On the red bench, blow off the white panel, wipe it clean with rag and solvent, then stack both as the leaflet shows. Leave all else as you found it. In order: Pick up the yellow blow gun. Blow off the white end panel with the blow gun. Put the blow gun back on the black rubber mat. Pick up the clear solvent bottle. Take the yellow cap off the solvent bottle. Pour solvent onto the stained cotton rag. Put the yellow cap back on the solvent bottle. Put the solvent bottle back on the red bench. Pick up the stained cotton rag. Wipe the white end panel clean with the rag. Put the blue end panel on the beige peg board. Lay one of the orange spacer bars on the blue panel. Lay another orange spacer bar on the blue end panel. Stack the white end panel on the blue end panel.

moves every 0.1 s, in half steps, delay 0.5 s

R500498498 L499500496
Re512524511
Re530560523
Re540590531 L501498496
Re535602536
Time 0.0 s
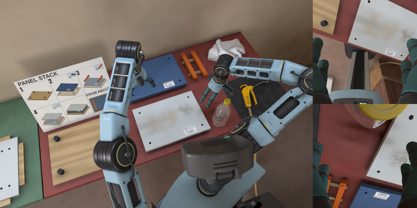C561 R556729386500600500423500436112t519434631i519566631m481566631r481434631e617651345 L471682365500600500577500564112t519566631i519434631m481434631r481566631e462647291

Re525598534
Re516588530
Re511580525
R499500496e504568521
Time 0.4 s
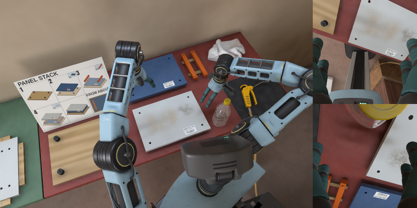C561 R556729386499600500423499436112t519434631i519566631m481566631r481434631e621659348 L471682365500600500577500564112t519566631i519434631m481434631r481566631e462648291

Re500558518
Re499546514
Re498536512
Re498534512
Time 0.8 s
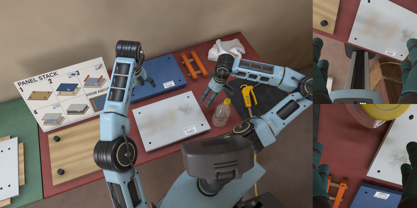C561 R556729387499600500423499436112t519434631i519566631m481566631r481434631e625676353 L471682365500600500577500564112t519566631i519434631m481434631r481566631e462647291

hold
hold
hold
hold
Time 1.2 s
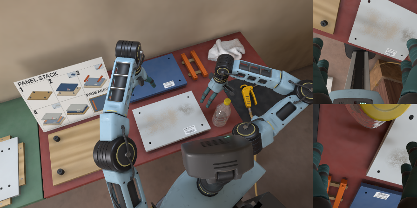C561 R556729386500600500423499436112t519434631i519566631m481566631r481434631e625684355 L471682365500600500577500564112t519566631i519434631m481434631r481566631e462647291

R495504544500508500500t500505500i500495500m500495500r500505500 L487482473
R491508592500518500500 L473462453
R486514624500522500500t500505500 L458450448
R485518630502524500500t500504500i500496500m500496500r500504500 L451452459
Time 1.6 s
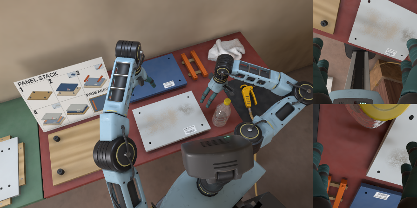C561 R556729386500600500423500436112t519434631i519566631m481566631r481434631e625687356 L471682365500600500577500564112t519566631i519434631m481434631r481566631e462647291

R484522632504522499500t500501500i500499500m500499500r500501500 L464468476
R482524631504520499500t500509502i500485503m500485503r500515503e429518556 Le498502500
R478526630504518499500t500502500i500498500m500498500r500502500 L497496493
R475528628504516499500t500509501i500486502m500486502r500514502
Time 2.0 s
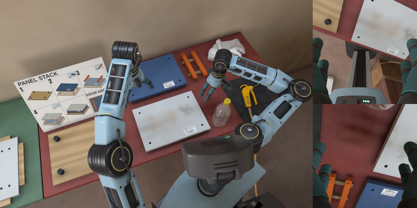C561 R555731400500600498418499443106t519439631i519561631m481561631r481439631e620689362 L467677359500600500577500564112t519566631i519434631m481434631r481566631e458643285

R471532627504514499500t500497499i500504499m500504499r500496499
R469532616504512499500t500507501i500490501m500490501r500510501
R477524579t500495499i500507498m500507498r500493498
hold
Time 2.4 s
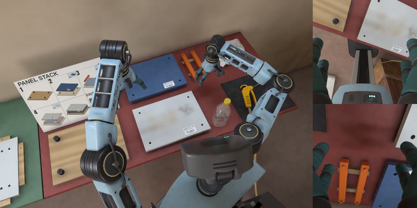C561 R552735424500600498411499453091t519446632i519553633m481553633r481447633e607693373 L462673357500600500577500564112t519566631i519434631m481434631r481566631e457642284

L501498494
Rt500498499
R500498498
R498498500502500500500
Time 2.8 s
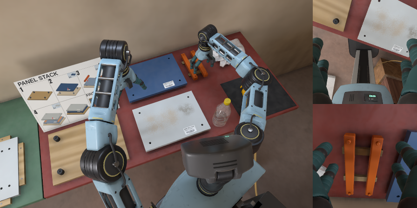C561 R547741444500600497408499460085t519448633i519549633m481549633r481451633e589695382 L462673357500600500577500564112t519566631i519434631m481434631r481566631e457642283

hold
hold
R499496494 L499498494
L500498492
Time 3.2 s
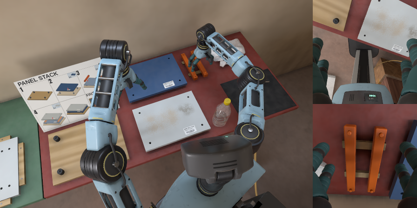C561 R547741446500600499408500460097t519443631i519557631m481557631r481443631e588695382 L463673356500600500577500564112t519566631i519434631m481434631r481566631e457642284

R499496494
hold
hold
hold
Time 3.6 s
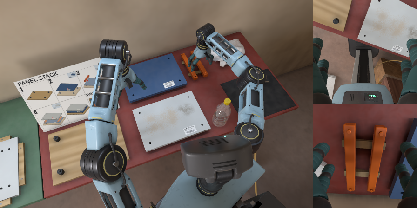C561 R547741446500600500408500460098t519443631i519557631m481557631r481443631e588695382 L462673356500600500577500564112t519566631i519434631m481434631r481566631e457642284

B497500496
B490502483
B479504466
B470505451
B464506441
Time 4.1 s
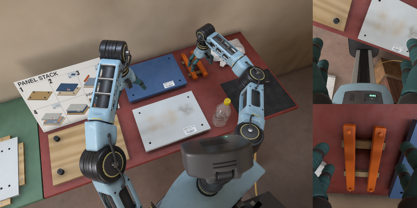C561 R547741445500600500408500460098t519443631i519557631m481557631r481443631e589695382 L462673356500600500577500564112t519566631i519434631m481434631r481566631e456642283

B462507437
B463507440
B468506448
B477504461
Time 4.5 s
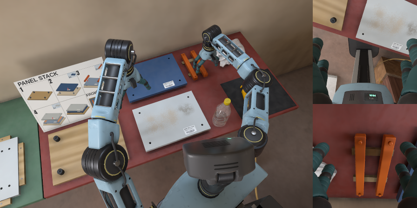C561 R562741439501600499406500467098t519443631i519557631m481557631r481443631e604695369 L471673356500600499581500558112t519566631i519434631m481434631r481566631e462642283

B487502479
hold
hold
hold
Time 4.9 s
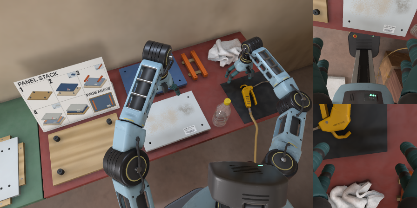C561 R602741416500600500401500485098t519443631i519557631m481557631r481443631e628695341 L498672350500600500591500542112t519566631i519434631m481434631r481566631e474642282

hold
hold
hold
hold
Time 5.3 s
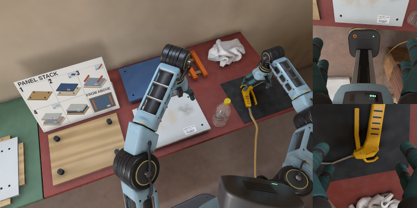C561 R612741408500600500400500490098t519443631i519557631m481557631r481443631e632695335 L504673349500600500593500537112t519566631i519434631m481434631r481566631e477642281

hold
hold
hold
hold
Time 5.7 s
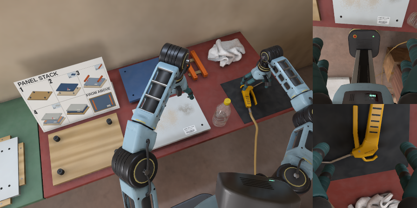C561 R612741408500600500400500490098t519443631i519557631m481557631r481443631e633695334 L505672348500600500593500537112t519566631i519434631m481434631r481566631e477642281

R497538493t500506500i500496500m500496500r500504500
R496576491
R496594491t500505500i500496500m500496500r500504500
R498584491t500505500i500496500m500496500r500504500
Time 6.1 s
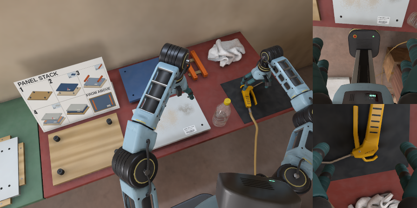C561 R612741408500600500400500490098t519443631i519557631m481557631r481443631e633695334 L504673349500600500593500537112t519566631i519434631m481434631r481566631e477642281

R497570493t500506500i500496500m500496500r500504500
R499558494i500496500m500496500r500504500
R499536496t500505500i500496500m500496500r500504500
Rt500505500i500496500m500496500r500504500
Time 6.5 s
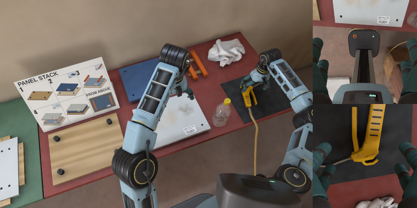C561 R612749407500600499400500490090t519448631i519554631m481554631r481446631e633698334 L504673349500600500593500537112t519566631i519434631m481434631r481566631e477642281

Rt500505500i500496500m500496500r500505500
Rt500505500i500496500m500496500
Rt500505500i500495500m500495500r500505500
Rt500505500m500495500r500505500
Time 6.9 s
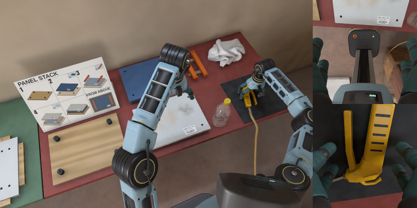C561 R612763407500600499400500490079t519455631i519549631m481549631r481451631e633702333 L504673349500600500593500537112t519566631i519434631m481434631r481566631e477642281

Rt500505500i500495500m500495500r500505500
Rt500505500i500495500m500495500r500505500
Rt500505500i500495500m500495500r500505500
Rt500500501i500495500m500495500r500505500
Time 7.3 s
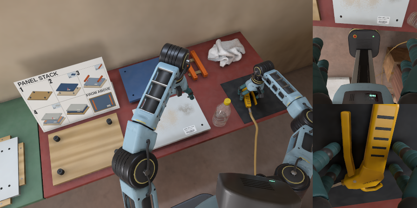C561 R612763407500600500400500490068t519461631i519545631m481545631r481455631e633702333 L504673349500600500593500537112t519566631i519434631m481434631r481566631e477642281

Rt500499500i500500499m500495500r500505500
Rm500495500r500505500
Rm500495500r500505500
Rm500495500r500505500
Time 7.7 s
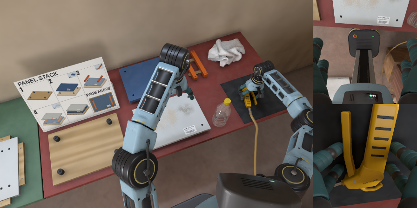C561 R612763407500600500400500490059t519465631i519540631m481540631r481460631e633702333 L504673349500600500593500537112t519566631i519434631m481434631r481566631e477642281

Ri500500501m500500499r500505500
Rt500502500i500496501m500497500r500503500
Rt500506500i500490500m500490499r500509499
Rt500510498i500483498m500483497r500515497
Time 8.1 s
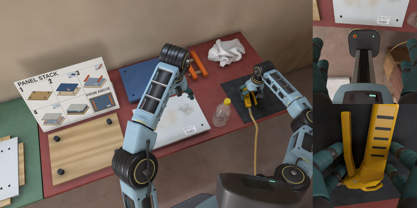C561 R611763407500600500400500490059t519464631i519539631m481536631r481465631e633702333 L504673349500600500593500537112t519566631i519434631m481434631r481566631e477642281

Rt500511498i500482497m500482497r500518496
Rr500518496
Rr500518496
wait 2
R500476492516498501500
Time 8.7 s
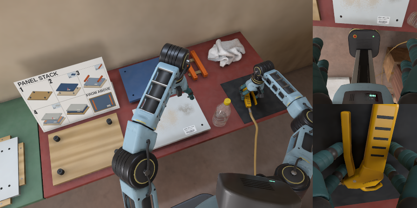C561 R612763407500600500400500490053t519467631i519536631m481534631r481467631e633702333 L504673349500600500593500537112t519566631i519434631m481434631r481566631e477642281

R501452486532498503500
R502432480542500505500
R503422476544500505500
R501418478544500505500
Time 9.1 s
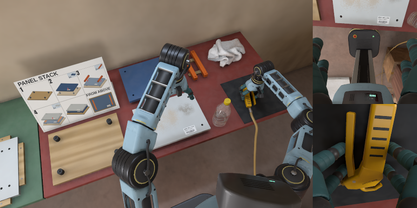C561 R612763407500600500400500491050t519469630i519535631m481533631r481467631e633702333 L504673349500600500593500537112t519566631i519434631m481434631r481566631e477642281

R499416477543500507500
R497410477541498507500
R496404472537496508500
R483398466525492509500
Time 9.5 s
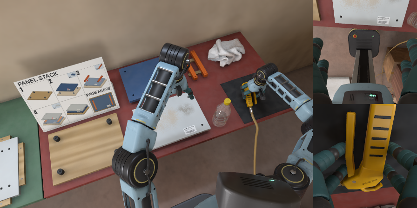C561 R612756405499598519400501490050t519469630i519535631m481533631r481468631e646697323 L505673349500600500593500537112t519566631i519434631m481434631r481566631e477642281

R466398460512486511500
R444402453497478514500
R429406448488470516500
R420412442484466519500
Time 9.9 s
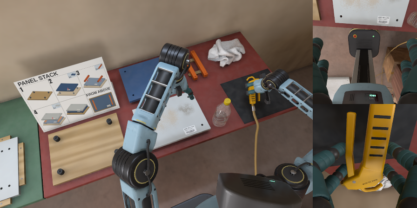C561 R612739402495588547401500490050t519469630i519535631m481533631r481468631e655691310 L504673349500600500593500537112t519566631i519434631m481434631r481566631e477642281

R417420437481464521500
R416430433481464521500
R415440429481462523500
R415452427483462523500
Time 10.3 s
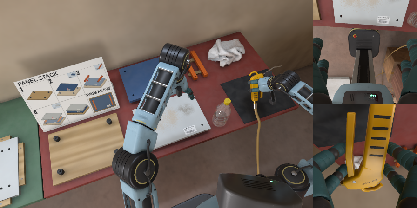C561 R605723395485586550402495481050t519469630i519535631m481533631r481468631e657689306 L504673348500600500593500537112t519566631i519434631m481434631r481566631e477642281

R414460424482462525500
R415470421484462525500
R415480419484462525500
R415490417486464526500
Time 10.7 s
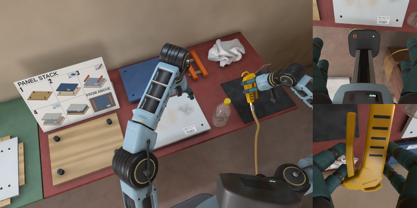C561 R590710384466587535410480462049t519469630i519535631m481533631r481468631e655689310 L504673349500600500593500537112t519566631i519434631m481434631r481566631e477642281

R416498415486464528500
R416508413486464530500
R419516411487464530500
R419524409487466530500
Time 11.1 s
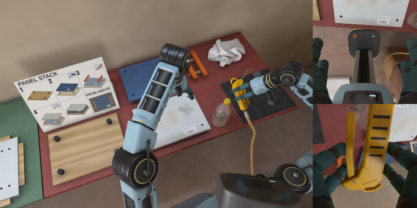C561 R575704371448583518425464445049t519469630i519535631m481533631r481468631e654689312 L504673349500600500593500537112t519566631i519434631m481434631r481566631e477642281

R418532407487466530500
R420540407489468530500
R421546408489470532500
R423550408491472533500e485520523
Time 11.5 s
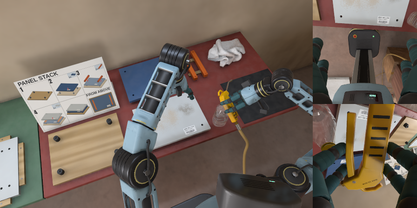C561 R559705355433574498445449434049t519469630i519534631m481533631r481468631e653690313 L504673349500600500593500537112t519566631i519434631m481434631r481566631e477642281

R426554407491472531500e477526530
R426558407491474531500
R430558414492476529500
R454540439493484521500
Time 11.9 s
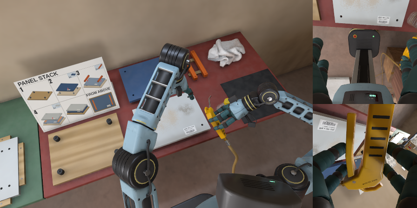C561 R544711339423560480470437429049t519469630i519534631m481533631r481468631e652692314 L504673349500600500593500537112t519566631i519434631m481434631r481566631e477642281

R478518469
hold
hold
hold
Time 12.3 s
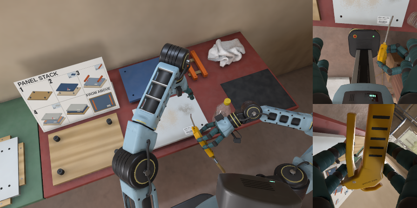C561 R531721323418543463495430429049t519469630i519534631m481533631r481468631e648698320 L504673349500600500593500537112t519566631i519434631m481434631r481566631e477642281

hold
hold
R498500498
hold
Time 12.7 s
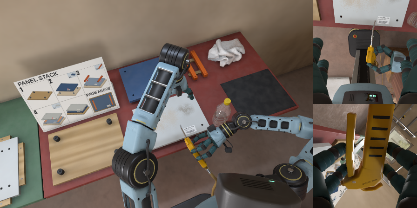C561 R526725317417537458504429430049t519469630i519534631m481533631r481468631e646701322 L505673348500600500593500537112t519566631i519434631m481434631r481566631e477642281

R498500498
R498500498
hold
hold
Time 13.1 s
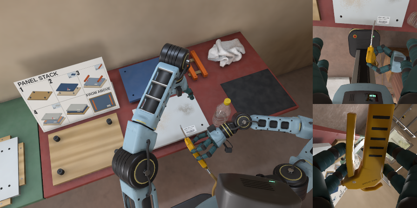C561 R526725317417537458504428430049t519469630i519534631m481533631r481468631e646701322 L504673349500600500593500537112t519566631i519434631m481434631r481566631e477642281

hold
R476498489t500512497i500478495m500476493r500526493
R451498481t500514497i500475494m500473492r500529491
R434498476i500475494m500473492r500530491
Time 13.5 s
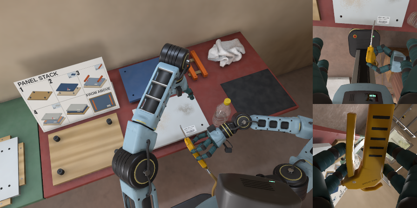C561 R526725317417537458504428430049t519469630i519534631m481533631r481468631e646701322 L504673349500600500593500537112t519566631i519434631m481434631r481566631e477642281

R432498475m500473492
R432498475r500531490
R432498475r500530491
R432498475
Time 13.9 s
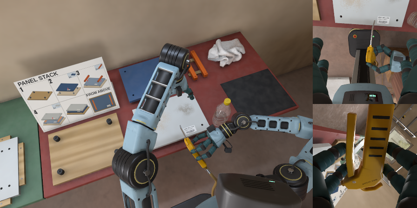C561 R523725316417537458504428430044t518472630i519532630m481531631r481468631e643703325 L505673348500600500593500537112t519566631i519434631m481434631r481566631e477642281

R432498475
R432498475e429492538
R431498477
R432498485
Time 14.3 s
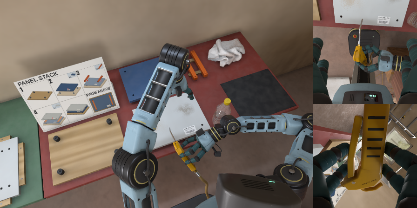C561 R510725312417537458504429430041t518473630i519531631m481530631r481468631e632706333 L504673348500600500593500537112t519566631i519434631m481434631r481566631e477642281

R435498498
R448498524
R466498544
R499500553
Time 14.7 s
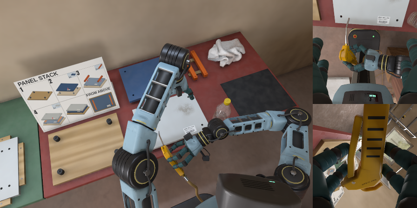C561 R499725308417537458504429430041t518473630i519530631m481530631r481468631e619706340 L504673348500600500593500537112t519566631i519434631m481434631r481566631e477642281

R528500551
R551498539
R563498530m500474491
R566498524
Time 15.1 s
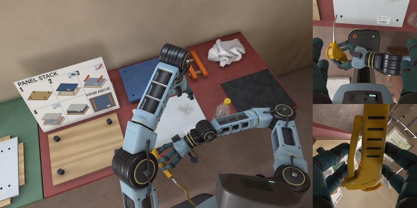C561 R489725309417537458504429430041t518473630i519530631m481530631r481468631e609706343 L504673348500600500593500537112t519566631i519434631m481434631r481566631e477642281

R567500522
R567500522t500509498r500529491
R567500522
R567498522
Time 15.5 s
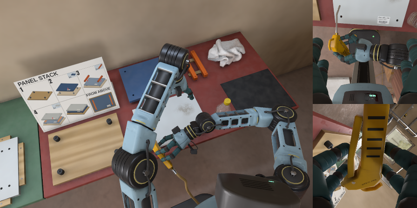C561 R495725318417537458504429430041t518473630i519530631m481530631r481468631e617708340 L504673348500600500593500537112t519566631i519434631m481434631r481566631e477642281

R567500520
R567500520
R563500520
R544500513
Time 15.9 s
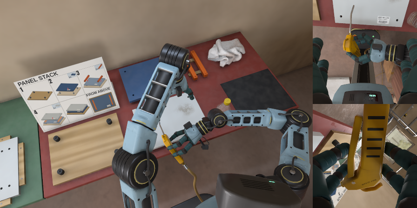C561 R508725323417537458504429430041t518473630i519530631m481530631r481468631e629708335 L504673348500600500593500537112t519566631i519434631m481434631r481566631e477642281

hold
hold
hold
R498498498
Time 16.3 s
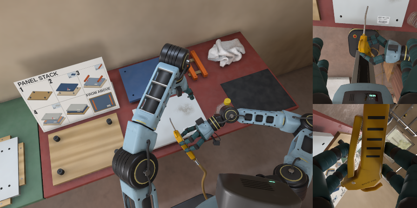C561 R518725326417537459504429430041t518473630i519530631m481530630r481468631e639706328 L504673348500600500593500537112t519566631i519434631m481434631r481566631e477642281

hold
hold
hold
hold
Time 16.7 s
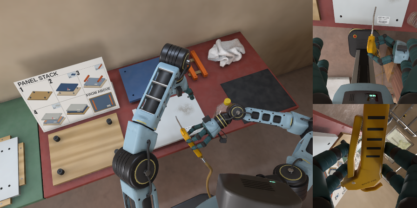C561 R523725328417537458504429430041t518473630i519530631m481530630r481468631e641705326 L504673349500600500593500537112t519566631i519434631m481434631r481566631e477642281

hold
hold
hold
Rt500508499i500480495m500476493r500526493
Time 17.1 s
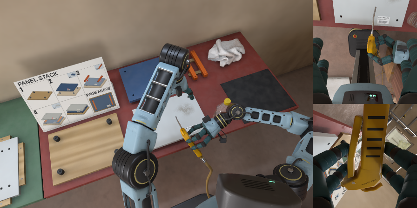C561 R523725328417537458504429430041t518473630i519530631m481530630r481468631e641705326 L504673348500600500593500537112t519566631i519434631m481434631r481566631e477642281

R503496503498502498500t500506499i500483496m500479494r500524494
R527476528501510488500t500505500i499485497m500481495r500522495
R553454556505518477500i499487497m499482495r499521495
R572438575506524471500t501505499m499483496r499520496
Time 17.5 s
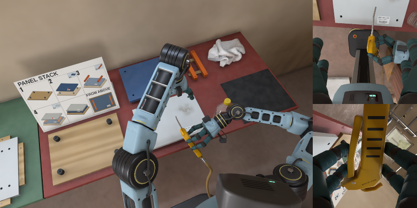C561 R523725328417537458504429430041t518473630i519530631m481530630r481468631e641705326 L504673348500600500593500537112t519566631i519434631m481434631r481566631e477642281

R579434580507528467500i499488497m499484496r499519495
R581436583507530467500r499518496
R583442583507532467500i499488498m499485497
R583448581507532469500
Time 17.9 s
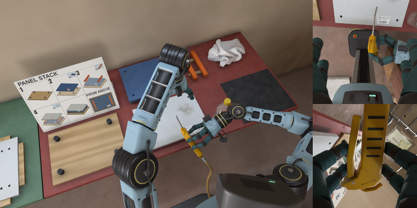C561 R527722332417542463496430429045t518471631i519531631m481531630r481467631e643701325 L504673349500600500593500537112t519566631i519434631m481434631r481566631e477642281

R585456579509532469500i499488498
R585464579509534469500t500507499
R586470578511534470500
R586478576511536470500
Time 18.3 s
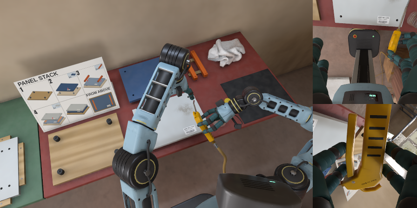C561 R540712346421557477474435429047t519469631i519532631m481531630r481467631e648694320 L505673348500600500593500537112t519566631i519434631m481434631r481566631e477642281

R587486572513536470500
R587496570512538472500
R588506568514538472500
R588516566514538474500
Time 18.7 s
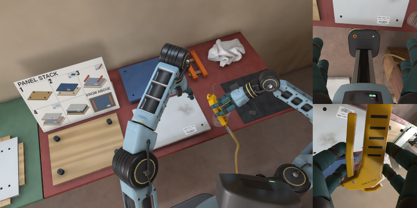C561 R555705361431572495449446433047t519469631i519533631m481531631r481467631e650691318 L504673349500600500593500537112t519566631i519434631m481434631r481566631e477642281

R589526564516538475500
R589538560516538475500
R588546556518538475500
R589558554519538477500
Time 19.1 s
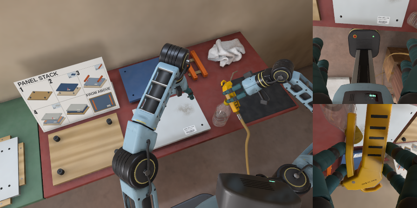C561 R572704374445582514427461444048t519469631i519533631m481531631r481467631e651690316 L504673349500600500593500537112t519566631i519434631m481434631r481566631e477642281

R588568549519538477500
R585578545519536479500
R579582541516534481500
R564588536507526485500
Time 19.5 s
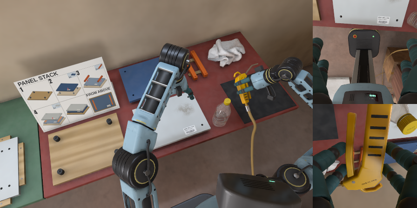C561 R590711388466587535410480462048t519469631i519533631m481532631r481467631e654689312 L504673349500600500593500537112t519566631i519434631m481434631r481566631e477642281

R547590530495520487500
R525592526480512490500
R510590522469506491500
R500584520460502494500e457530567
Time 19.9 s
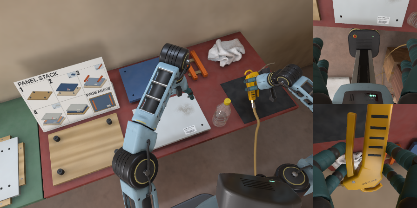C561 R606725397486586550402494481048t519469631i519533631m481532631r481467631e656689307 L504673349500600500593500537112t519566631i519434631m481434631r481566631e477642281

R497578516459500493500e446530572
R497566516459500493500e440526569
R496560511460500494500
R496548509466502497500
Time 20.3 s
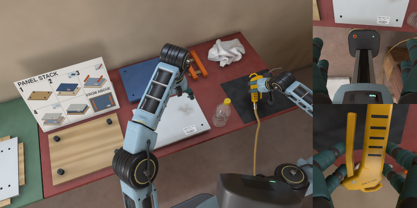C561 R612740402495589545401499490048t519469631i519533631m481532631r481467631e653693313 L505673349500600500593500537112t519566631i519434631m481434631r481566631e477642281

R496540507472502496500
R499530506478500495500
R497522503484500497500
R498512502490500498500
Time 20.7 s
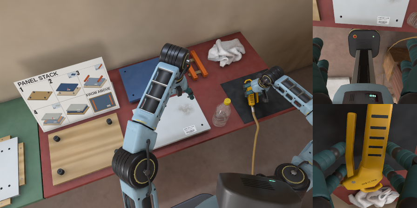C561 R612756405498599517401500490048t519469631i519533631m481532631r481467631e643698325 L504673349500600500593500537112t519566631i519434631m481434631r481566631e477642281

hold
hold
hold
Rt500505499i500491498m500489498r500513498 Lt500494500i500506500m500506500r500494500
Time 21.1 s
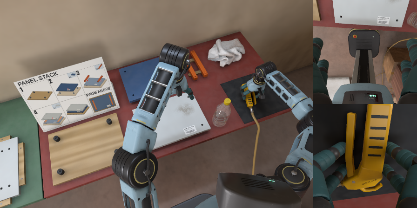C561 R612762406500600502401500490048t519469631i519533631m481532631r481467631e635701332 L504673349500600500593500537112t519566631i519434631m481434631r481566631e477642281

Rt500502500i500497500m500496500r500504500 Lt500488500i500512500m500512500r500488500
Rt500499500i500501500m500501500r500499500 Lt500488500i500512500m500512500r500488500
Rt500498500i500503500m500503500r500497500 Lt500489500i500511500m500511500r500489500
Rt500497500i500504500m500504500r500495500 Lt500489500i500511500m500511500r500489500
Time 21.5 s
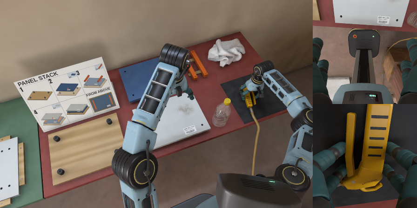C561 R612763407500600499401500490048t519469631i519533631m481532631r481467631e633701334 L504673348500600500593500537112t519566631i519434631m481434631r481566631e477642281

Rt500486500i500516500m500516500r500483500 Lt500489500i500511500m500511500r500489500
Rt500471498i500527499m500532498r500468498 Lt500489500i500511500m500511500r500489500
Rt499469497i500524500m500536497r500464496 Lt500496500i500510500m500510500r500490500
Rt500485498i500513499m500530494r500478496 Lt500496500i500504500m500504500r500496500
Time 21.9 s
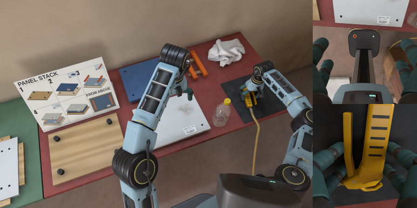C561 R612763407500600499401500489055t519465631i519536631m481534631r481465631e633701334 L504673348500600500593500537093t519554631i519445631m481445631r481555631e477642281

Rt500499501i500505500m500507499r500497500 Lt500497500i500504500m500504500r500496500
Rm500494502r500506502 Lt500492499i500510499m500510499r500490499
Rt500503501i500502500m500490503r500507502 Lt500498500i500502500m500502500r500498500
Rt500502500i500501499 Lt500491499i500514498m500514498r500486498
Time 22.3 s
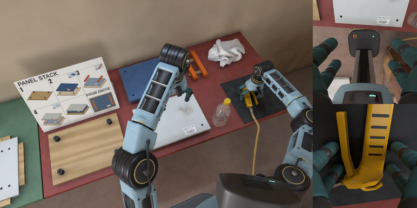C561 R611764407500600499401500490104t519438631i519558632m481560631r481439631e633701334 L504673349500600500593500537066t519540631i519459631m481459631r481541631e477642281

Rt500504501i500495501m500493502r500506502 Lt500502500i500497500m500497500r500503500
R498496498t500508502i500487502m500487503r500513503
R499478496t500510502i500485503m500485503r500515503
R501456496t500505501i500492502m500492502r500509502
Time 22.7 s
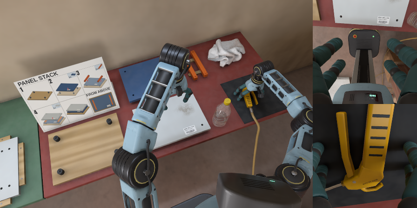C561 R612764407500600499401500490110t519436631i519562632m481567630r481435630e633701334 L504673349500600500593500537054t519535631i519465631m481465631r481535631e477642281

R500436498t500494498i500509498m500508498r500492498
R498430498
R498450498
R498474498
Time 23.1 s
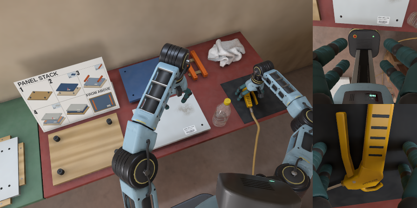C561 R611763407500600499401500490097t519442632i519556633m481557633r481443633e633701333 L504673349500600500593500537055t519536631i519465631m481465631r481535631e477642281

Rt500499500
hold
hold
hold
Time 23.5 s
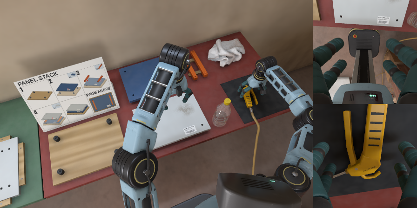C561 R612752407500600500401500490105t519439631i519560632m481560632r481440632e634698333 L504673348500600500593500537058t519537631i519463631m481463631r481537631e477642281

hold
R499496496
hold
hold
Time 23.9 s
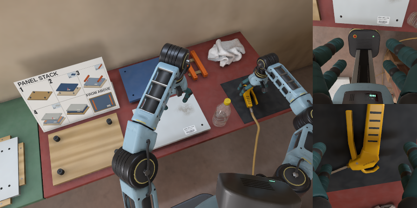C561 R612751407500600499401500490108t519438631i519562631m481562631r481439631e634698333 L504673349500600500593500537058t519537631i519463631m481463631r481537631e477642281

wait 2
B505499499
B514496497
B524493494
R499504504500500500500 B533491492
B541490491
B546488490
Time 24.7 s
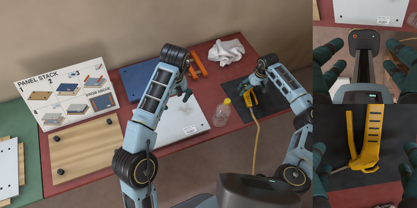C561 R612751407500600500400500490108t519438631i519562631m481562631r481439631e634698334 L505672349500600500593500537058t519537631i519463631m481463631r481537631e477642282

B550487489
B551486488
B550486488
B548487489
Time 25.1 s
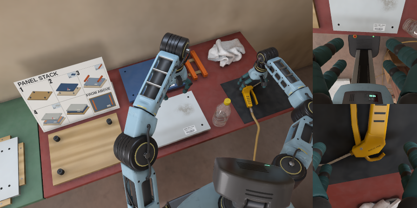C561 R614751420500600500400500492108t519438631i519562631m481562631r481439631e634698346 L505673364500600500594500535058t519537631i519463631m481463631r481537631e476642298

B544488490
B537490491
B529492493
B521495496
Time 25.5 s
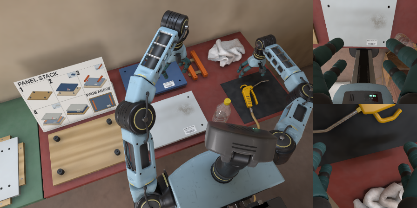C561 R618751440500600500400500496108t519438631i519562631m481562631r481439631e636698365 L507673389500600500595500532058t519537631i519463631m481463631r481537631e476642323

B511498498
hold
hold
hold
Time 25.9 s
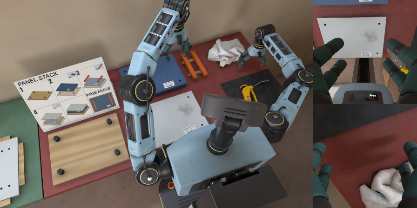C561 R621751457500600500400500499108t519438631i519562631m481562631r481439631e638697380 L509673408500600500596500529058t519537631i519463631m481463631r481537631e476642341

hold
hold
hold
hold
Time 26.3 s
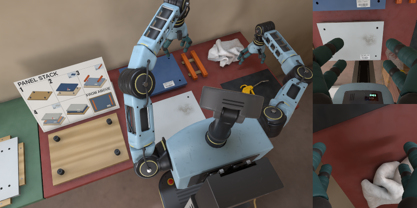C561 R621751457500600500400500499108t519438631i519562631m481562631r481439631e638697382 L509672409500600500596500529058t519537631i519463631m481463631r481537631e475642344

R499496496
hold
hold
R498496491500496502500 L506500491500502500500
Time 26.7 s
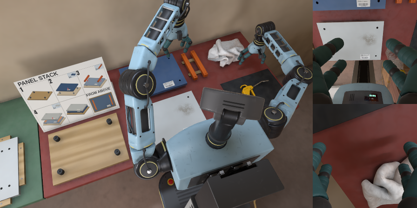C561 R621751458500600500400500499108t519438631i519562631m481562631r481439631e637698382 L509673410500600500596500529058t519537631i519463631m481463631r481537631e476642345

R500478453493474513500 L542502464502510498500
R501458408489450524500 L586506430503522497500
R501446378487432534500 L616508406505534495500
R499444371487426540500 L626512400507546495500
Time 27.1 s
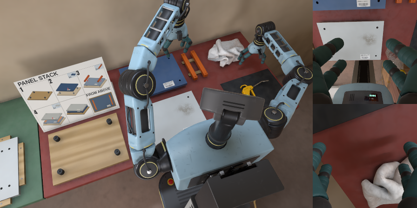C561 R621751458500600500400500499108t519438631i519562631m481562631r481439631e637698382 L509673409500600500596500529058t519537631i519463631m481463631r481537631e476642345

R492450376489424543500 L621518411509566494500e517484479
R485456380492426545500 L611526428512584490500e514492491
R479462387496428548500 L583528454516600491500e499502504
R474466390499428551500 L554528477520606492500e482514517
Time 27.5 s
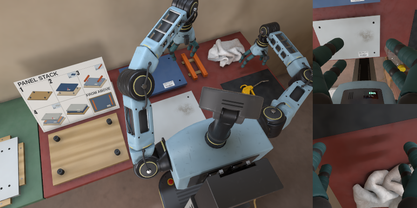C561 R621746445489599494404488475108t519438631i519562631m481562631r481438631e646696374 L522674400501600501598499518058t519537631i519463631m481463631r481537631e475638340

R467472395505430554500 L524528503524610495500e468522526
R460478399509432555500 L501530523525610497500e459530530
R455484405510436557500 L481530539529608500500e450534532
R450492410514438560500 L469528549532606503500e444540531
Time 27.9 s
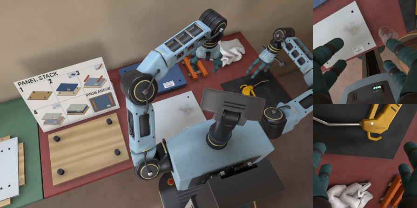C561 R618738424469593481431465436108t519438631i519562631m481562631r481438631e655692360 L542678387506600507595496470058t519537631i519463631m481463631r481537631e477636338

R442498416517442563500 L459528557534606505500e443544529
R435504423521446564500 L457526556533600507500
R425510429523448566500 L467518540525568505500
R420516434527452567500
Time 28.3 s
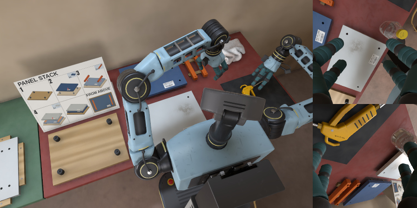C561 R610733404449580467484454413108t519438631i519562631m481562631r481438631e659688349 L544684392517597516548506412058t519537631i519463631m481463631r481537631e471641343

R413522439530456570500
R416524445531462566500
R440518463521476547500 L498500498500500500500
R469508481
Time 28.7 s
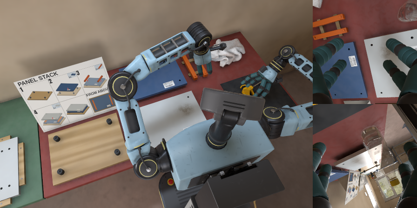C561 R599734392436564458525466409108t519438631i519562631m481562631r481438631e660687343 L538688401524595522499523403058t519537631i519463631m481463631r481537631e461648347

hold
L499498496
hold
hold
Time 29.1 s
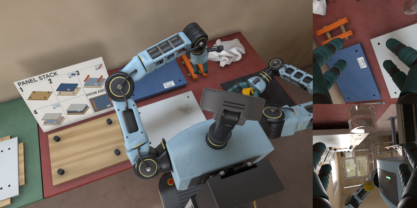C561 R585737382426546451554497416108t519438631i519562631m481562631r481438631e660688345 L538688401525594523495525403058t519537631i519463631m481463631r481537631e460649347

hold
R498500498
hold
R498500498
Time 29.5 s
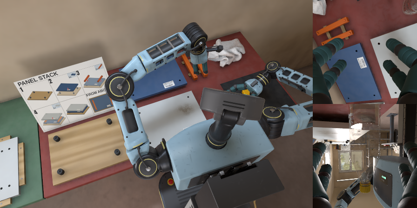C561 R584738382425544451555500416108t519438631i519562631m481562631r481438631e660688345 L538688401525594523495525403058t519537631i519463631m481463631r481537631e460649347

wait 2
R470516479t500505500i500495500m500495500r500504500
R441530461
R426530452t500505500i500495500m500495500r500504500
R432516453t500505500i500495500m500496500r500504500
R440506457t500505500i500495500m500496500r500504500
R447502462t500505500i500496500m500496500r500504500
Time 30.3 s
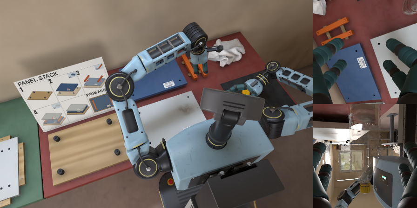C561 R584738382425544451555500416108t519438631i519562631m481562631r481438631e659688345 L537688401525594523495525403058t519537631i519463631m481463631r481537631e460649347

R465498474t500505500i500496500m500496500r500504500
R483498486t500505500i500495500m500496500r500504500
Rt500505500m500496500r500504500
Rt500505500i500495500m500496500r500504500
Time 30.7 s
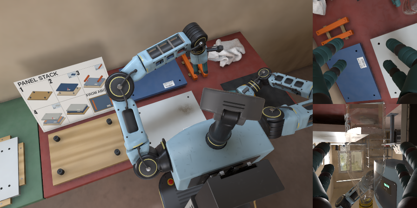C561 R570743373425544450555499416092t519446631i519554631m481555631r481444631e659689348 L537688401525594523495525403058t519537631i519463631m481463631r481537631e460649347

Rt500505500i500495500m500495500r500504500
Rt500505500i500495500m500495500r500504500
Rt500505500i500495500m500495500r500504500
Rt500499500i500495500m500495500r500504500
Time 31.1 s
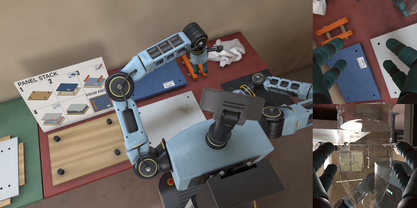C561 R566743370425544451555500416083t519452631i519550631m481551631r481448631e659690348 L537688401525594523495525403058t519537631i519463631m481463631r481537631e460649347

Rt500498500i500495500m500495500r500504500
Ri500501500m500495500r500504500
Ri500501500m500495500r500504500
Rm500495500r500504500
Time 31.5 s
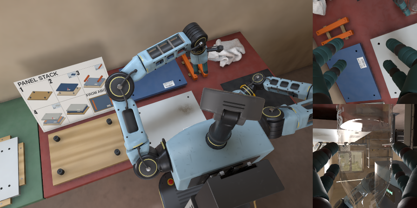C561 R566743370425544451555500416072t519457631i519545631m481546631r481453631e659690348 L537688401525594523495525403058t519537631i519463631m481463631r481537631e460649347

Rm500500499r500504500
Rm500501500r500504500
Rr500504500
Rt500506500i500491500m500491500r500508499
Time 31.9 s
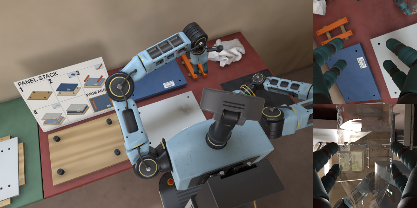C561 R566743370425544451555500416071t519456631i519543631m481541631r481457631e659690348 L538688401525594523495525403058t519537631i519463631m481463631r481537631e460649347

Rt500520498i500470495m500469494r500529494
Rt500533493i500452485m500452483r500546483
Rt500536490i500448480m500450478r500551478
Ri500450481m500453480
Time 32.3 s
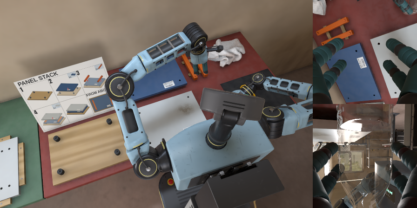C561 R566743370425544451555500416072t519456631i519544631m481541631r481460631e659690348 L537688401525594523495525403058t519537631i519463631m481463631r481537631e460649347

Rm500455480
R498494498t500533491
R498468500
R497440503502500498500e505498485
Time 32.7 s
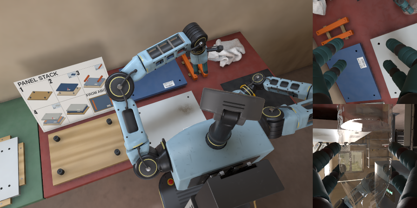C561 R566743370425544451555500416062t519460631i519539631m481534630r481463631e659690348 L537688401525594523495525403058t519537631i519463631m481463631r481537631e460649347

R484428527505500495500
R468432555510502490500
R453448586513506486500
R443464604518508483500
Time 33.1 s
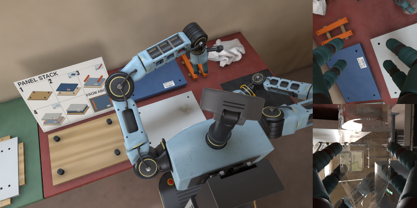C561 R566741370425544451555500416061t519461630i519538631m481534630r481464631e659689348 L538688401525594523495525403058t519537631i519463631m481463631r481537631e460649347

R439476612520508482500
R439480614522508482500
R441486616525510481500e437506595
R446490609525510481500
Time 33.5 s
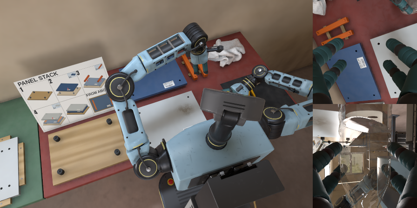C561 R563731377427549453554501416061t519461630i519538631m481533630r481464631e657691353 L538688401525594523495525403058t519537631i519463631m481463631r481537631e460649347

R463494576517508485500
R482498537
hold
hold
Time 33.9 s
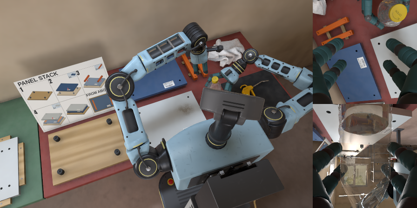C561 R552727400432564464551505414061t519461630i519538631m481533630r481464631e648694371 L537688401525594523495525403058t519537631i519463631m481463631r481537631e460649347

hold
L492518507501512504500t500495500i500505500m500505500r500495500
L488536518503524507500
L489550522502528509500t500495500i500505500m500505500r500495500
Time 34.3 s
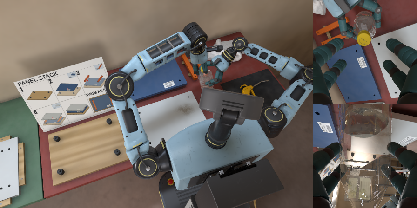C561 R547726411436570470549508413061t519461630i519538631m481533630r481464631e642694378 L537688401525594523495525403058t519537631i519463631m481463631r481537631e460649347

R498498498 L493552521503524507500t500495500i500505500m500505500r500495500
L499548514503516505500t500495500i500505500m500505500r500495500
L502542509t500495500i500505500m500505500r500495500
L503526503t500495500i500505500m500505500r500495500
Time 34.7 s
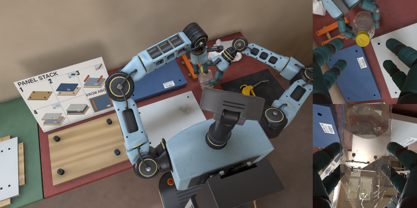C561 R547726411435571471548508413061t519461630i519538631m481533630r481464631e642694378 L537691403524595522488525404052t519533631i519466631m481466631r481534631e460650349

Lt500495500i500505500m500505500r500495500
Lt500495500i500505500m500505500r500495500
Lt500495500i500505500m500505500r500495500
Lt500495500i500505500m500505500r500495500
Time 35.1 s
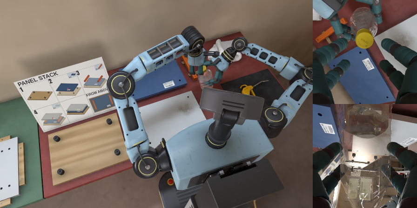C561 R547727411435571471548508413061t519461630i519538631m481533630r481464631e642694378 L536699406523595520477526406042t519528631i519470631m481470631r481530631e460655352

Lt500495500i500505500m500505500r500495500
Lt500498500i500505500m500505500r500495500
Lt500501500i500501500m500505500r500495500
Lm500505500r500495500
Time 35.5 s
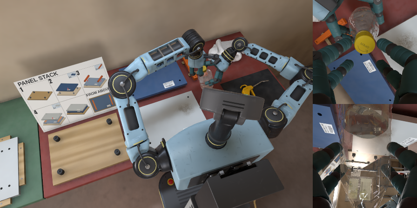C561 R547726411435571471548508413061t519461630i519538631m481533630r481464631e642694378 L537702407523595520476526406031t519522631i519476631m481476631r481524631e461655352

Lm500505500r500495500
Lm500505500r500495500
Lm500505500r500495500
Lm500505500r500495500
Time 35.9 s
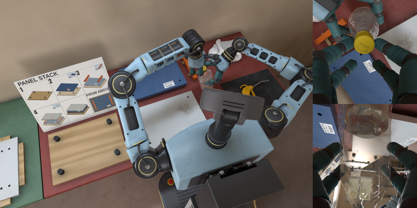C561 R547726411435570471548508413061t519461630i519538631m481533630r481464631e642694378 L537702407523595521476526406024t519519631i519479632m481481631r481519631e461655352

Lm500505500r500495500
Lm500505500r500495500
Lm500505500r500495500
Lt500493498i500512497m500509496r500491496
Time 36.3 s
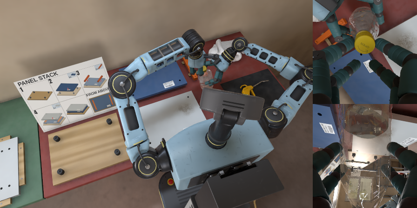C561 R547726411435571471548508413061t519461630i519538631m481533630r481464631e642694378 L537702407523595521476526406026t519521631i519479632m481488631r481512631e461655352

Lt500480492i500530486m500525484r500475484
Lt500470484i500543472m500537468r500463468
Lt500469482i500545467m500539464r500461464
Lm500539465r500461465
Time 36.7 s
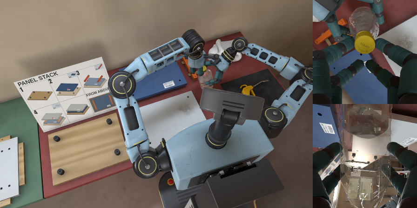C561 R547726411435571471548508413061t519461630i519538631m481533630r481464631e642694378 L537702407523595521476526406026t519521631i519479632m481493632r481507632e461655352

hold
Lt500475488i500540475m500534473r500466473
Lt500481492i500533482m500527481r500473481
L499496496t500487495i500524489m500520488r500480488
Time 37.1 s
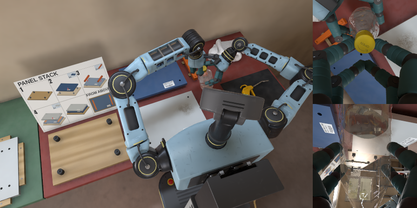C561 R547726411435570471548508413061t519461630i519538631m481534630r481464631e642694378 L537702407523595521476526406019t518517630i519482631m481496630r481505630e461655352

Lr500481488
Lm500520488
hold
hold
L499500487490456490500e502486492
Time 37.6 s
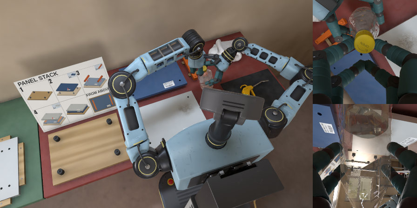C561 R547726411435570471548508413061t519461630i519538631m481534630r481464631e642694378 L537702407523595521476526406020t518518630i519481631m481495630r481505630e461655352

L498500479477410481500e501476484
L501500474471380473500e503468478
L504500472469372471500t501486495e507468479
L509498475469372471500t501482494i500529486m500524485r500476485e513468478
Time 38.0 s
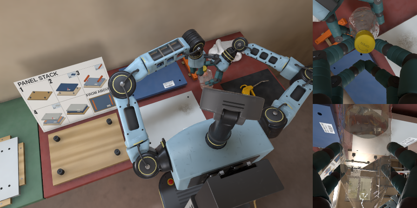C561 R547726411435570471548509413061t519461630i519538631m481534630r481464631e642694378 L537702407523595521478526406021t518518630i519481631m481495630r481505630e461655352

L513498478467372471500t501479492i499533482m500528481r500472481e521468478
L516496481467372473500t501476489i499537478m500532476r500468476
L519494486469370473500t501474486i499541473m500535472r500465472
L521492490469370473500t500471484i499544469m500537467r500462467
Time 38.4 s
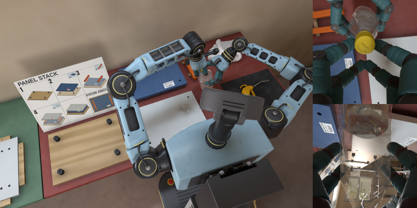C561 R547726411435570471549509413061t519461630i519538631m481534630r481465631e642694378 L537702403523595521540510409021t518518630i519481631m481495630r481505630e461650349

L522492494469372471500t500470483i499545467m500539465r500461465e541470480
L520490500469372471500
L520490504471372473500t500471484
L517490508471370473500
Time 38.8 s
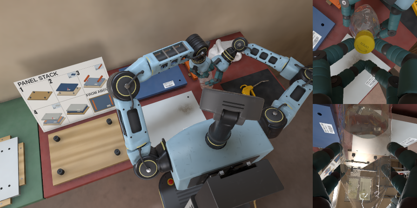C561 R547726411435570471548509413061t519461630i519538631m481534630r481464631e642694378 L540702400523595520593485466020t519517630i519481631m481495630r481505630e465644345

L514490513469370473500
L509490516469372471500e548484484
L504490517469372471500e546488485
L500490518471372473500e534496493
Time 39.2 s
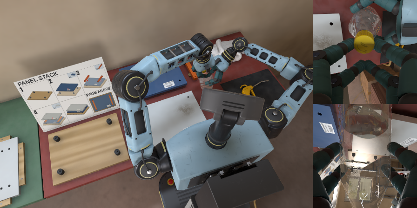C561 R547726411435571471548509413061t519461630i519538631m481534630r481465631e642694378 L545701401523595520578470555019t519517630i519481631m481496630r481505630e473639341

L496492518469370473500e517506508
L490494518469370473500e508508512
L486496517469372473500e502508511
L483498513469372471500e498506508
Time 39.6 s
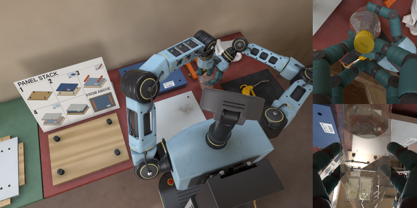C561 R547726411435571471548509413061t519461630i519538631m481534630r481465631e642694378 L547699404523595520518475595019t519517630i519481631m481496630r481505630e481636338

L479498510469372471500e492506507
L478500506469370471500e491502502
L477498501469376473500e492498500
L478490495476402479500e495494493
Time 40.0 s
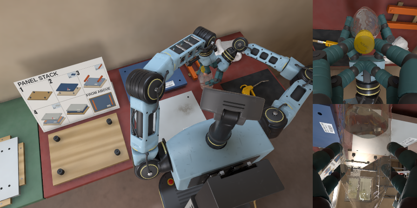C561 R547726411435570471548509413061t519461630i519538631m481534630r481465631e642694378 L546699408523595520441497580019t519517630i519481631m481496630r481505630e483637339

L481478492484434486500
L484466490491466494500
L486460489497486497500
L490472490t500473486i500543470m500536469r500463469
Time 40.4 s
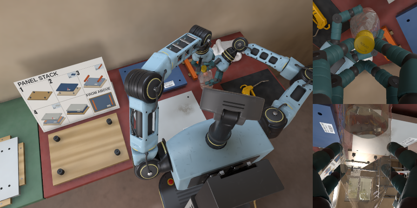C561 R547726411435570471548509413061t519461630i519538631m481534630r481465631e642694378 L542699410523595521403521512019t519517630i519481631m481496630r481505630e481637339

Lt500479490i500537477m500530477r500469477
Lt500484494i500530485m500523485r500476485
L498498498t500487496i500525489m500519489r500480489
hold
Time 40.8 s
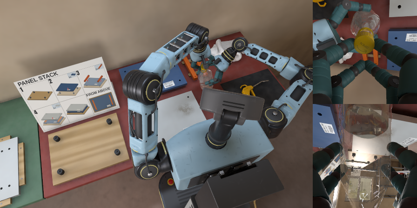C561 R547726411435570471548508413061t519461630i519538631m481534630r481465631e642694378 L539693409523595521406527481019t519517630i519481631m481496630r481505630e481635336

R504498501500502498500 Lt500486495
R529498527502510488500
R557498557505522478500
R578496578508530471500
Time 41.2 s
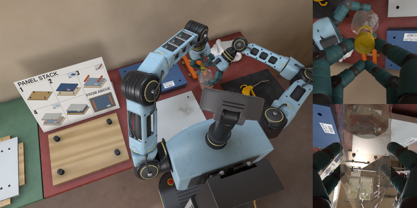C561 R547726411435571471548508413061t519461630i519538631m481534630r481465631e642694378 L539692408523595520406527481021t519518630i519481631m481495630r481505630e480634335

R584498585509534469500
R586498588509534469500
R586500588511534470500
R586500588511534468500
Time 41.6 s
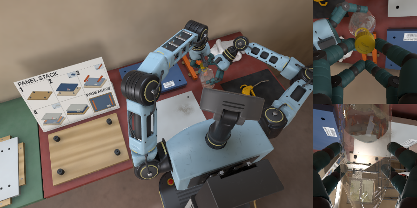C561 R552727415438574475544506410061t519461630i519538631m481534630r481465631e643693378 L539692408523595520406527481021t519518631i519482631m481495630r481505630e480635335

R588502588513534468500e487484512
R590502587513534468500
R590504589515532466500
R590504587515530466500
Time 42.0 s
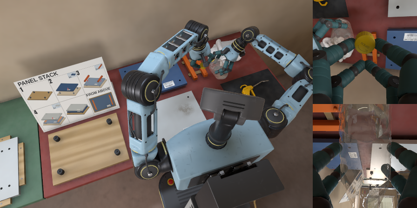C561 R568727432449586491525504403061t519461630i519538631m481533630r481465631e643691377 L539692409523595520406527481021t519518631i519482631m481495630r481505630e480635335

R590506589518530465500
R590508587518530465500
R592512587520528463500
R592516587520526463500
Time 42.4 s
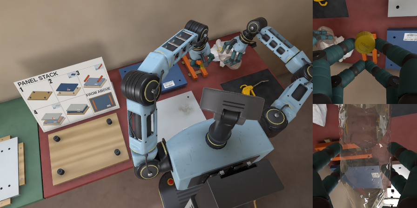C561 R585728448466594505506508401061t519461630i519538631m481533630r481465631e641689379 L539692409523595520406527481021t519518631i519482631m481495630r481505630e480634335

R590518585522526464500
R591522583522524462500
R586524578520520461500
R569528560517514461500
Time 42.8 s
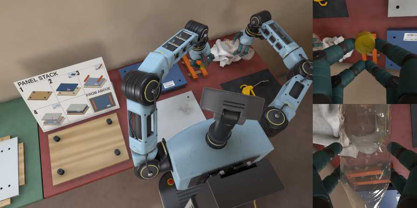C561 R602730465487597518491517402061t519461630i519538631m481533630r481465631e636688384 L539692409523595521406527481021t519518631i519482631m481495630r481505630e480634335

R547530539513510460500
R527530518507506457500
R513528507503502458500
R502526498502500464500
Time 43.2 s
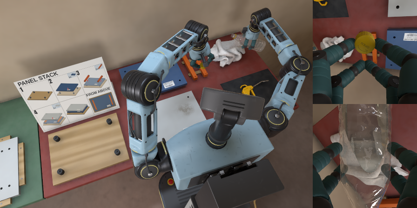C561 R621735482515594530482532407061t519461630i519538631m481533630r481465631e629688389 L539692409523595521406527481021t519518631i519482631m481495630r481505630e480634335

R498522498500500471500
R497518497499500475500t500537489i500447477m500450476r500551476
R499516496499500477500
R497510495
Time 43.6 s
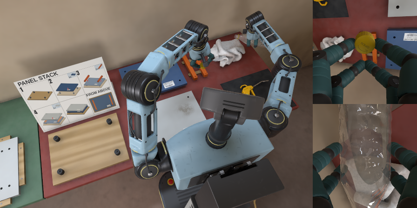C561 R626741486538587532488539409061t519461630i519538631m481533630r481465631e623690393 L539692409523595520406527481021t519518631i519482631m481495630r481505630e480634335

hold
R498498498500500498500
hold
R499496496
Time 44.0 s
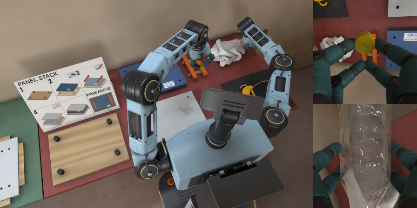C561 R627745486551580532494540408060t519462630i519538631m481533630r481465631e619692394 L539692409523595520406527481021t519518631i519482631m481495630r481505630e480634335

R497496495
hold
R499494496500500502500
R499484496501500513500
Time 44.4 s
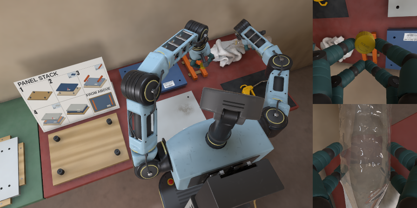C561 R627746486552579531495540408060t519462630i519538631m481533630r481465631e618693395 L539692409523595520406527481021t519518631i519482631m481495630r481505630e480634335

R499472496503500525500
R499464496503500535500
R495460495502498539500
R484456486501498543500e527478487
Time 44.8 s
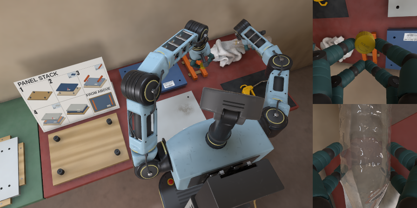C561 R627745486552580531495540408060t519462630i519538631m481533630r481465631e618693394 L539692409523595520406527481021t519518631i519482631m481495630r481505630e480634335

R469456475497496542500
R445458451491490541500
R425464429484484537500
R412468416480480535500
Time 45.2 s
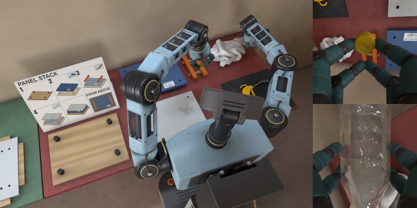C561 R626741486536587533488539409060t519462630i519538631m481533630r481465631e623691392 L539692408523595520406527481021t519518631i519482631m481495630r481505630e480634335

R407472411480476535500
R407476409480474535500
R407480407480474535500
R409484407481472533500
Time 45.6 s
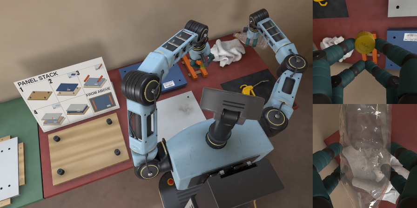C561 R617734479511595530483532407060t519462630i519538631m481533630r481465631e631687388 L539692409523595520406527481021t519518631i519482631m481495630r481505630e480635335

R407486407481470533500
R408488405481470531500
R410490405483468531500
R410492405485468532500
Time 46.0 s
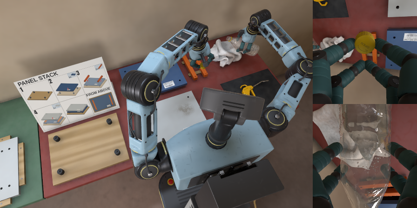C561 R600730463487597520492519402060t519462630i519538631m481533630r481465631e638688383 L539692409523595520406527481021t519518631i519482631m481495630r481505630e480635335

R410494405487466532500
R410494405487466530500
R411496408487466530500e505508497
R411498408489466530500e500506500
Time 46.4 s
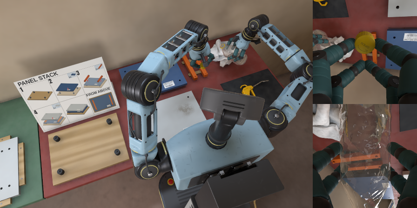C561 R581728445463593504509508401060t519462630i519538631m481533630r481465631e641690379 L539692409523595520406527481021t519518631i519482631m481495630r481505630e480635335

R411498408489466530500
R413498408491466531500
R418498413492468529500
R443500439495476522500
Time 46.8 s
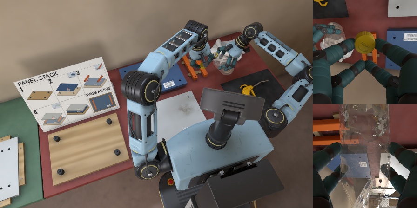C561 R565727428447584489528505404060t519462630i519538631m481533630r481465631e643691377 L539692409523595520406527481021t519518631i519482631m481495630r481505630e480635335

R472500467
hold
hold
hold
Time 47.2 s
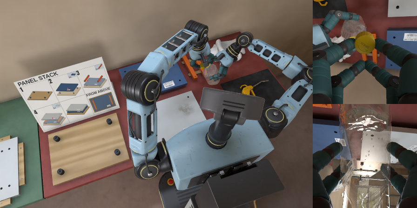C561 R551726415437574475544507410060t519462630i519538631m481533630r481465631e642693378 L539692409523595520406527481021t519518631i519482631m481495630r481505630e480634335

hold
hold
hold
hold
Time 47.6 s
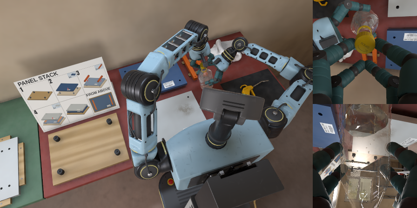C561 R547726411435571471548509413060t519462630i519538631m481533630r481465631e642694378 L539692409523595520406527481021t519518631i519482631m481495630r481505630e480634335

hold
hold
hold
hold
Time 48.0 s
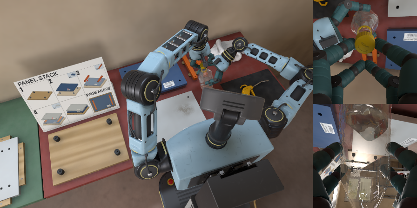C561 R547726411435571471548509413060t519462630i519538631m481533630r481465631e642694378 L539692409523595520406527481021t519518631i519482631m481495630r481505630e480634335

hold
hold
hold
hold
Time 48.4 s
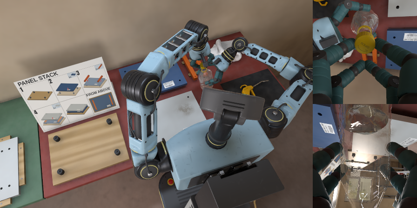C561 R547726411435571471548509413060t519462630i519538631m481533630r481465631e642694378 L539692409523595520406527481021t519518631i519482631m481495630r481505630e480634335

hold
hold
hold
hold
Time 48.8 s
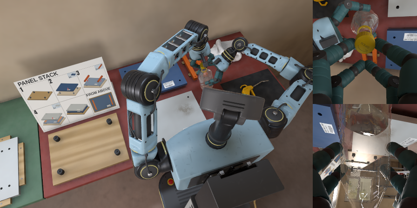C561 R547726411435571471548509413060t519462630i519538631m481533630r481465631e642694378 L539692409523595520406527481021t519518631i519482631m481495630r481505630e480634335

hold
hold
hold
hold
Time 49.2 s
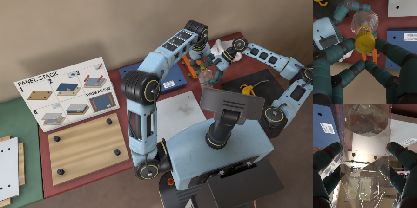C561 R547726411435571471548509413060t519462630i519538631m481533630r481465631e642694378 L539692409523595520406527481021t519518631i519482631m481495630r481505630e480634335

hold
hold
hold
hold
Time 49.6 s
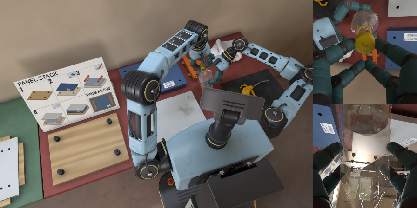C561 R547726411435571471548509413060t519462630i519538631m481533630r481465631e642694378 L539692409523595520406527481021t519518631i519482631m481495630r481505630e480634335

hold
hold
L502514502
L505528507
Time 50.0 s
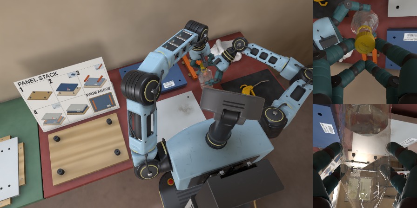C561 R547726411435571471548509413060t519462630i519538631m481533630r481465631e642694378 L539692409523595520406527481021t519518631i519482631m481495630r481505630e480634335

L507534508
L507528506
L503522503
L502518500
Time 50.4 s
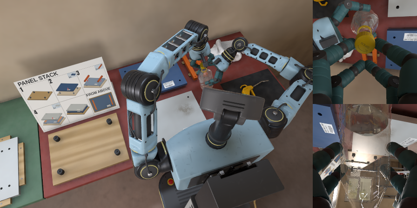C561 R547726411435571471548509413060t519462630i519538631m481533630r481465631e642694378 L539694409523595520406527481021t519518631i519482631m481495630r481505630e480634336

L500512500
L500506500502506500500
L507500497512544509500t500484494i501527487m500522486r500477486
L515496497523586519500t500480492i500532483m500526482r500473482
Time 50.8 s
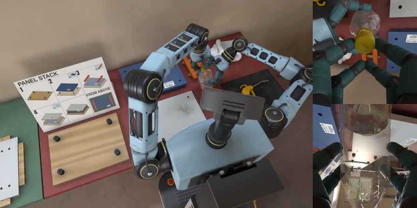C561 R547727411435571471548509413060t519462630i519538631m481533630r481465631e642694378 L540699410523595520406527481021t519518631i519482631m481495630r481505630e482636338

L520496492530616525500t500478490i500536479m500530478r500469478
L521496490531626527500t500475488i500539475m500533474r500466474
L519498486531630527500t500472485i500542471m500536469r500463469
L516500481531630527500t500470483i500545467m500539465r500461465
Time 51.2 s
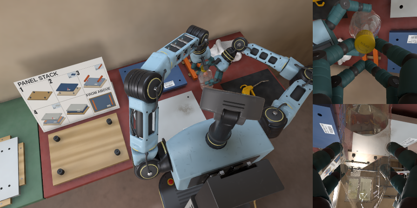C561 R547727411435571471548508413060t519462630i519538631m481532630r481465631e642694378 L541700411523595520404526489021t519518631i519482631m481495630r481505630e481637339

L513502478533630527500t500471484
L509502475533630527500e481516512
L503504474533630527500e479516512
L498504473531630529500e475518513
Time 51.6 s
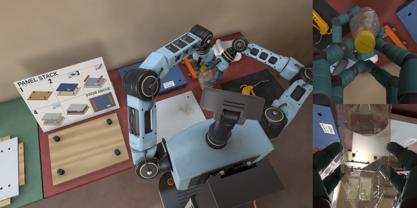C561 R547727411435571471548509413060t519462630i519538631m481532630r481465631e642694378 L545699409523595520427503569019t519517630i519482631m481496630r481505630e478640343

L493506474531630529500e470520516
L489506477531630527500e466522515
L484506480531628527500
L479506481531628527500
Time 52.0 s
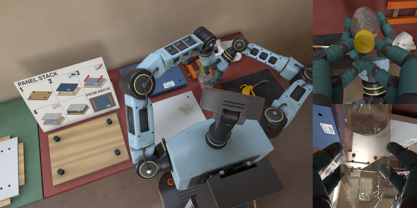C561 R547727411436571471548509413060t519462630i519538631m481532630r481465631e642694378 L547699406523595521490481598019t519517630i519482631m481496630r481505630e475643346

L478506487531628527500
L475506493531628527500
L474506497531628527500
L473504502531628529500e475530513
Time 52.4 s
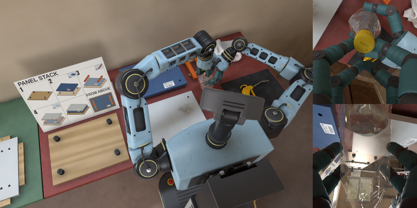C561 R547727411436571471548508413060t519462630i519538631m481532630r481465631e642694378 L545701402523595520566469569019t519517630i519482631m481496630r481505630e469646348

L476502507531628529500e481528512
L477500511531628527500e485528513
L481498514531628527500
L484498517531628527500
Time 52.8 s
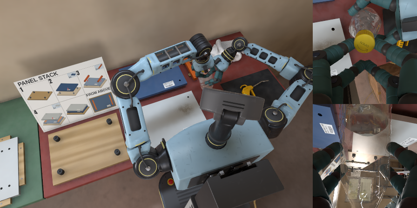C561 R547726411436571471548508413060t519462630i519538631m481532630r481465631e642694378 L541702401523595521597480483019t519517630i519482631m481496630r481505630e462652351

L488496520531628527500
L494494519529622527500
L497496514521584519500t499473487i501543470m500536469r500463469
L499498506512542509500t499478491i501537477m500531477r500469477
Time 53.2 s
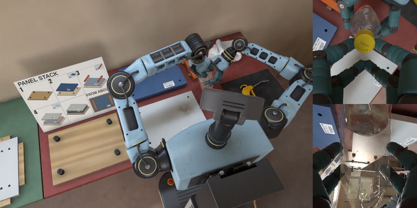C561 R547726411435571471548508413060t519462630i519538631m481532630r481465631e642694378 L538702403523595520563501423019t519517630i519482631m481496630r481505630e459657353

Lt498475488i501541473m500534472r500465472
L499498496502504500500t498472486i501543469m500537468r500462468
Lt498470484i501544467m500539465r500461465
Li501544467
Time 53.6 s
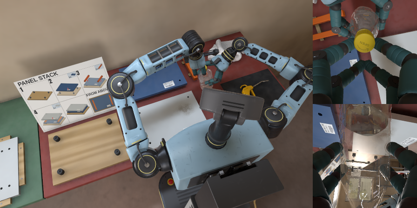C561 R547726411435570471548508413060t519462630i519538631m481532630r481465631e642694378 L537702406523595520496522402019t520517630i519482631m481496630r481505630e460662356

L498498498i501544467
Li501544467
Li501544467
Li501544467
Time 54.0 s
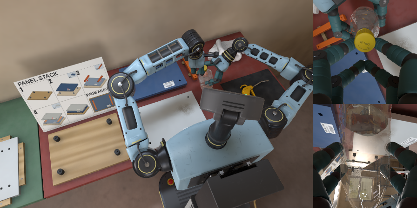C561 R547726411435570472547509412060t519462630i519538631m481532630r481465631e642694378 L537702407523595521491523403019t519517630i519483631m481496630r481505630e459662356

Li502544467
Li502544467
Li502544467
Lt499483493i501528486m500525484r500475484
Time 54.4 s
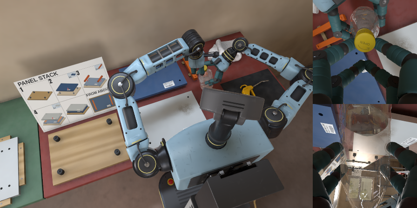C561 R547726411435570472547509412060t519462630i519538631m481532630r481465631e642694378 L537702407523595521491523403019t519517630i519483631m481496630r481505630e459662356

Lt500498499i500503499m500503499r500497499
Lt500502500i500498500m500498500r500502500
Lt500503500i500496500m500496500r500504500
Lt499509500i500491500m500487500r500513500
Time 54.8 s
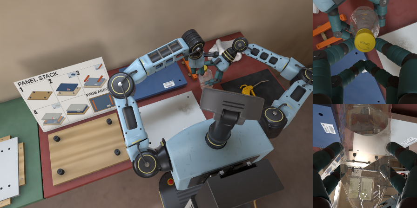C561 R547726411435570472547509412060t519462630i519538631m481532630r481465631e642694378 L537702407523595521491523403019t519517630i519483631m481496630r481505630e459662356

Lt499523500i500477500m500472501r500528501
Lt499533500i500469500m500462501r500538501
Lt500536500i500464500m500457500r500542500
Lt500522500i500472499m500464499r500536499
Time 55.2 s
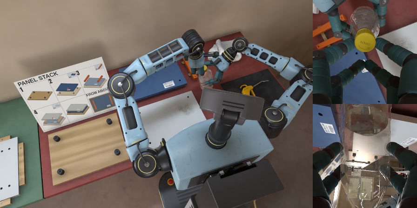C561 R547726411435570471548509413060t519462630i519538631m481532630r481465631e642694378 L537702407523595521491523403025t520521630i519480631m481493630r481508631e459662356

Lt500513500i500483499
Lt500504500
Lm500495499
hold
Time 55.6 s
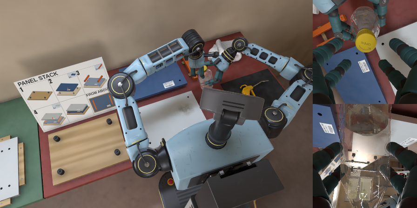C561 R547726411435571471548509413060t519462630i519538631m481532630r481465631e642694378 L537702407523595521490523403086t519553632i519451632m481458633r481543633e459662356

hold
L495486493
L490460488
R506498481498500502500 L483436482e497472485
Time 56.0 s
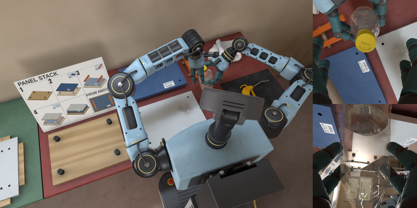C561 R547726411435571471548509413060t519462630i519538631m481532630r481465631e642694378 L537702407523595521490523403112t519566631i519434631m481435631r481566631e459662356

R524498446495496505500 L479424481e498468481
R539500414492494509500 L481432482
R550504398487492514500 L491458486
R553508397483492515500
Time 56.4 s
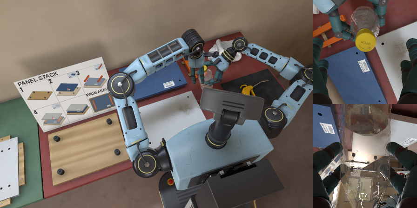C561 R547727411435571471548509413060t519462630i519538631m481532630r481465631e642694378 L536699406523595521490524403112t519566631i519434631m481434631r481566631e459661355

R552512399482492517500
R552514399482492517500
R552518399482492517500
R546526408483494515500
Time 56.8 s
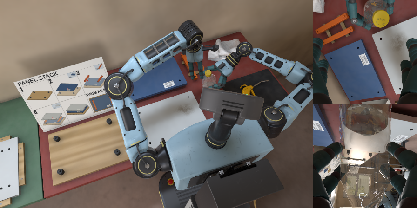C561 R554727396432564465551507414060t519462630i519538631m481532630r481465631e650694369 L533688403523595521490524403112t519566631i519434631m481434631r481566631e458656352

R535540430487494512500
R522550456492496507500
R511556478
R504550491
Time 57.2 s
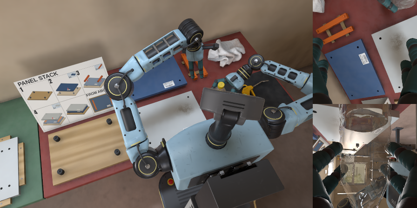C561 R562729381428554457553504415060t519462630i519538631m481532630r481465631e658690352 L533688404523595521490523403112t519566631i519434631m481434631r481566631e459656352

R501536496
R498522498
hold
hold
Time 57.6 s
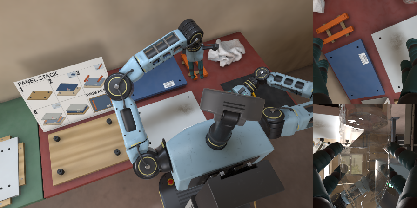C561 R567738371426547453554502416060t519462630i519538631m481532630r481465631e659688345 L533688403523595521490523403112t519566631i519434631m481434631r481566631e459656352

hold
hold
hold
L498500498
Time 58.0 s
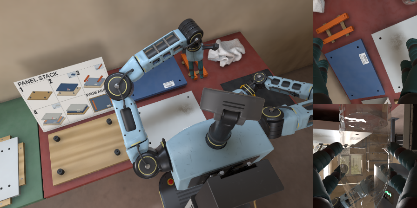C561 R567743371426547452555502416060t519462630i519538631m481532630r481465631e659689347 L533688403523595521490523403112t519566631i519434631m481434631r481566631e459656352

L498500500
hold
hold
hold
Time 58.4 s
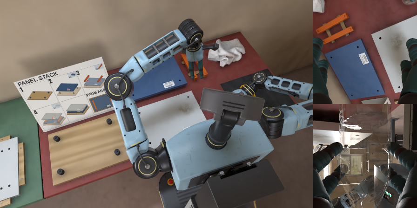C561 R567743371426547452555502416060t519462630i519538631m481532630r481465631e659689347 L533688404523595521490523403112t519566631i519434631m481434631r481566631e459656352

hold
hold
hold
hold
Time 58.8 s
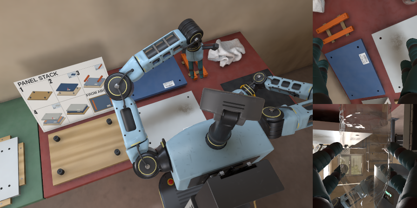C561 R567743371426547452555502416060t519462630i519538631m481532630r481465631e659689347 L533688404523595521490523403112t519566631i519434631m481434631r481566631e459656352

hold
hold
hold
Rt499535489i500450478m500453477r500549477 L493496496
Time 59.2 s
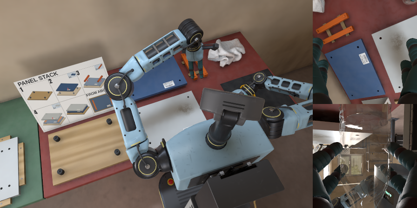C561 R567743371426547452555502416060t519462630i519538631m481532630r481465631e659689347 L533688404523595521490523403112t519566631i519434631m481434631r481566631e459656352

R499500496500500500500t500518497i500473494m500475493r500526493 L457474493
Rt501500500i500501500m500501500r500499500 L416450490
Rt501498500i500502500m500502500r500498500 L386436488
Rt500496500i500504500m500503500r500497500 L376432486
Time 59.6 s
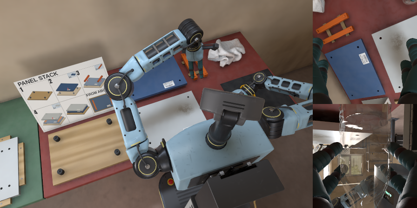C561 R567743371426547452555502416060t519462630i519538631m481532630r481465631e659689347 L533688404523595521490523403112t519566631i519434631m481434631r481566631e459656352

Rt500490500i500510500m500514500r500489500 L375432484
R502500498t499476499i500524499m500529499r500475499 L375434482e450492457
R509500504t499476500i500526499m500532499r500471499 L374438477e450494455
R520496512t499486500i500517500m500520499r500481500e501506494 L381446473e456496456
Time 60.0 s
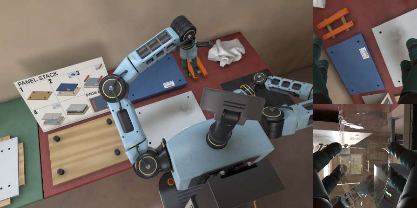C561 R567743371426547452555502416066t519459630i519541631m481536631r481461631e659689347 L519679403523595521490524403112t519566631i519434631m481434631r481566631e451656348

R541488527i500506500m500507500r500492500 L415464478
R560478543r500500501
R571474562499506494500
R568476582497514485500r500501500
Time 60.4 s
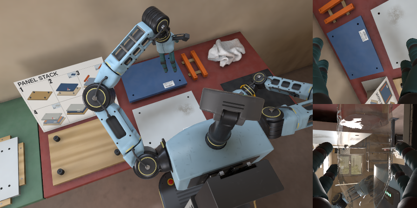C561 R568743371426547452555502416107t519437630i519560631m481559631r481441631e659689347 L499669401524595521490524403112t519566631i519434631m481434631r481566631e441655340

R551482607496528472500
R532488627496542462500
R519494641495552456500
R516496645495558456500
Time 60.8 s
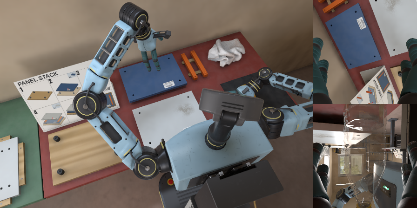C561 R579740380426549454553500415112t518434631i519566631m481566631r481434631e660689344 L489665398523595521490524403112t519566631i519434631m481434631r481566631e437655337

R516498645497562458500
R519498643500564461500
R521498641501568465500
R523498642503570468500
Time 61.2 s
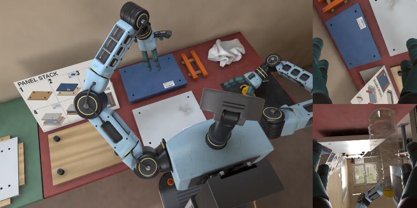C561 R586738400428562467533489406112t518434631i519566631m481566631r481434631e658690350 L489665398523595521490524403112t519566631i519434631m481434631r481566631e437655337

R525500642504572472500e469504559
R527500643507572475500
R529500641511572478500
R532500640512574482500
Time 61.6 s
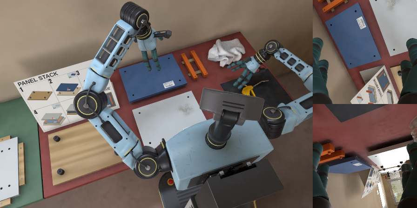C561 R591739430439579494487483402112t518434631i519566631m481566631r481434631e654693361 L489665398523595521490523403112t519566631i519434631m481434631r481566631e437655337

R534500638514574484500
R532500629515570489500
R522500590514548493500
R509498545509526496500
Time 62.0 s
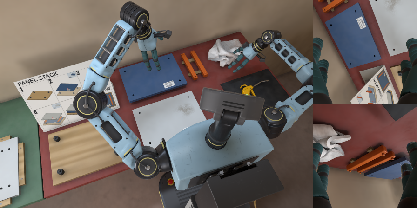C561 R596739453452586516450489414112t518434631i519566631m481566631r481434631e648694371 L489665398523595521490523403112t519566631i519434631m481434631r481566631e437655337

hold
hold
hold
R498498498502500498500
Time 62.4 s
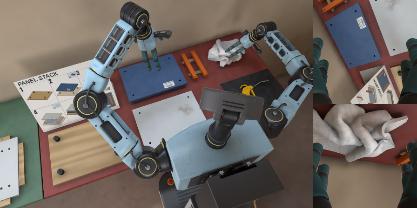C561 R602740476469588537420497440112t518434631i519566631m481566631r481434631e639695381 L489665398523595521490523403112t519566631i519434631m481434631r481566631e437655336

hold
R493518505t500513500i500488500m500488500r500512500
R482550519
R471574529t500512500i500489500m500489500r500512500
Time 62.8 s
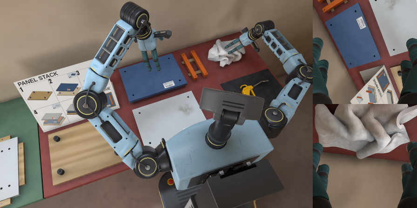C561 R603740478472587540417499444112t518434631i519566631m481566631r481434631e639695381 L489665398523595521490523403112t519566631i519434631m481434631r481566631e437655336

R470582535t500512500i500489500m500490500r500511500
R473578533t500512500i500489500m500490500r500511500
R475570530t500512500i500489500m500490500r500511500
R481554521t500512500i500489500m500490500r500511500
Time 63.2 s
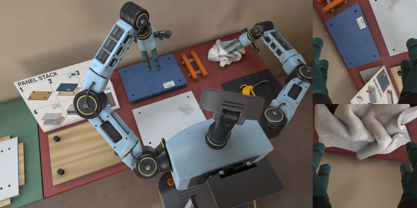C561 R601743479472587541418500443098t518444631i519558632m481558632r481442631e637696383 L489665398523595521490523403112t519566631i519434631m481434631r481566631e437655337

R488530510t500512500i500489500m500490500r500511500
Rt500512500i500489500m500490500r500511500
Rt500512500i500488500m500489500r500512500
Rt500512500i500488500m500489500r500512500
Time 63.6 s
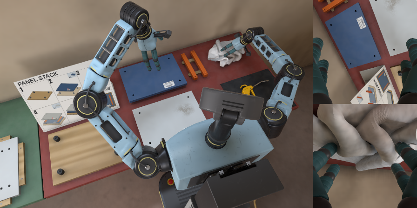C561 R597758486472587540418500443072t518458631i519546631m481547632r481455631e628701389 L489665398523595521490523403112t519566631i519434631m481434631r481566631e437655337

Rt500512500i500488500m500488500r500512500
Rt500513500i500488500m500487500r500513500
Rt500511500i500488500m500486499r500513500
Rt500506500i500488500m500486500r500512500
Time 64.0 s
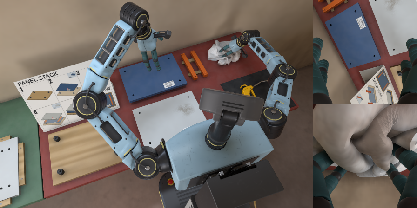C561 R595761487472587541418500443050t518471631i519537631m481535632r481467631e625703390 L489665398523595521490524403112t519566631i519434631m481434631r481566631e437655336

Rt500504499i500501499m500493499r500506499
Ri500502499m500494499r500504499
Rt500509497i500487497m500490496r500510496
Rt500520490i500468488m500473485r500527485
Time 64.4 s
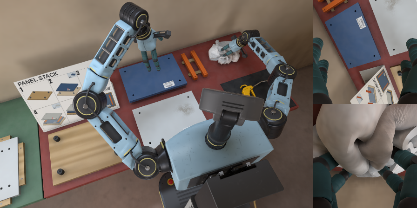C561 R595761487472587541417500444027t518485632i519529631m481521632r481482632e625703390 L489665398523595521490524403112t519566631i519434631m481434631r481566631e437655337

Rt500529482i500454475m500461471r500539471
Rt500527481i500455473m500460468r500539468
Rt501524484i500460477m500462471r500537471
Rt501523485i500461478m500463472r500536472
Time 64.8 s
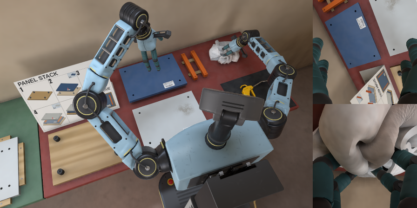C561 R595761487472587541417500444020t518490631i519526630m481513631r481490630e625703390 L489665398523595521490523403112t519566631i519434631m481434631r481566631e437655337

Rm500463473
Rt500523486i500462479r500535473
hold
R502492498t500525483i500459475m500461469r500538469
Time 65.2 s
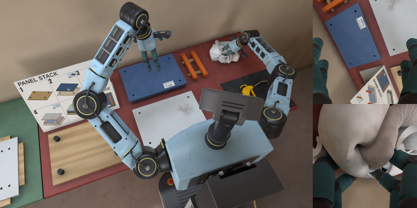C561 R595761487472587541417500444011t518493629i519520629m481511630r481492630e625703390 L489665398523595521490523403112t519566631i519434631m481434631r481566631e437655337

R502470498t500526483i500459474m500460468r500538468
R502442498
R500414498i500459474 L499498496
R497394495
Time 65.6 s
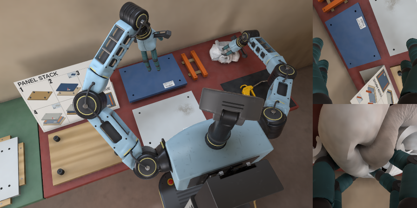C561 R595761487472587541418500443011t518493629i519520629m481511630r481492630e625703390 L489665398523595521490523403112t519566631i519434631m481434631r481566631e437655337

R497380495
R495374493500498500500
R488372487498496498500
R474388470497488493500
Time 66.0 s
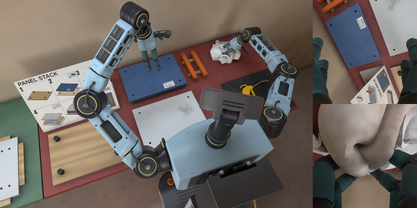C561 R596753488472587541417500444010t518493629i519520629m481511630r481492629e627700390 L489665398523595521490523403112t519566631i519434631m481434631r481566631e437655337

R450414444494478489500e503462495
R435442421493470484500
R424464406492464482500r500538468
R421480401491462484500
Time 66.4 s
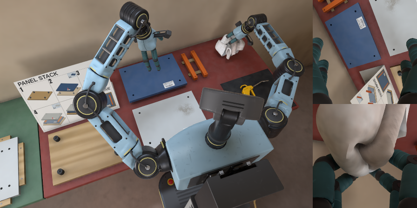C561 R595731487472587541418500443010t518493629i519520629m481511630r481492629e628692390 L489665398523595521490523403112t519566631i519434631m481434631r481566631e437655336

R419486399489460483500
R422490397489458485500
R422492396489458485500
R424496394488458487500
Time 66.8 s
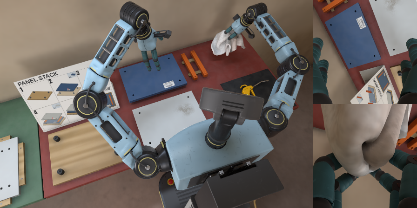C561 R585719475474590534428505431010t519493629i519520629m481511630r481492629e630686388 L489665398523595521490523403112t519566631i519434631m481434631r481566631e437655336

R425498392488458489500
R427498392488458489500
R427500392488458491500
R427502392488458491500e474492515
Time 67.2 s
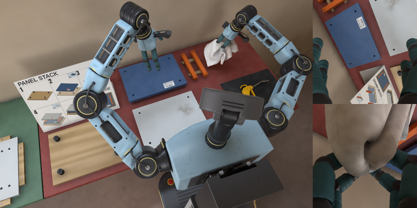C561 R569717455476595521450507414009t520494628i519519629m481511630r481493629e631685387 L489665398523595521490523403112t519566631i519434631m481434631r481566631e437655336

R427504390487458493500e470490516
R427506390487458493500r500537469
R430508389487458495500
R432508389486458497500
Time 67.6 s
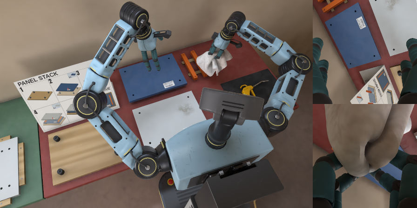C561 R556717436479597510473504404008t520495628i519519629m481511630r481493629e629685389 L489665398523595521490523403112t519566631i519434631m481434631r481566631e437655336

R432508389486458499500
R432510389486458499500t499523484
R432512389486458499500
R433520392485460501500
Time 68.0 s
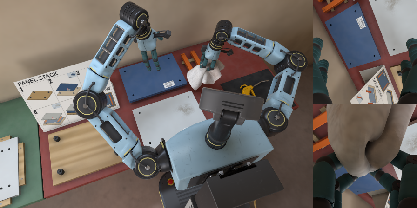C561 R543718417482598498497498400008t520495628i519519629m481511630r481493629e624683392 L489665398523595521490523403112t519566631i519434631m481434631r481566631e437655336

R438530397487462501500
R449550413489470502500
R466574438491478502500
R481588463
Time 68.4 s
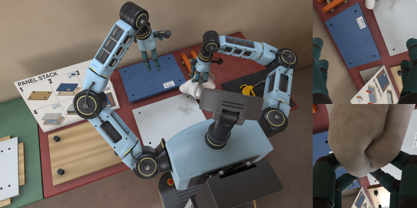C561 R533720400485598488518491402007t520496627i519519629m481511630r481494628e615683395 L489665398523595521490523403112t519566631i519434631m481434631r481566631e437655336

R492590482r500536470
R498582491498496502500
R501572496
R501560496
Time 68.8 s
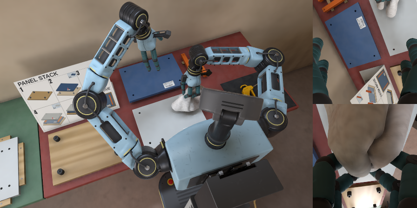C561 R523730384488597479537485408007t520496627i519519629m481511630r481494628e606687398 L488665398523595521490523403112t519566631i519434631m481434631r481566631e437655336

R501550496e504516499
R500536498
R502522498t498522486
hold
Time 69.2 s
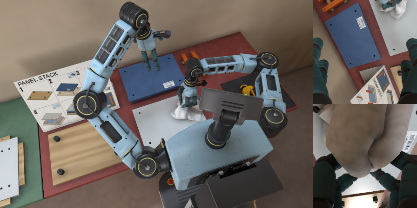C561 R522743383488597477538484409006t520496627i519519629m481511630r481494628e605694398 L489665398523595521490523403112t519566631i519434631m481434631r481566631e437655336

hold
hold
R481510504
R465512503
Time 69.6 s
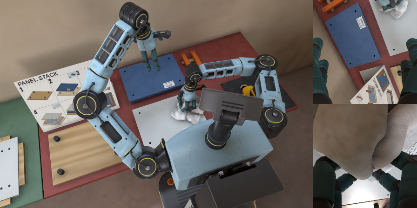C561 R522749383487597477539484409006t520497627i519519629m481511630r481494628e605696398 L489665398523595521490524403112t519566631i519434631m481434631r481566631e437655336

R478512479
R510510455
R546510465
R568510496
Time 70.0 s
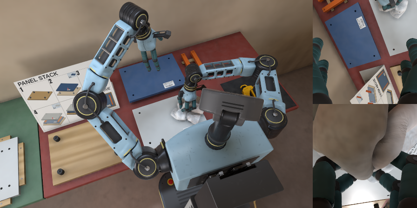C561 R521750383488597477539484409006t519497627i519519629m481511630r481494628e605696398 L489665398523595521490524403112t519566631i519434631m481434631r481566631e437655337

R553510540
R519510565
R469510561t499521486
R433510535
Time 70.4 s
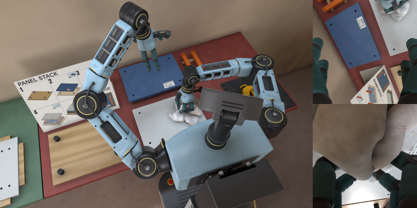C561 R523750379487597478539484409006t519497627i519519629m481511630r481494628e604697398 L488665398523595521490523403112t519566631i519434631m481434631r481566631e437655337

R422510490
R436508447
R474508421
R516510415
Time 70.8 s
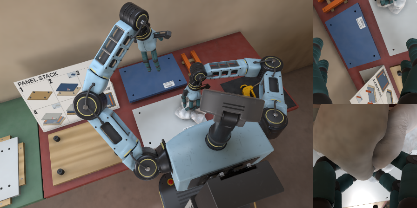C561 R524750388487596477538483409006t519497626i519519629m481511630r481494628e609697397 L489665398523595521490524403112t519566631i519434631m481434631r481566631e437655337

R558510439
R584510471
R587510514
R574510548e576494481
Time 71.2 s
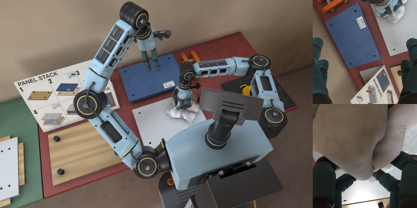C561 R515750382488597477538484409006t519497627i519519629m481511630r481494628e598697399 L488665398523595521490523403112t519566631i519434631m481434631r481566631e437655337

R539510576
R502510586
R459510575
R430510552
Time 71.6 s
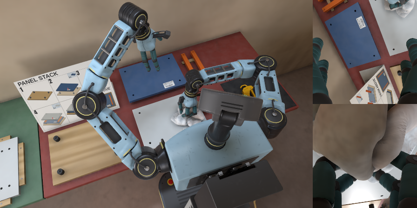C561 R526750376487597478538484409006t519497627i519519629m481511630r481494628e609697397 L488665398523595521490524403112t519566631i519434631m481434631r481566631e437655336

R411510514
R408508479
R427508441
R450510418
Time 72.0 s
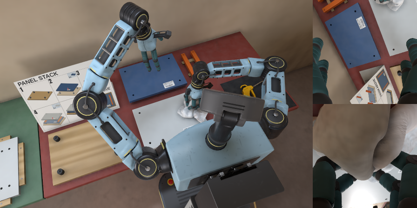C561 R529750389487596477539483409006t519497626i519519629m481511630r481494628e611696397 L489665398523595521490524403112t519566631i519434631m481434631r481566631e437655337

R489510406502500502500
R526510407
R561510427
R584510452
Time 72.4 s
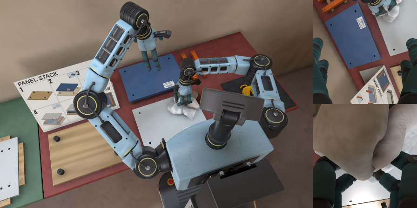C561 R514750389488597477539483409006t519497626i519519629m481511630r481494628e597696399 L489665398523595521490523403112t519566631i519434631m481434631r481566631e437655337

R595510487
R596510518
R581510552
R560510574
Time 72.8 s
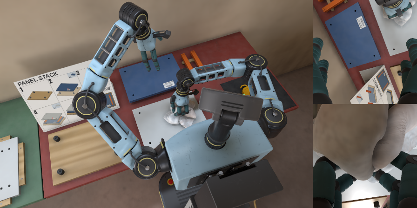C561 R515750374487597478538485409006t519497627i519519629m481511630r481494628e598697399 L488665398523595521490524403112t519566631i519434631m481434631r481566631e437655336

R526510589
R493510592e487496505
R456510583
R431508563
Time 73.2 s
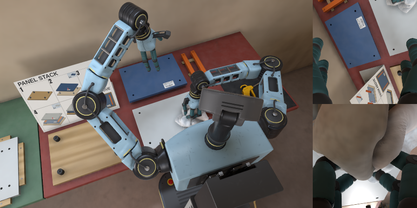C561 R532750377486597478538484409006t519497626i519519629m481511630r481494628e614697396 L488665398523595521490524403112t519566631i519434631m481434631r481566631e437655336

R413508533
R403510504
R406510472
R417510446
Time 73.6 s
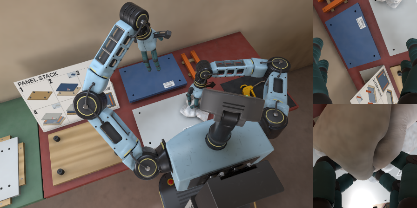C561 R530750392487596477538483409006t519497626i519519629m481511630r481494628e614696396 L489665398523595521490524403112t519566631i519434631m481434631r481566631e437655337

R441508420
R467508405
R503510400
R532510407
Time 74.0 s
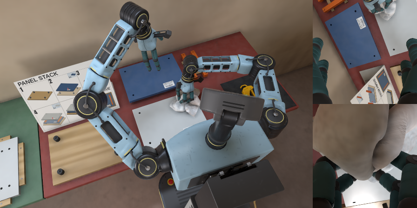C561 R516750394488597477538483409006t519497626i519519629m481511630r481494628e599696399 L489665398523595521490523403112t519566631i519434631m481434631r481566631e437655337

R563510425
R585510448
R597510478
R601510505
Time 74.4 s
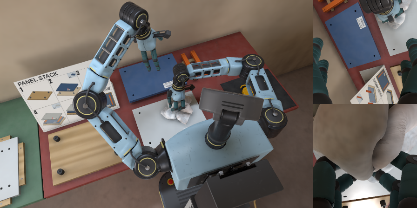C561 R509750378487597478538484409006t519497627i519519629m481511630r481494628e592696399 L488665398523595521490523403112t519566631i519434631m481434631r481566631e437655337

R593510536
R577510561
R552510583e555494481
R530510590
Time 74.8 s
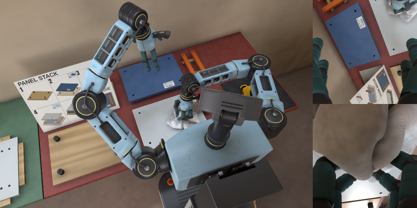C561 R523750370486597478538485409006t519497627i519519629m481511630r481494628e603696398 L488665398523595521490524403112t519566631i519434631m481434631r481566631e437655336

R513508566
R505508536
R502508511
hold
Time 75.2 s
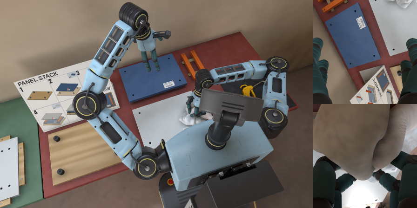C561 R535750379487596477538484409006t519497626i519519629m481511630r481494628e619696394 L488665398523595521490524403112t519566631i519434631m481434631r481566631e437655337

hold
hold
hold
hold
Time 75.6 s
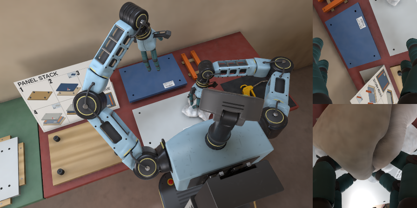C561 R536750387487596477539483409006t519497626i519519629m481511630r481494628e620695394 L488665398523595521490524403112t519566631i519434631m481434631r481566631e437655337

hold
hold
hold
hold
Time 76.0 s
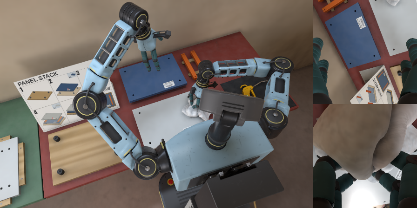C561 R536750387487597477538484409006t519497626i519519629m481511630r481494628e620695394 L488665398523595521490524403112t519566631i519434631m481434631r481566631e437655337

hold
R481468494
R460426487
R444394484
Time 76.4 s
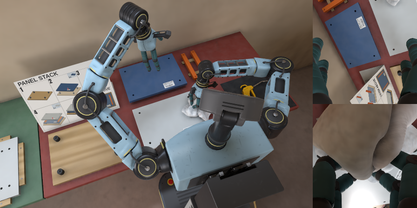C561 R536750387487597477538484409006t519497626i519519629m481511630r481494628e620695394 L488665398523595521490524403112t519566631i519434631m481434631r481566631e437655337

R446382486502502500500
R465386509504510501500
R492398539506520499500
R523428572510530500500
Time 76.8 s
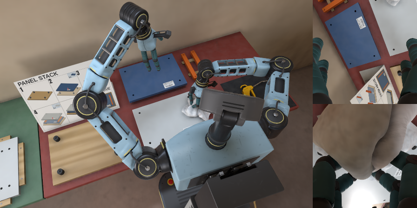C561 R534745387487597477538484409006t519497627i519519629m481511630r481494628e617693395 L489665398523595521490523403112t519566631i519434631m481434631r481566631e437655337

R549458594512536501500
R563478605512538501500
R569486609512538501500
R569488609512540501500t500522485
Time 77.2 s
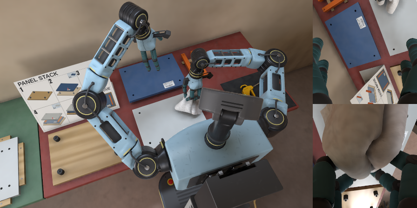C561 R527725388487597480533486407006t519497627i519519629m481511630r481494628e610685397 L488665398523595521490524403112t519566631i519434631m481434631r481566631e437655336

R571490609514542501500e541492480
R571492609514542503500
R573492610513542505500
R573494610513542507500
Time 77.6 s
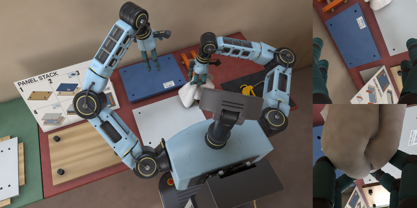C561 R537719407483598490511492401006t518496627i519519629m481511630r481494628e618683394 L489665398523595521490523403112t519566631i519434631m481434631r481566631e437655336

R573496610513542507500
R573498608513542507500
R574498606512542509500r500537470
R574500606512542511500
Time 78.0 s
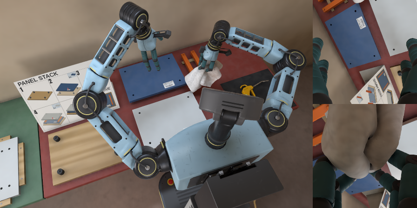C561 R551717430479598503483499401006t518496627i519518629m481511630r481494628e625682390 L489665398523595521490523403112t519566631i519434631m481434631r481566631e437655336

R576504606512544511500
R578506604514544513500
R578508604514544513500
R580510603513542515500
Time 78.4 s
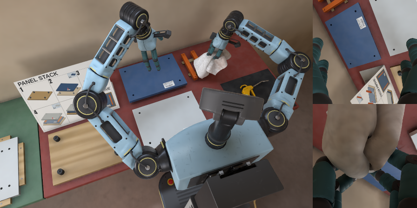C561 R564717449476596514459504409006t517496627i519518629m481511630r481493628e629683389 L489665398523595521490523403112t519566631i519434631m481434631r481566631e437655336

R581514601513542517500r500537469
R581516599512542519500
R577524592511540517500t502523484
R554546563508530512500
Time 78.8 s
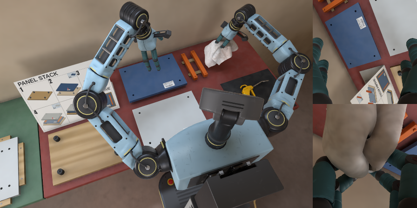C561 R578718469474593527437504423006t517496628i519517629m481511630r481493629e629685389 L489665398523595521490524403112t519566631i519434631m481434631r481566631e437655336

R526574530
R507590508
R500594500
R498590498
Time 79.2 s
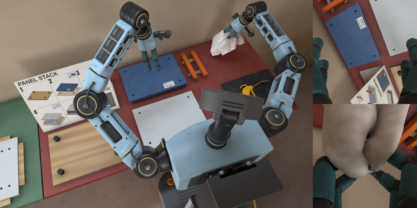C561 R592722486471588538420500440005t517496628i519517629m481511630r481493629e625687391 L489665398523595521490524403112t519566631i519434631m481434631r481566631e437655336

R497586497
R497576495
R499568496
R499560496
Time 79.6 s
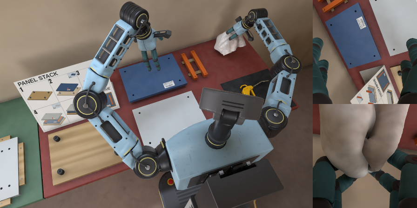C561 R594736489472587540418499443005t518496628i519517629m481511630r481493629e625693392 L489665398523595521490523403112t519566631i519434631m481434631r481566631e437655336

R499552496
R501534496
R500516498
hold
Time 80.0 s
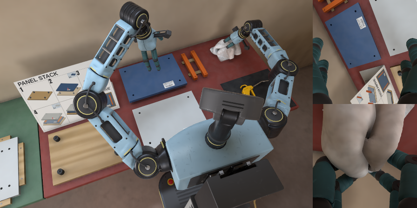C561 R594750489472587540418500443005t518496628i519517629m481511630r481493629e624698391 L489665398523595521490523403112t519566631i519434631m481434631r481566631e437655336

hold
R498498498
hold
Rt501522485i500462475m500460469r500536470 L495506503
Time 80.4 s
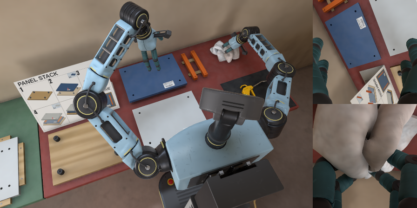C561 R594758489472587540418500443005t518496628i519517629m481511630r481493629e624701391 L489665398523595521490523403112t519566631i519434631m481434631r481566631e437655336

Rt501506498i500476492m500475488r500521489 L482536527496496501500
Rt501471508i500515507m500518506r500478507 L464570556494492501500
Rt501442504i500541504m500550503r500445504 L450596571491488502500
Rt501442499i500552499m500558498r500438499 L440608571491484502500
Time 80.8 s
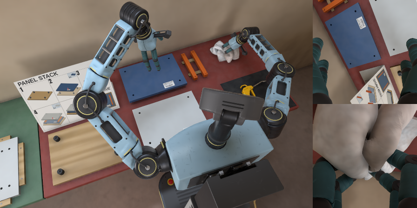C561 R594758489472587540418500443005t518496628i519517629m481511630r481493629e623701391 L489665398523595521490523403112t519566631i519434631m481434631r481566631e437655336

Rt501452490i500550491m500543495 L434612562491482504500
R501492494t501471489i500522495m500519495r500480495 L430612551491482504500
R508470483t500492496i500504498r500496498e520482492 L426612541491480506500e489540512
R516446473t500508503 L421614534489478506500e490538510
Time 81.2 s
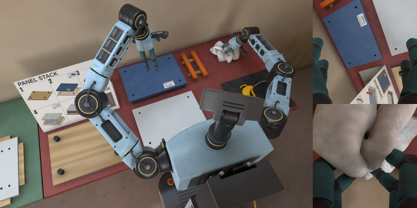C561 R594758489472587540418500443065t518457636i519538636m481537637r481464637e623701391 L482677408521596518495519402112t519566631i519434631m481434631r481566631e436659340

R522432464t500512505i500496501 L417612527488478508500
R520426461500496498500t500508504 L414612521488478508500
R509424465504482493500 L412614512488478508500
R494426472508464483500 L409614507488476508500
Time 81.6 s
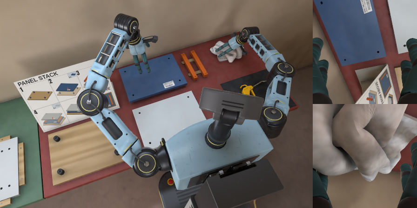C561 R595755488472587541417500444112t519423626i519569630m481566631r481433631e625700391 L470698418517598513506512401112t519566631i519434631m481434631r481566631e434668343

R469442483511438470500 L407612503490474508500
R447460491515416460500 L412604500490476508500
R433476496516402454500 L437572497492484507500
R427482495518398455500 L468536497
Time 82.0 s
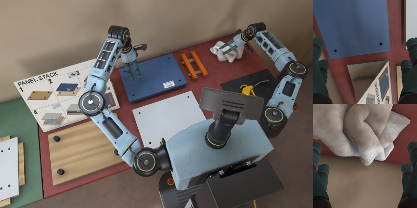C561 R598744483472587541419502441112t519433631i519567631m481566631r481434631e634695386 L457716422513599507518505402112t519566631i519434631m481434631r481566631e432675344

R429486489517398457500
R430488483517396459500
R431490479515394460500
R429492479514394462500
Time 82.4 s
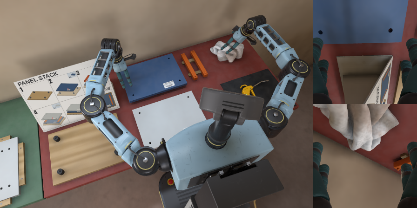C561 R590736481474590536457522413112t519434631i519567631m481566631r481434631e630692388 L442734423508600502531499405112t519566631i519434631m481434631r481566631e431682345

R428494474514394464500
R426496472513392466500
R429496469511392470500
R429496467510392471500
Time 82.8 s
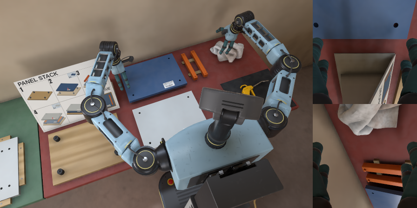C561 R578734479478593529525534409112t519434631i519567631m481566631r481434631e622690393 L441735422507600502532499405112t519566631i519434631m481434631r481566631e431683345

R430498465510390473500
R428498464508390473500
R428500462507390477500
R429500460507390479500
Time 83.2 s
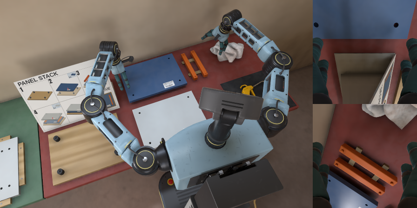C561 R563734474482596521586526457112t519434631i519567631m481566631r481434631e614689396 L441735423507600502532499405112t519566631i519434631m481434631r481566631e431683345

R429500458506388481500
R430500456504388482500
R430502456503388484500
R430502454503388486500
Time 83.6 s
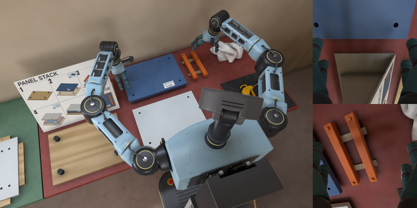C561 R550734467485598514596511524112t519434631i519567631m481566631r481434631e606688398 L441735423507600502532499405112t519566631i519434631m481434631r481566631e431683345

R430502454501388488500
R430502452500386490500
R430504452498386491500
R434504455497394495500
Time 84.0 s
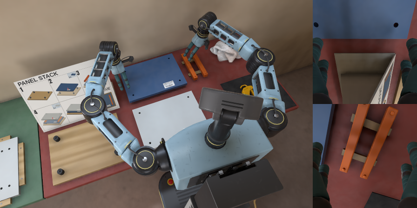C561 R539734461488599508565502576112t519434631i519567631m481566631r481434631e597687399 L441735422507600502532499405112t519566631i519434631m481434631r481566631e431683345

R456502468498426498500
R479500483
hold
hold
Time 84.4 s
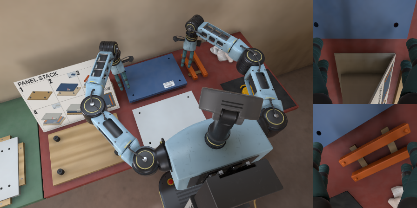C561 R526735453492600501500499600112t519434631i519567631m481566631r481434631e586687399 L441735422507600502532499405112t519566631i519434631m481434631r481566631e431683345

hold
hold
hold
R505498497
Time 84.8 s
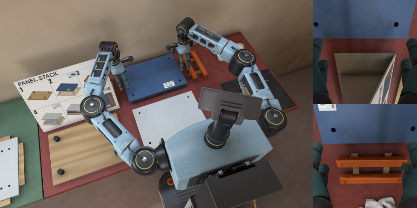C561 R520735449494600498468500595112t519434631i519567631m481566631r481434631e580687398 L440735422507600502532499405112t519566631i519434631m481434631r481566631e431683345

L505498497
hold
hold
R503500497
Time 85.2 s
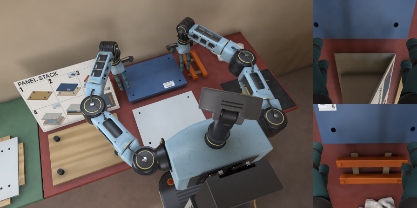C561 R520735449493600498468500595112t519434631i519567631m481566631r481434631e580687398 L440735422507600502532499405112t519566631i519434631m481434631r481566631e431683345

hold
hold
L502498498t500513493i500489495
Lt500523486i500482490
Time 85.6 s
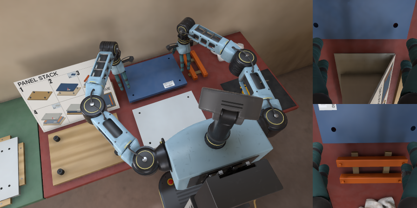C561 R520735449493600498468500595112t519434631i519567631m481566631r481434631e581687398 L441735422507600502532499405112t519566631i519434631m481434631r481566631e431683345

Lt500524485i500482489
Li500483489
Li500489492
Li500493494
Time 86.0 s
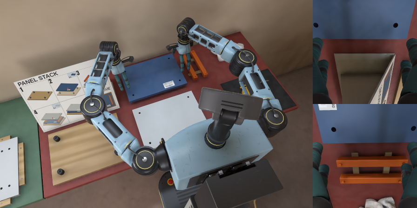C561 R520735449493600498468500595112t519434631i519567631m481566631r481434631e581687398 L441735422507600502532499405112t519572628i519429629m481434631r481566631e431683345

Li500497497
hold
hold
Rt500482490i500511495
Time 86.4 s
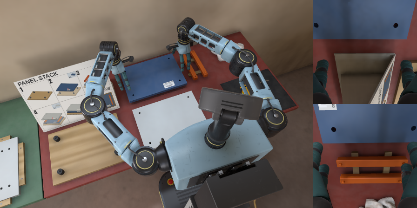C561 R520735449493600498468500595112t519434631i519567631m481566631r481434631e581687398 L441735422507600502532499405112t519592615i519411618m481434631r481566631e431683345

Rt500474484i500518490
Ri500518489
Ri500516489
hold
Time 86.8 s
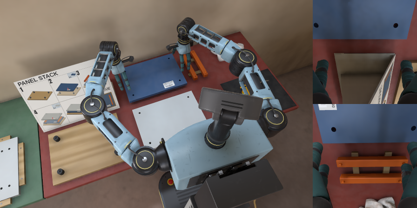C561 R520735449493600498468500595112t519434631i519567631m481566631r481434631e581687398 L441735422507600502532499405112t519592615i519408615m481434631r481566631e431683345

Ri500507495
Ri500504497
hold
hold
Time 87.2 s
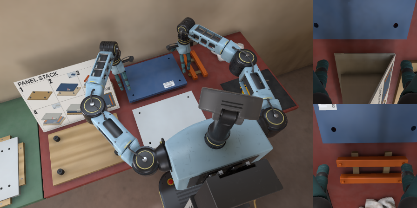C561 R520735449493600498468500595112t519409616i519585620m481566631r481434631e581687398 L441735422507600502532499405112t519592615i519408615m481434631r481566631e431683345

R503536497 L501536496
R503574497 L501574496
R500592498 L500592498
R500586498 L500588498
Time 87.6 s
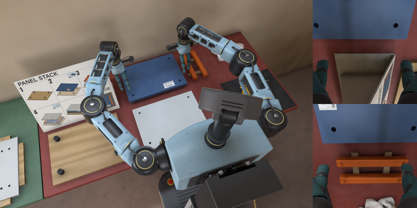C561 R520735449493600498468500595112t519408615i519592615m481566631r481434631e581687398 L441735422507600502532499405112t519592615i519408615m481434631r481566631e431683345

R501574496 L502574498
R501562494 L505560497
R497538495 L509538498
R491516494 L512516501
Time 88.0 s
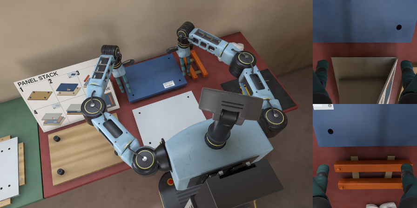C561 R520745449493600498468500595112t519408615i519592615m481566631r481434631e581692399 L441745422507600501532499405112t519592615i519408615m481434631r481566631e430687345

R487504493 L514504501
R488500491 L516498503
R489498494 L516498503
R488498491 L516498503
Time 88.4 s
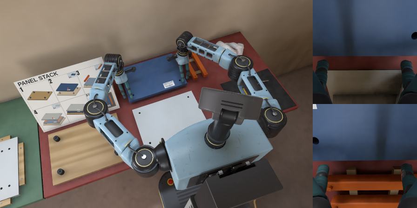C561 R520757449493600498468500595112t519408615i519592615m481566631r481434631e580697398 L441757423507600502532499405112t519592615i519408615m481434631r481566631e431692345

L516498501502500500500
hold
hold
hold
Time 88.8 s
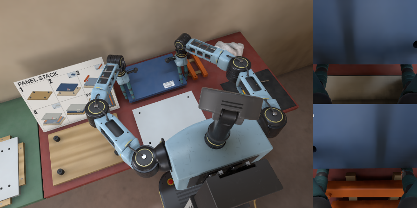C561 R518758448494600498468500595112t519408615i519592615m481566631r481434631e578698398 L443758423506600502532499405112t519592615i519408615m481434631r481566631e432692346

R490468492 L514468501
R491440486 L515438497e500468498
R498420463e529460508 L522420472
R507422430500500502500 L531422441
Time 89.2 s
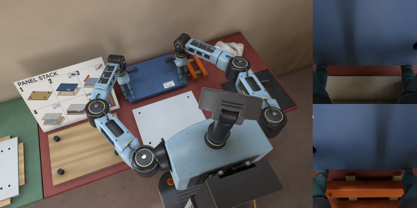C561 R518758448494600498468500595112t519408615i519592615m481566631r481434631e578697398 L443758423506600502532500405112t519592615i519408615m481434631r481566631e432692346

R515438399 L540438410
R521454382 L543454393
R521464374 L545464385
R519468373 L543468382
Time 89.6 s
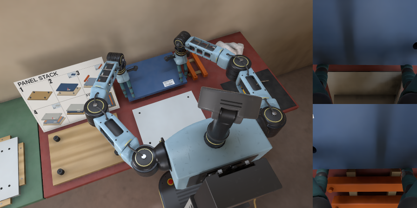C561 R518751447494600498468500595112t519408615i519592615m481566631r481434631e581694399 L443751422506600502532500405112t519592615i519408615m481434631r481566631e430688344

R517470371 L542470380
R515470370 L540470380
R511470370 L536470379
R508472375 L533472384
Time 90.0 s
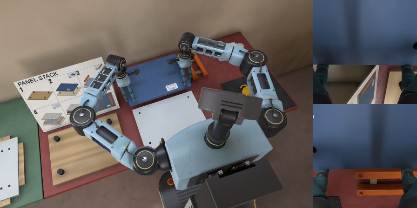C561 R522743429494600499468499595112t519408615i519592615m481566631r481434631e597690399 L448743404505600503532501405112t519592615i519408615m481434631r481566631e420684330

R503480411 L525480419
hold
hold
hold
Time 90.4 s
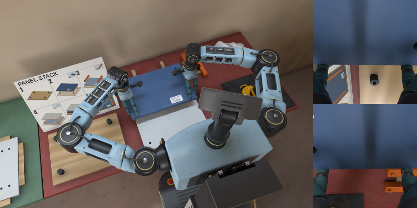C561 R527738408494600499468499595112t519408615i519592615m481566631r481434631e606688398 L452738383505600503532501405112t519592615i519408615m481434631r481566631e413684313

hold
R492492490
L515492497 B498506500
B494517500
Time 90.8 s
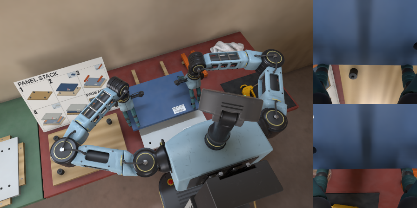C561 R528737397494600498468500595112t519408615i519592615m481566631r481434631e608688398 L454736372506600502532500405112t519592615i519408615m481435631r481567631e411685306

B490529500
B487539500
B484548500
B482554500
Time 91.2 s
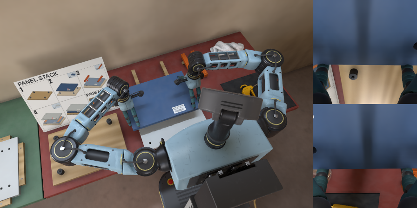C561 R528737397494600498468500595112t519408615i519592615m481566631r481434631e607688397 L454736372506600501532499405112t519592615i519408615m481435631r481567631e411685305

B481558500
B481559500
B481557500
B482553500
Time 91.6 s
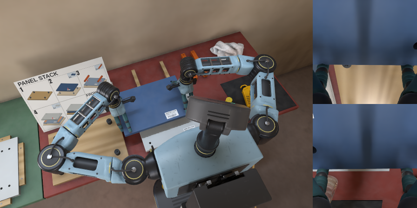C561 R511737385494600498468500595112t519408615i519592615m481566631r481434631e593688387 L437736360506600501532499405112t519592615i519408615m481435631r481567631e397686295

B484547500
B487539500
B491529500
B494517500
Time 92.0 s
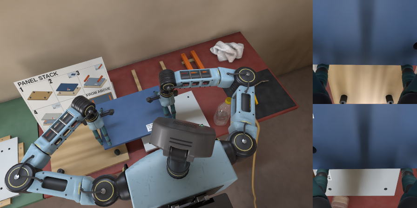C561 R491737371495600498468500595112t519408615i519592615m481566631r481434631e571688372 L417736346506600501532499405112t519592615i519408615m481435631r481567631e375685280

hold
hold
hold
hold
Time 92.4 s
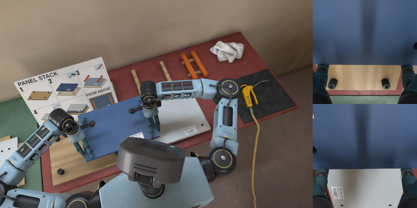C561 R476736360495600498468500595112t519408615i519592615m481566631r481434631e556688361 L402736335506600502532499405112t519592615i519408615m481435631r481567631e360685270

hold
hold
hold
L516494503
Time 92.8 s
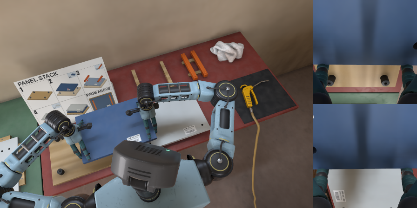C561 R476737360494600497468501595112t519408615i519592615m481566631r481434631e555688360 L402736335506600501532499405112t519592615i519408615m481435631r481567631e358685269

hold
hold
hold
R449502479 L474502488
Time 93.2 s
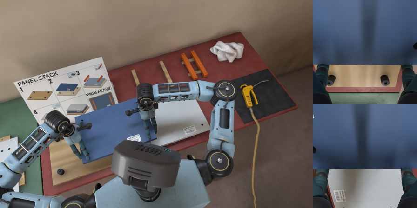C561 R475737360495600498468500595112t519408615i519592615m481566631r481434631e555688360 L401736335506600501532499405112t519592615i519408615m481435631r481567631e358685268

R411512467 L434512474
R380518456 L405520466
R373518453 L398522462
R380518456 L406520464
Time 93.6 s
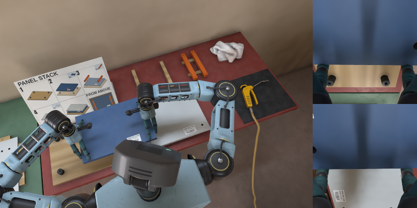C561 R475737360495600498468501595112t519408615i519592615m481566631r481434631e555688360 L401736335506600501532499405112t519592615i519408615m481435631r481567631e358685268

R394516459 L417516468
R407512464 L432512473
R419510468 L443510478
R431510471 L453510482
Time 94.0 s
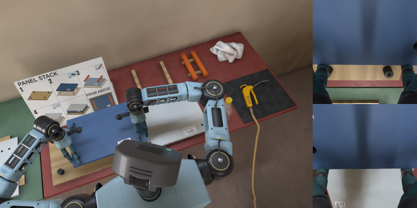C561 R459740355495600498468501595112t519408615i519592615m481566631r481434631e538689362 L385740330507600502532499405112t519592615i519408615m481435631r481567631e358689256

R442510475 L464512484
R459516481 L482516490
R474520486 L497520495
R486520491 L508520500
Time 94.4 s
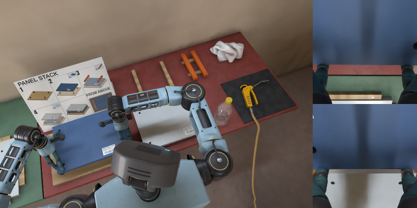C561 R442744349495600498468501595112t519408615i519592615m481566631r481434631e522690360 L367744324507600501532499405112t519592615i519408615m481434631r481566631e359691247

R491518492 L514518503
R491514492 L516514503
R491510492 L516512503
R491508492 L514510503
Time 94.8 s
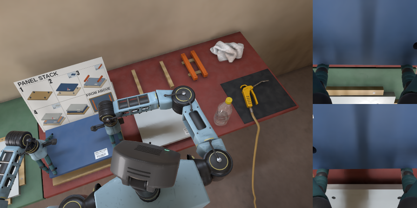C561 R436748347495600498468501595112t519408615i519592615m481566631r481434631e515692358 L362748322507600501533499405112t519592615i519408615m481434631r481566631e359692244

R491508492 L514508503
R491504494 L516504503
hold
hold
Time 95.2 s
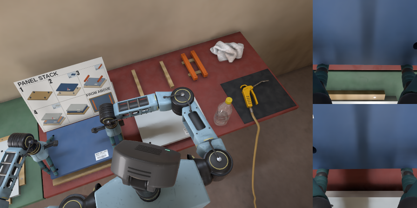C561 R436752347495600498468500595112t519408615i519592615m481565631r481434631e515694358 L362752322506600502532499405112t519592615i519408615m481434631r481566631e359692244

hold
R503494497t500516511i500476514m500494500r500507501 L504494501t500484511i500523514m500506500r500494500
R512490501t500538516i500462516m500488500r500513501 L495490497t500462516i500538516m500512500r500488500
R520470504r500513500 L489468496i500535513m500512500r500488500
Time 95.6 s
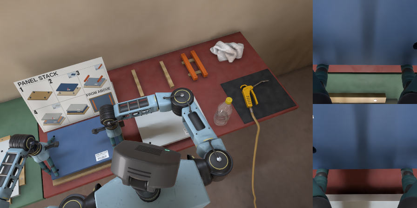C561 R436753347495600498468500595112t519408615i519592615m481566631r481434631e515695358 L362753322506600502532500405112t519592615i519408615m481434631r481566631e359692244

R526454512500504500500i500473508m500489500r500512500 L493450496500498500500m500512500r500488500
R538444541500518498500t499518503i500481503m500489500r500511500 L519432518500492500500t500482503i500519503m500512500r500489500
R558438574500534498500t500513501i500486501m500489500r500512500 L555418540500484502500t500487501i500514501m500512500r500488500
R578448603500548498500t500512500i500487500m500489500r500512500 L593426565502472502500t500488500i500513500m500512500r500488500
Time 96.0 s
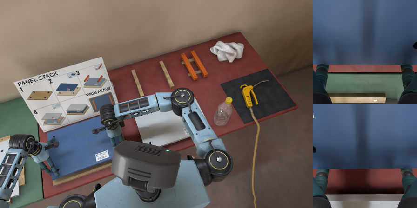C561 R436752347493600498468500595112t519419623i519580623m481562631r481438631e516694358 L361752322507600502532500405112t519581623i519418623m481438631r481562631e359692244

R591458620502558498500t500511500i500488500m500489500r500510500 L615442584502462502500t500490500i500512500m500510500r500489500e492474594
R594468626502562498500t500504500i500495500m500496500r500504500 L625464596503454503500t500496500i500510500m500505500r500495500e496468614
R593470628502564498500t500504500i500495500m500496500r500504500 L624476602503448503500t500496500i500505500m500504500r500496500e505464622
R596474627502566500500t500506499i500491499m500492499r500509499 L623486604506444501500t500500499i500501500m500501500r500499500e519470633
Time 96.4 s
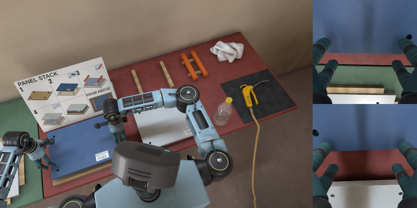C561 R443744353494600499477500597084t519451632i519551631m481548632r481453631e523690360 L364742324507600503536500407085t519549632i519449631m481453631r481548631e359691246

R598474627504568501500t500519497i500471495m500471494r500529494 L623492606508442500500t500487498i500519497m500520497r500480497e531472633
R600478626504570501500t500505499i500492499m500493499r500507499 L624498608509440498500t500497500i500502500m500501500r500499500e545476634
R602480626504570501500t500496501i500506501m500506501r500492501 L622502608511438498500t500489499i500516498m500514498r500485498e560478633
R604486624503574503500t500491501 L622508610511436498500t500504501i500493501m500492501r500508501
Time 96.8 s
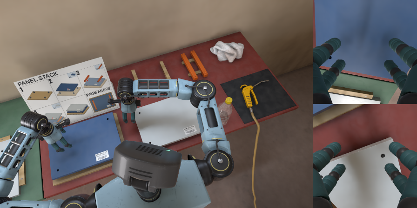C561 R459737376494600501514499599065t519460632i519541631m481540632r481461631e538687362 L384734341503600505560502420064t519541631i519461631m481461631r481539631e358686266

R607492623503576503500i500509501m500510501 L620510609511434498500
R611506614505584505500r500496500 L619514611513434497500
R609518601505584505500 L618514611513434497500
R578518566505560503500 L618516611515434495500
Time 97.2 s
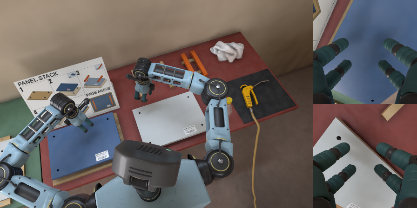C561 R479733402494600505559499581049t519466631i519531631m481530631r481470631e548686361 L409733363500600510587505452044t519531630i519471630m481472630r481528631e366681290

R538510531504530501500 L618518611515434495500
R511502506 L616518610516434493500
L607518604516438493500
L575512571513456497500
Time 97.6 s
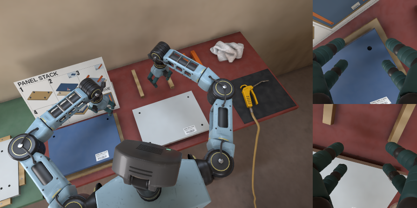C561 R496734420495599509588501548057t519463631i519537631m481537631r481463631e553686361 L427735380496599513599505486057t519537631i519464631m481464631r481536631e383680312

hold
hold
hold
L494500499
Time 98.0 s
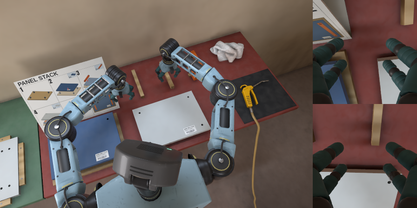C561 R501735424495599511593500536057t519463631i519537631m481537631r481463631e554687360 L448739400493598518596502526058t519537631i519463631m481464631r481537631e410683326

L498500500
hold
hold
hold
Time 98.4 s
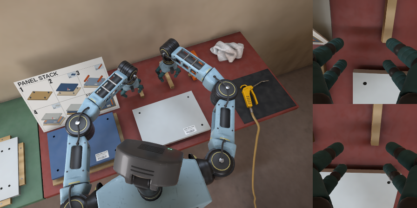C561 R501735424496599511593500536057t519463631i519537631m481537631r481463631e554687360 L453739405492598520593500536058t519537631i519463631m481464631r481537631e418684327

R495498497
R495498497 L495498495
hold
hold
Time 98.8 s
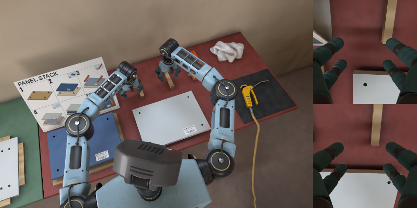C561 R501735424495599511593500536057t519463631i519537631m481537631r481463631e554687360 L453740405492598521593500535058t519537631i519463631m481464631r481537631e418685327

hold
hold
B501496500
B504488499
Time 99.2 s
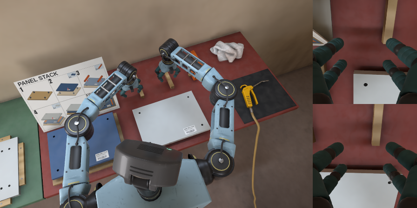C561 R501735424496599511593500536057t519463631i519537631m481537631r481463631e554687360 L453740405492597521593500535058t519537631i519463631m481464631r481537631e418684327

B507478499
B510469499
R506502501 B513461498
B516454498
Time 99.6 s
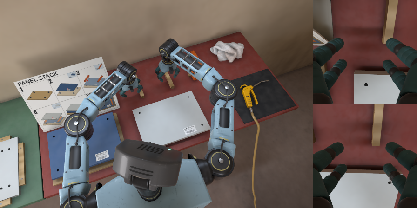C561 R501735424496599511593500536057t519463631i519537631m481537631r481463631e554687361 L453739405492597521593500535058t519537631i519463631m481464631r481537631e418684328

B517448498
B518444498
B520441497
B521439497
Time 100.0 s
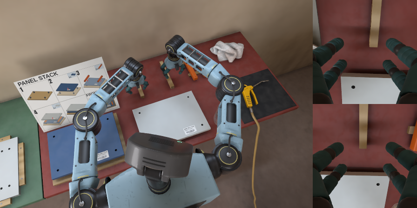C561 R515735433496599511594500535057t519463631i519537631m481537631r481463631e566687368 L467740415492598521594500535058t519537631i519463631m481464631r481537631e430685336

R500498498 B520438497
B520439497
B519442497
B518447498
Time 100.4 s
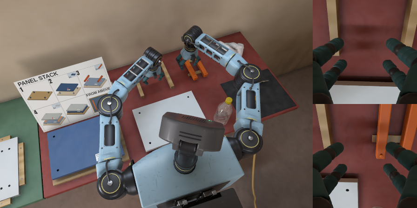C561 R535735446496599511594500535057t519463631i519537631m481537631r481463631e587687382 L487739428492597521594500534058t519537631i519463631m481464631r481537631e451684351

B516452498
B514459498
B511467498
B508475499
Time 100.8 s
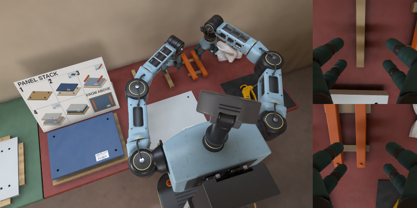C561 R563735464496599511594500534057t519463631i519537631m481537631r481463631e612687397 L514740446492598521594501533058t519537631i519463631m481464631r481537631e475684367

B505483500
hold
hold
hold
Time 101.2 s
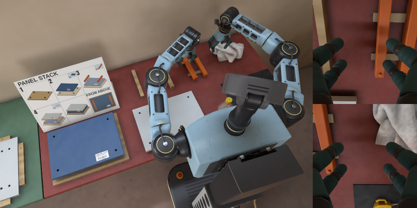C561 R577735473496599511594500533057t519463631i519537631m481537631r481463631e628687408 L529740455492598521594501533058t519537631i519463631m481464631r481537631e491684378

hold
hold
hold
hold
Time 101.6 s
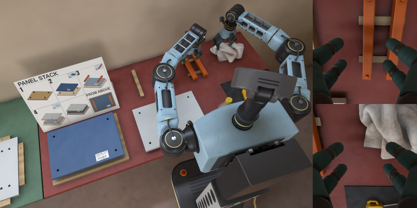C561 R581735475496599511594500533057t519463631i519537631m481537631r481463631e632687410 L532740458492598521594500533058t519537631i519463631m481464631r481537631e495684381

hold
hold
hold
hold
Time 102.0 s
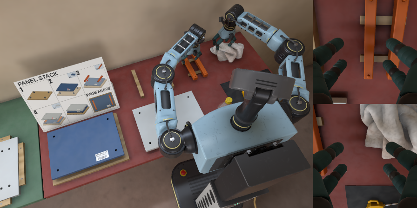C561 R581735475496599511594500533057t519463631i519537631m481537631r481463631e632687410 L532740458492598521594500533058t519537631i519463631m481464631r481537631e495684381

L507534495t500495500i500505500m500505500r500495500
L514568493500502500500
L514584493t500495500i500505500m500505500
L509574494t500495500i500505500m500505500r500495500
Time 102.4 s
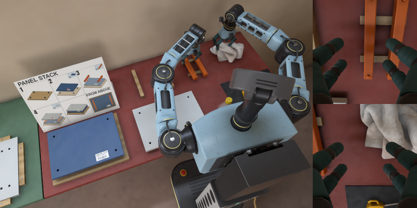C561 R580735475496599511594500533057t519463631i519537631m481537631r481463631e632687410 L532740457492598521594500533058t519537631i519463631m481464631r481537631e495684381

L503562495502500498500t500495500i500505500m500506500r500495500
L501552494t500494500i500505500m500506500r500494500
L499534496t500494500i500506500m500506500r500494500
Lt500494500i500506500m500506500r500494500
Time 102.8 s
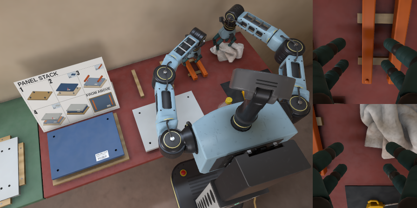C561 R580735475496599511594500533057t519463631i519537631m481537631r481463631e632687410 L534749457492598520595501532049t519532631i519467631m481468631r481533631e497689381

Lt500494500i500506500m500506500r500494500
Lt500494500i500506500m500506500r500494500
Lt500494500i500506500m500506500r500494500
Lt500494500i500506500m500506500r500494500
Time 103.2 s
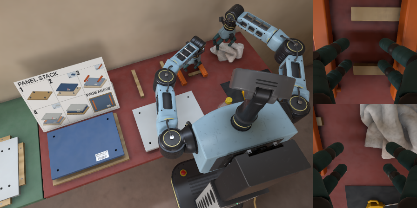C561 R580735475496599511594500533057t519463631i519537631m481537631r481463631e632687410 L535759457493597521595500532037t519526631i519472631m481474632r481527632e497694381

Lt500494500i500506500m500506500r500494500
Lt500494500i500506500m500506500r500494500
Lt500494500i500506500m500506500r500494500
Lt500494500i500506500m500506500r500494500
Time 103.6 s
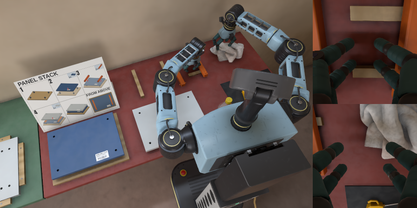C561 R580735475496599511594500533057t519463631i519537631m481537631r481463631e632687410 L535760457493597521595500532021t519517631i519480631m481481632r481519632e497694381

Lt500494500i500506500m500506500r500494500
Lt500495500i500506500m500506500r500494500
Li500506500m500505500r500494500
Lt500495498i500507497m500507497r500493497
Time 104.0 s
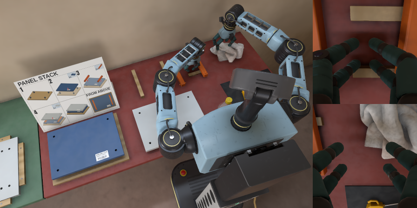C561 R580735475496599511594500533057t519463631i519537631m481537631r481463631e632687410 L535760457493597521595500532009t519511632i519486631m481487632r481513632e497694381

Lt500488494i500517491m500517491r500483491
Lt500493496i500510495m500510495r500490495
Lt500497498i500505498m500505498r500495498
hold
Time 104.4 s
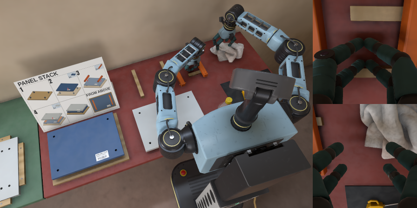C561 R580735475496599511594500533057t519463631i519537631m481537631r481463631e632687410 L535759457493597521595500532000t519506632i519492632m481493632r481507632e497694381

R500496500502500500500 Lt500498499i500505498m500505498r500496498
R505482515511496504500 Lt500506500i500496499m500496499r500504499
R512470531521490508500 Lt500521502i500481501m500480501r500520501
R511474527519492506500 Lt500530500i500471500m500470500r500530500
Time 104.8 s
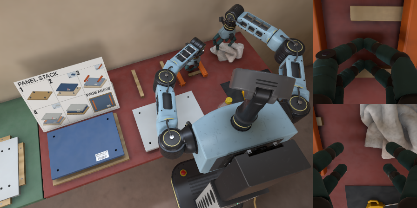C561 R580735475496599511594500533057t519463631i519537631m481537631r481463631e632687410 L535759457493597521595500532000t519505631i519493631m481494631r481506631e497694381

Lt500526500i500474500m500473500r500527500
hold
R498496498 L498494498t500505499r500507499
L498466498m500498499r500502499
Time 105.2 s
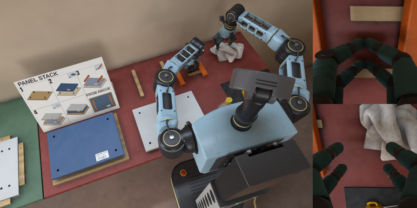C561 R582732479492598518593501536057t519463631i519537631m481537631r481463631e634686410 L535760457493597521595500532018t519518632i519484632m481485632r481516632e497694381

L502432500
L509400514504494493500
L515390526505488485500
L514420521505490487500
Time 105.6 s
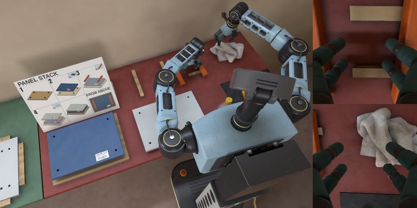C561 R582731480492597521593500537057t519463631i519537631m481537631r481463631e635686409 L535759457493597521595500532058t519537632i519463631m481463632r481537631e497694381

L506460509
R498500498
L498498498
hold
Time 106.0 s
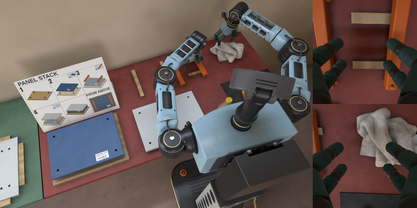C561 R582731480492597521593500537057t519463631i519537631m481537631r481463631e635686409 L536744459496597523593496535059t519537631i519462631m481463631r481537631e498688381

hold
B500500499
B500497491
B500492479
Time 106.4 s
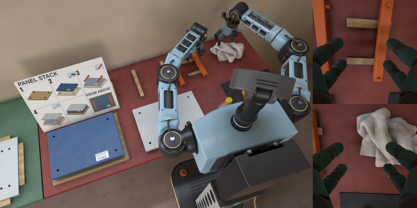C561 R582731480492597521593500537057t519463631i519537631m481537631r481463631e635686409 L537740461499597524593492537059t519537631i519462631m481463631r481537631e500686381

B500490475
B500493484
hold
hold
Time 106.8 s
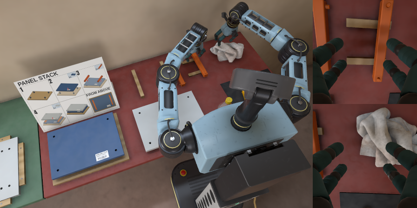C561 R585731480493597521594499535057t519463631i519537631m481537631r481463631e637686409 L540740462499597524593492535059t519537631i519462631m481463631r481537631e501686382

hold
hold
hold
hold
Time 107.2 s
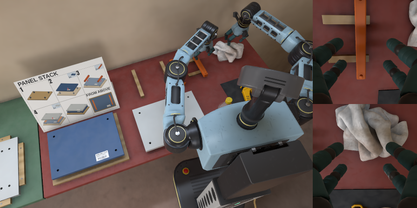C561 R597731480492597521595500531057t519463631i519537631m481537631r481463631e644686406 L551740463499597524595493531059t519537631i519462631m481463631r481537631e508686386

hold
hold
hold
hold
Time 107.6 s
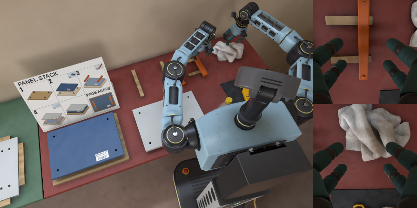C561 R595731480493597521595500532057t519463631i519537631m481537631r481463631e644686406 L549740463500597524595492532059t519537631i519462631m481463631r481537631e507686386

hold
L500534492t500495500i500505500m500505500r500495500
L501568488
L501584488t500495500i500505500m500505500r500495500
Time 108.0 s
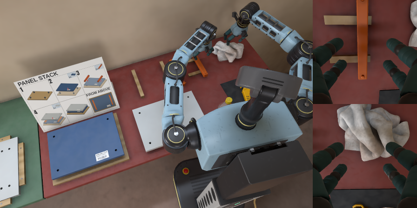C561 R595731480493597521595500532057t519463631i519537631m481537631r481463631e644686406 L549740463500597524595492532059t519537631i519462631m481463631r481537631e507686386

L500574492t500495500i500505500m500505500r500495500
L499562494t500495500i500505500m500505500r500495500
L499552496t500495500i500505500m500505500r500495500
L499534496t500495500i500505500m500505500r500495500
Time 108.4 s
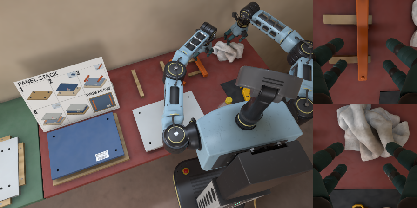C561 R595731480493597521595500532057t519463631i519537631m481537631r481463631e644686406 L550747462500597524595493532051t519533631i519466631m481467631r481534631e507688386

Lt500495500i500505500m500505500r500495500
Lt500495500i500506500m500505500r500495500
Lt500495500i500506500m500505500r500495500
Lt500495500i500506500m500505500r500495500
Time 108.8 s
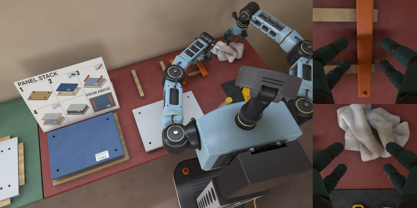C561 R595731480493597521595500532057t519463631i519537631m481537631r481463631e644686406 L550757462500597524595493532042t519528631i519470631m481471631r481529631e507694386

Lt500495500i500506500m500505500r500495500
Lt500495500i500506500m500505500r500496500
Lt500495500i500506500m500504500r500496500
Lt500500499i500501500m500499500r500496500
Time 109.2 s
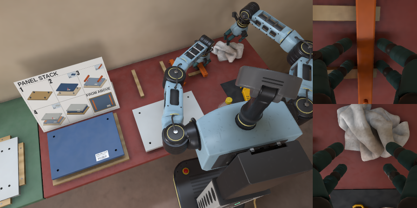C561 R595731480493597521595500532057t519463631i519537631m481537631r481463631e644686406 L550760462500597524595492532030t519522631i519477631m481477631r481524631e507695386

Lt500493497i500511496m500509497r500491497
Lt500481491i500529485m500528486r500474487
Lt500470484i500543471m500542473r500461474
L499498496t500469482i500545466m500544468r500458470
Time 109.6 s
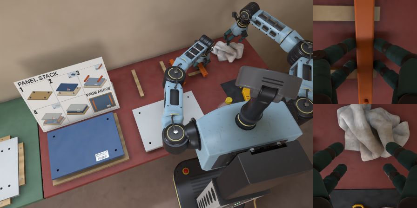C561 R595731480493597521595500532057t519463631i519537631m481537631r481463631e644686406 L550760462500597524595492532021t519518632i519481632m481481631r481519631e507695386

hold
hold
L497470495
L493442494
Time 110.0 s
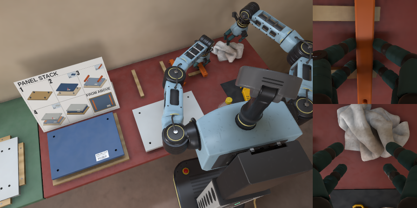C561 R595731480493597521595500532057t519463631i519537631m481537631r481463631e644686406 L550760462500597524595492532018t519516630i519483631m481483631r481516630e507695386

L468426479
R489498494 L437430462
R445502480 L404442443
R395506463 L384454432
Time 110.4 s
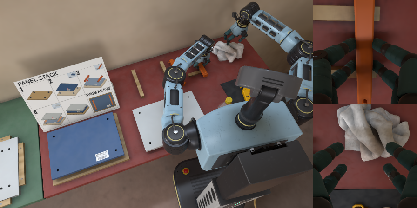C561 R595731480493597521595500532057t519463631i519537631m481537631r481463631e644686406 L550759462500597524595492532017t519516630i519483631m481483630r481516630e507695386

R363512450 L373464424
R355516443 L371466424
R354520438 L373468422
R356520437 L375468422
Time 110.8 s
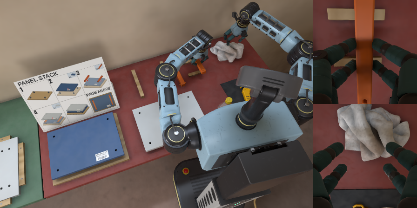C561 R590731478493597521595500532057t519463631i519537631m481537631r481463631e643686406 L538745456500597525595492532017t519516630i519483631m481483630r481516630e491687384

R358522435 L375468422
R358522435 L376468420
R358522435 L376470418
R358522435 L379470417e431498391
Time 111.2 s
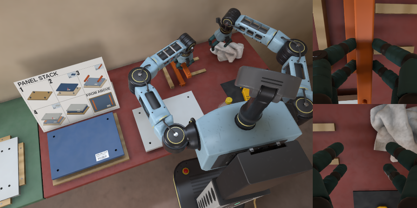C561 R564735469494597521595499532057t519463631i519537631m481537631r481463631e630686409 L515739443500597525595492531017t519516630i519483631m481483630r481516630e467683373

R360522436502498502500 L384472412t500471484i500545466
R370522438 L396476410
R411514457 L432484434
R458506477 L468492467
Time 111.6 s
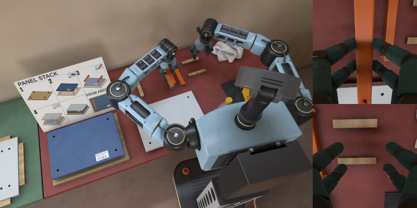C561 R541738459494598521595499531057t519463631i519537631m481537631r481463631e611688409 L496734431500597525595492531017t519516630i519483631m481483630r481516630e449682356

hold
hold
hold
L501498496
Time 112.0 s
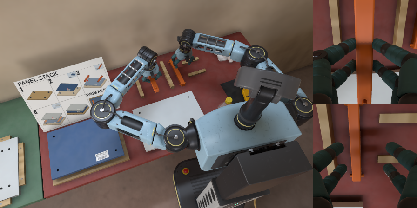C561 R517742449494598521595499532057t519463631i519537631m481537631r481463631e590690403 L477730416500597525594491532017t519516630i519483631m481483630r481516630e440684336

hold
R505498497 L503498497
R506498499 L507498497
R506498499
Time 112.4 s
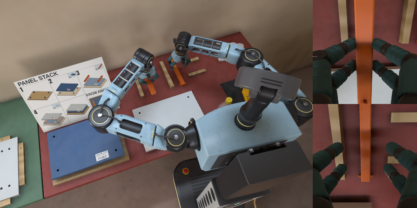C561 R516743449493597521595500532057t519463631i519537631m481537631r481463631e589690402 L476730416500597524595492532017t519516630i519483631m481483630r481516630e439684335

hold
hold
R503532497t500505500i500495500m500495500r500505500
R502566498
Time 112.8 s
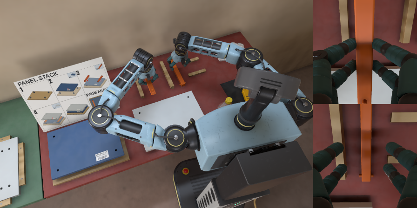C561 R516743448493597522595500532057t519463631i519537631m481537631r481463631e590690403 L476730415500597524595492532017t519516630i519483631m481483630r481516630e439684335

R502578498t500505500i500495500m500495500r500505500
R502568498t500505500i500495500m500495500r500505500
R505558497t500505500i500495500m500495500r500505500
R505548497t500505500i500495500m500495500r500505500
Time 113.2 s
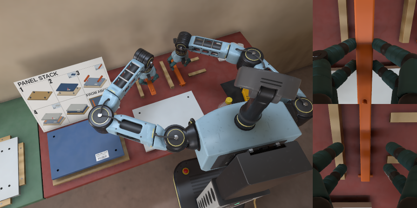C561 R517746448493597522595500532053t519465631i519535631m481535631r481465631e590690403 L476730415500597524595492532017t519516630i519483631m481483630r481516630e439684335

R505532497t500505500i500495500m500495500r500505500
Rt500505500i500495500m500495500r500505500
Rt500505500i500495500m500494500r500505500
Rt500505500i500495500m500494500r500505500
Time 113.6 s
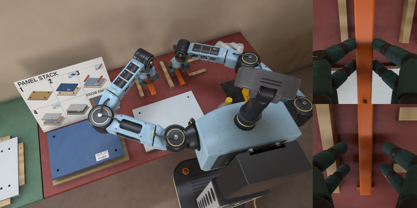C561 R516757448493597521595500532043t519471631i519530631m481530631r481470631e589697402 L476730415500597524595492532017t519516630i519483631m481483630r481516630e439684335

Rt500504500i500495500m500494500r500505500
Rt500505500i500495500m500494500r500505500 Lt499471485i500545465m500544467
R502498498t500504500i500495500m500494500r500505500
Rt500504500i500495500m500494500r500505500
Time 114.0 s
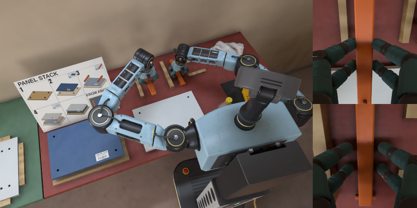C561 R517761448493597522595500532032t519477631i519524631m481525631r481476631e589699402 L476730415500597524595492532017t519516630i519483631m481483630r481516630e439684335

Rt500501500i500498500m500497499r500502500
Rt500513495i500481492m500480491r500520492
Rt500524488i500464479m500463478r500536479
Rt500531481i500456467m500455466r500545467
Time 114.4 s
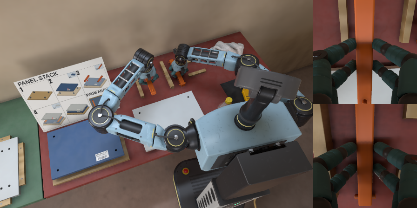C561 R517761448493597522595500532021t519482631i519519631m481519632r481481631e589699402 L476730415500597524595492532017t518516630i519483631m481483630r481516630e439684335

Ri500457468m500456467
Rt500528484i500458469
Ri500467477
hold
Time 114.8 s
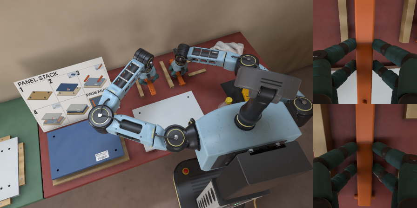C561 R516761448493597522595500532017t519484630i519517631m481517631r481483631e589699402 L476730415500597524595492532017t518516630i519483631m481483630r481516630e439684335

hold
R505470497
R508444500495500503500
R523438507493500515500
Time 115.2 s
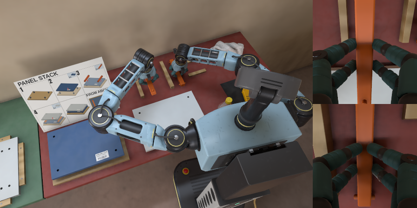C561 R517761449492597523595500532005t519489628i519510628m481516631r481483631e589698402 L476730415500597524595492532017t518516630i519483631m481483630r481516630e439684335

R540450513492500529500
R554472518488500538500
R557488520487500542500
R557500520485500542500
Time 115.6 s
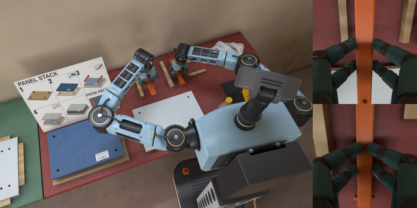C561 R517755449491597521595502532005t519489628i519511628m481516631r481483631e590696403 L476730415500597524595492532017t518516630i519483631m481483630r481516630e439684335

R557502520485500542500 L500498498
R557504520485500542500
R557504520485500542500
R557506520485500542500
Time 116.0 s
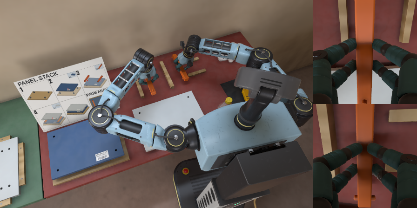C561 R525751452469594515592525531005t519489628i519511628m481516631r481483631e608697409 L476730415500597524595492532017t518516630i519483631m481483630r481516630e439684335

R555506520483500541500 Lt500472485
R549510519483498541500
R542514515485498542500i500466477m500456466
R530524511485500542500
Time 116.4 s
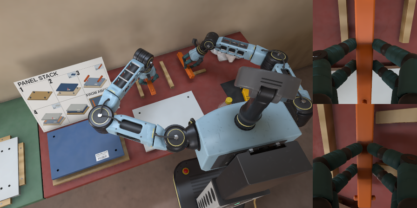C561 R533751455449586508584547529006t519489628i519511628m481516631r481483631e626704409 L476730415500597524595492532017t518516630i519483631m481483630r481516630e439684335

R519530506485500540500
R510532502490500529500
R504528499494500517500
hold
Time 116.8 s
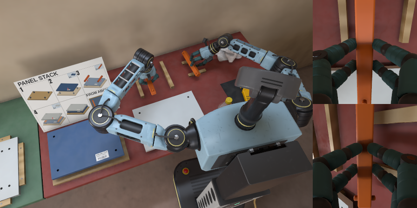C561 R542753459427568499566572523006t519489628i519511628m481516631r481483631e636712405 L476730415500597524595492532017t518516630i519483631m481483630r481516630e439684335

hold
hold
hold
Rt500519489i500473484m500464477r500535478
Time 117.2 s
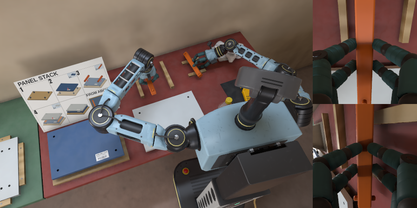C561 R543758459417555495554582518006t519489628i519511629m481516631r481483631e637720402 L476730415500597524595492532017t518516630i519483631m481483630r481516630e439684335

Rt500507497i500490496m500486495r500513495
Rt500499500i500501500m500501500r500499500
Rt500497500i500503500m500503500r500497500
R502502498t500495500i500506500m500505499r500495500
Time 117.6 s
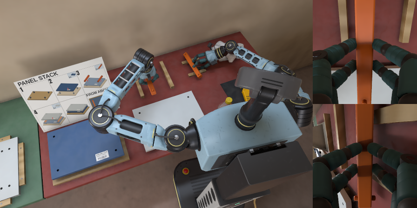C561 R543758459416554496552583518006t519489628i519511629m481516631r481483631e637721401 L476730415500597524595492532017t518516630i519483631m481483630r481516630e439684335

Rt500490502i500513502m500508499r500493500
Rt500491503i500514502m500509499
R503504497t500493503i500509502m500510500r500497500
Rt500496501i500504501m500510500
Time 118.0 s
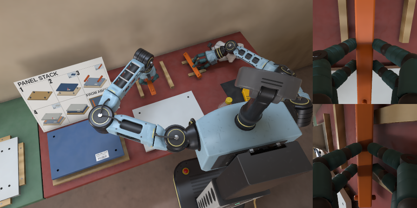C561 R543758459416554495553583518007t519488628i519511629m481518632r481481631e637721401 L476730415500597524595492532017t518516630i519483631m481483630r481516630e439684335

hold
Rt500498500m500510500 Lt501472486m500544466
hold
R509506498m500509500
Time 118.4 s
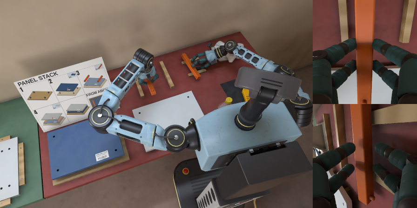C561 R543758459416555495553583518031t519477631i519525631m481522631r481474631e636721402 L476730415500597524595492532017t518516630i519483631m481483630r481516630e439684335

R520504502m500509500
R531500507
R537496508
R539490508
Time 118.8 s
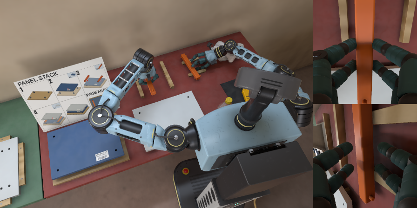C561 R543758459417555495553583518034t519475631i519525631m481524631r481474631e636720402 L476730415500597524595492532017t519516630i519483631m481483630r481516630e439684335

R532478505
R523468505m500501501
R514462503m500495501
R508460502m500493500
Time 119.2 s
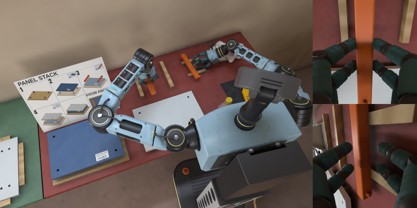C561 R547758461416555495553583518034t519475631i519525631m481528631r481474631e638720401 L476730415500597524595492532017t519516630i519483631m481483630r481516630e439684335

R506458499
R504460499
R502472498
hold
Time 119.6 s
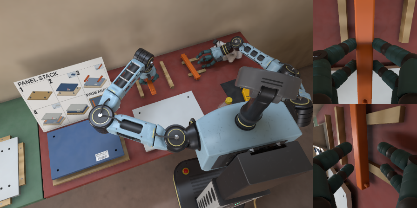C561 R551753462416554495553583518034t519475631i519525631m481531631r481474631e641719401 L476730415500597524595492532017t519516630i519483631m481483630r481516630e439684335

hold
hold
hold
hold
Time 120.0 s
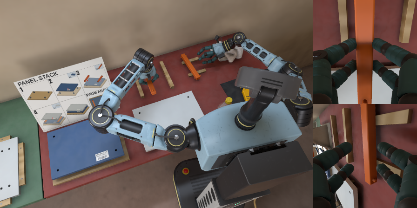C561 R552747462416554495553583518034t519475631i519525631m481526631r481474631e642716402 L476730415500597524595492532017t519516630i519483631m481483630r481516630e439684335

hold
hold
hold
R493498494507500485500t500488500i500512500m500511500r500488500
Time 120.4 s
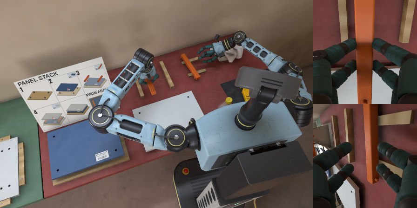C561 R552746462416554495553583518034t519475631i519525631m481526631r481474631e642716402 L476730415500597524595492532017t519516630i519483631m481483630r481516630e439684335

R485496493512500472500
R480494490514498462500m500510500r500490500 Lt499473487
R478494489515498460500
R478494489515498458500
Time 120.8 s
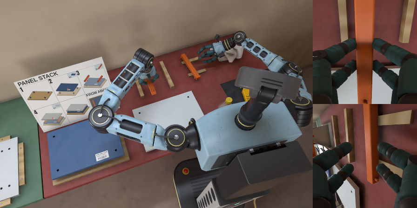C561 R552746462416554495553583518034t519475631i519525631m481526631r481474631e642716402 L476730415500597524595492532017t519516630i519483631m481483630r481516630e439684335

R479494492515498458500
R478494489513496458500
R478494489513496458500
R477496491513496458500
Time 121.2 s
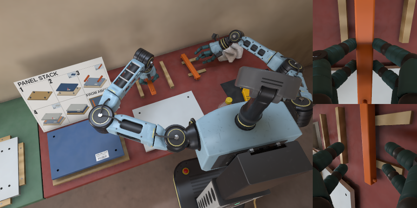C561 R549746461429570499568569524057t519463631i519536631m481536631r481464631e640710405 L476730415500597524595492532017t519516630i519483631m481483630r481516630e439684335

R477496491513496458500
R478494489511496457500
R478494489511496457500
R478496489511496457500
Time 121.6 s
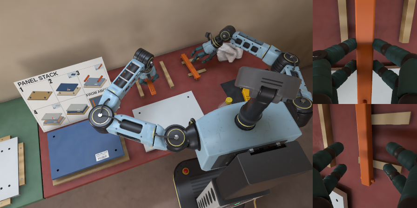C561 R545746460452588505584544531058t519463631i519537631m481537631r481463631e632702408 L476730415500597524595492532017t518516630i519483631m481483630r481516630e439684335

R478496489509494457500
R478496489509494457500
R480496490507494459500
R488496491506496473500
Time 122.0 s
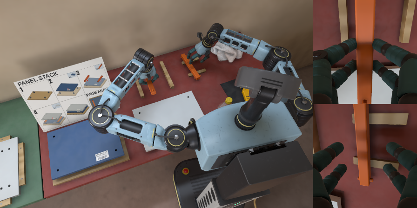C561 R541746459473596509591522535058t519463631i519537631m481537631r481463631e620696410 L476730415500597524595492532017t518516630i519483631m481483630r481516630e439684335

R495498493503498486500
R503498497
R504498499
hold
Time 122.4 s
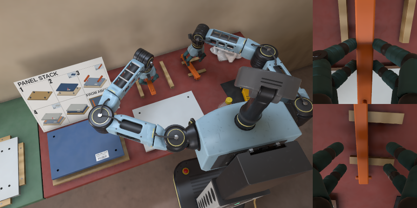C561 R537745457499599514592496539058t519463631i519537631m481537631r481463631e603691408 L476730415500597524595492532017t518516630i519483631m481483630r481516630e439684335

R500504498t500505500i500495500m500495500r500505500
R500534498
R502566498t500505500i500495500m500495500r500505500
R505580497t500505500i500495500m500495500r500505500
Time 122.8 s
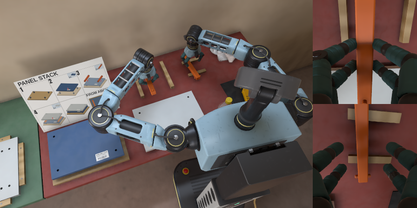C561 R537745457505599515591490540058t519463631i519537631m481537631r481463631e598690406 L476730415500597524595492532017t518516630i519483631m481483630r481516630e439684335

R504570499t500505500i500495500m500495500r500505500
R503544497t500505500i500495500m500495500r500505500
Rt500505500i500495500m500495500r500506500
Rt500505500i500495500m500495500r500506500
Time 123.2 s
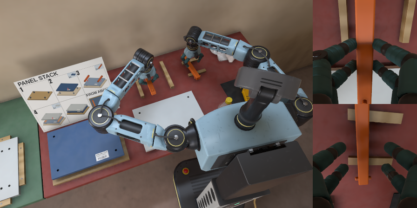C561 R536751457505599515591490540049t519468631i519533631m481533631r481467631e598693406 L476730415500597524595492532017t518516630i519483631m481483630r481516630e439684335

Rt500505500i500495500m500495500r500506500
Rt500505500i500495500m500495500r500506500
Rt500505500i500495500m500495500r500506500
Rt500505500i500495500m500495500r500506500
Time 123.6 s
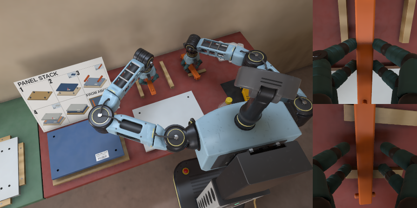C561 R537760457505599515591490540038t519474631i519528631m481528631r481472631e597697406 L476730415500597524595492532017t518516630i519483631m481483630r481516630e439684335

Rt500505500i500495500m500495500r500506500
Rt500505500i500495500m500495500r500506500
Rt500506498i500490497m500490497r500511496
Rt500517491i500472486m500472486r500528485
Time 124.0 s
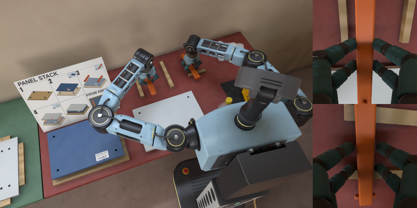C561 R537760457505599515591490540026t519480631i519522631m481522631r481479631e597697406 L476730415500597524595492532017t518516630i519483631m481483630r481516630e439684335

Rt500528484i500458472m500458472r500541471
Rt500530482i500456468m500456468r500544467
Rt500529483
Ri500457469 Lm500544465
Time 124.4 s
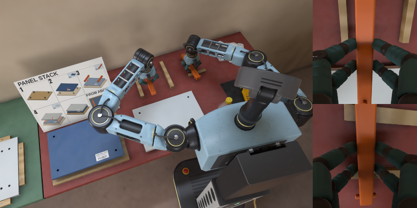C561 R537760457505599515591490540020t519483631i519520632m481519632r481483632e597697406 L476730415500597524595492532017t518516630i519483631m481483630r481516630e439684335

hold
hold
hold
hold
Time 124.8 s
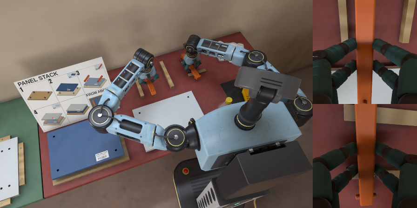C561 R537760457505599515591490540017t519485630i519518631m481518631r481485631e597697406 L476730415500597524595492532017t518516630i519483631m481483630r481516630e439684335

R504498499
hold
hold
hold
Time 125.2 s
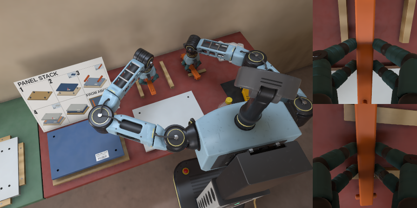C561 R537760457505599515591490540017t519485630i519518631m481518631r481485631e597697406 L476730415500597524595492532017t518516630i519483631m481483630r481516630e439684335

R506484499498502510500
R508472500494502519500
R512472501491504531500
R514480501488504538500
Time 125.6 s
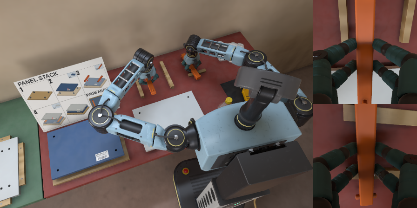C561 R537760457505599515591490540017t519485630i519518631m481518631r481485631e598697406 L476730415500597524595492532017t518516630i519483631m481483630r481516630e439684335

R516488503485504542500
R516494503485504542500
R514496503485504542500t499528484
R514498501485504542500
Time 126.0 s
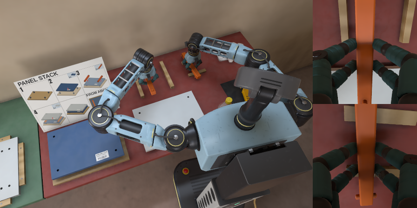C561 R538757457492599511592503538017t519485630i519518631m481518631r481485631e604697408 L476730415500597524595492532017t518516630i519483631m481483630r481516630e439684335

R514498503483502541500
R516498503483502541500
R514500503483502541500
R514502503483502541500
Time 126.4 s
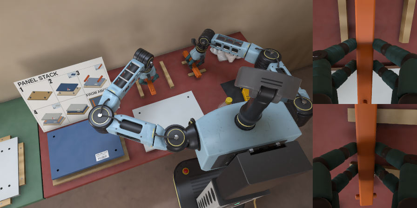C561 R539756458471596504590526535017t519485630i519518631m481518631r481485631e617701409 L476730415500597524595492532017t518516630i519483631m481483630r481516630e439684335

R514504503481502541500
R512504502483502541500
R510510500483502541500
R508516500485502540500
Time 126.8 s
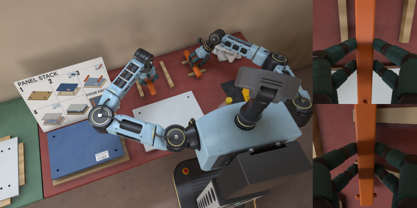C561 R540755458448585496580551530017t518485630i519518630m481518631r481485631e626707408 L476730415500597524595492532017t518516630i519483631m481483630r481516630e439684335

R506522499489500530500
R504522499493500521500
R502514498
hold
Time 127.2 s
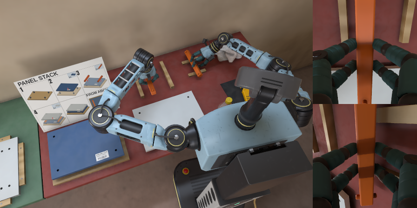C561 R542756459428568488565573522017t518485630i519518630m481518631r481485631e630714406 L476730415500597524595492532017t518516630i519483631m481483630r481516630e439684335

hold
R501500496
hold
Rt500522489i500465479m500464478r500535478
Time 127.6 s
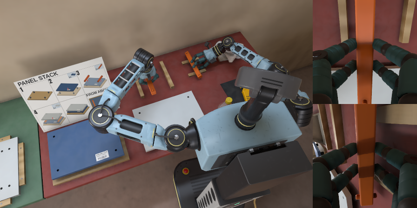C561 R542759459418556485553583518017t518485630i519518630m481518631r481485631e629720404 L476730415500597524595492532017t518516630i519483631m481483630r481516630e439684335

Rt500508497i500487495m500486495r500513495
Rt500499500i500501500m500501500r500499500
Rt500497500i500503500m500503500r500497500
Rt500495500i500505500m500505500r500495500
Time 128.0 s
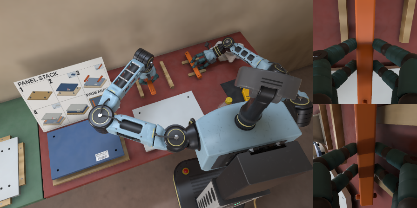C561 R542759459418556485553583518017t518485630i519518630m481518631r481485631e629720404 L476730415500597524595492532017t518516630i519483631m481483630r481516630e439684335

Rt500493501i500506500m500506500r500492500
Ri500504500m500507500
Rm500507500r500496500
hold
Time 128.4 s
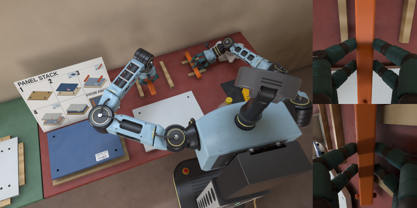C561 R542759459418556485553583518022t518482630i519521631m481520631r481482631e629720404 L476730415500597524595492532017t518516630i519483631m481483630r481516630e439684335

Rt500499500i500499500 Lt501473488i499545465m499544465r499459470
R507500497i500499500
R518498502
R531498507
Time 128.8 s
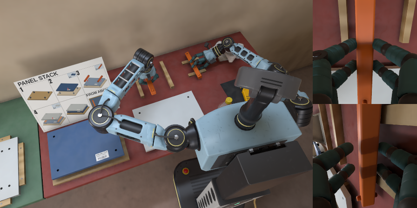C561 R542759459418556485553583518034t518476631i519526631m481525631r481475631e629720404 L476730415500597524595492532017t518516630i519483631m481483630r481516630e439684335

R539492510
R537486510
R531474509
R522466505m500498500
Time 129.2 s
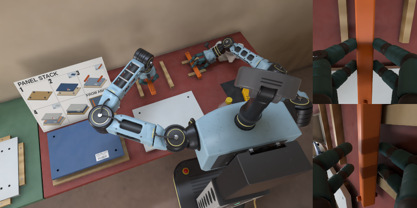C561 R543759459418556484553583518034t518475631i519525631m481526631r481475631e629720404 L476730415500597524595492532017t519517631i519483631m481484630r481516630e439684335

R514460503m500497500
R510460500
R504458499m500498500
R502460498
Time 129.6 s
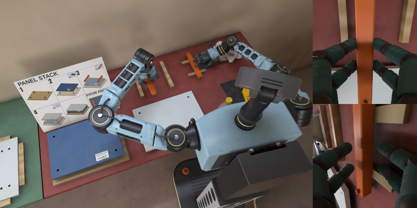C561 R549757462418556485553583518034t518475631i519525631m481528631r481475631e632719403 L476730415500597524595492532017t519517631i519483631m481484630r481516630e439684335

R502472498
hold
hold
hold
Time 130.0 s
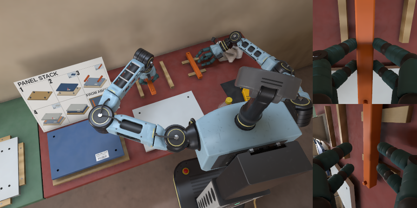C561 R551751462418556485553583518034t518475631i519525631m481526631r481475631e635716404 L476730415500597524595492532017t519517631i519483631m481484630r481516630e439684335

hold
hold
hold
R500498498
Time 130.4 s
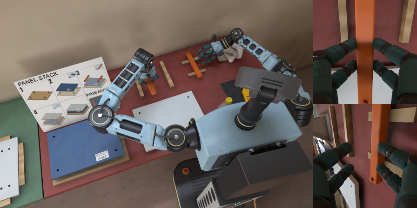C561 R551747462418556485553583518034t518475631i519525631m481525631r481475631e635715404 L476730415500597524595492532017t519517631i519483631m481484630r481516630e439684335

hold
hold
R494484507508502483500t500488500i500512500m500512500r500488500 L497498493
R486470516513502466500 L496498491
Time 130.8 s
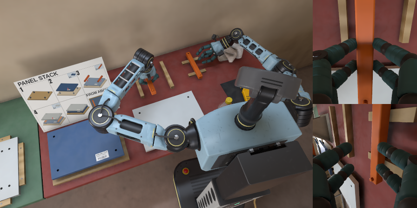C561 R551747462418556485553583518034t518475631i519525631m481525631r481475631e635715404 L476730415500597524595492532017t519517631i519483631m481484630r481516630e439684335

R482460519520502455500 L496498491
R480464516520502453500
R481468510521502451500
R483474503521502451500
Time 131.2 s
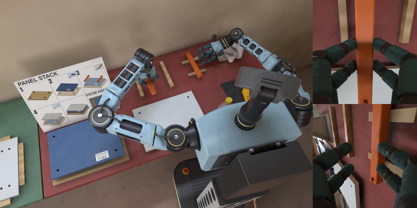C561 R550747463420558486555581519038t518473631i519527631m481527631r481473631e635714405 L476730415500597524595492532017t519517631i519483631m481484630r481516630e439684335

R485480495521502451500
R484486486519502451500
R484490478519502451500
R485496472519502451500
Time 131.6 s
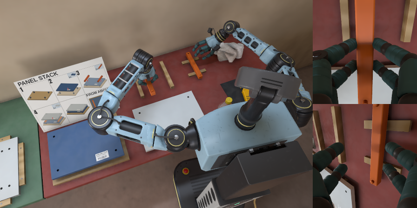C561 R547741466442582495578557527057t518463631i519537631m481537631r481463631e628703409 L475730414500597524595492532017t519517631i519483631m481484630r481516630e439684334

R487502466517500450500
R489504465514500452500
R493502474511500468500
hold
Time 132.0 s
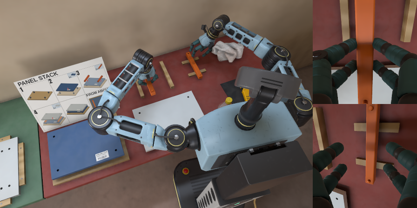C561 R545739465466594504590531531058t518463631i519537631m481537631r481463631e620694410 L475730414500597524595492532017t519517631i519484631m481484630r481516630e439684334

R501500494
hold
hold
Lt499472487
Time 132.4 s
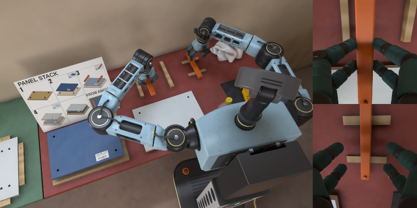C561 R543740460493599514595502532058t518463631i519537631m481537631r481463631e610689409 L475730414500597524595492532017t519517631i519484631m481484630r481516630e439684334

hold
L502498498
L504498501
hold
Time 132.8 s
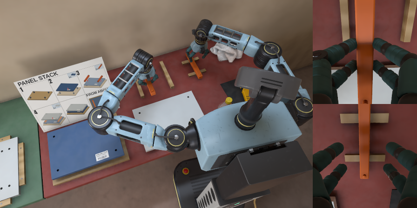C561 R543740459495599514595500532058t518463631i519537631m481537631r481463631e610689409 L475730414500597524595492532017t519517631i519484631m481484630r481516630e439684334

hold
hold
R502536498t500505500i500495500m500495500r500505500
R502570498500502500500
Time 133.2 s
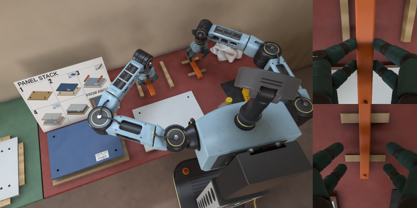C561 R542740459495599514595500532058t518463631i519537631m481537631r481463631e610689409 L475730414500597524595492532017t518517631i519484631m481483630r481516630e439684334

R502584498t500505500i500495500m500495500
R502574498500502500500t500505500i500495500m500495500r500505500
R501562496t500505500i500495500m500495500r500505500
R503552497t500505500i500495500m500495500r500506500
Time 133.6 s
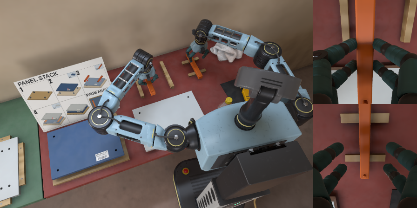C561 R542741459495599514595500532056t518464631i519536631m481537631r481464631e610690409 L475730414500597524595492532017t518517631i519484631m481483630r481516630e439684334

R503534497t500505500i500495500m500495500r500506500
Rt500505500i500495500m500495500r500506500
Rt500505500i500495500m500495500r500506500
Rt500505500i500495500m500495500r500506500
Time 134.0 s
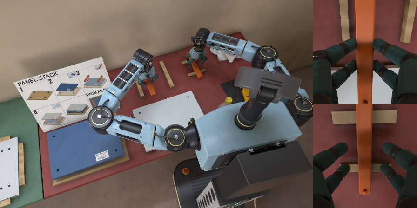C561 R542756459495599514595500531043t518471631i519530631m481530631r481470631e609696409 L475730415500597524595492532017t518517631i519484631m481483630r481516630e439684334

Rt500505500i500495500m500495500r500506500
Rt500505500i500495500m500495500r500506500
Rt500505500i500495500m500495500r500506500
Rt500505500i500495500m500495500r500506500
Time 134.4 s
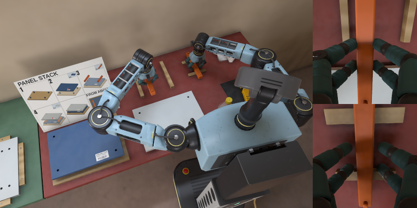C561 R542760459495599514595500531032t518477631i519525631m481525631r481476631e608698409 L475730415500597524595492532017t518517631i519484631m481483630r481516630e439684334

Rt500506498i500491497m500490497r500511496
Rt500518491i500472486m500472486r500528485
Rt500528483i500458472m500458472r500541470
Rt500530482i500456468m500455468r500543467
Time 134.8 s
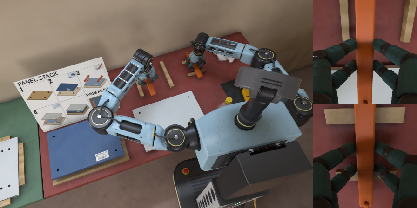C561 R542760459495599514595500531022t518482631i519520631m481520631r481482632e609698409 L475730415500597524595492532017t518517631i519484631m481483630r481516630e439684334

Rt500529483
Ri500456468m500456468
hold
hold
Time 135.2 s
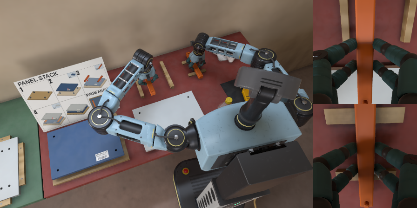C561 R542760459495599514595500531017t518485630i519518631m481518631r481485631e609698409 L475730415500597524595492532017t518517631i519484631m481483630r481516630e439684334

Lt501472486i499544465m499543466r499458470
hold
hold
R504498499
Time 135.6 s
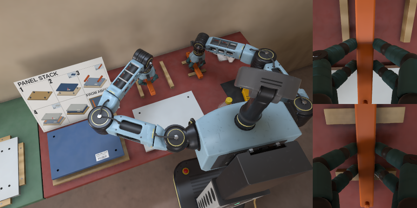C561 R542760459495599514595500531017t518485630i519518631m481518631r481485631e609698409 L475730415500597524595492532017t518517631i519484631m481483630r481516630e439684334

hold
hold
hold
R501466496 L481500463
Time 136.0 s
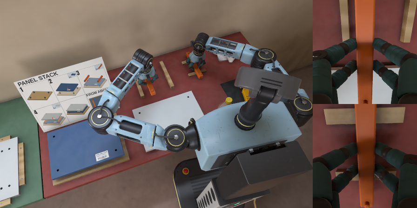C561 R542760459495599514595500531017t518485630i519518631m481518631r481485631e609698409 L475730415500597524595492532017t519517631i519484631m481484630r481517630e439684334

R500436490 L460502428500502500500
R492422461 L449506401500504500500
R484428429 L451512394500506500500
R478444401500502500500e516466503 L458520391
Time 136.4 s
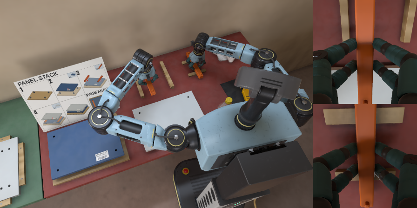C561 R542760459495599514595500531017t518485630i519518631m481518631r481485631e609698409 L475730414500597524595492532017t519517631i519484631m481484630r481517630e439684334

R475458388 L466524399498504500500
R473466378t500527484m500456467r500542468 L480518428
R471468375498502500500
R471470375
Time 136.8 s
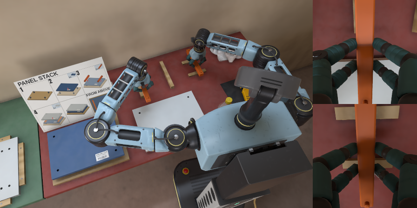C561 R541749454495599515595500531017t518485630i519518631m481518631r481485631e611693409 L467731400501597525595492530017t519517631i519484631m481484630r481517630e437688317

R471470375
R474470374498502500500
R477472379
R485480415
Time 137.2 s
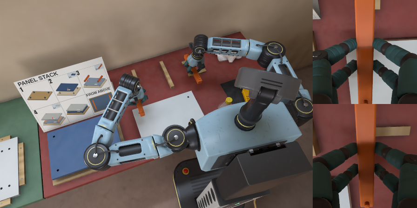C561 R535741433495599515595500530017t518485630i519518631m481518631r481485631e613688410 L463735387501597525596492528017t519517631i519484631m481484630r481517630e438693301

hold
R499498485
R503500497498500500500
hold
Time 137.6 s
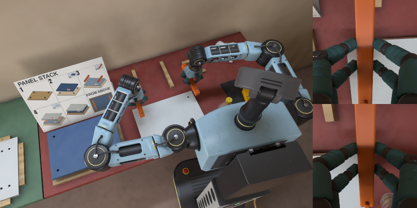C561 R530736411495599515596500528017t518485630i519518631m481518631r481485631e609685409 L462735387501597524596492528017t519517631i519484631m481484630r481517630e438692302

R502498498
B499504500
B497511501
B494519501
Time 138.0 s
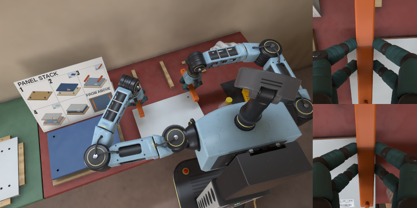C561 R529735406496599514596500528017t518485630i519518631m481518631r481485631e607684408 L462735387501597524596492528017t519517631i519484631m481484630r481517630e438692302

B491526502
B489533502
R499498496 B487540503
B486546503
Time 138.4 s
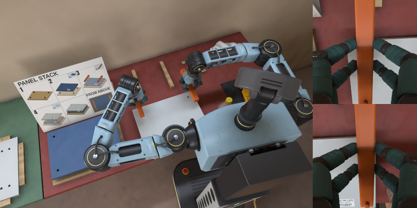C561 R527735405495599514596500528017t518485630i519518631m481518631r481485631e605684407 L460735385501597524596492528017t519517631i519484631m481484630r481517630e436692300

B484550503
B482554503
B481557504
B481560504
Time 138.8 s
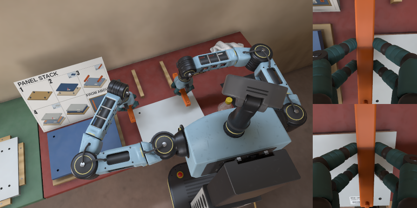C561 R514735397496599514596500529017t518485630i519518631m481518631r481485631e592684400 L448735377501597524595492529017t519517631i519484631m481484630r481517630e424693292

B481561504
B480561504
B480560504
Rt500527485i500456466 B481559504
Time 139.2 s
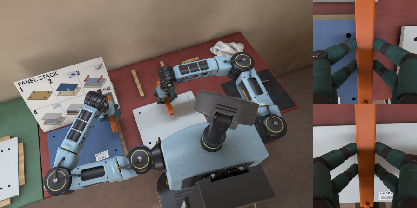C561 R491735385496599514595500530017t518485630i519518631m481518631r481485631e569684388 L425735364501597524595492530017t519517631i519484631m481484630r481517630e403693278

B482556504
B483552503
B485548503
L504498499 B487543503
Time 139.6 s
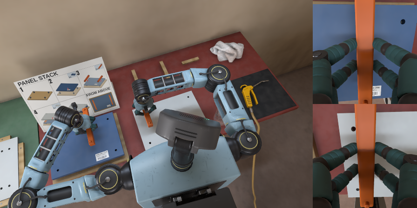C561 R466735370496599514595500531017t518485630i519518631m481518631r481485631e544684374 L400735348501597524595492531017t519517631i519484631m481484630r481517630e378692262

B489536502
B490529502
B492522502
B495515501
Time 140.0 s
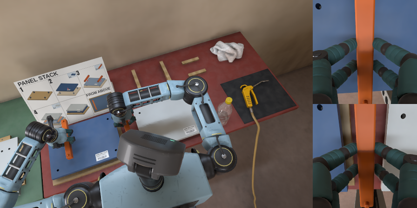C561 R442735355495599514595500532017t518485630i519518631m481518631r481485631e522684362 L376735333500597524594492532017t519517631i519484631m481484630r481517630e358692248

B498507500
hold
hold
hold
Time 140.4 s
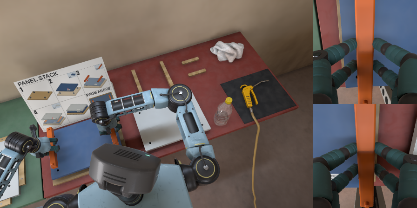C561 R431735348495599514594500533017t518485630i519518631m481518631r481485631e510684354 L366735326500597524594492533017t519517631i519484631m481484630r481517630e346692240

Lt499472485m500543467r500458469
hold
hold
hold
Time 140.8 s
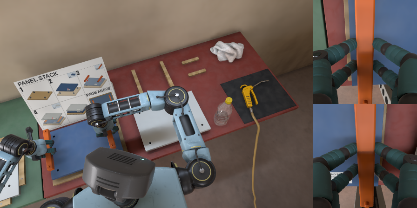C561 R430735348495599514594500533017t518485630i519518631m481518631r481485631e508684354 L365735325500597524594492533017t519517631i519484631m481484630r481517630e344692239

R504516499 L504514501500500502500
R502532498502502498500t500527486i500456467m500455466 L506532501499502504500
R502544498503504497500 L506546501501502504500
R502546498503504497500 L506546501501502504500
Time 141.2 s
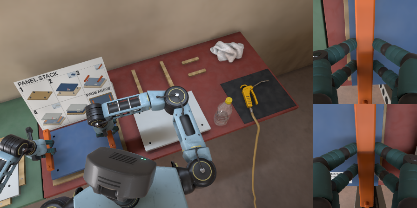C561 R430735347495599514594500533017t518485630i519518631m481518631r481485631e508684353 L364735325500597524594492533017t518517631i519484631m481484630r481516630e344693239

R504536499 L504536501
R504524499500500498500 L504522499
R504516499 L504516499
R502514498 L502512498
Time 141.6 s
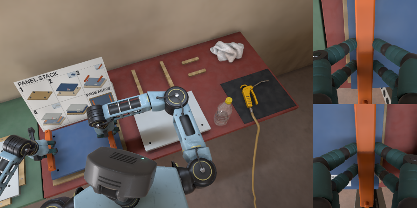C561 R430741348497599515595498531017t518485630i519518631m481518631r481485631e507686353 L365741325499597524595494532017t518517631i519484631m481484630r481516630e344693239

R502514498 L502512498
R502512498 L502512498
R502508498
hold
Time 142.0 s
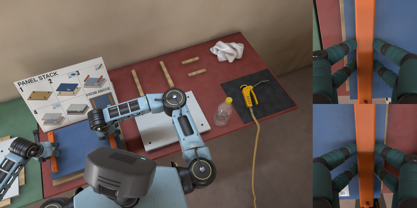C561 R430746348498599515595497531017t518485630i519518631m481518631r481485631e507689353 L365746326498597524595494532017t518517631i519484631m481484630r481516630e344693239

L502500498
hold
hold
Rt500514494i500474487m500474487r500524488 Lt500485494i500526486m500525487r500476488
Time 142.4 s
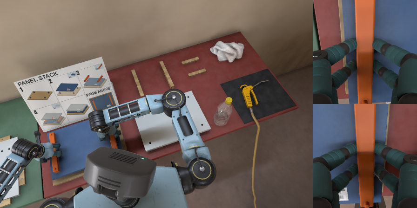C561 R430748348498599515595497531017t518485630i519518631m481518631r481485631e506690353 L365748326498597524595494532017t518517631i519484631m481484630r481516630e344693239

Rt500499500i500500501m500500499r500501500 Lt500500501i500499500m500499500r500499500
Rt500498500i500502500m500502500r500498500 Lt500502500i500498500m500498500r500502500
Rt500496500i500504500m500504500r500496500 Lt500504500i500496500m500496500r500504500
Rt500490500i500510499m500509500r500488499 Lt500510499i500490500m500490500r500510500
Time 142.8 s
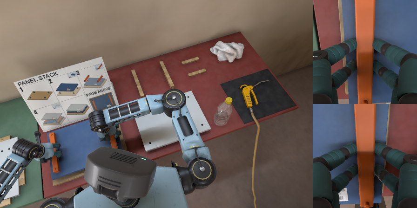C561 R430748348498599515595497531017t518485630i519518631m481518631r481485631e506690353 L365748326498597524595494532017t518517631i519484631m481483630r481517630e344693239

Rt500476500i500524499m500524499r500473499 Lt500525499i500476499m500475500r500525500
Rt500468501i500532500m500531500r500457497 Lt500531500i500468500m500458499r500533501
Rt500464500i500537500m500537500r500446492 Lt500535500i500463500m500443493r500538500
Rt500477501r500453489 Lt500522501i500472500m500461496
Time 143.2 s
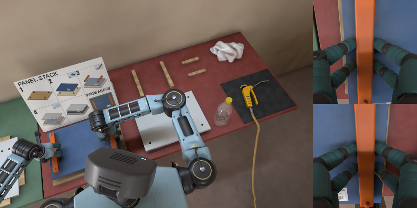C561 R430748348498599515595497531023t518482630i519521631m481521631r481482631e506690353 L365748326498597524595494532023t518520631i519480631m481481630r481519630e344693239

Rt500485499r500484498 Lt500514500m500487499
Rr500505503 Lm500505503
Rr500512507
Rr500509504
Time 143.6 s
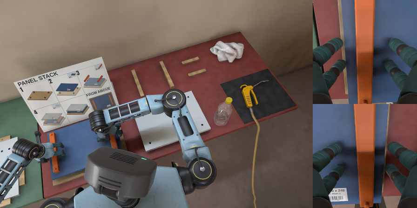C561 R430748348498599515595497531097t518443632i519556632m481556632r481435629e506690353 L365748326498597524595494532096t518557632i519445632m481435630r481556632e344693239

hold
R502484498 L502484498
R502456498 L502454498
R520436504500490500500 L516434514498512502500
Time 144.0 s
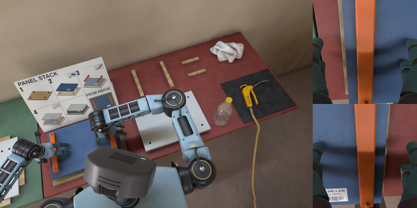C561 R430748348498599515595497531112t518434631i519566631m481566631r481429629e506690353 L365748326498597524595494532112t518566632i519434631m481431630r481565631e344693239

R552432515498472498500 L540430541495534505500
R588448529495452495500 L571444570492556510500
R620472542493434492500 L597464592489574512500t500500499
R639490548493426492500 L617480596489582512500e508464665
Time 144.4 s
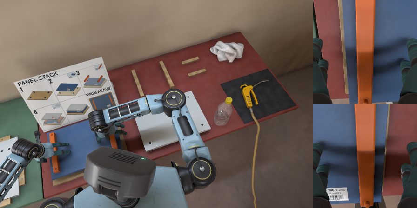C561 R430745348498599515595497531112t518434631i519566631m481566631r481434631e507688353 L365745326498597524595494532112t518566632i519434631m481433631r481566631e344693239

R648496546493422492500 L628488589490584510500e525462661
R648496544493422492500 L638492574490582508500e541466652
R649498542495424493500 L643496559492578507500e558472643
R648498544495428495500 L649498548493572503500
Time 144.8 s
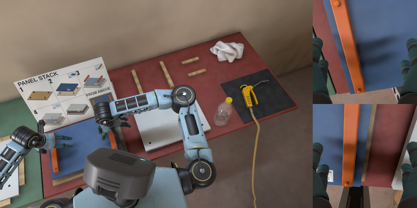C561 R446736353496599512580496559112t518434631i519566631m481566631r481434631e521685355 L378735338500598519600501496112t518566631i519433631m481433631r481566631e342689257

R648498544495432495500 L654498535496566501500
R649500542495436497500 L657500523496560501500
R649500540497440497500 L657502513496556499500
R649500540497444497500 L657504503496552499500
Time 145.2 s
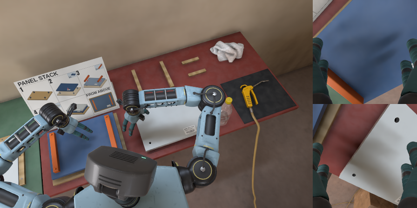C561 R472735361494600507544496590112t518434631i519566631m481566631r481434631e548687352 L402734352502599511585504448112t518566631i519434631m481433631r481566631e349682286

R649500538498448498500 L657504492498546498500
R648500536498454500500 L656506486498542498500
R648498534498460500500 L655506482499540496500e614500559
R648500534498468498500 L625506481499532496500e594496540
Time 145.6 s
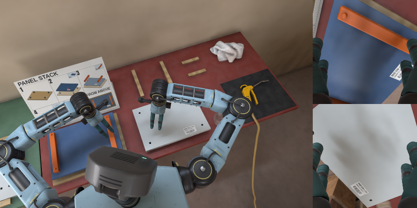C561 R498735369493600502506498600112t518434631i519566631m481566631r481434631e570689339 L431734356504600506560502420112t518566631i519434631m481433631r481566631e364680306

R649500532498474498500 L572504487e557502522
R622498524498482498500 Le517500506
R571498511
hold
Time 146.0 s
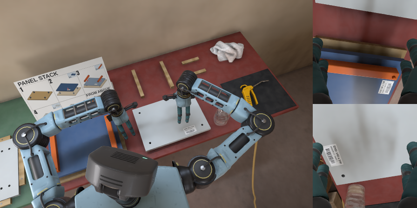C561 R522735375492600499480499598112t518434631i519566631m481566631r481434631e582691325 L456735354505600502539500408112t518566631i519434631m481433631r481566631e384680320

hold
hold
hold
hold
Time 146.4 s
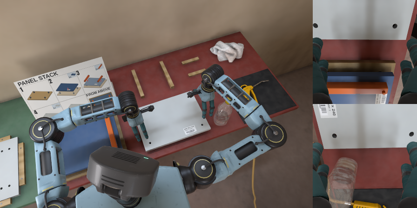C561 R543735379492600497468500595112t518434631i519566631m481566631r481434631e587691316 L465735352506600502532500405112t518566631i519434631m481433631r481566631e390680322

hold
R494498499 L496498499
hold
L497500497
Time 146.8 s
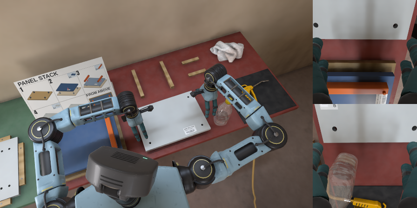C561 R544735379493600497468501595112t518434631i519566631m481566631r481434631e587691316 L465735353507600502532500405112t518566631i519434631m481433631r481566631e390680322

hold
hold
L498498498
Lt500506498i500494497
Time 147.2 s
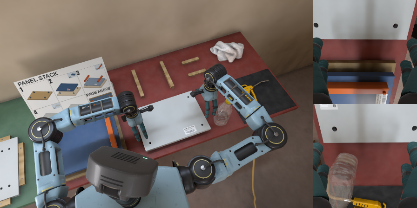C561 R544735379494600497468501595112t518434631i519566631m481566631r481434631e587691316 L465735353507600502532500405112t518566631i519434631m481433631r481566631e390680322

Lt500516492i500483491
Lt500525485i500482490
Li500482488
Li500487490
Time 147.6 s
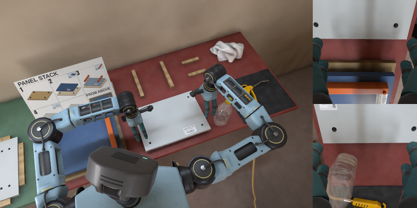C561 R544735379494600497468501595112t518434631i519566631m481566631r481434631e587691316 L465735353507600502532500405112t518566631i519434631m481433631r481566631e390680322

hold
hold
hold
hold
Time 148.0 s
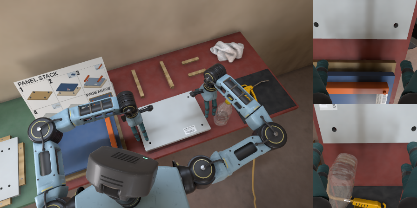C561 R544735379494600497468501595112t518434631i519566631m481566631r481434631e587691316 L465735353507600502532500405112t518589618i519416622m481433631r481566631e390680322

hold
Rt500489495i500512494
Rt500479488i500518490
Rt500476485i500518489
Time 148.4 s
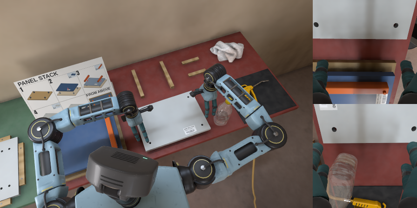C561 R544735379494600497468501595112t518434631i519566631m481566631r481434631e587691316 L465735353507600502532500405112t518592615i519408616m481433631r481566631e390680322

Ri500515490
Ri500510493
Ri500507495
Ri500504497
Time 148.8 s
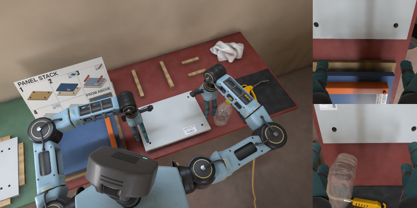C561 R544735379494600497468501595112t518419623i519578625m481566631r481434631e587691316 L465735353507600502532500405112t518592615i519408615m481433631r481566631e390680322

hold
hold
R498536498 L498538498
R498574498 L498574498
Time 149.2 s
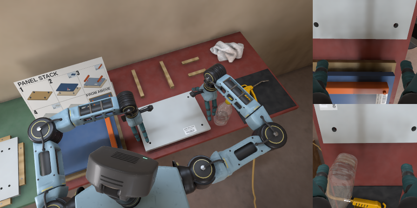C561 R544735379494600497468501595112t518408615i519590617m481566631r481434631e587691316 L465735353507600502532500405112t518592615i519408615m481433631r481566631e390680322

R498592498 L498592498
R498586498502500500500 L498586498
R497574495 L498574498
R497560495 L501562496
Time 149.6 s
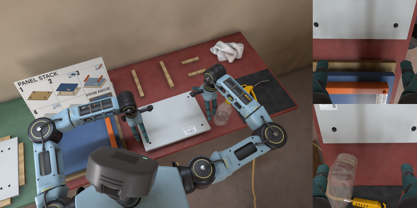C561 R544739379494600497468501595112t518408615i519592616m481566631r481434631e587691316 L464739353507600502532500405112t518592615i519408615m481433631r481566631e390680322

R493536494 L504538499
R489516494 L510516500
R485502493 L512504502
R485500493 L514500503
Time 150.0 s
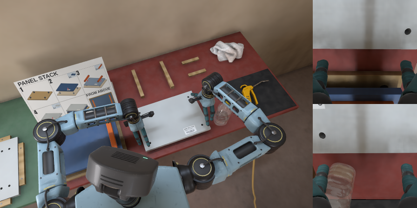C561 R544754379494600497468500595112t518408615i519592616m481566631r481434631e587693316 L465754353506600502532499405112t518592615i519408615m481433631r481566631e390688323

R483498492 L514498503
R483498492 L512498502
L512498502
R485498493
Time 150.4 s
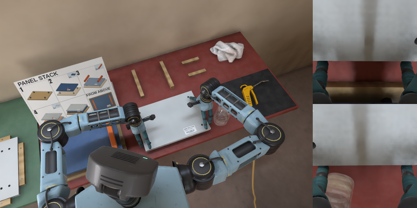C561 R542758379494600498468500595112t518408615i519592616m481566631r481434631e587694316 L466758353507600502532500405112t518592615i519408615m481433631r481566631e392690324

hold
hold
R481468492 L506466499
R475436491 L503436497
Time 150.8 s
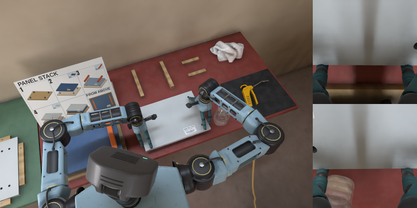C561 R541758379494600498468500595112t518408615i519592616m481566631r481434631e587694316 L467758354506600502532500405112t518592615i519408615m481434631r481566631e394691324

R472412488 L499410496
R468404485 L493404492
R454406484 L480404490
R434412482e483484533 L461412490e487472493
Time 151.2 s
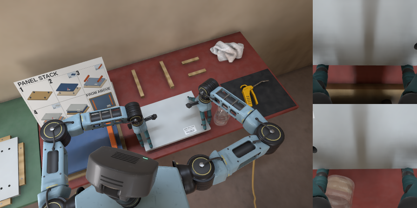C561 R541757378494600498468500595112t518408615i519592616m481566631r481434631e587694316 L467757354506600502532500405112t518592615i519408615m481434631r481566631e394690324

R404434480 L430434485e439472471
R377458474 L404458482
R360478468 L385476475
R354486465 L379484472
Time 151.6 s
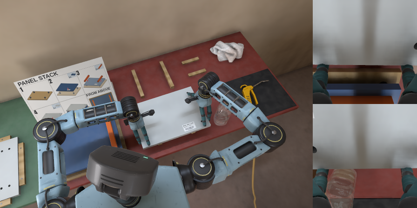C561 R538742377494600498468500595112t518408615i519592616m481566631r481433630e587692317 L464742353506600502532500405112t518592615i519408615m481434631r481566631e389683322

R355490463e432488578 L381488471
R357490461 L382490469
R358490457 L382490467
R356490455 L383490465
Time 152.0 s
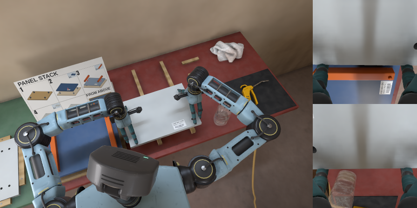C561 R521733375495600498468500595112t518408615i519592616m481565631r481433630e581690326 L447734350506600502532500405112t518592615i519408615m481434631r481566631e374680315

R357490453 L384490461
R365492453 L392490461
R404492463 L429492471
R448494477
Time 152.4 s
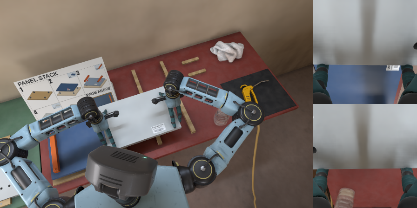C561 R498733370495600498468501595112t518408615i519592616m481565631r481433630e569688339 L423733345507600502532499405112t518592615i519408615m481434631r481566631e357682299

R478494487
hold
hold
R448494477 L472494486
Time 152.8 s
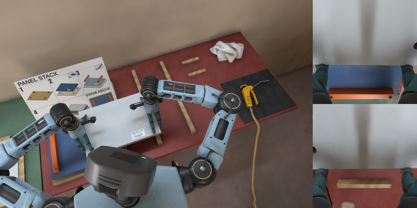C561 R476732363495600498468501595112t518408615i519592616m481565631r481433630e554687349 L402732338507600502532499405112t518592615i519408615m481434631r481566631e346685282

R406496460e423488527 L433496469
R378496448 L403498455
R373496442 L398498452
R381496446 L407498456
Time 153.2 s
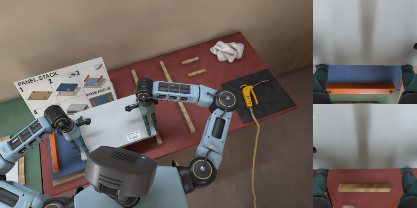C561 R475732363495600498468501595112t518408615i519592616m481565631r481433630e553687350 L401732338506600501532499405112t518592615i519408615m481434631r481566631e346685280

R392498450 L418498460
R407500458 L431500467
R418502462 L442500473
R429506469 L456504478
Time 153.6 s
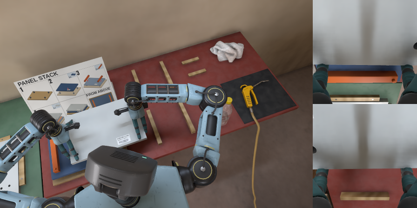C561 R456733355495600498468501595112t518408615i519592616m481565631r481433630e538686354 L382733330507600501532499405112t518592615i519408615m481434631r481566631e342688265

R440510475 L467510483
R457516481 L484518490
R474520486 L499522496
R486520491 L510520500
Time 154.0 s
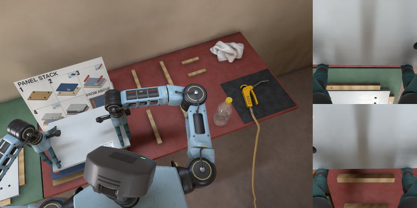C561 R443734350496600498468501595112t518408615i519592616m481565631r481433630e522685356 L369734325507600501532499405112t518592615i519408615m481434631r481566631e342690252

R490518492 L514518501
R490514492 L516514501
R490510492 L516512501
R490508492 L516510501
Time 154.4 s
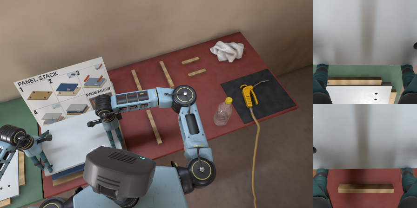C561 R436738347495600498468501595112t518408615i519592616m481565631r481433630e515687355 L362738322507600501533499405112t518592615i519408615m481434631r481566631e343691247

R491508492 L516508503
R491504492 L516504503
hold
hold
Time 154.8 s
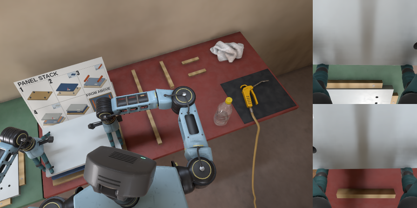C561 R436741347495600498468501595112t518408615i519592616m481565631r481433630e515689355 L362741322506600501533499405112t518592615i519408615m481434631r481566631e343691246

R499496496 L506496499
R508490500 L497490495
R516476501 L491476494
R520456504 L487456493
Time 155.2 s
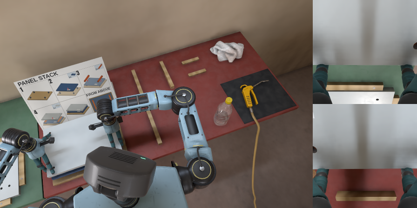C561 R436743347495600498468500595112t518408615i519592616m481566631r481434631e515689355 L361743322506600502532500405112t518592615i519408615m481434631r481566631e343691246

R518434504t500505504i500495504r500499500 L489434494t500495504i500505504r500501500
R512416502t500514511i500486510 L491416494t500486510i500514510
R508400502t500519512i500481512 L497398497t500481512i500519512
R504390501t500517510i500482510r500501500 L500388498t500483510i500518511
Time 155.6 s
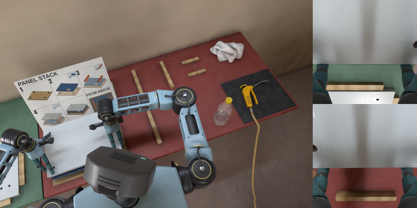C561 R437741347494600498468500595112t518408615i519592616m481566631r481434631e517689355 L361742322507600502532500405112t518592615i519408615m481434631r481566631e343691245

R502384498t500512506i500487507 L502382498t500488506i500513507r500499500
R503388497t500507503i500492504 L502388498t500493503i500508504
R503422497t500504502i500495503 L502422498t500496502i500505502
Rt500503501
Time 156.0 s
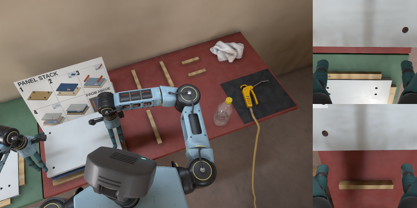C561 R439728348493600498468500595112t518420624i519581623m481566631r481433631e518683355 L359728321507600502532500405112t518580624i519419623m481434631r481567631e343690246

R502490498i500498501 Lt500499501i500502501
Lt500499500
Lt500499500
hold
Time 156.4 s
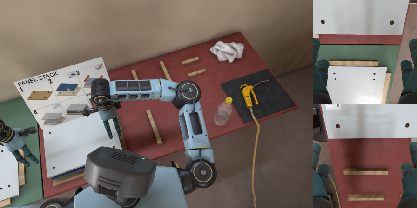C561 R439709348493600498468500595112t518432630i519568630m481566631r481434631e516674353 L358709321507600503532500405112t518568630i519432630m481434631r481566631e342687252

hold
R504500499 L504498499
R506500499 L506496499
hold
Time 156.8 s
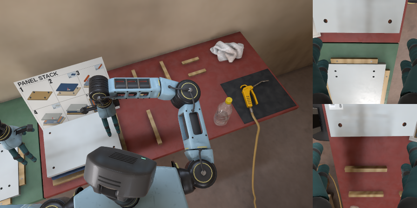C561 R439707348494600498468500595112t518434631i519566631m481566631r481434631e516674353 L358708321507600502532500405112t518566631i519433631m481434631r481566631e342687252

hold
hold
hold
hold
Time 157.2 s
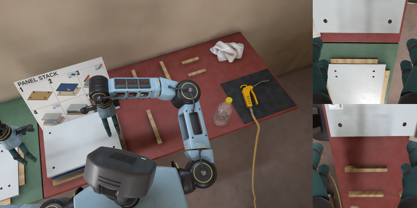C561 R439708348494600498468500595112t518434631i519566631m481566631r481434631e516674353 L359708321507600502532500405112t518566631i519433631m481434631r481566631e342687253

hold
hold
hold
hold
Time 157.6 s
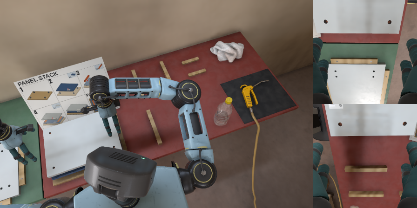C561 R439708348494600498468500595112t518434631i519566631m481566631r481434631e516674353 L359707321507600502532500405112t518566631i519433631m481434631r481566631e342687253

hold
hold
hold
hold
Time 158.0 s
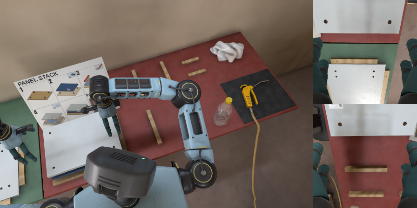C561 R439708348494600498468500595112t518434631i519566631m481566631r481434631e516674353 L359707321507600502532500405112t518566631i519433631m481434631r481566631e342687253

hold
hold
hold
hold
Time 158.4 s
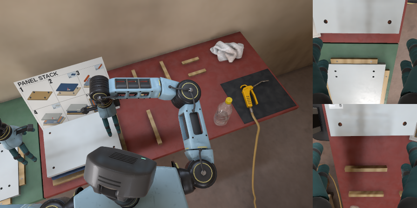C561 R439708348494600498468500595112t518434631i519566631m481566631r481434631e516674353 L359707321507600502532500405112t518566631i519433631m481434631r481566631e342687253

hold
hold
hold
hold
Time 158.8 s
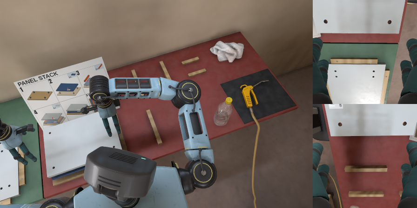C561 R439708348494600498468500595112t518434631i519566631m481566631r481434631e516674353 L359707321507600502532500405112t518566631i519433631m481434631r481566631e342687253

done
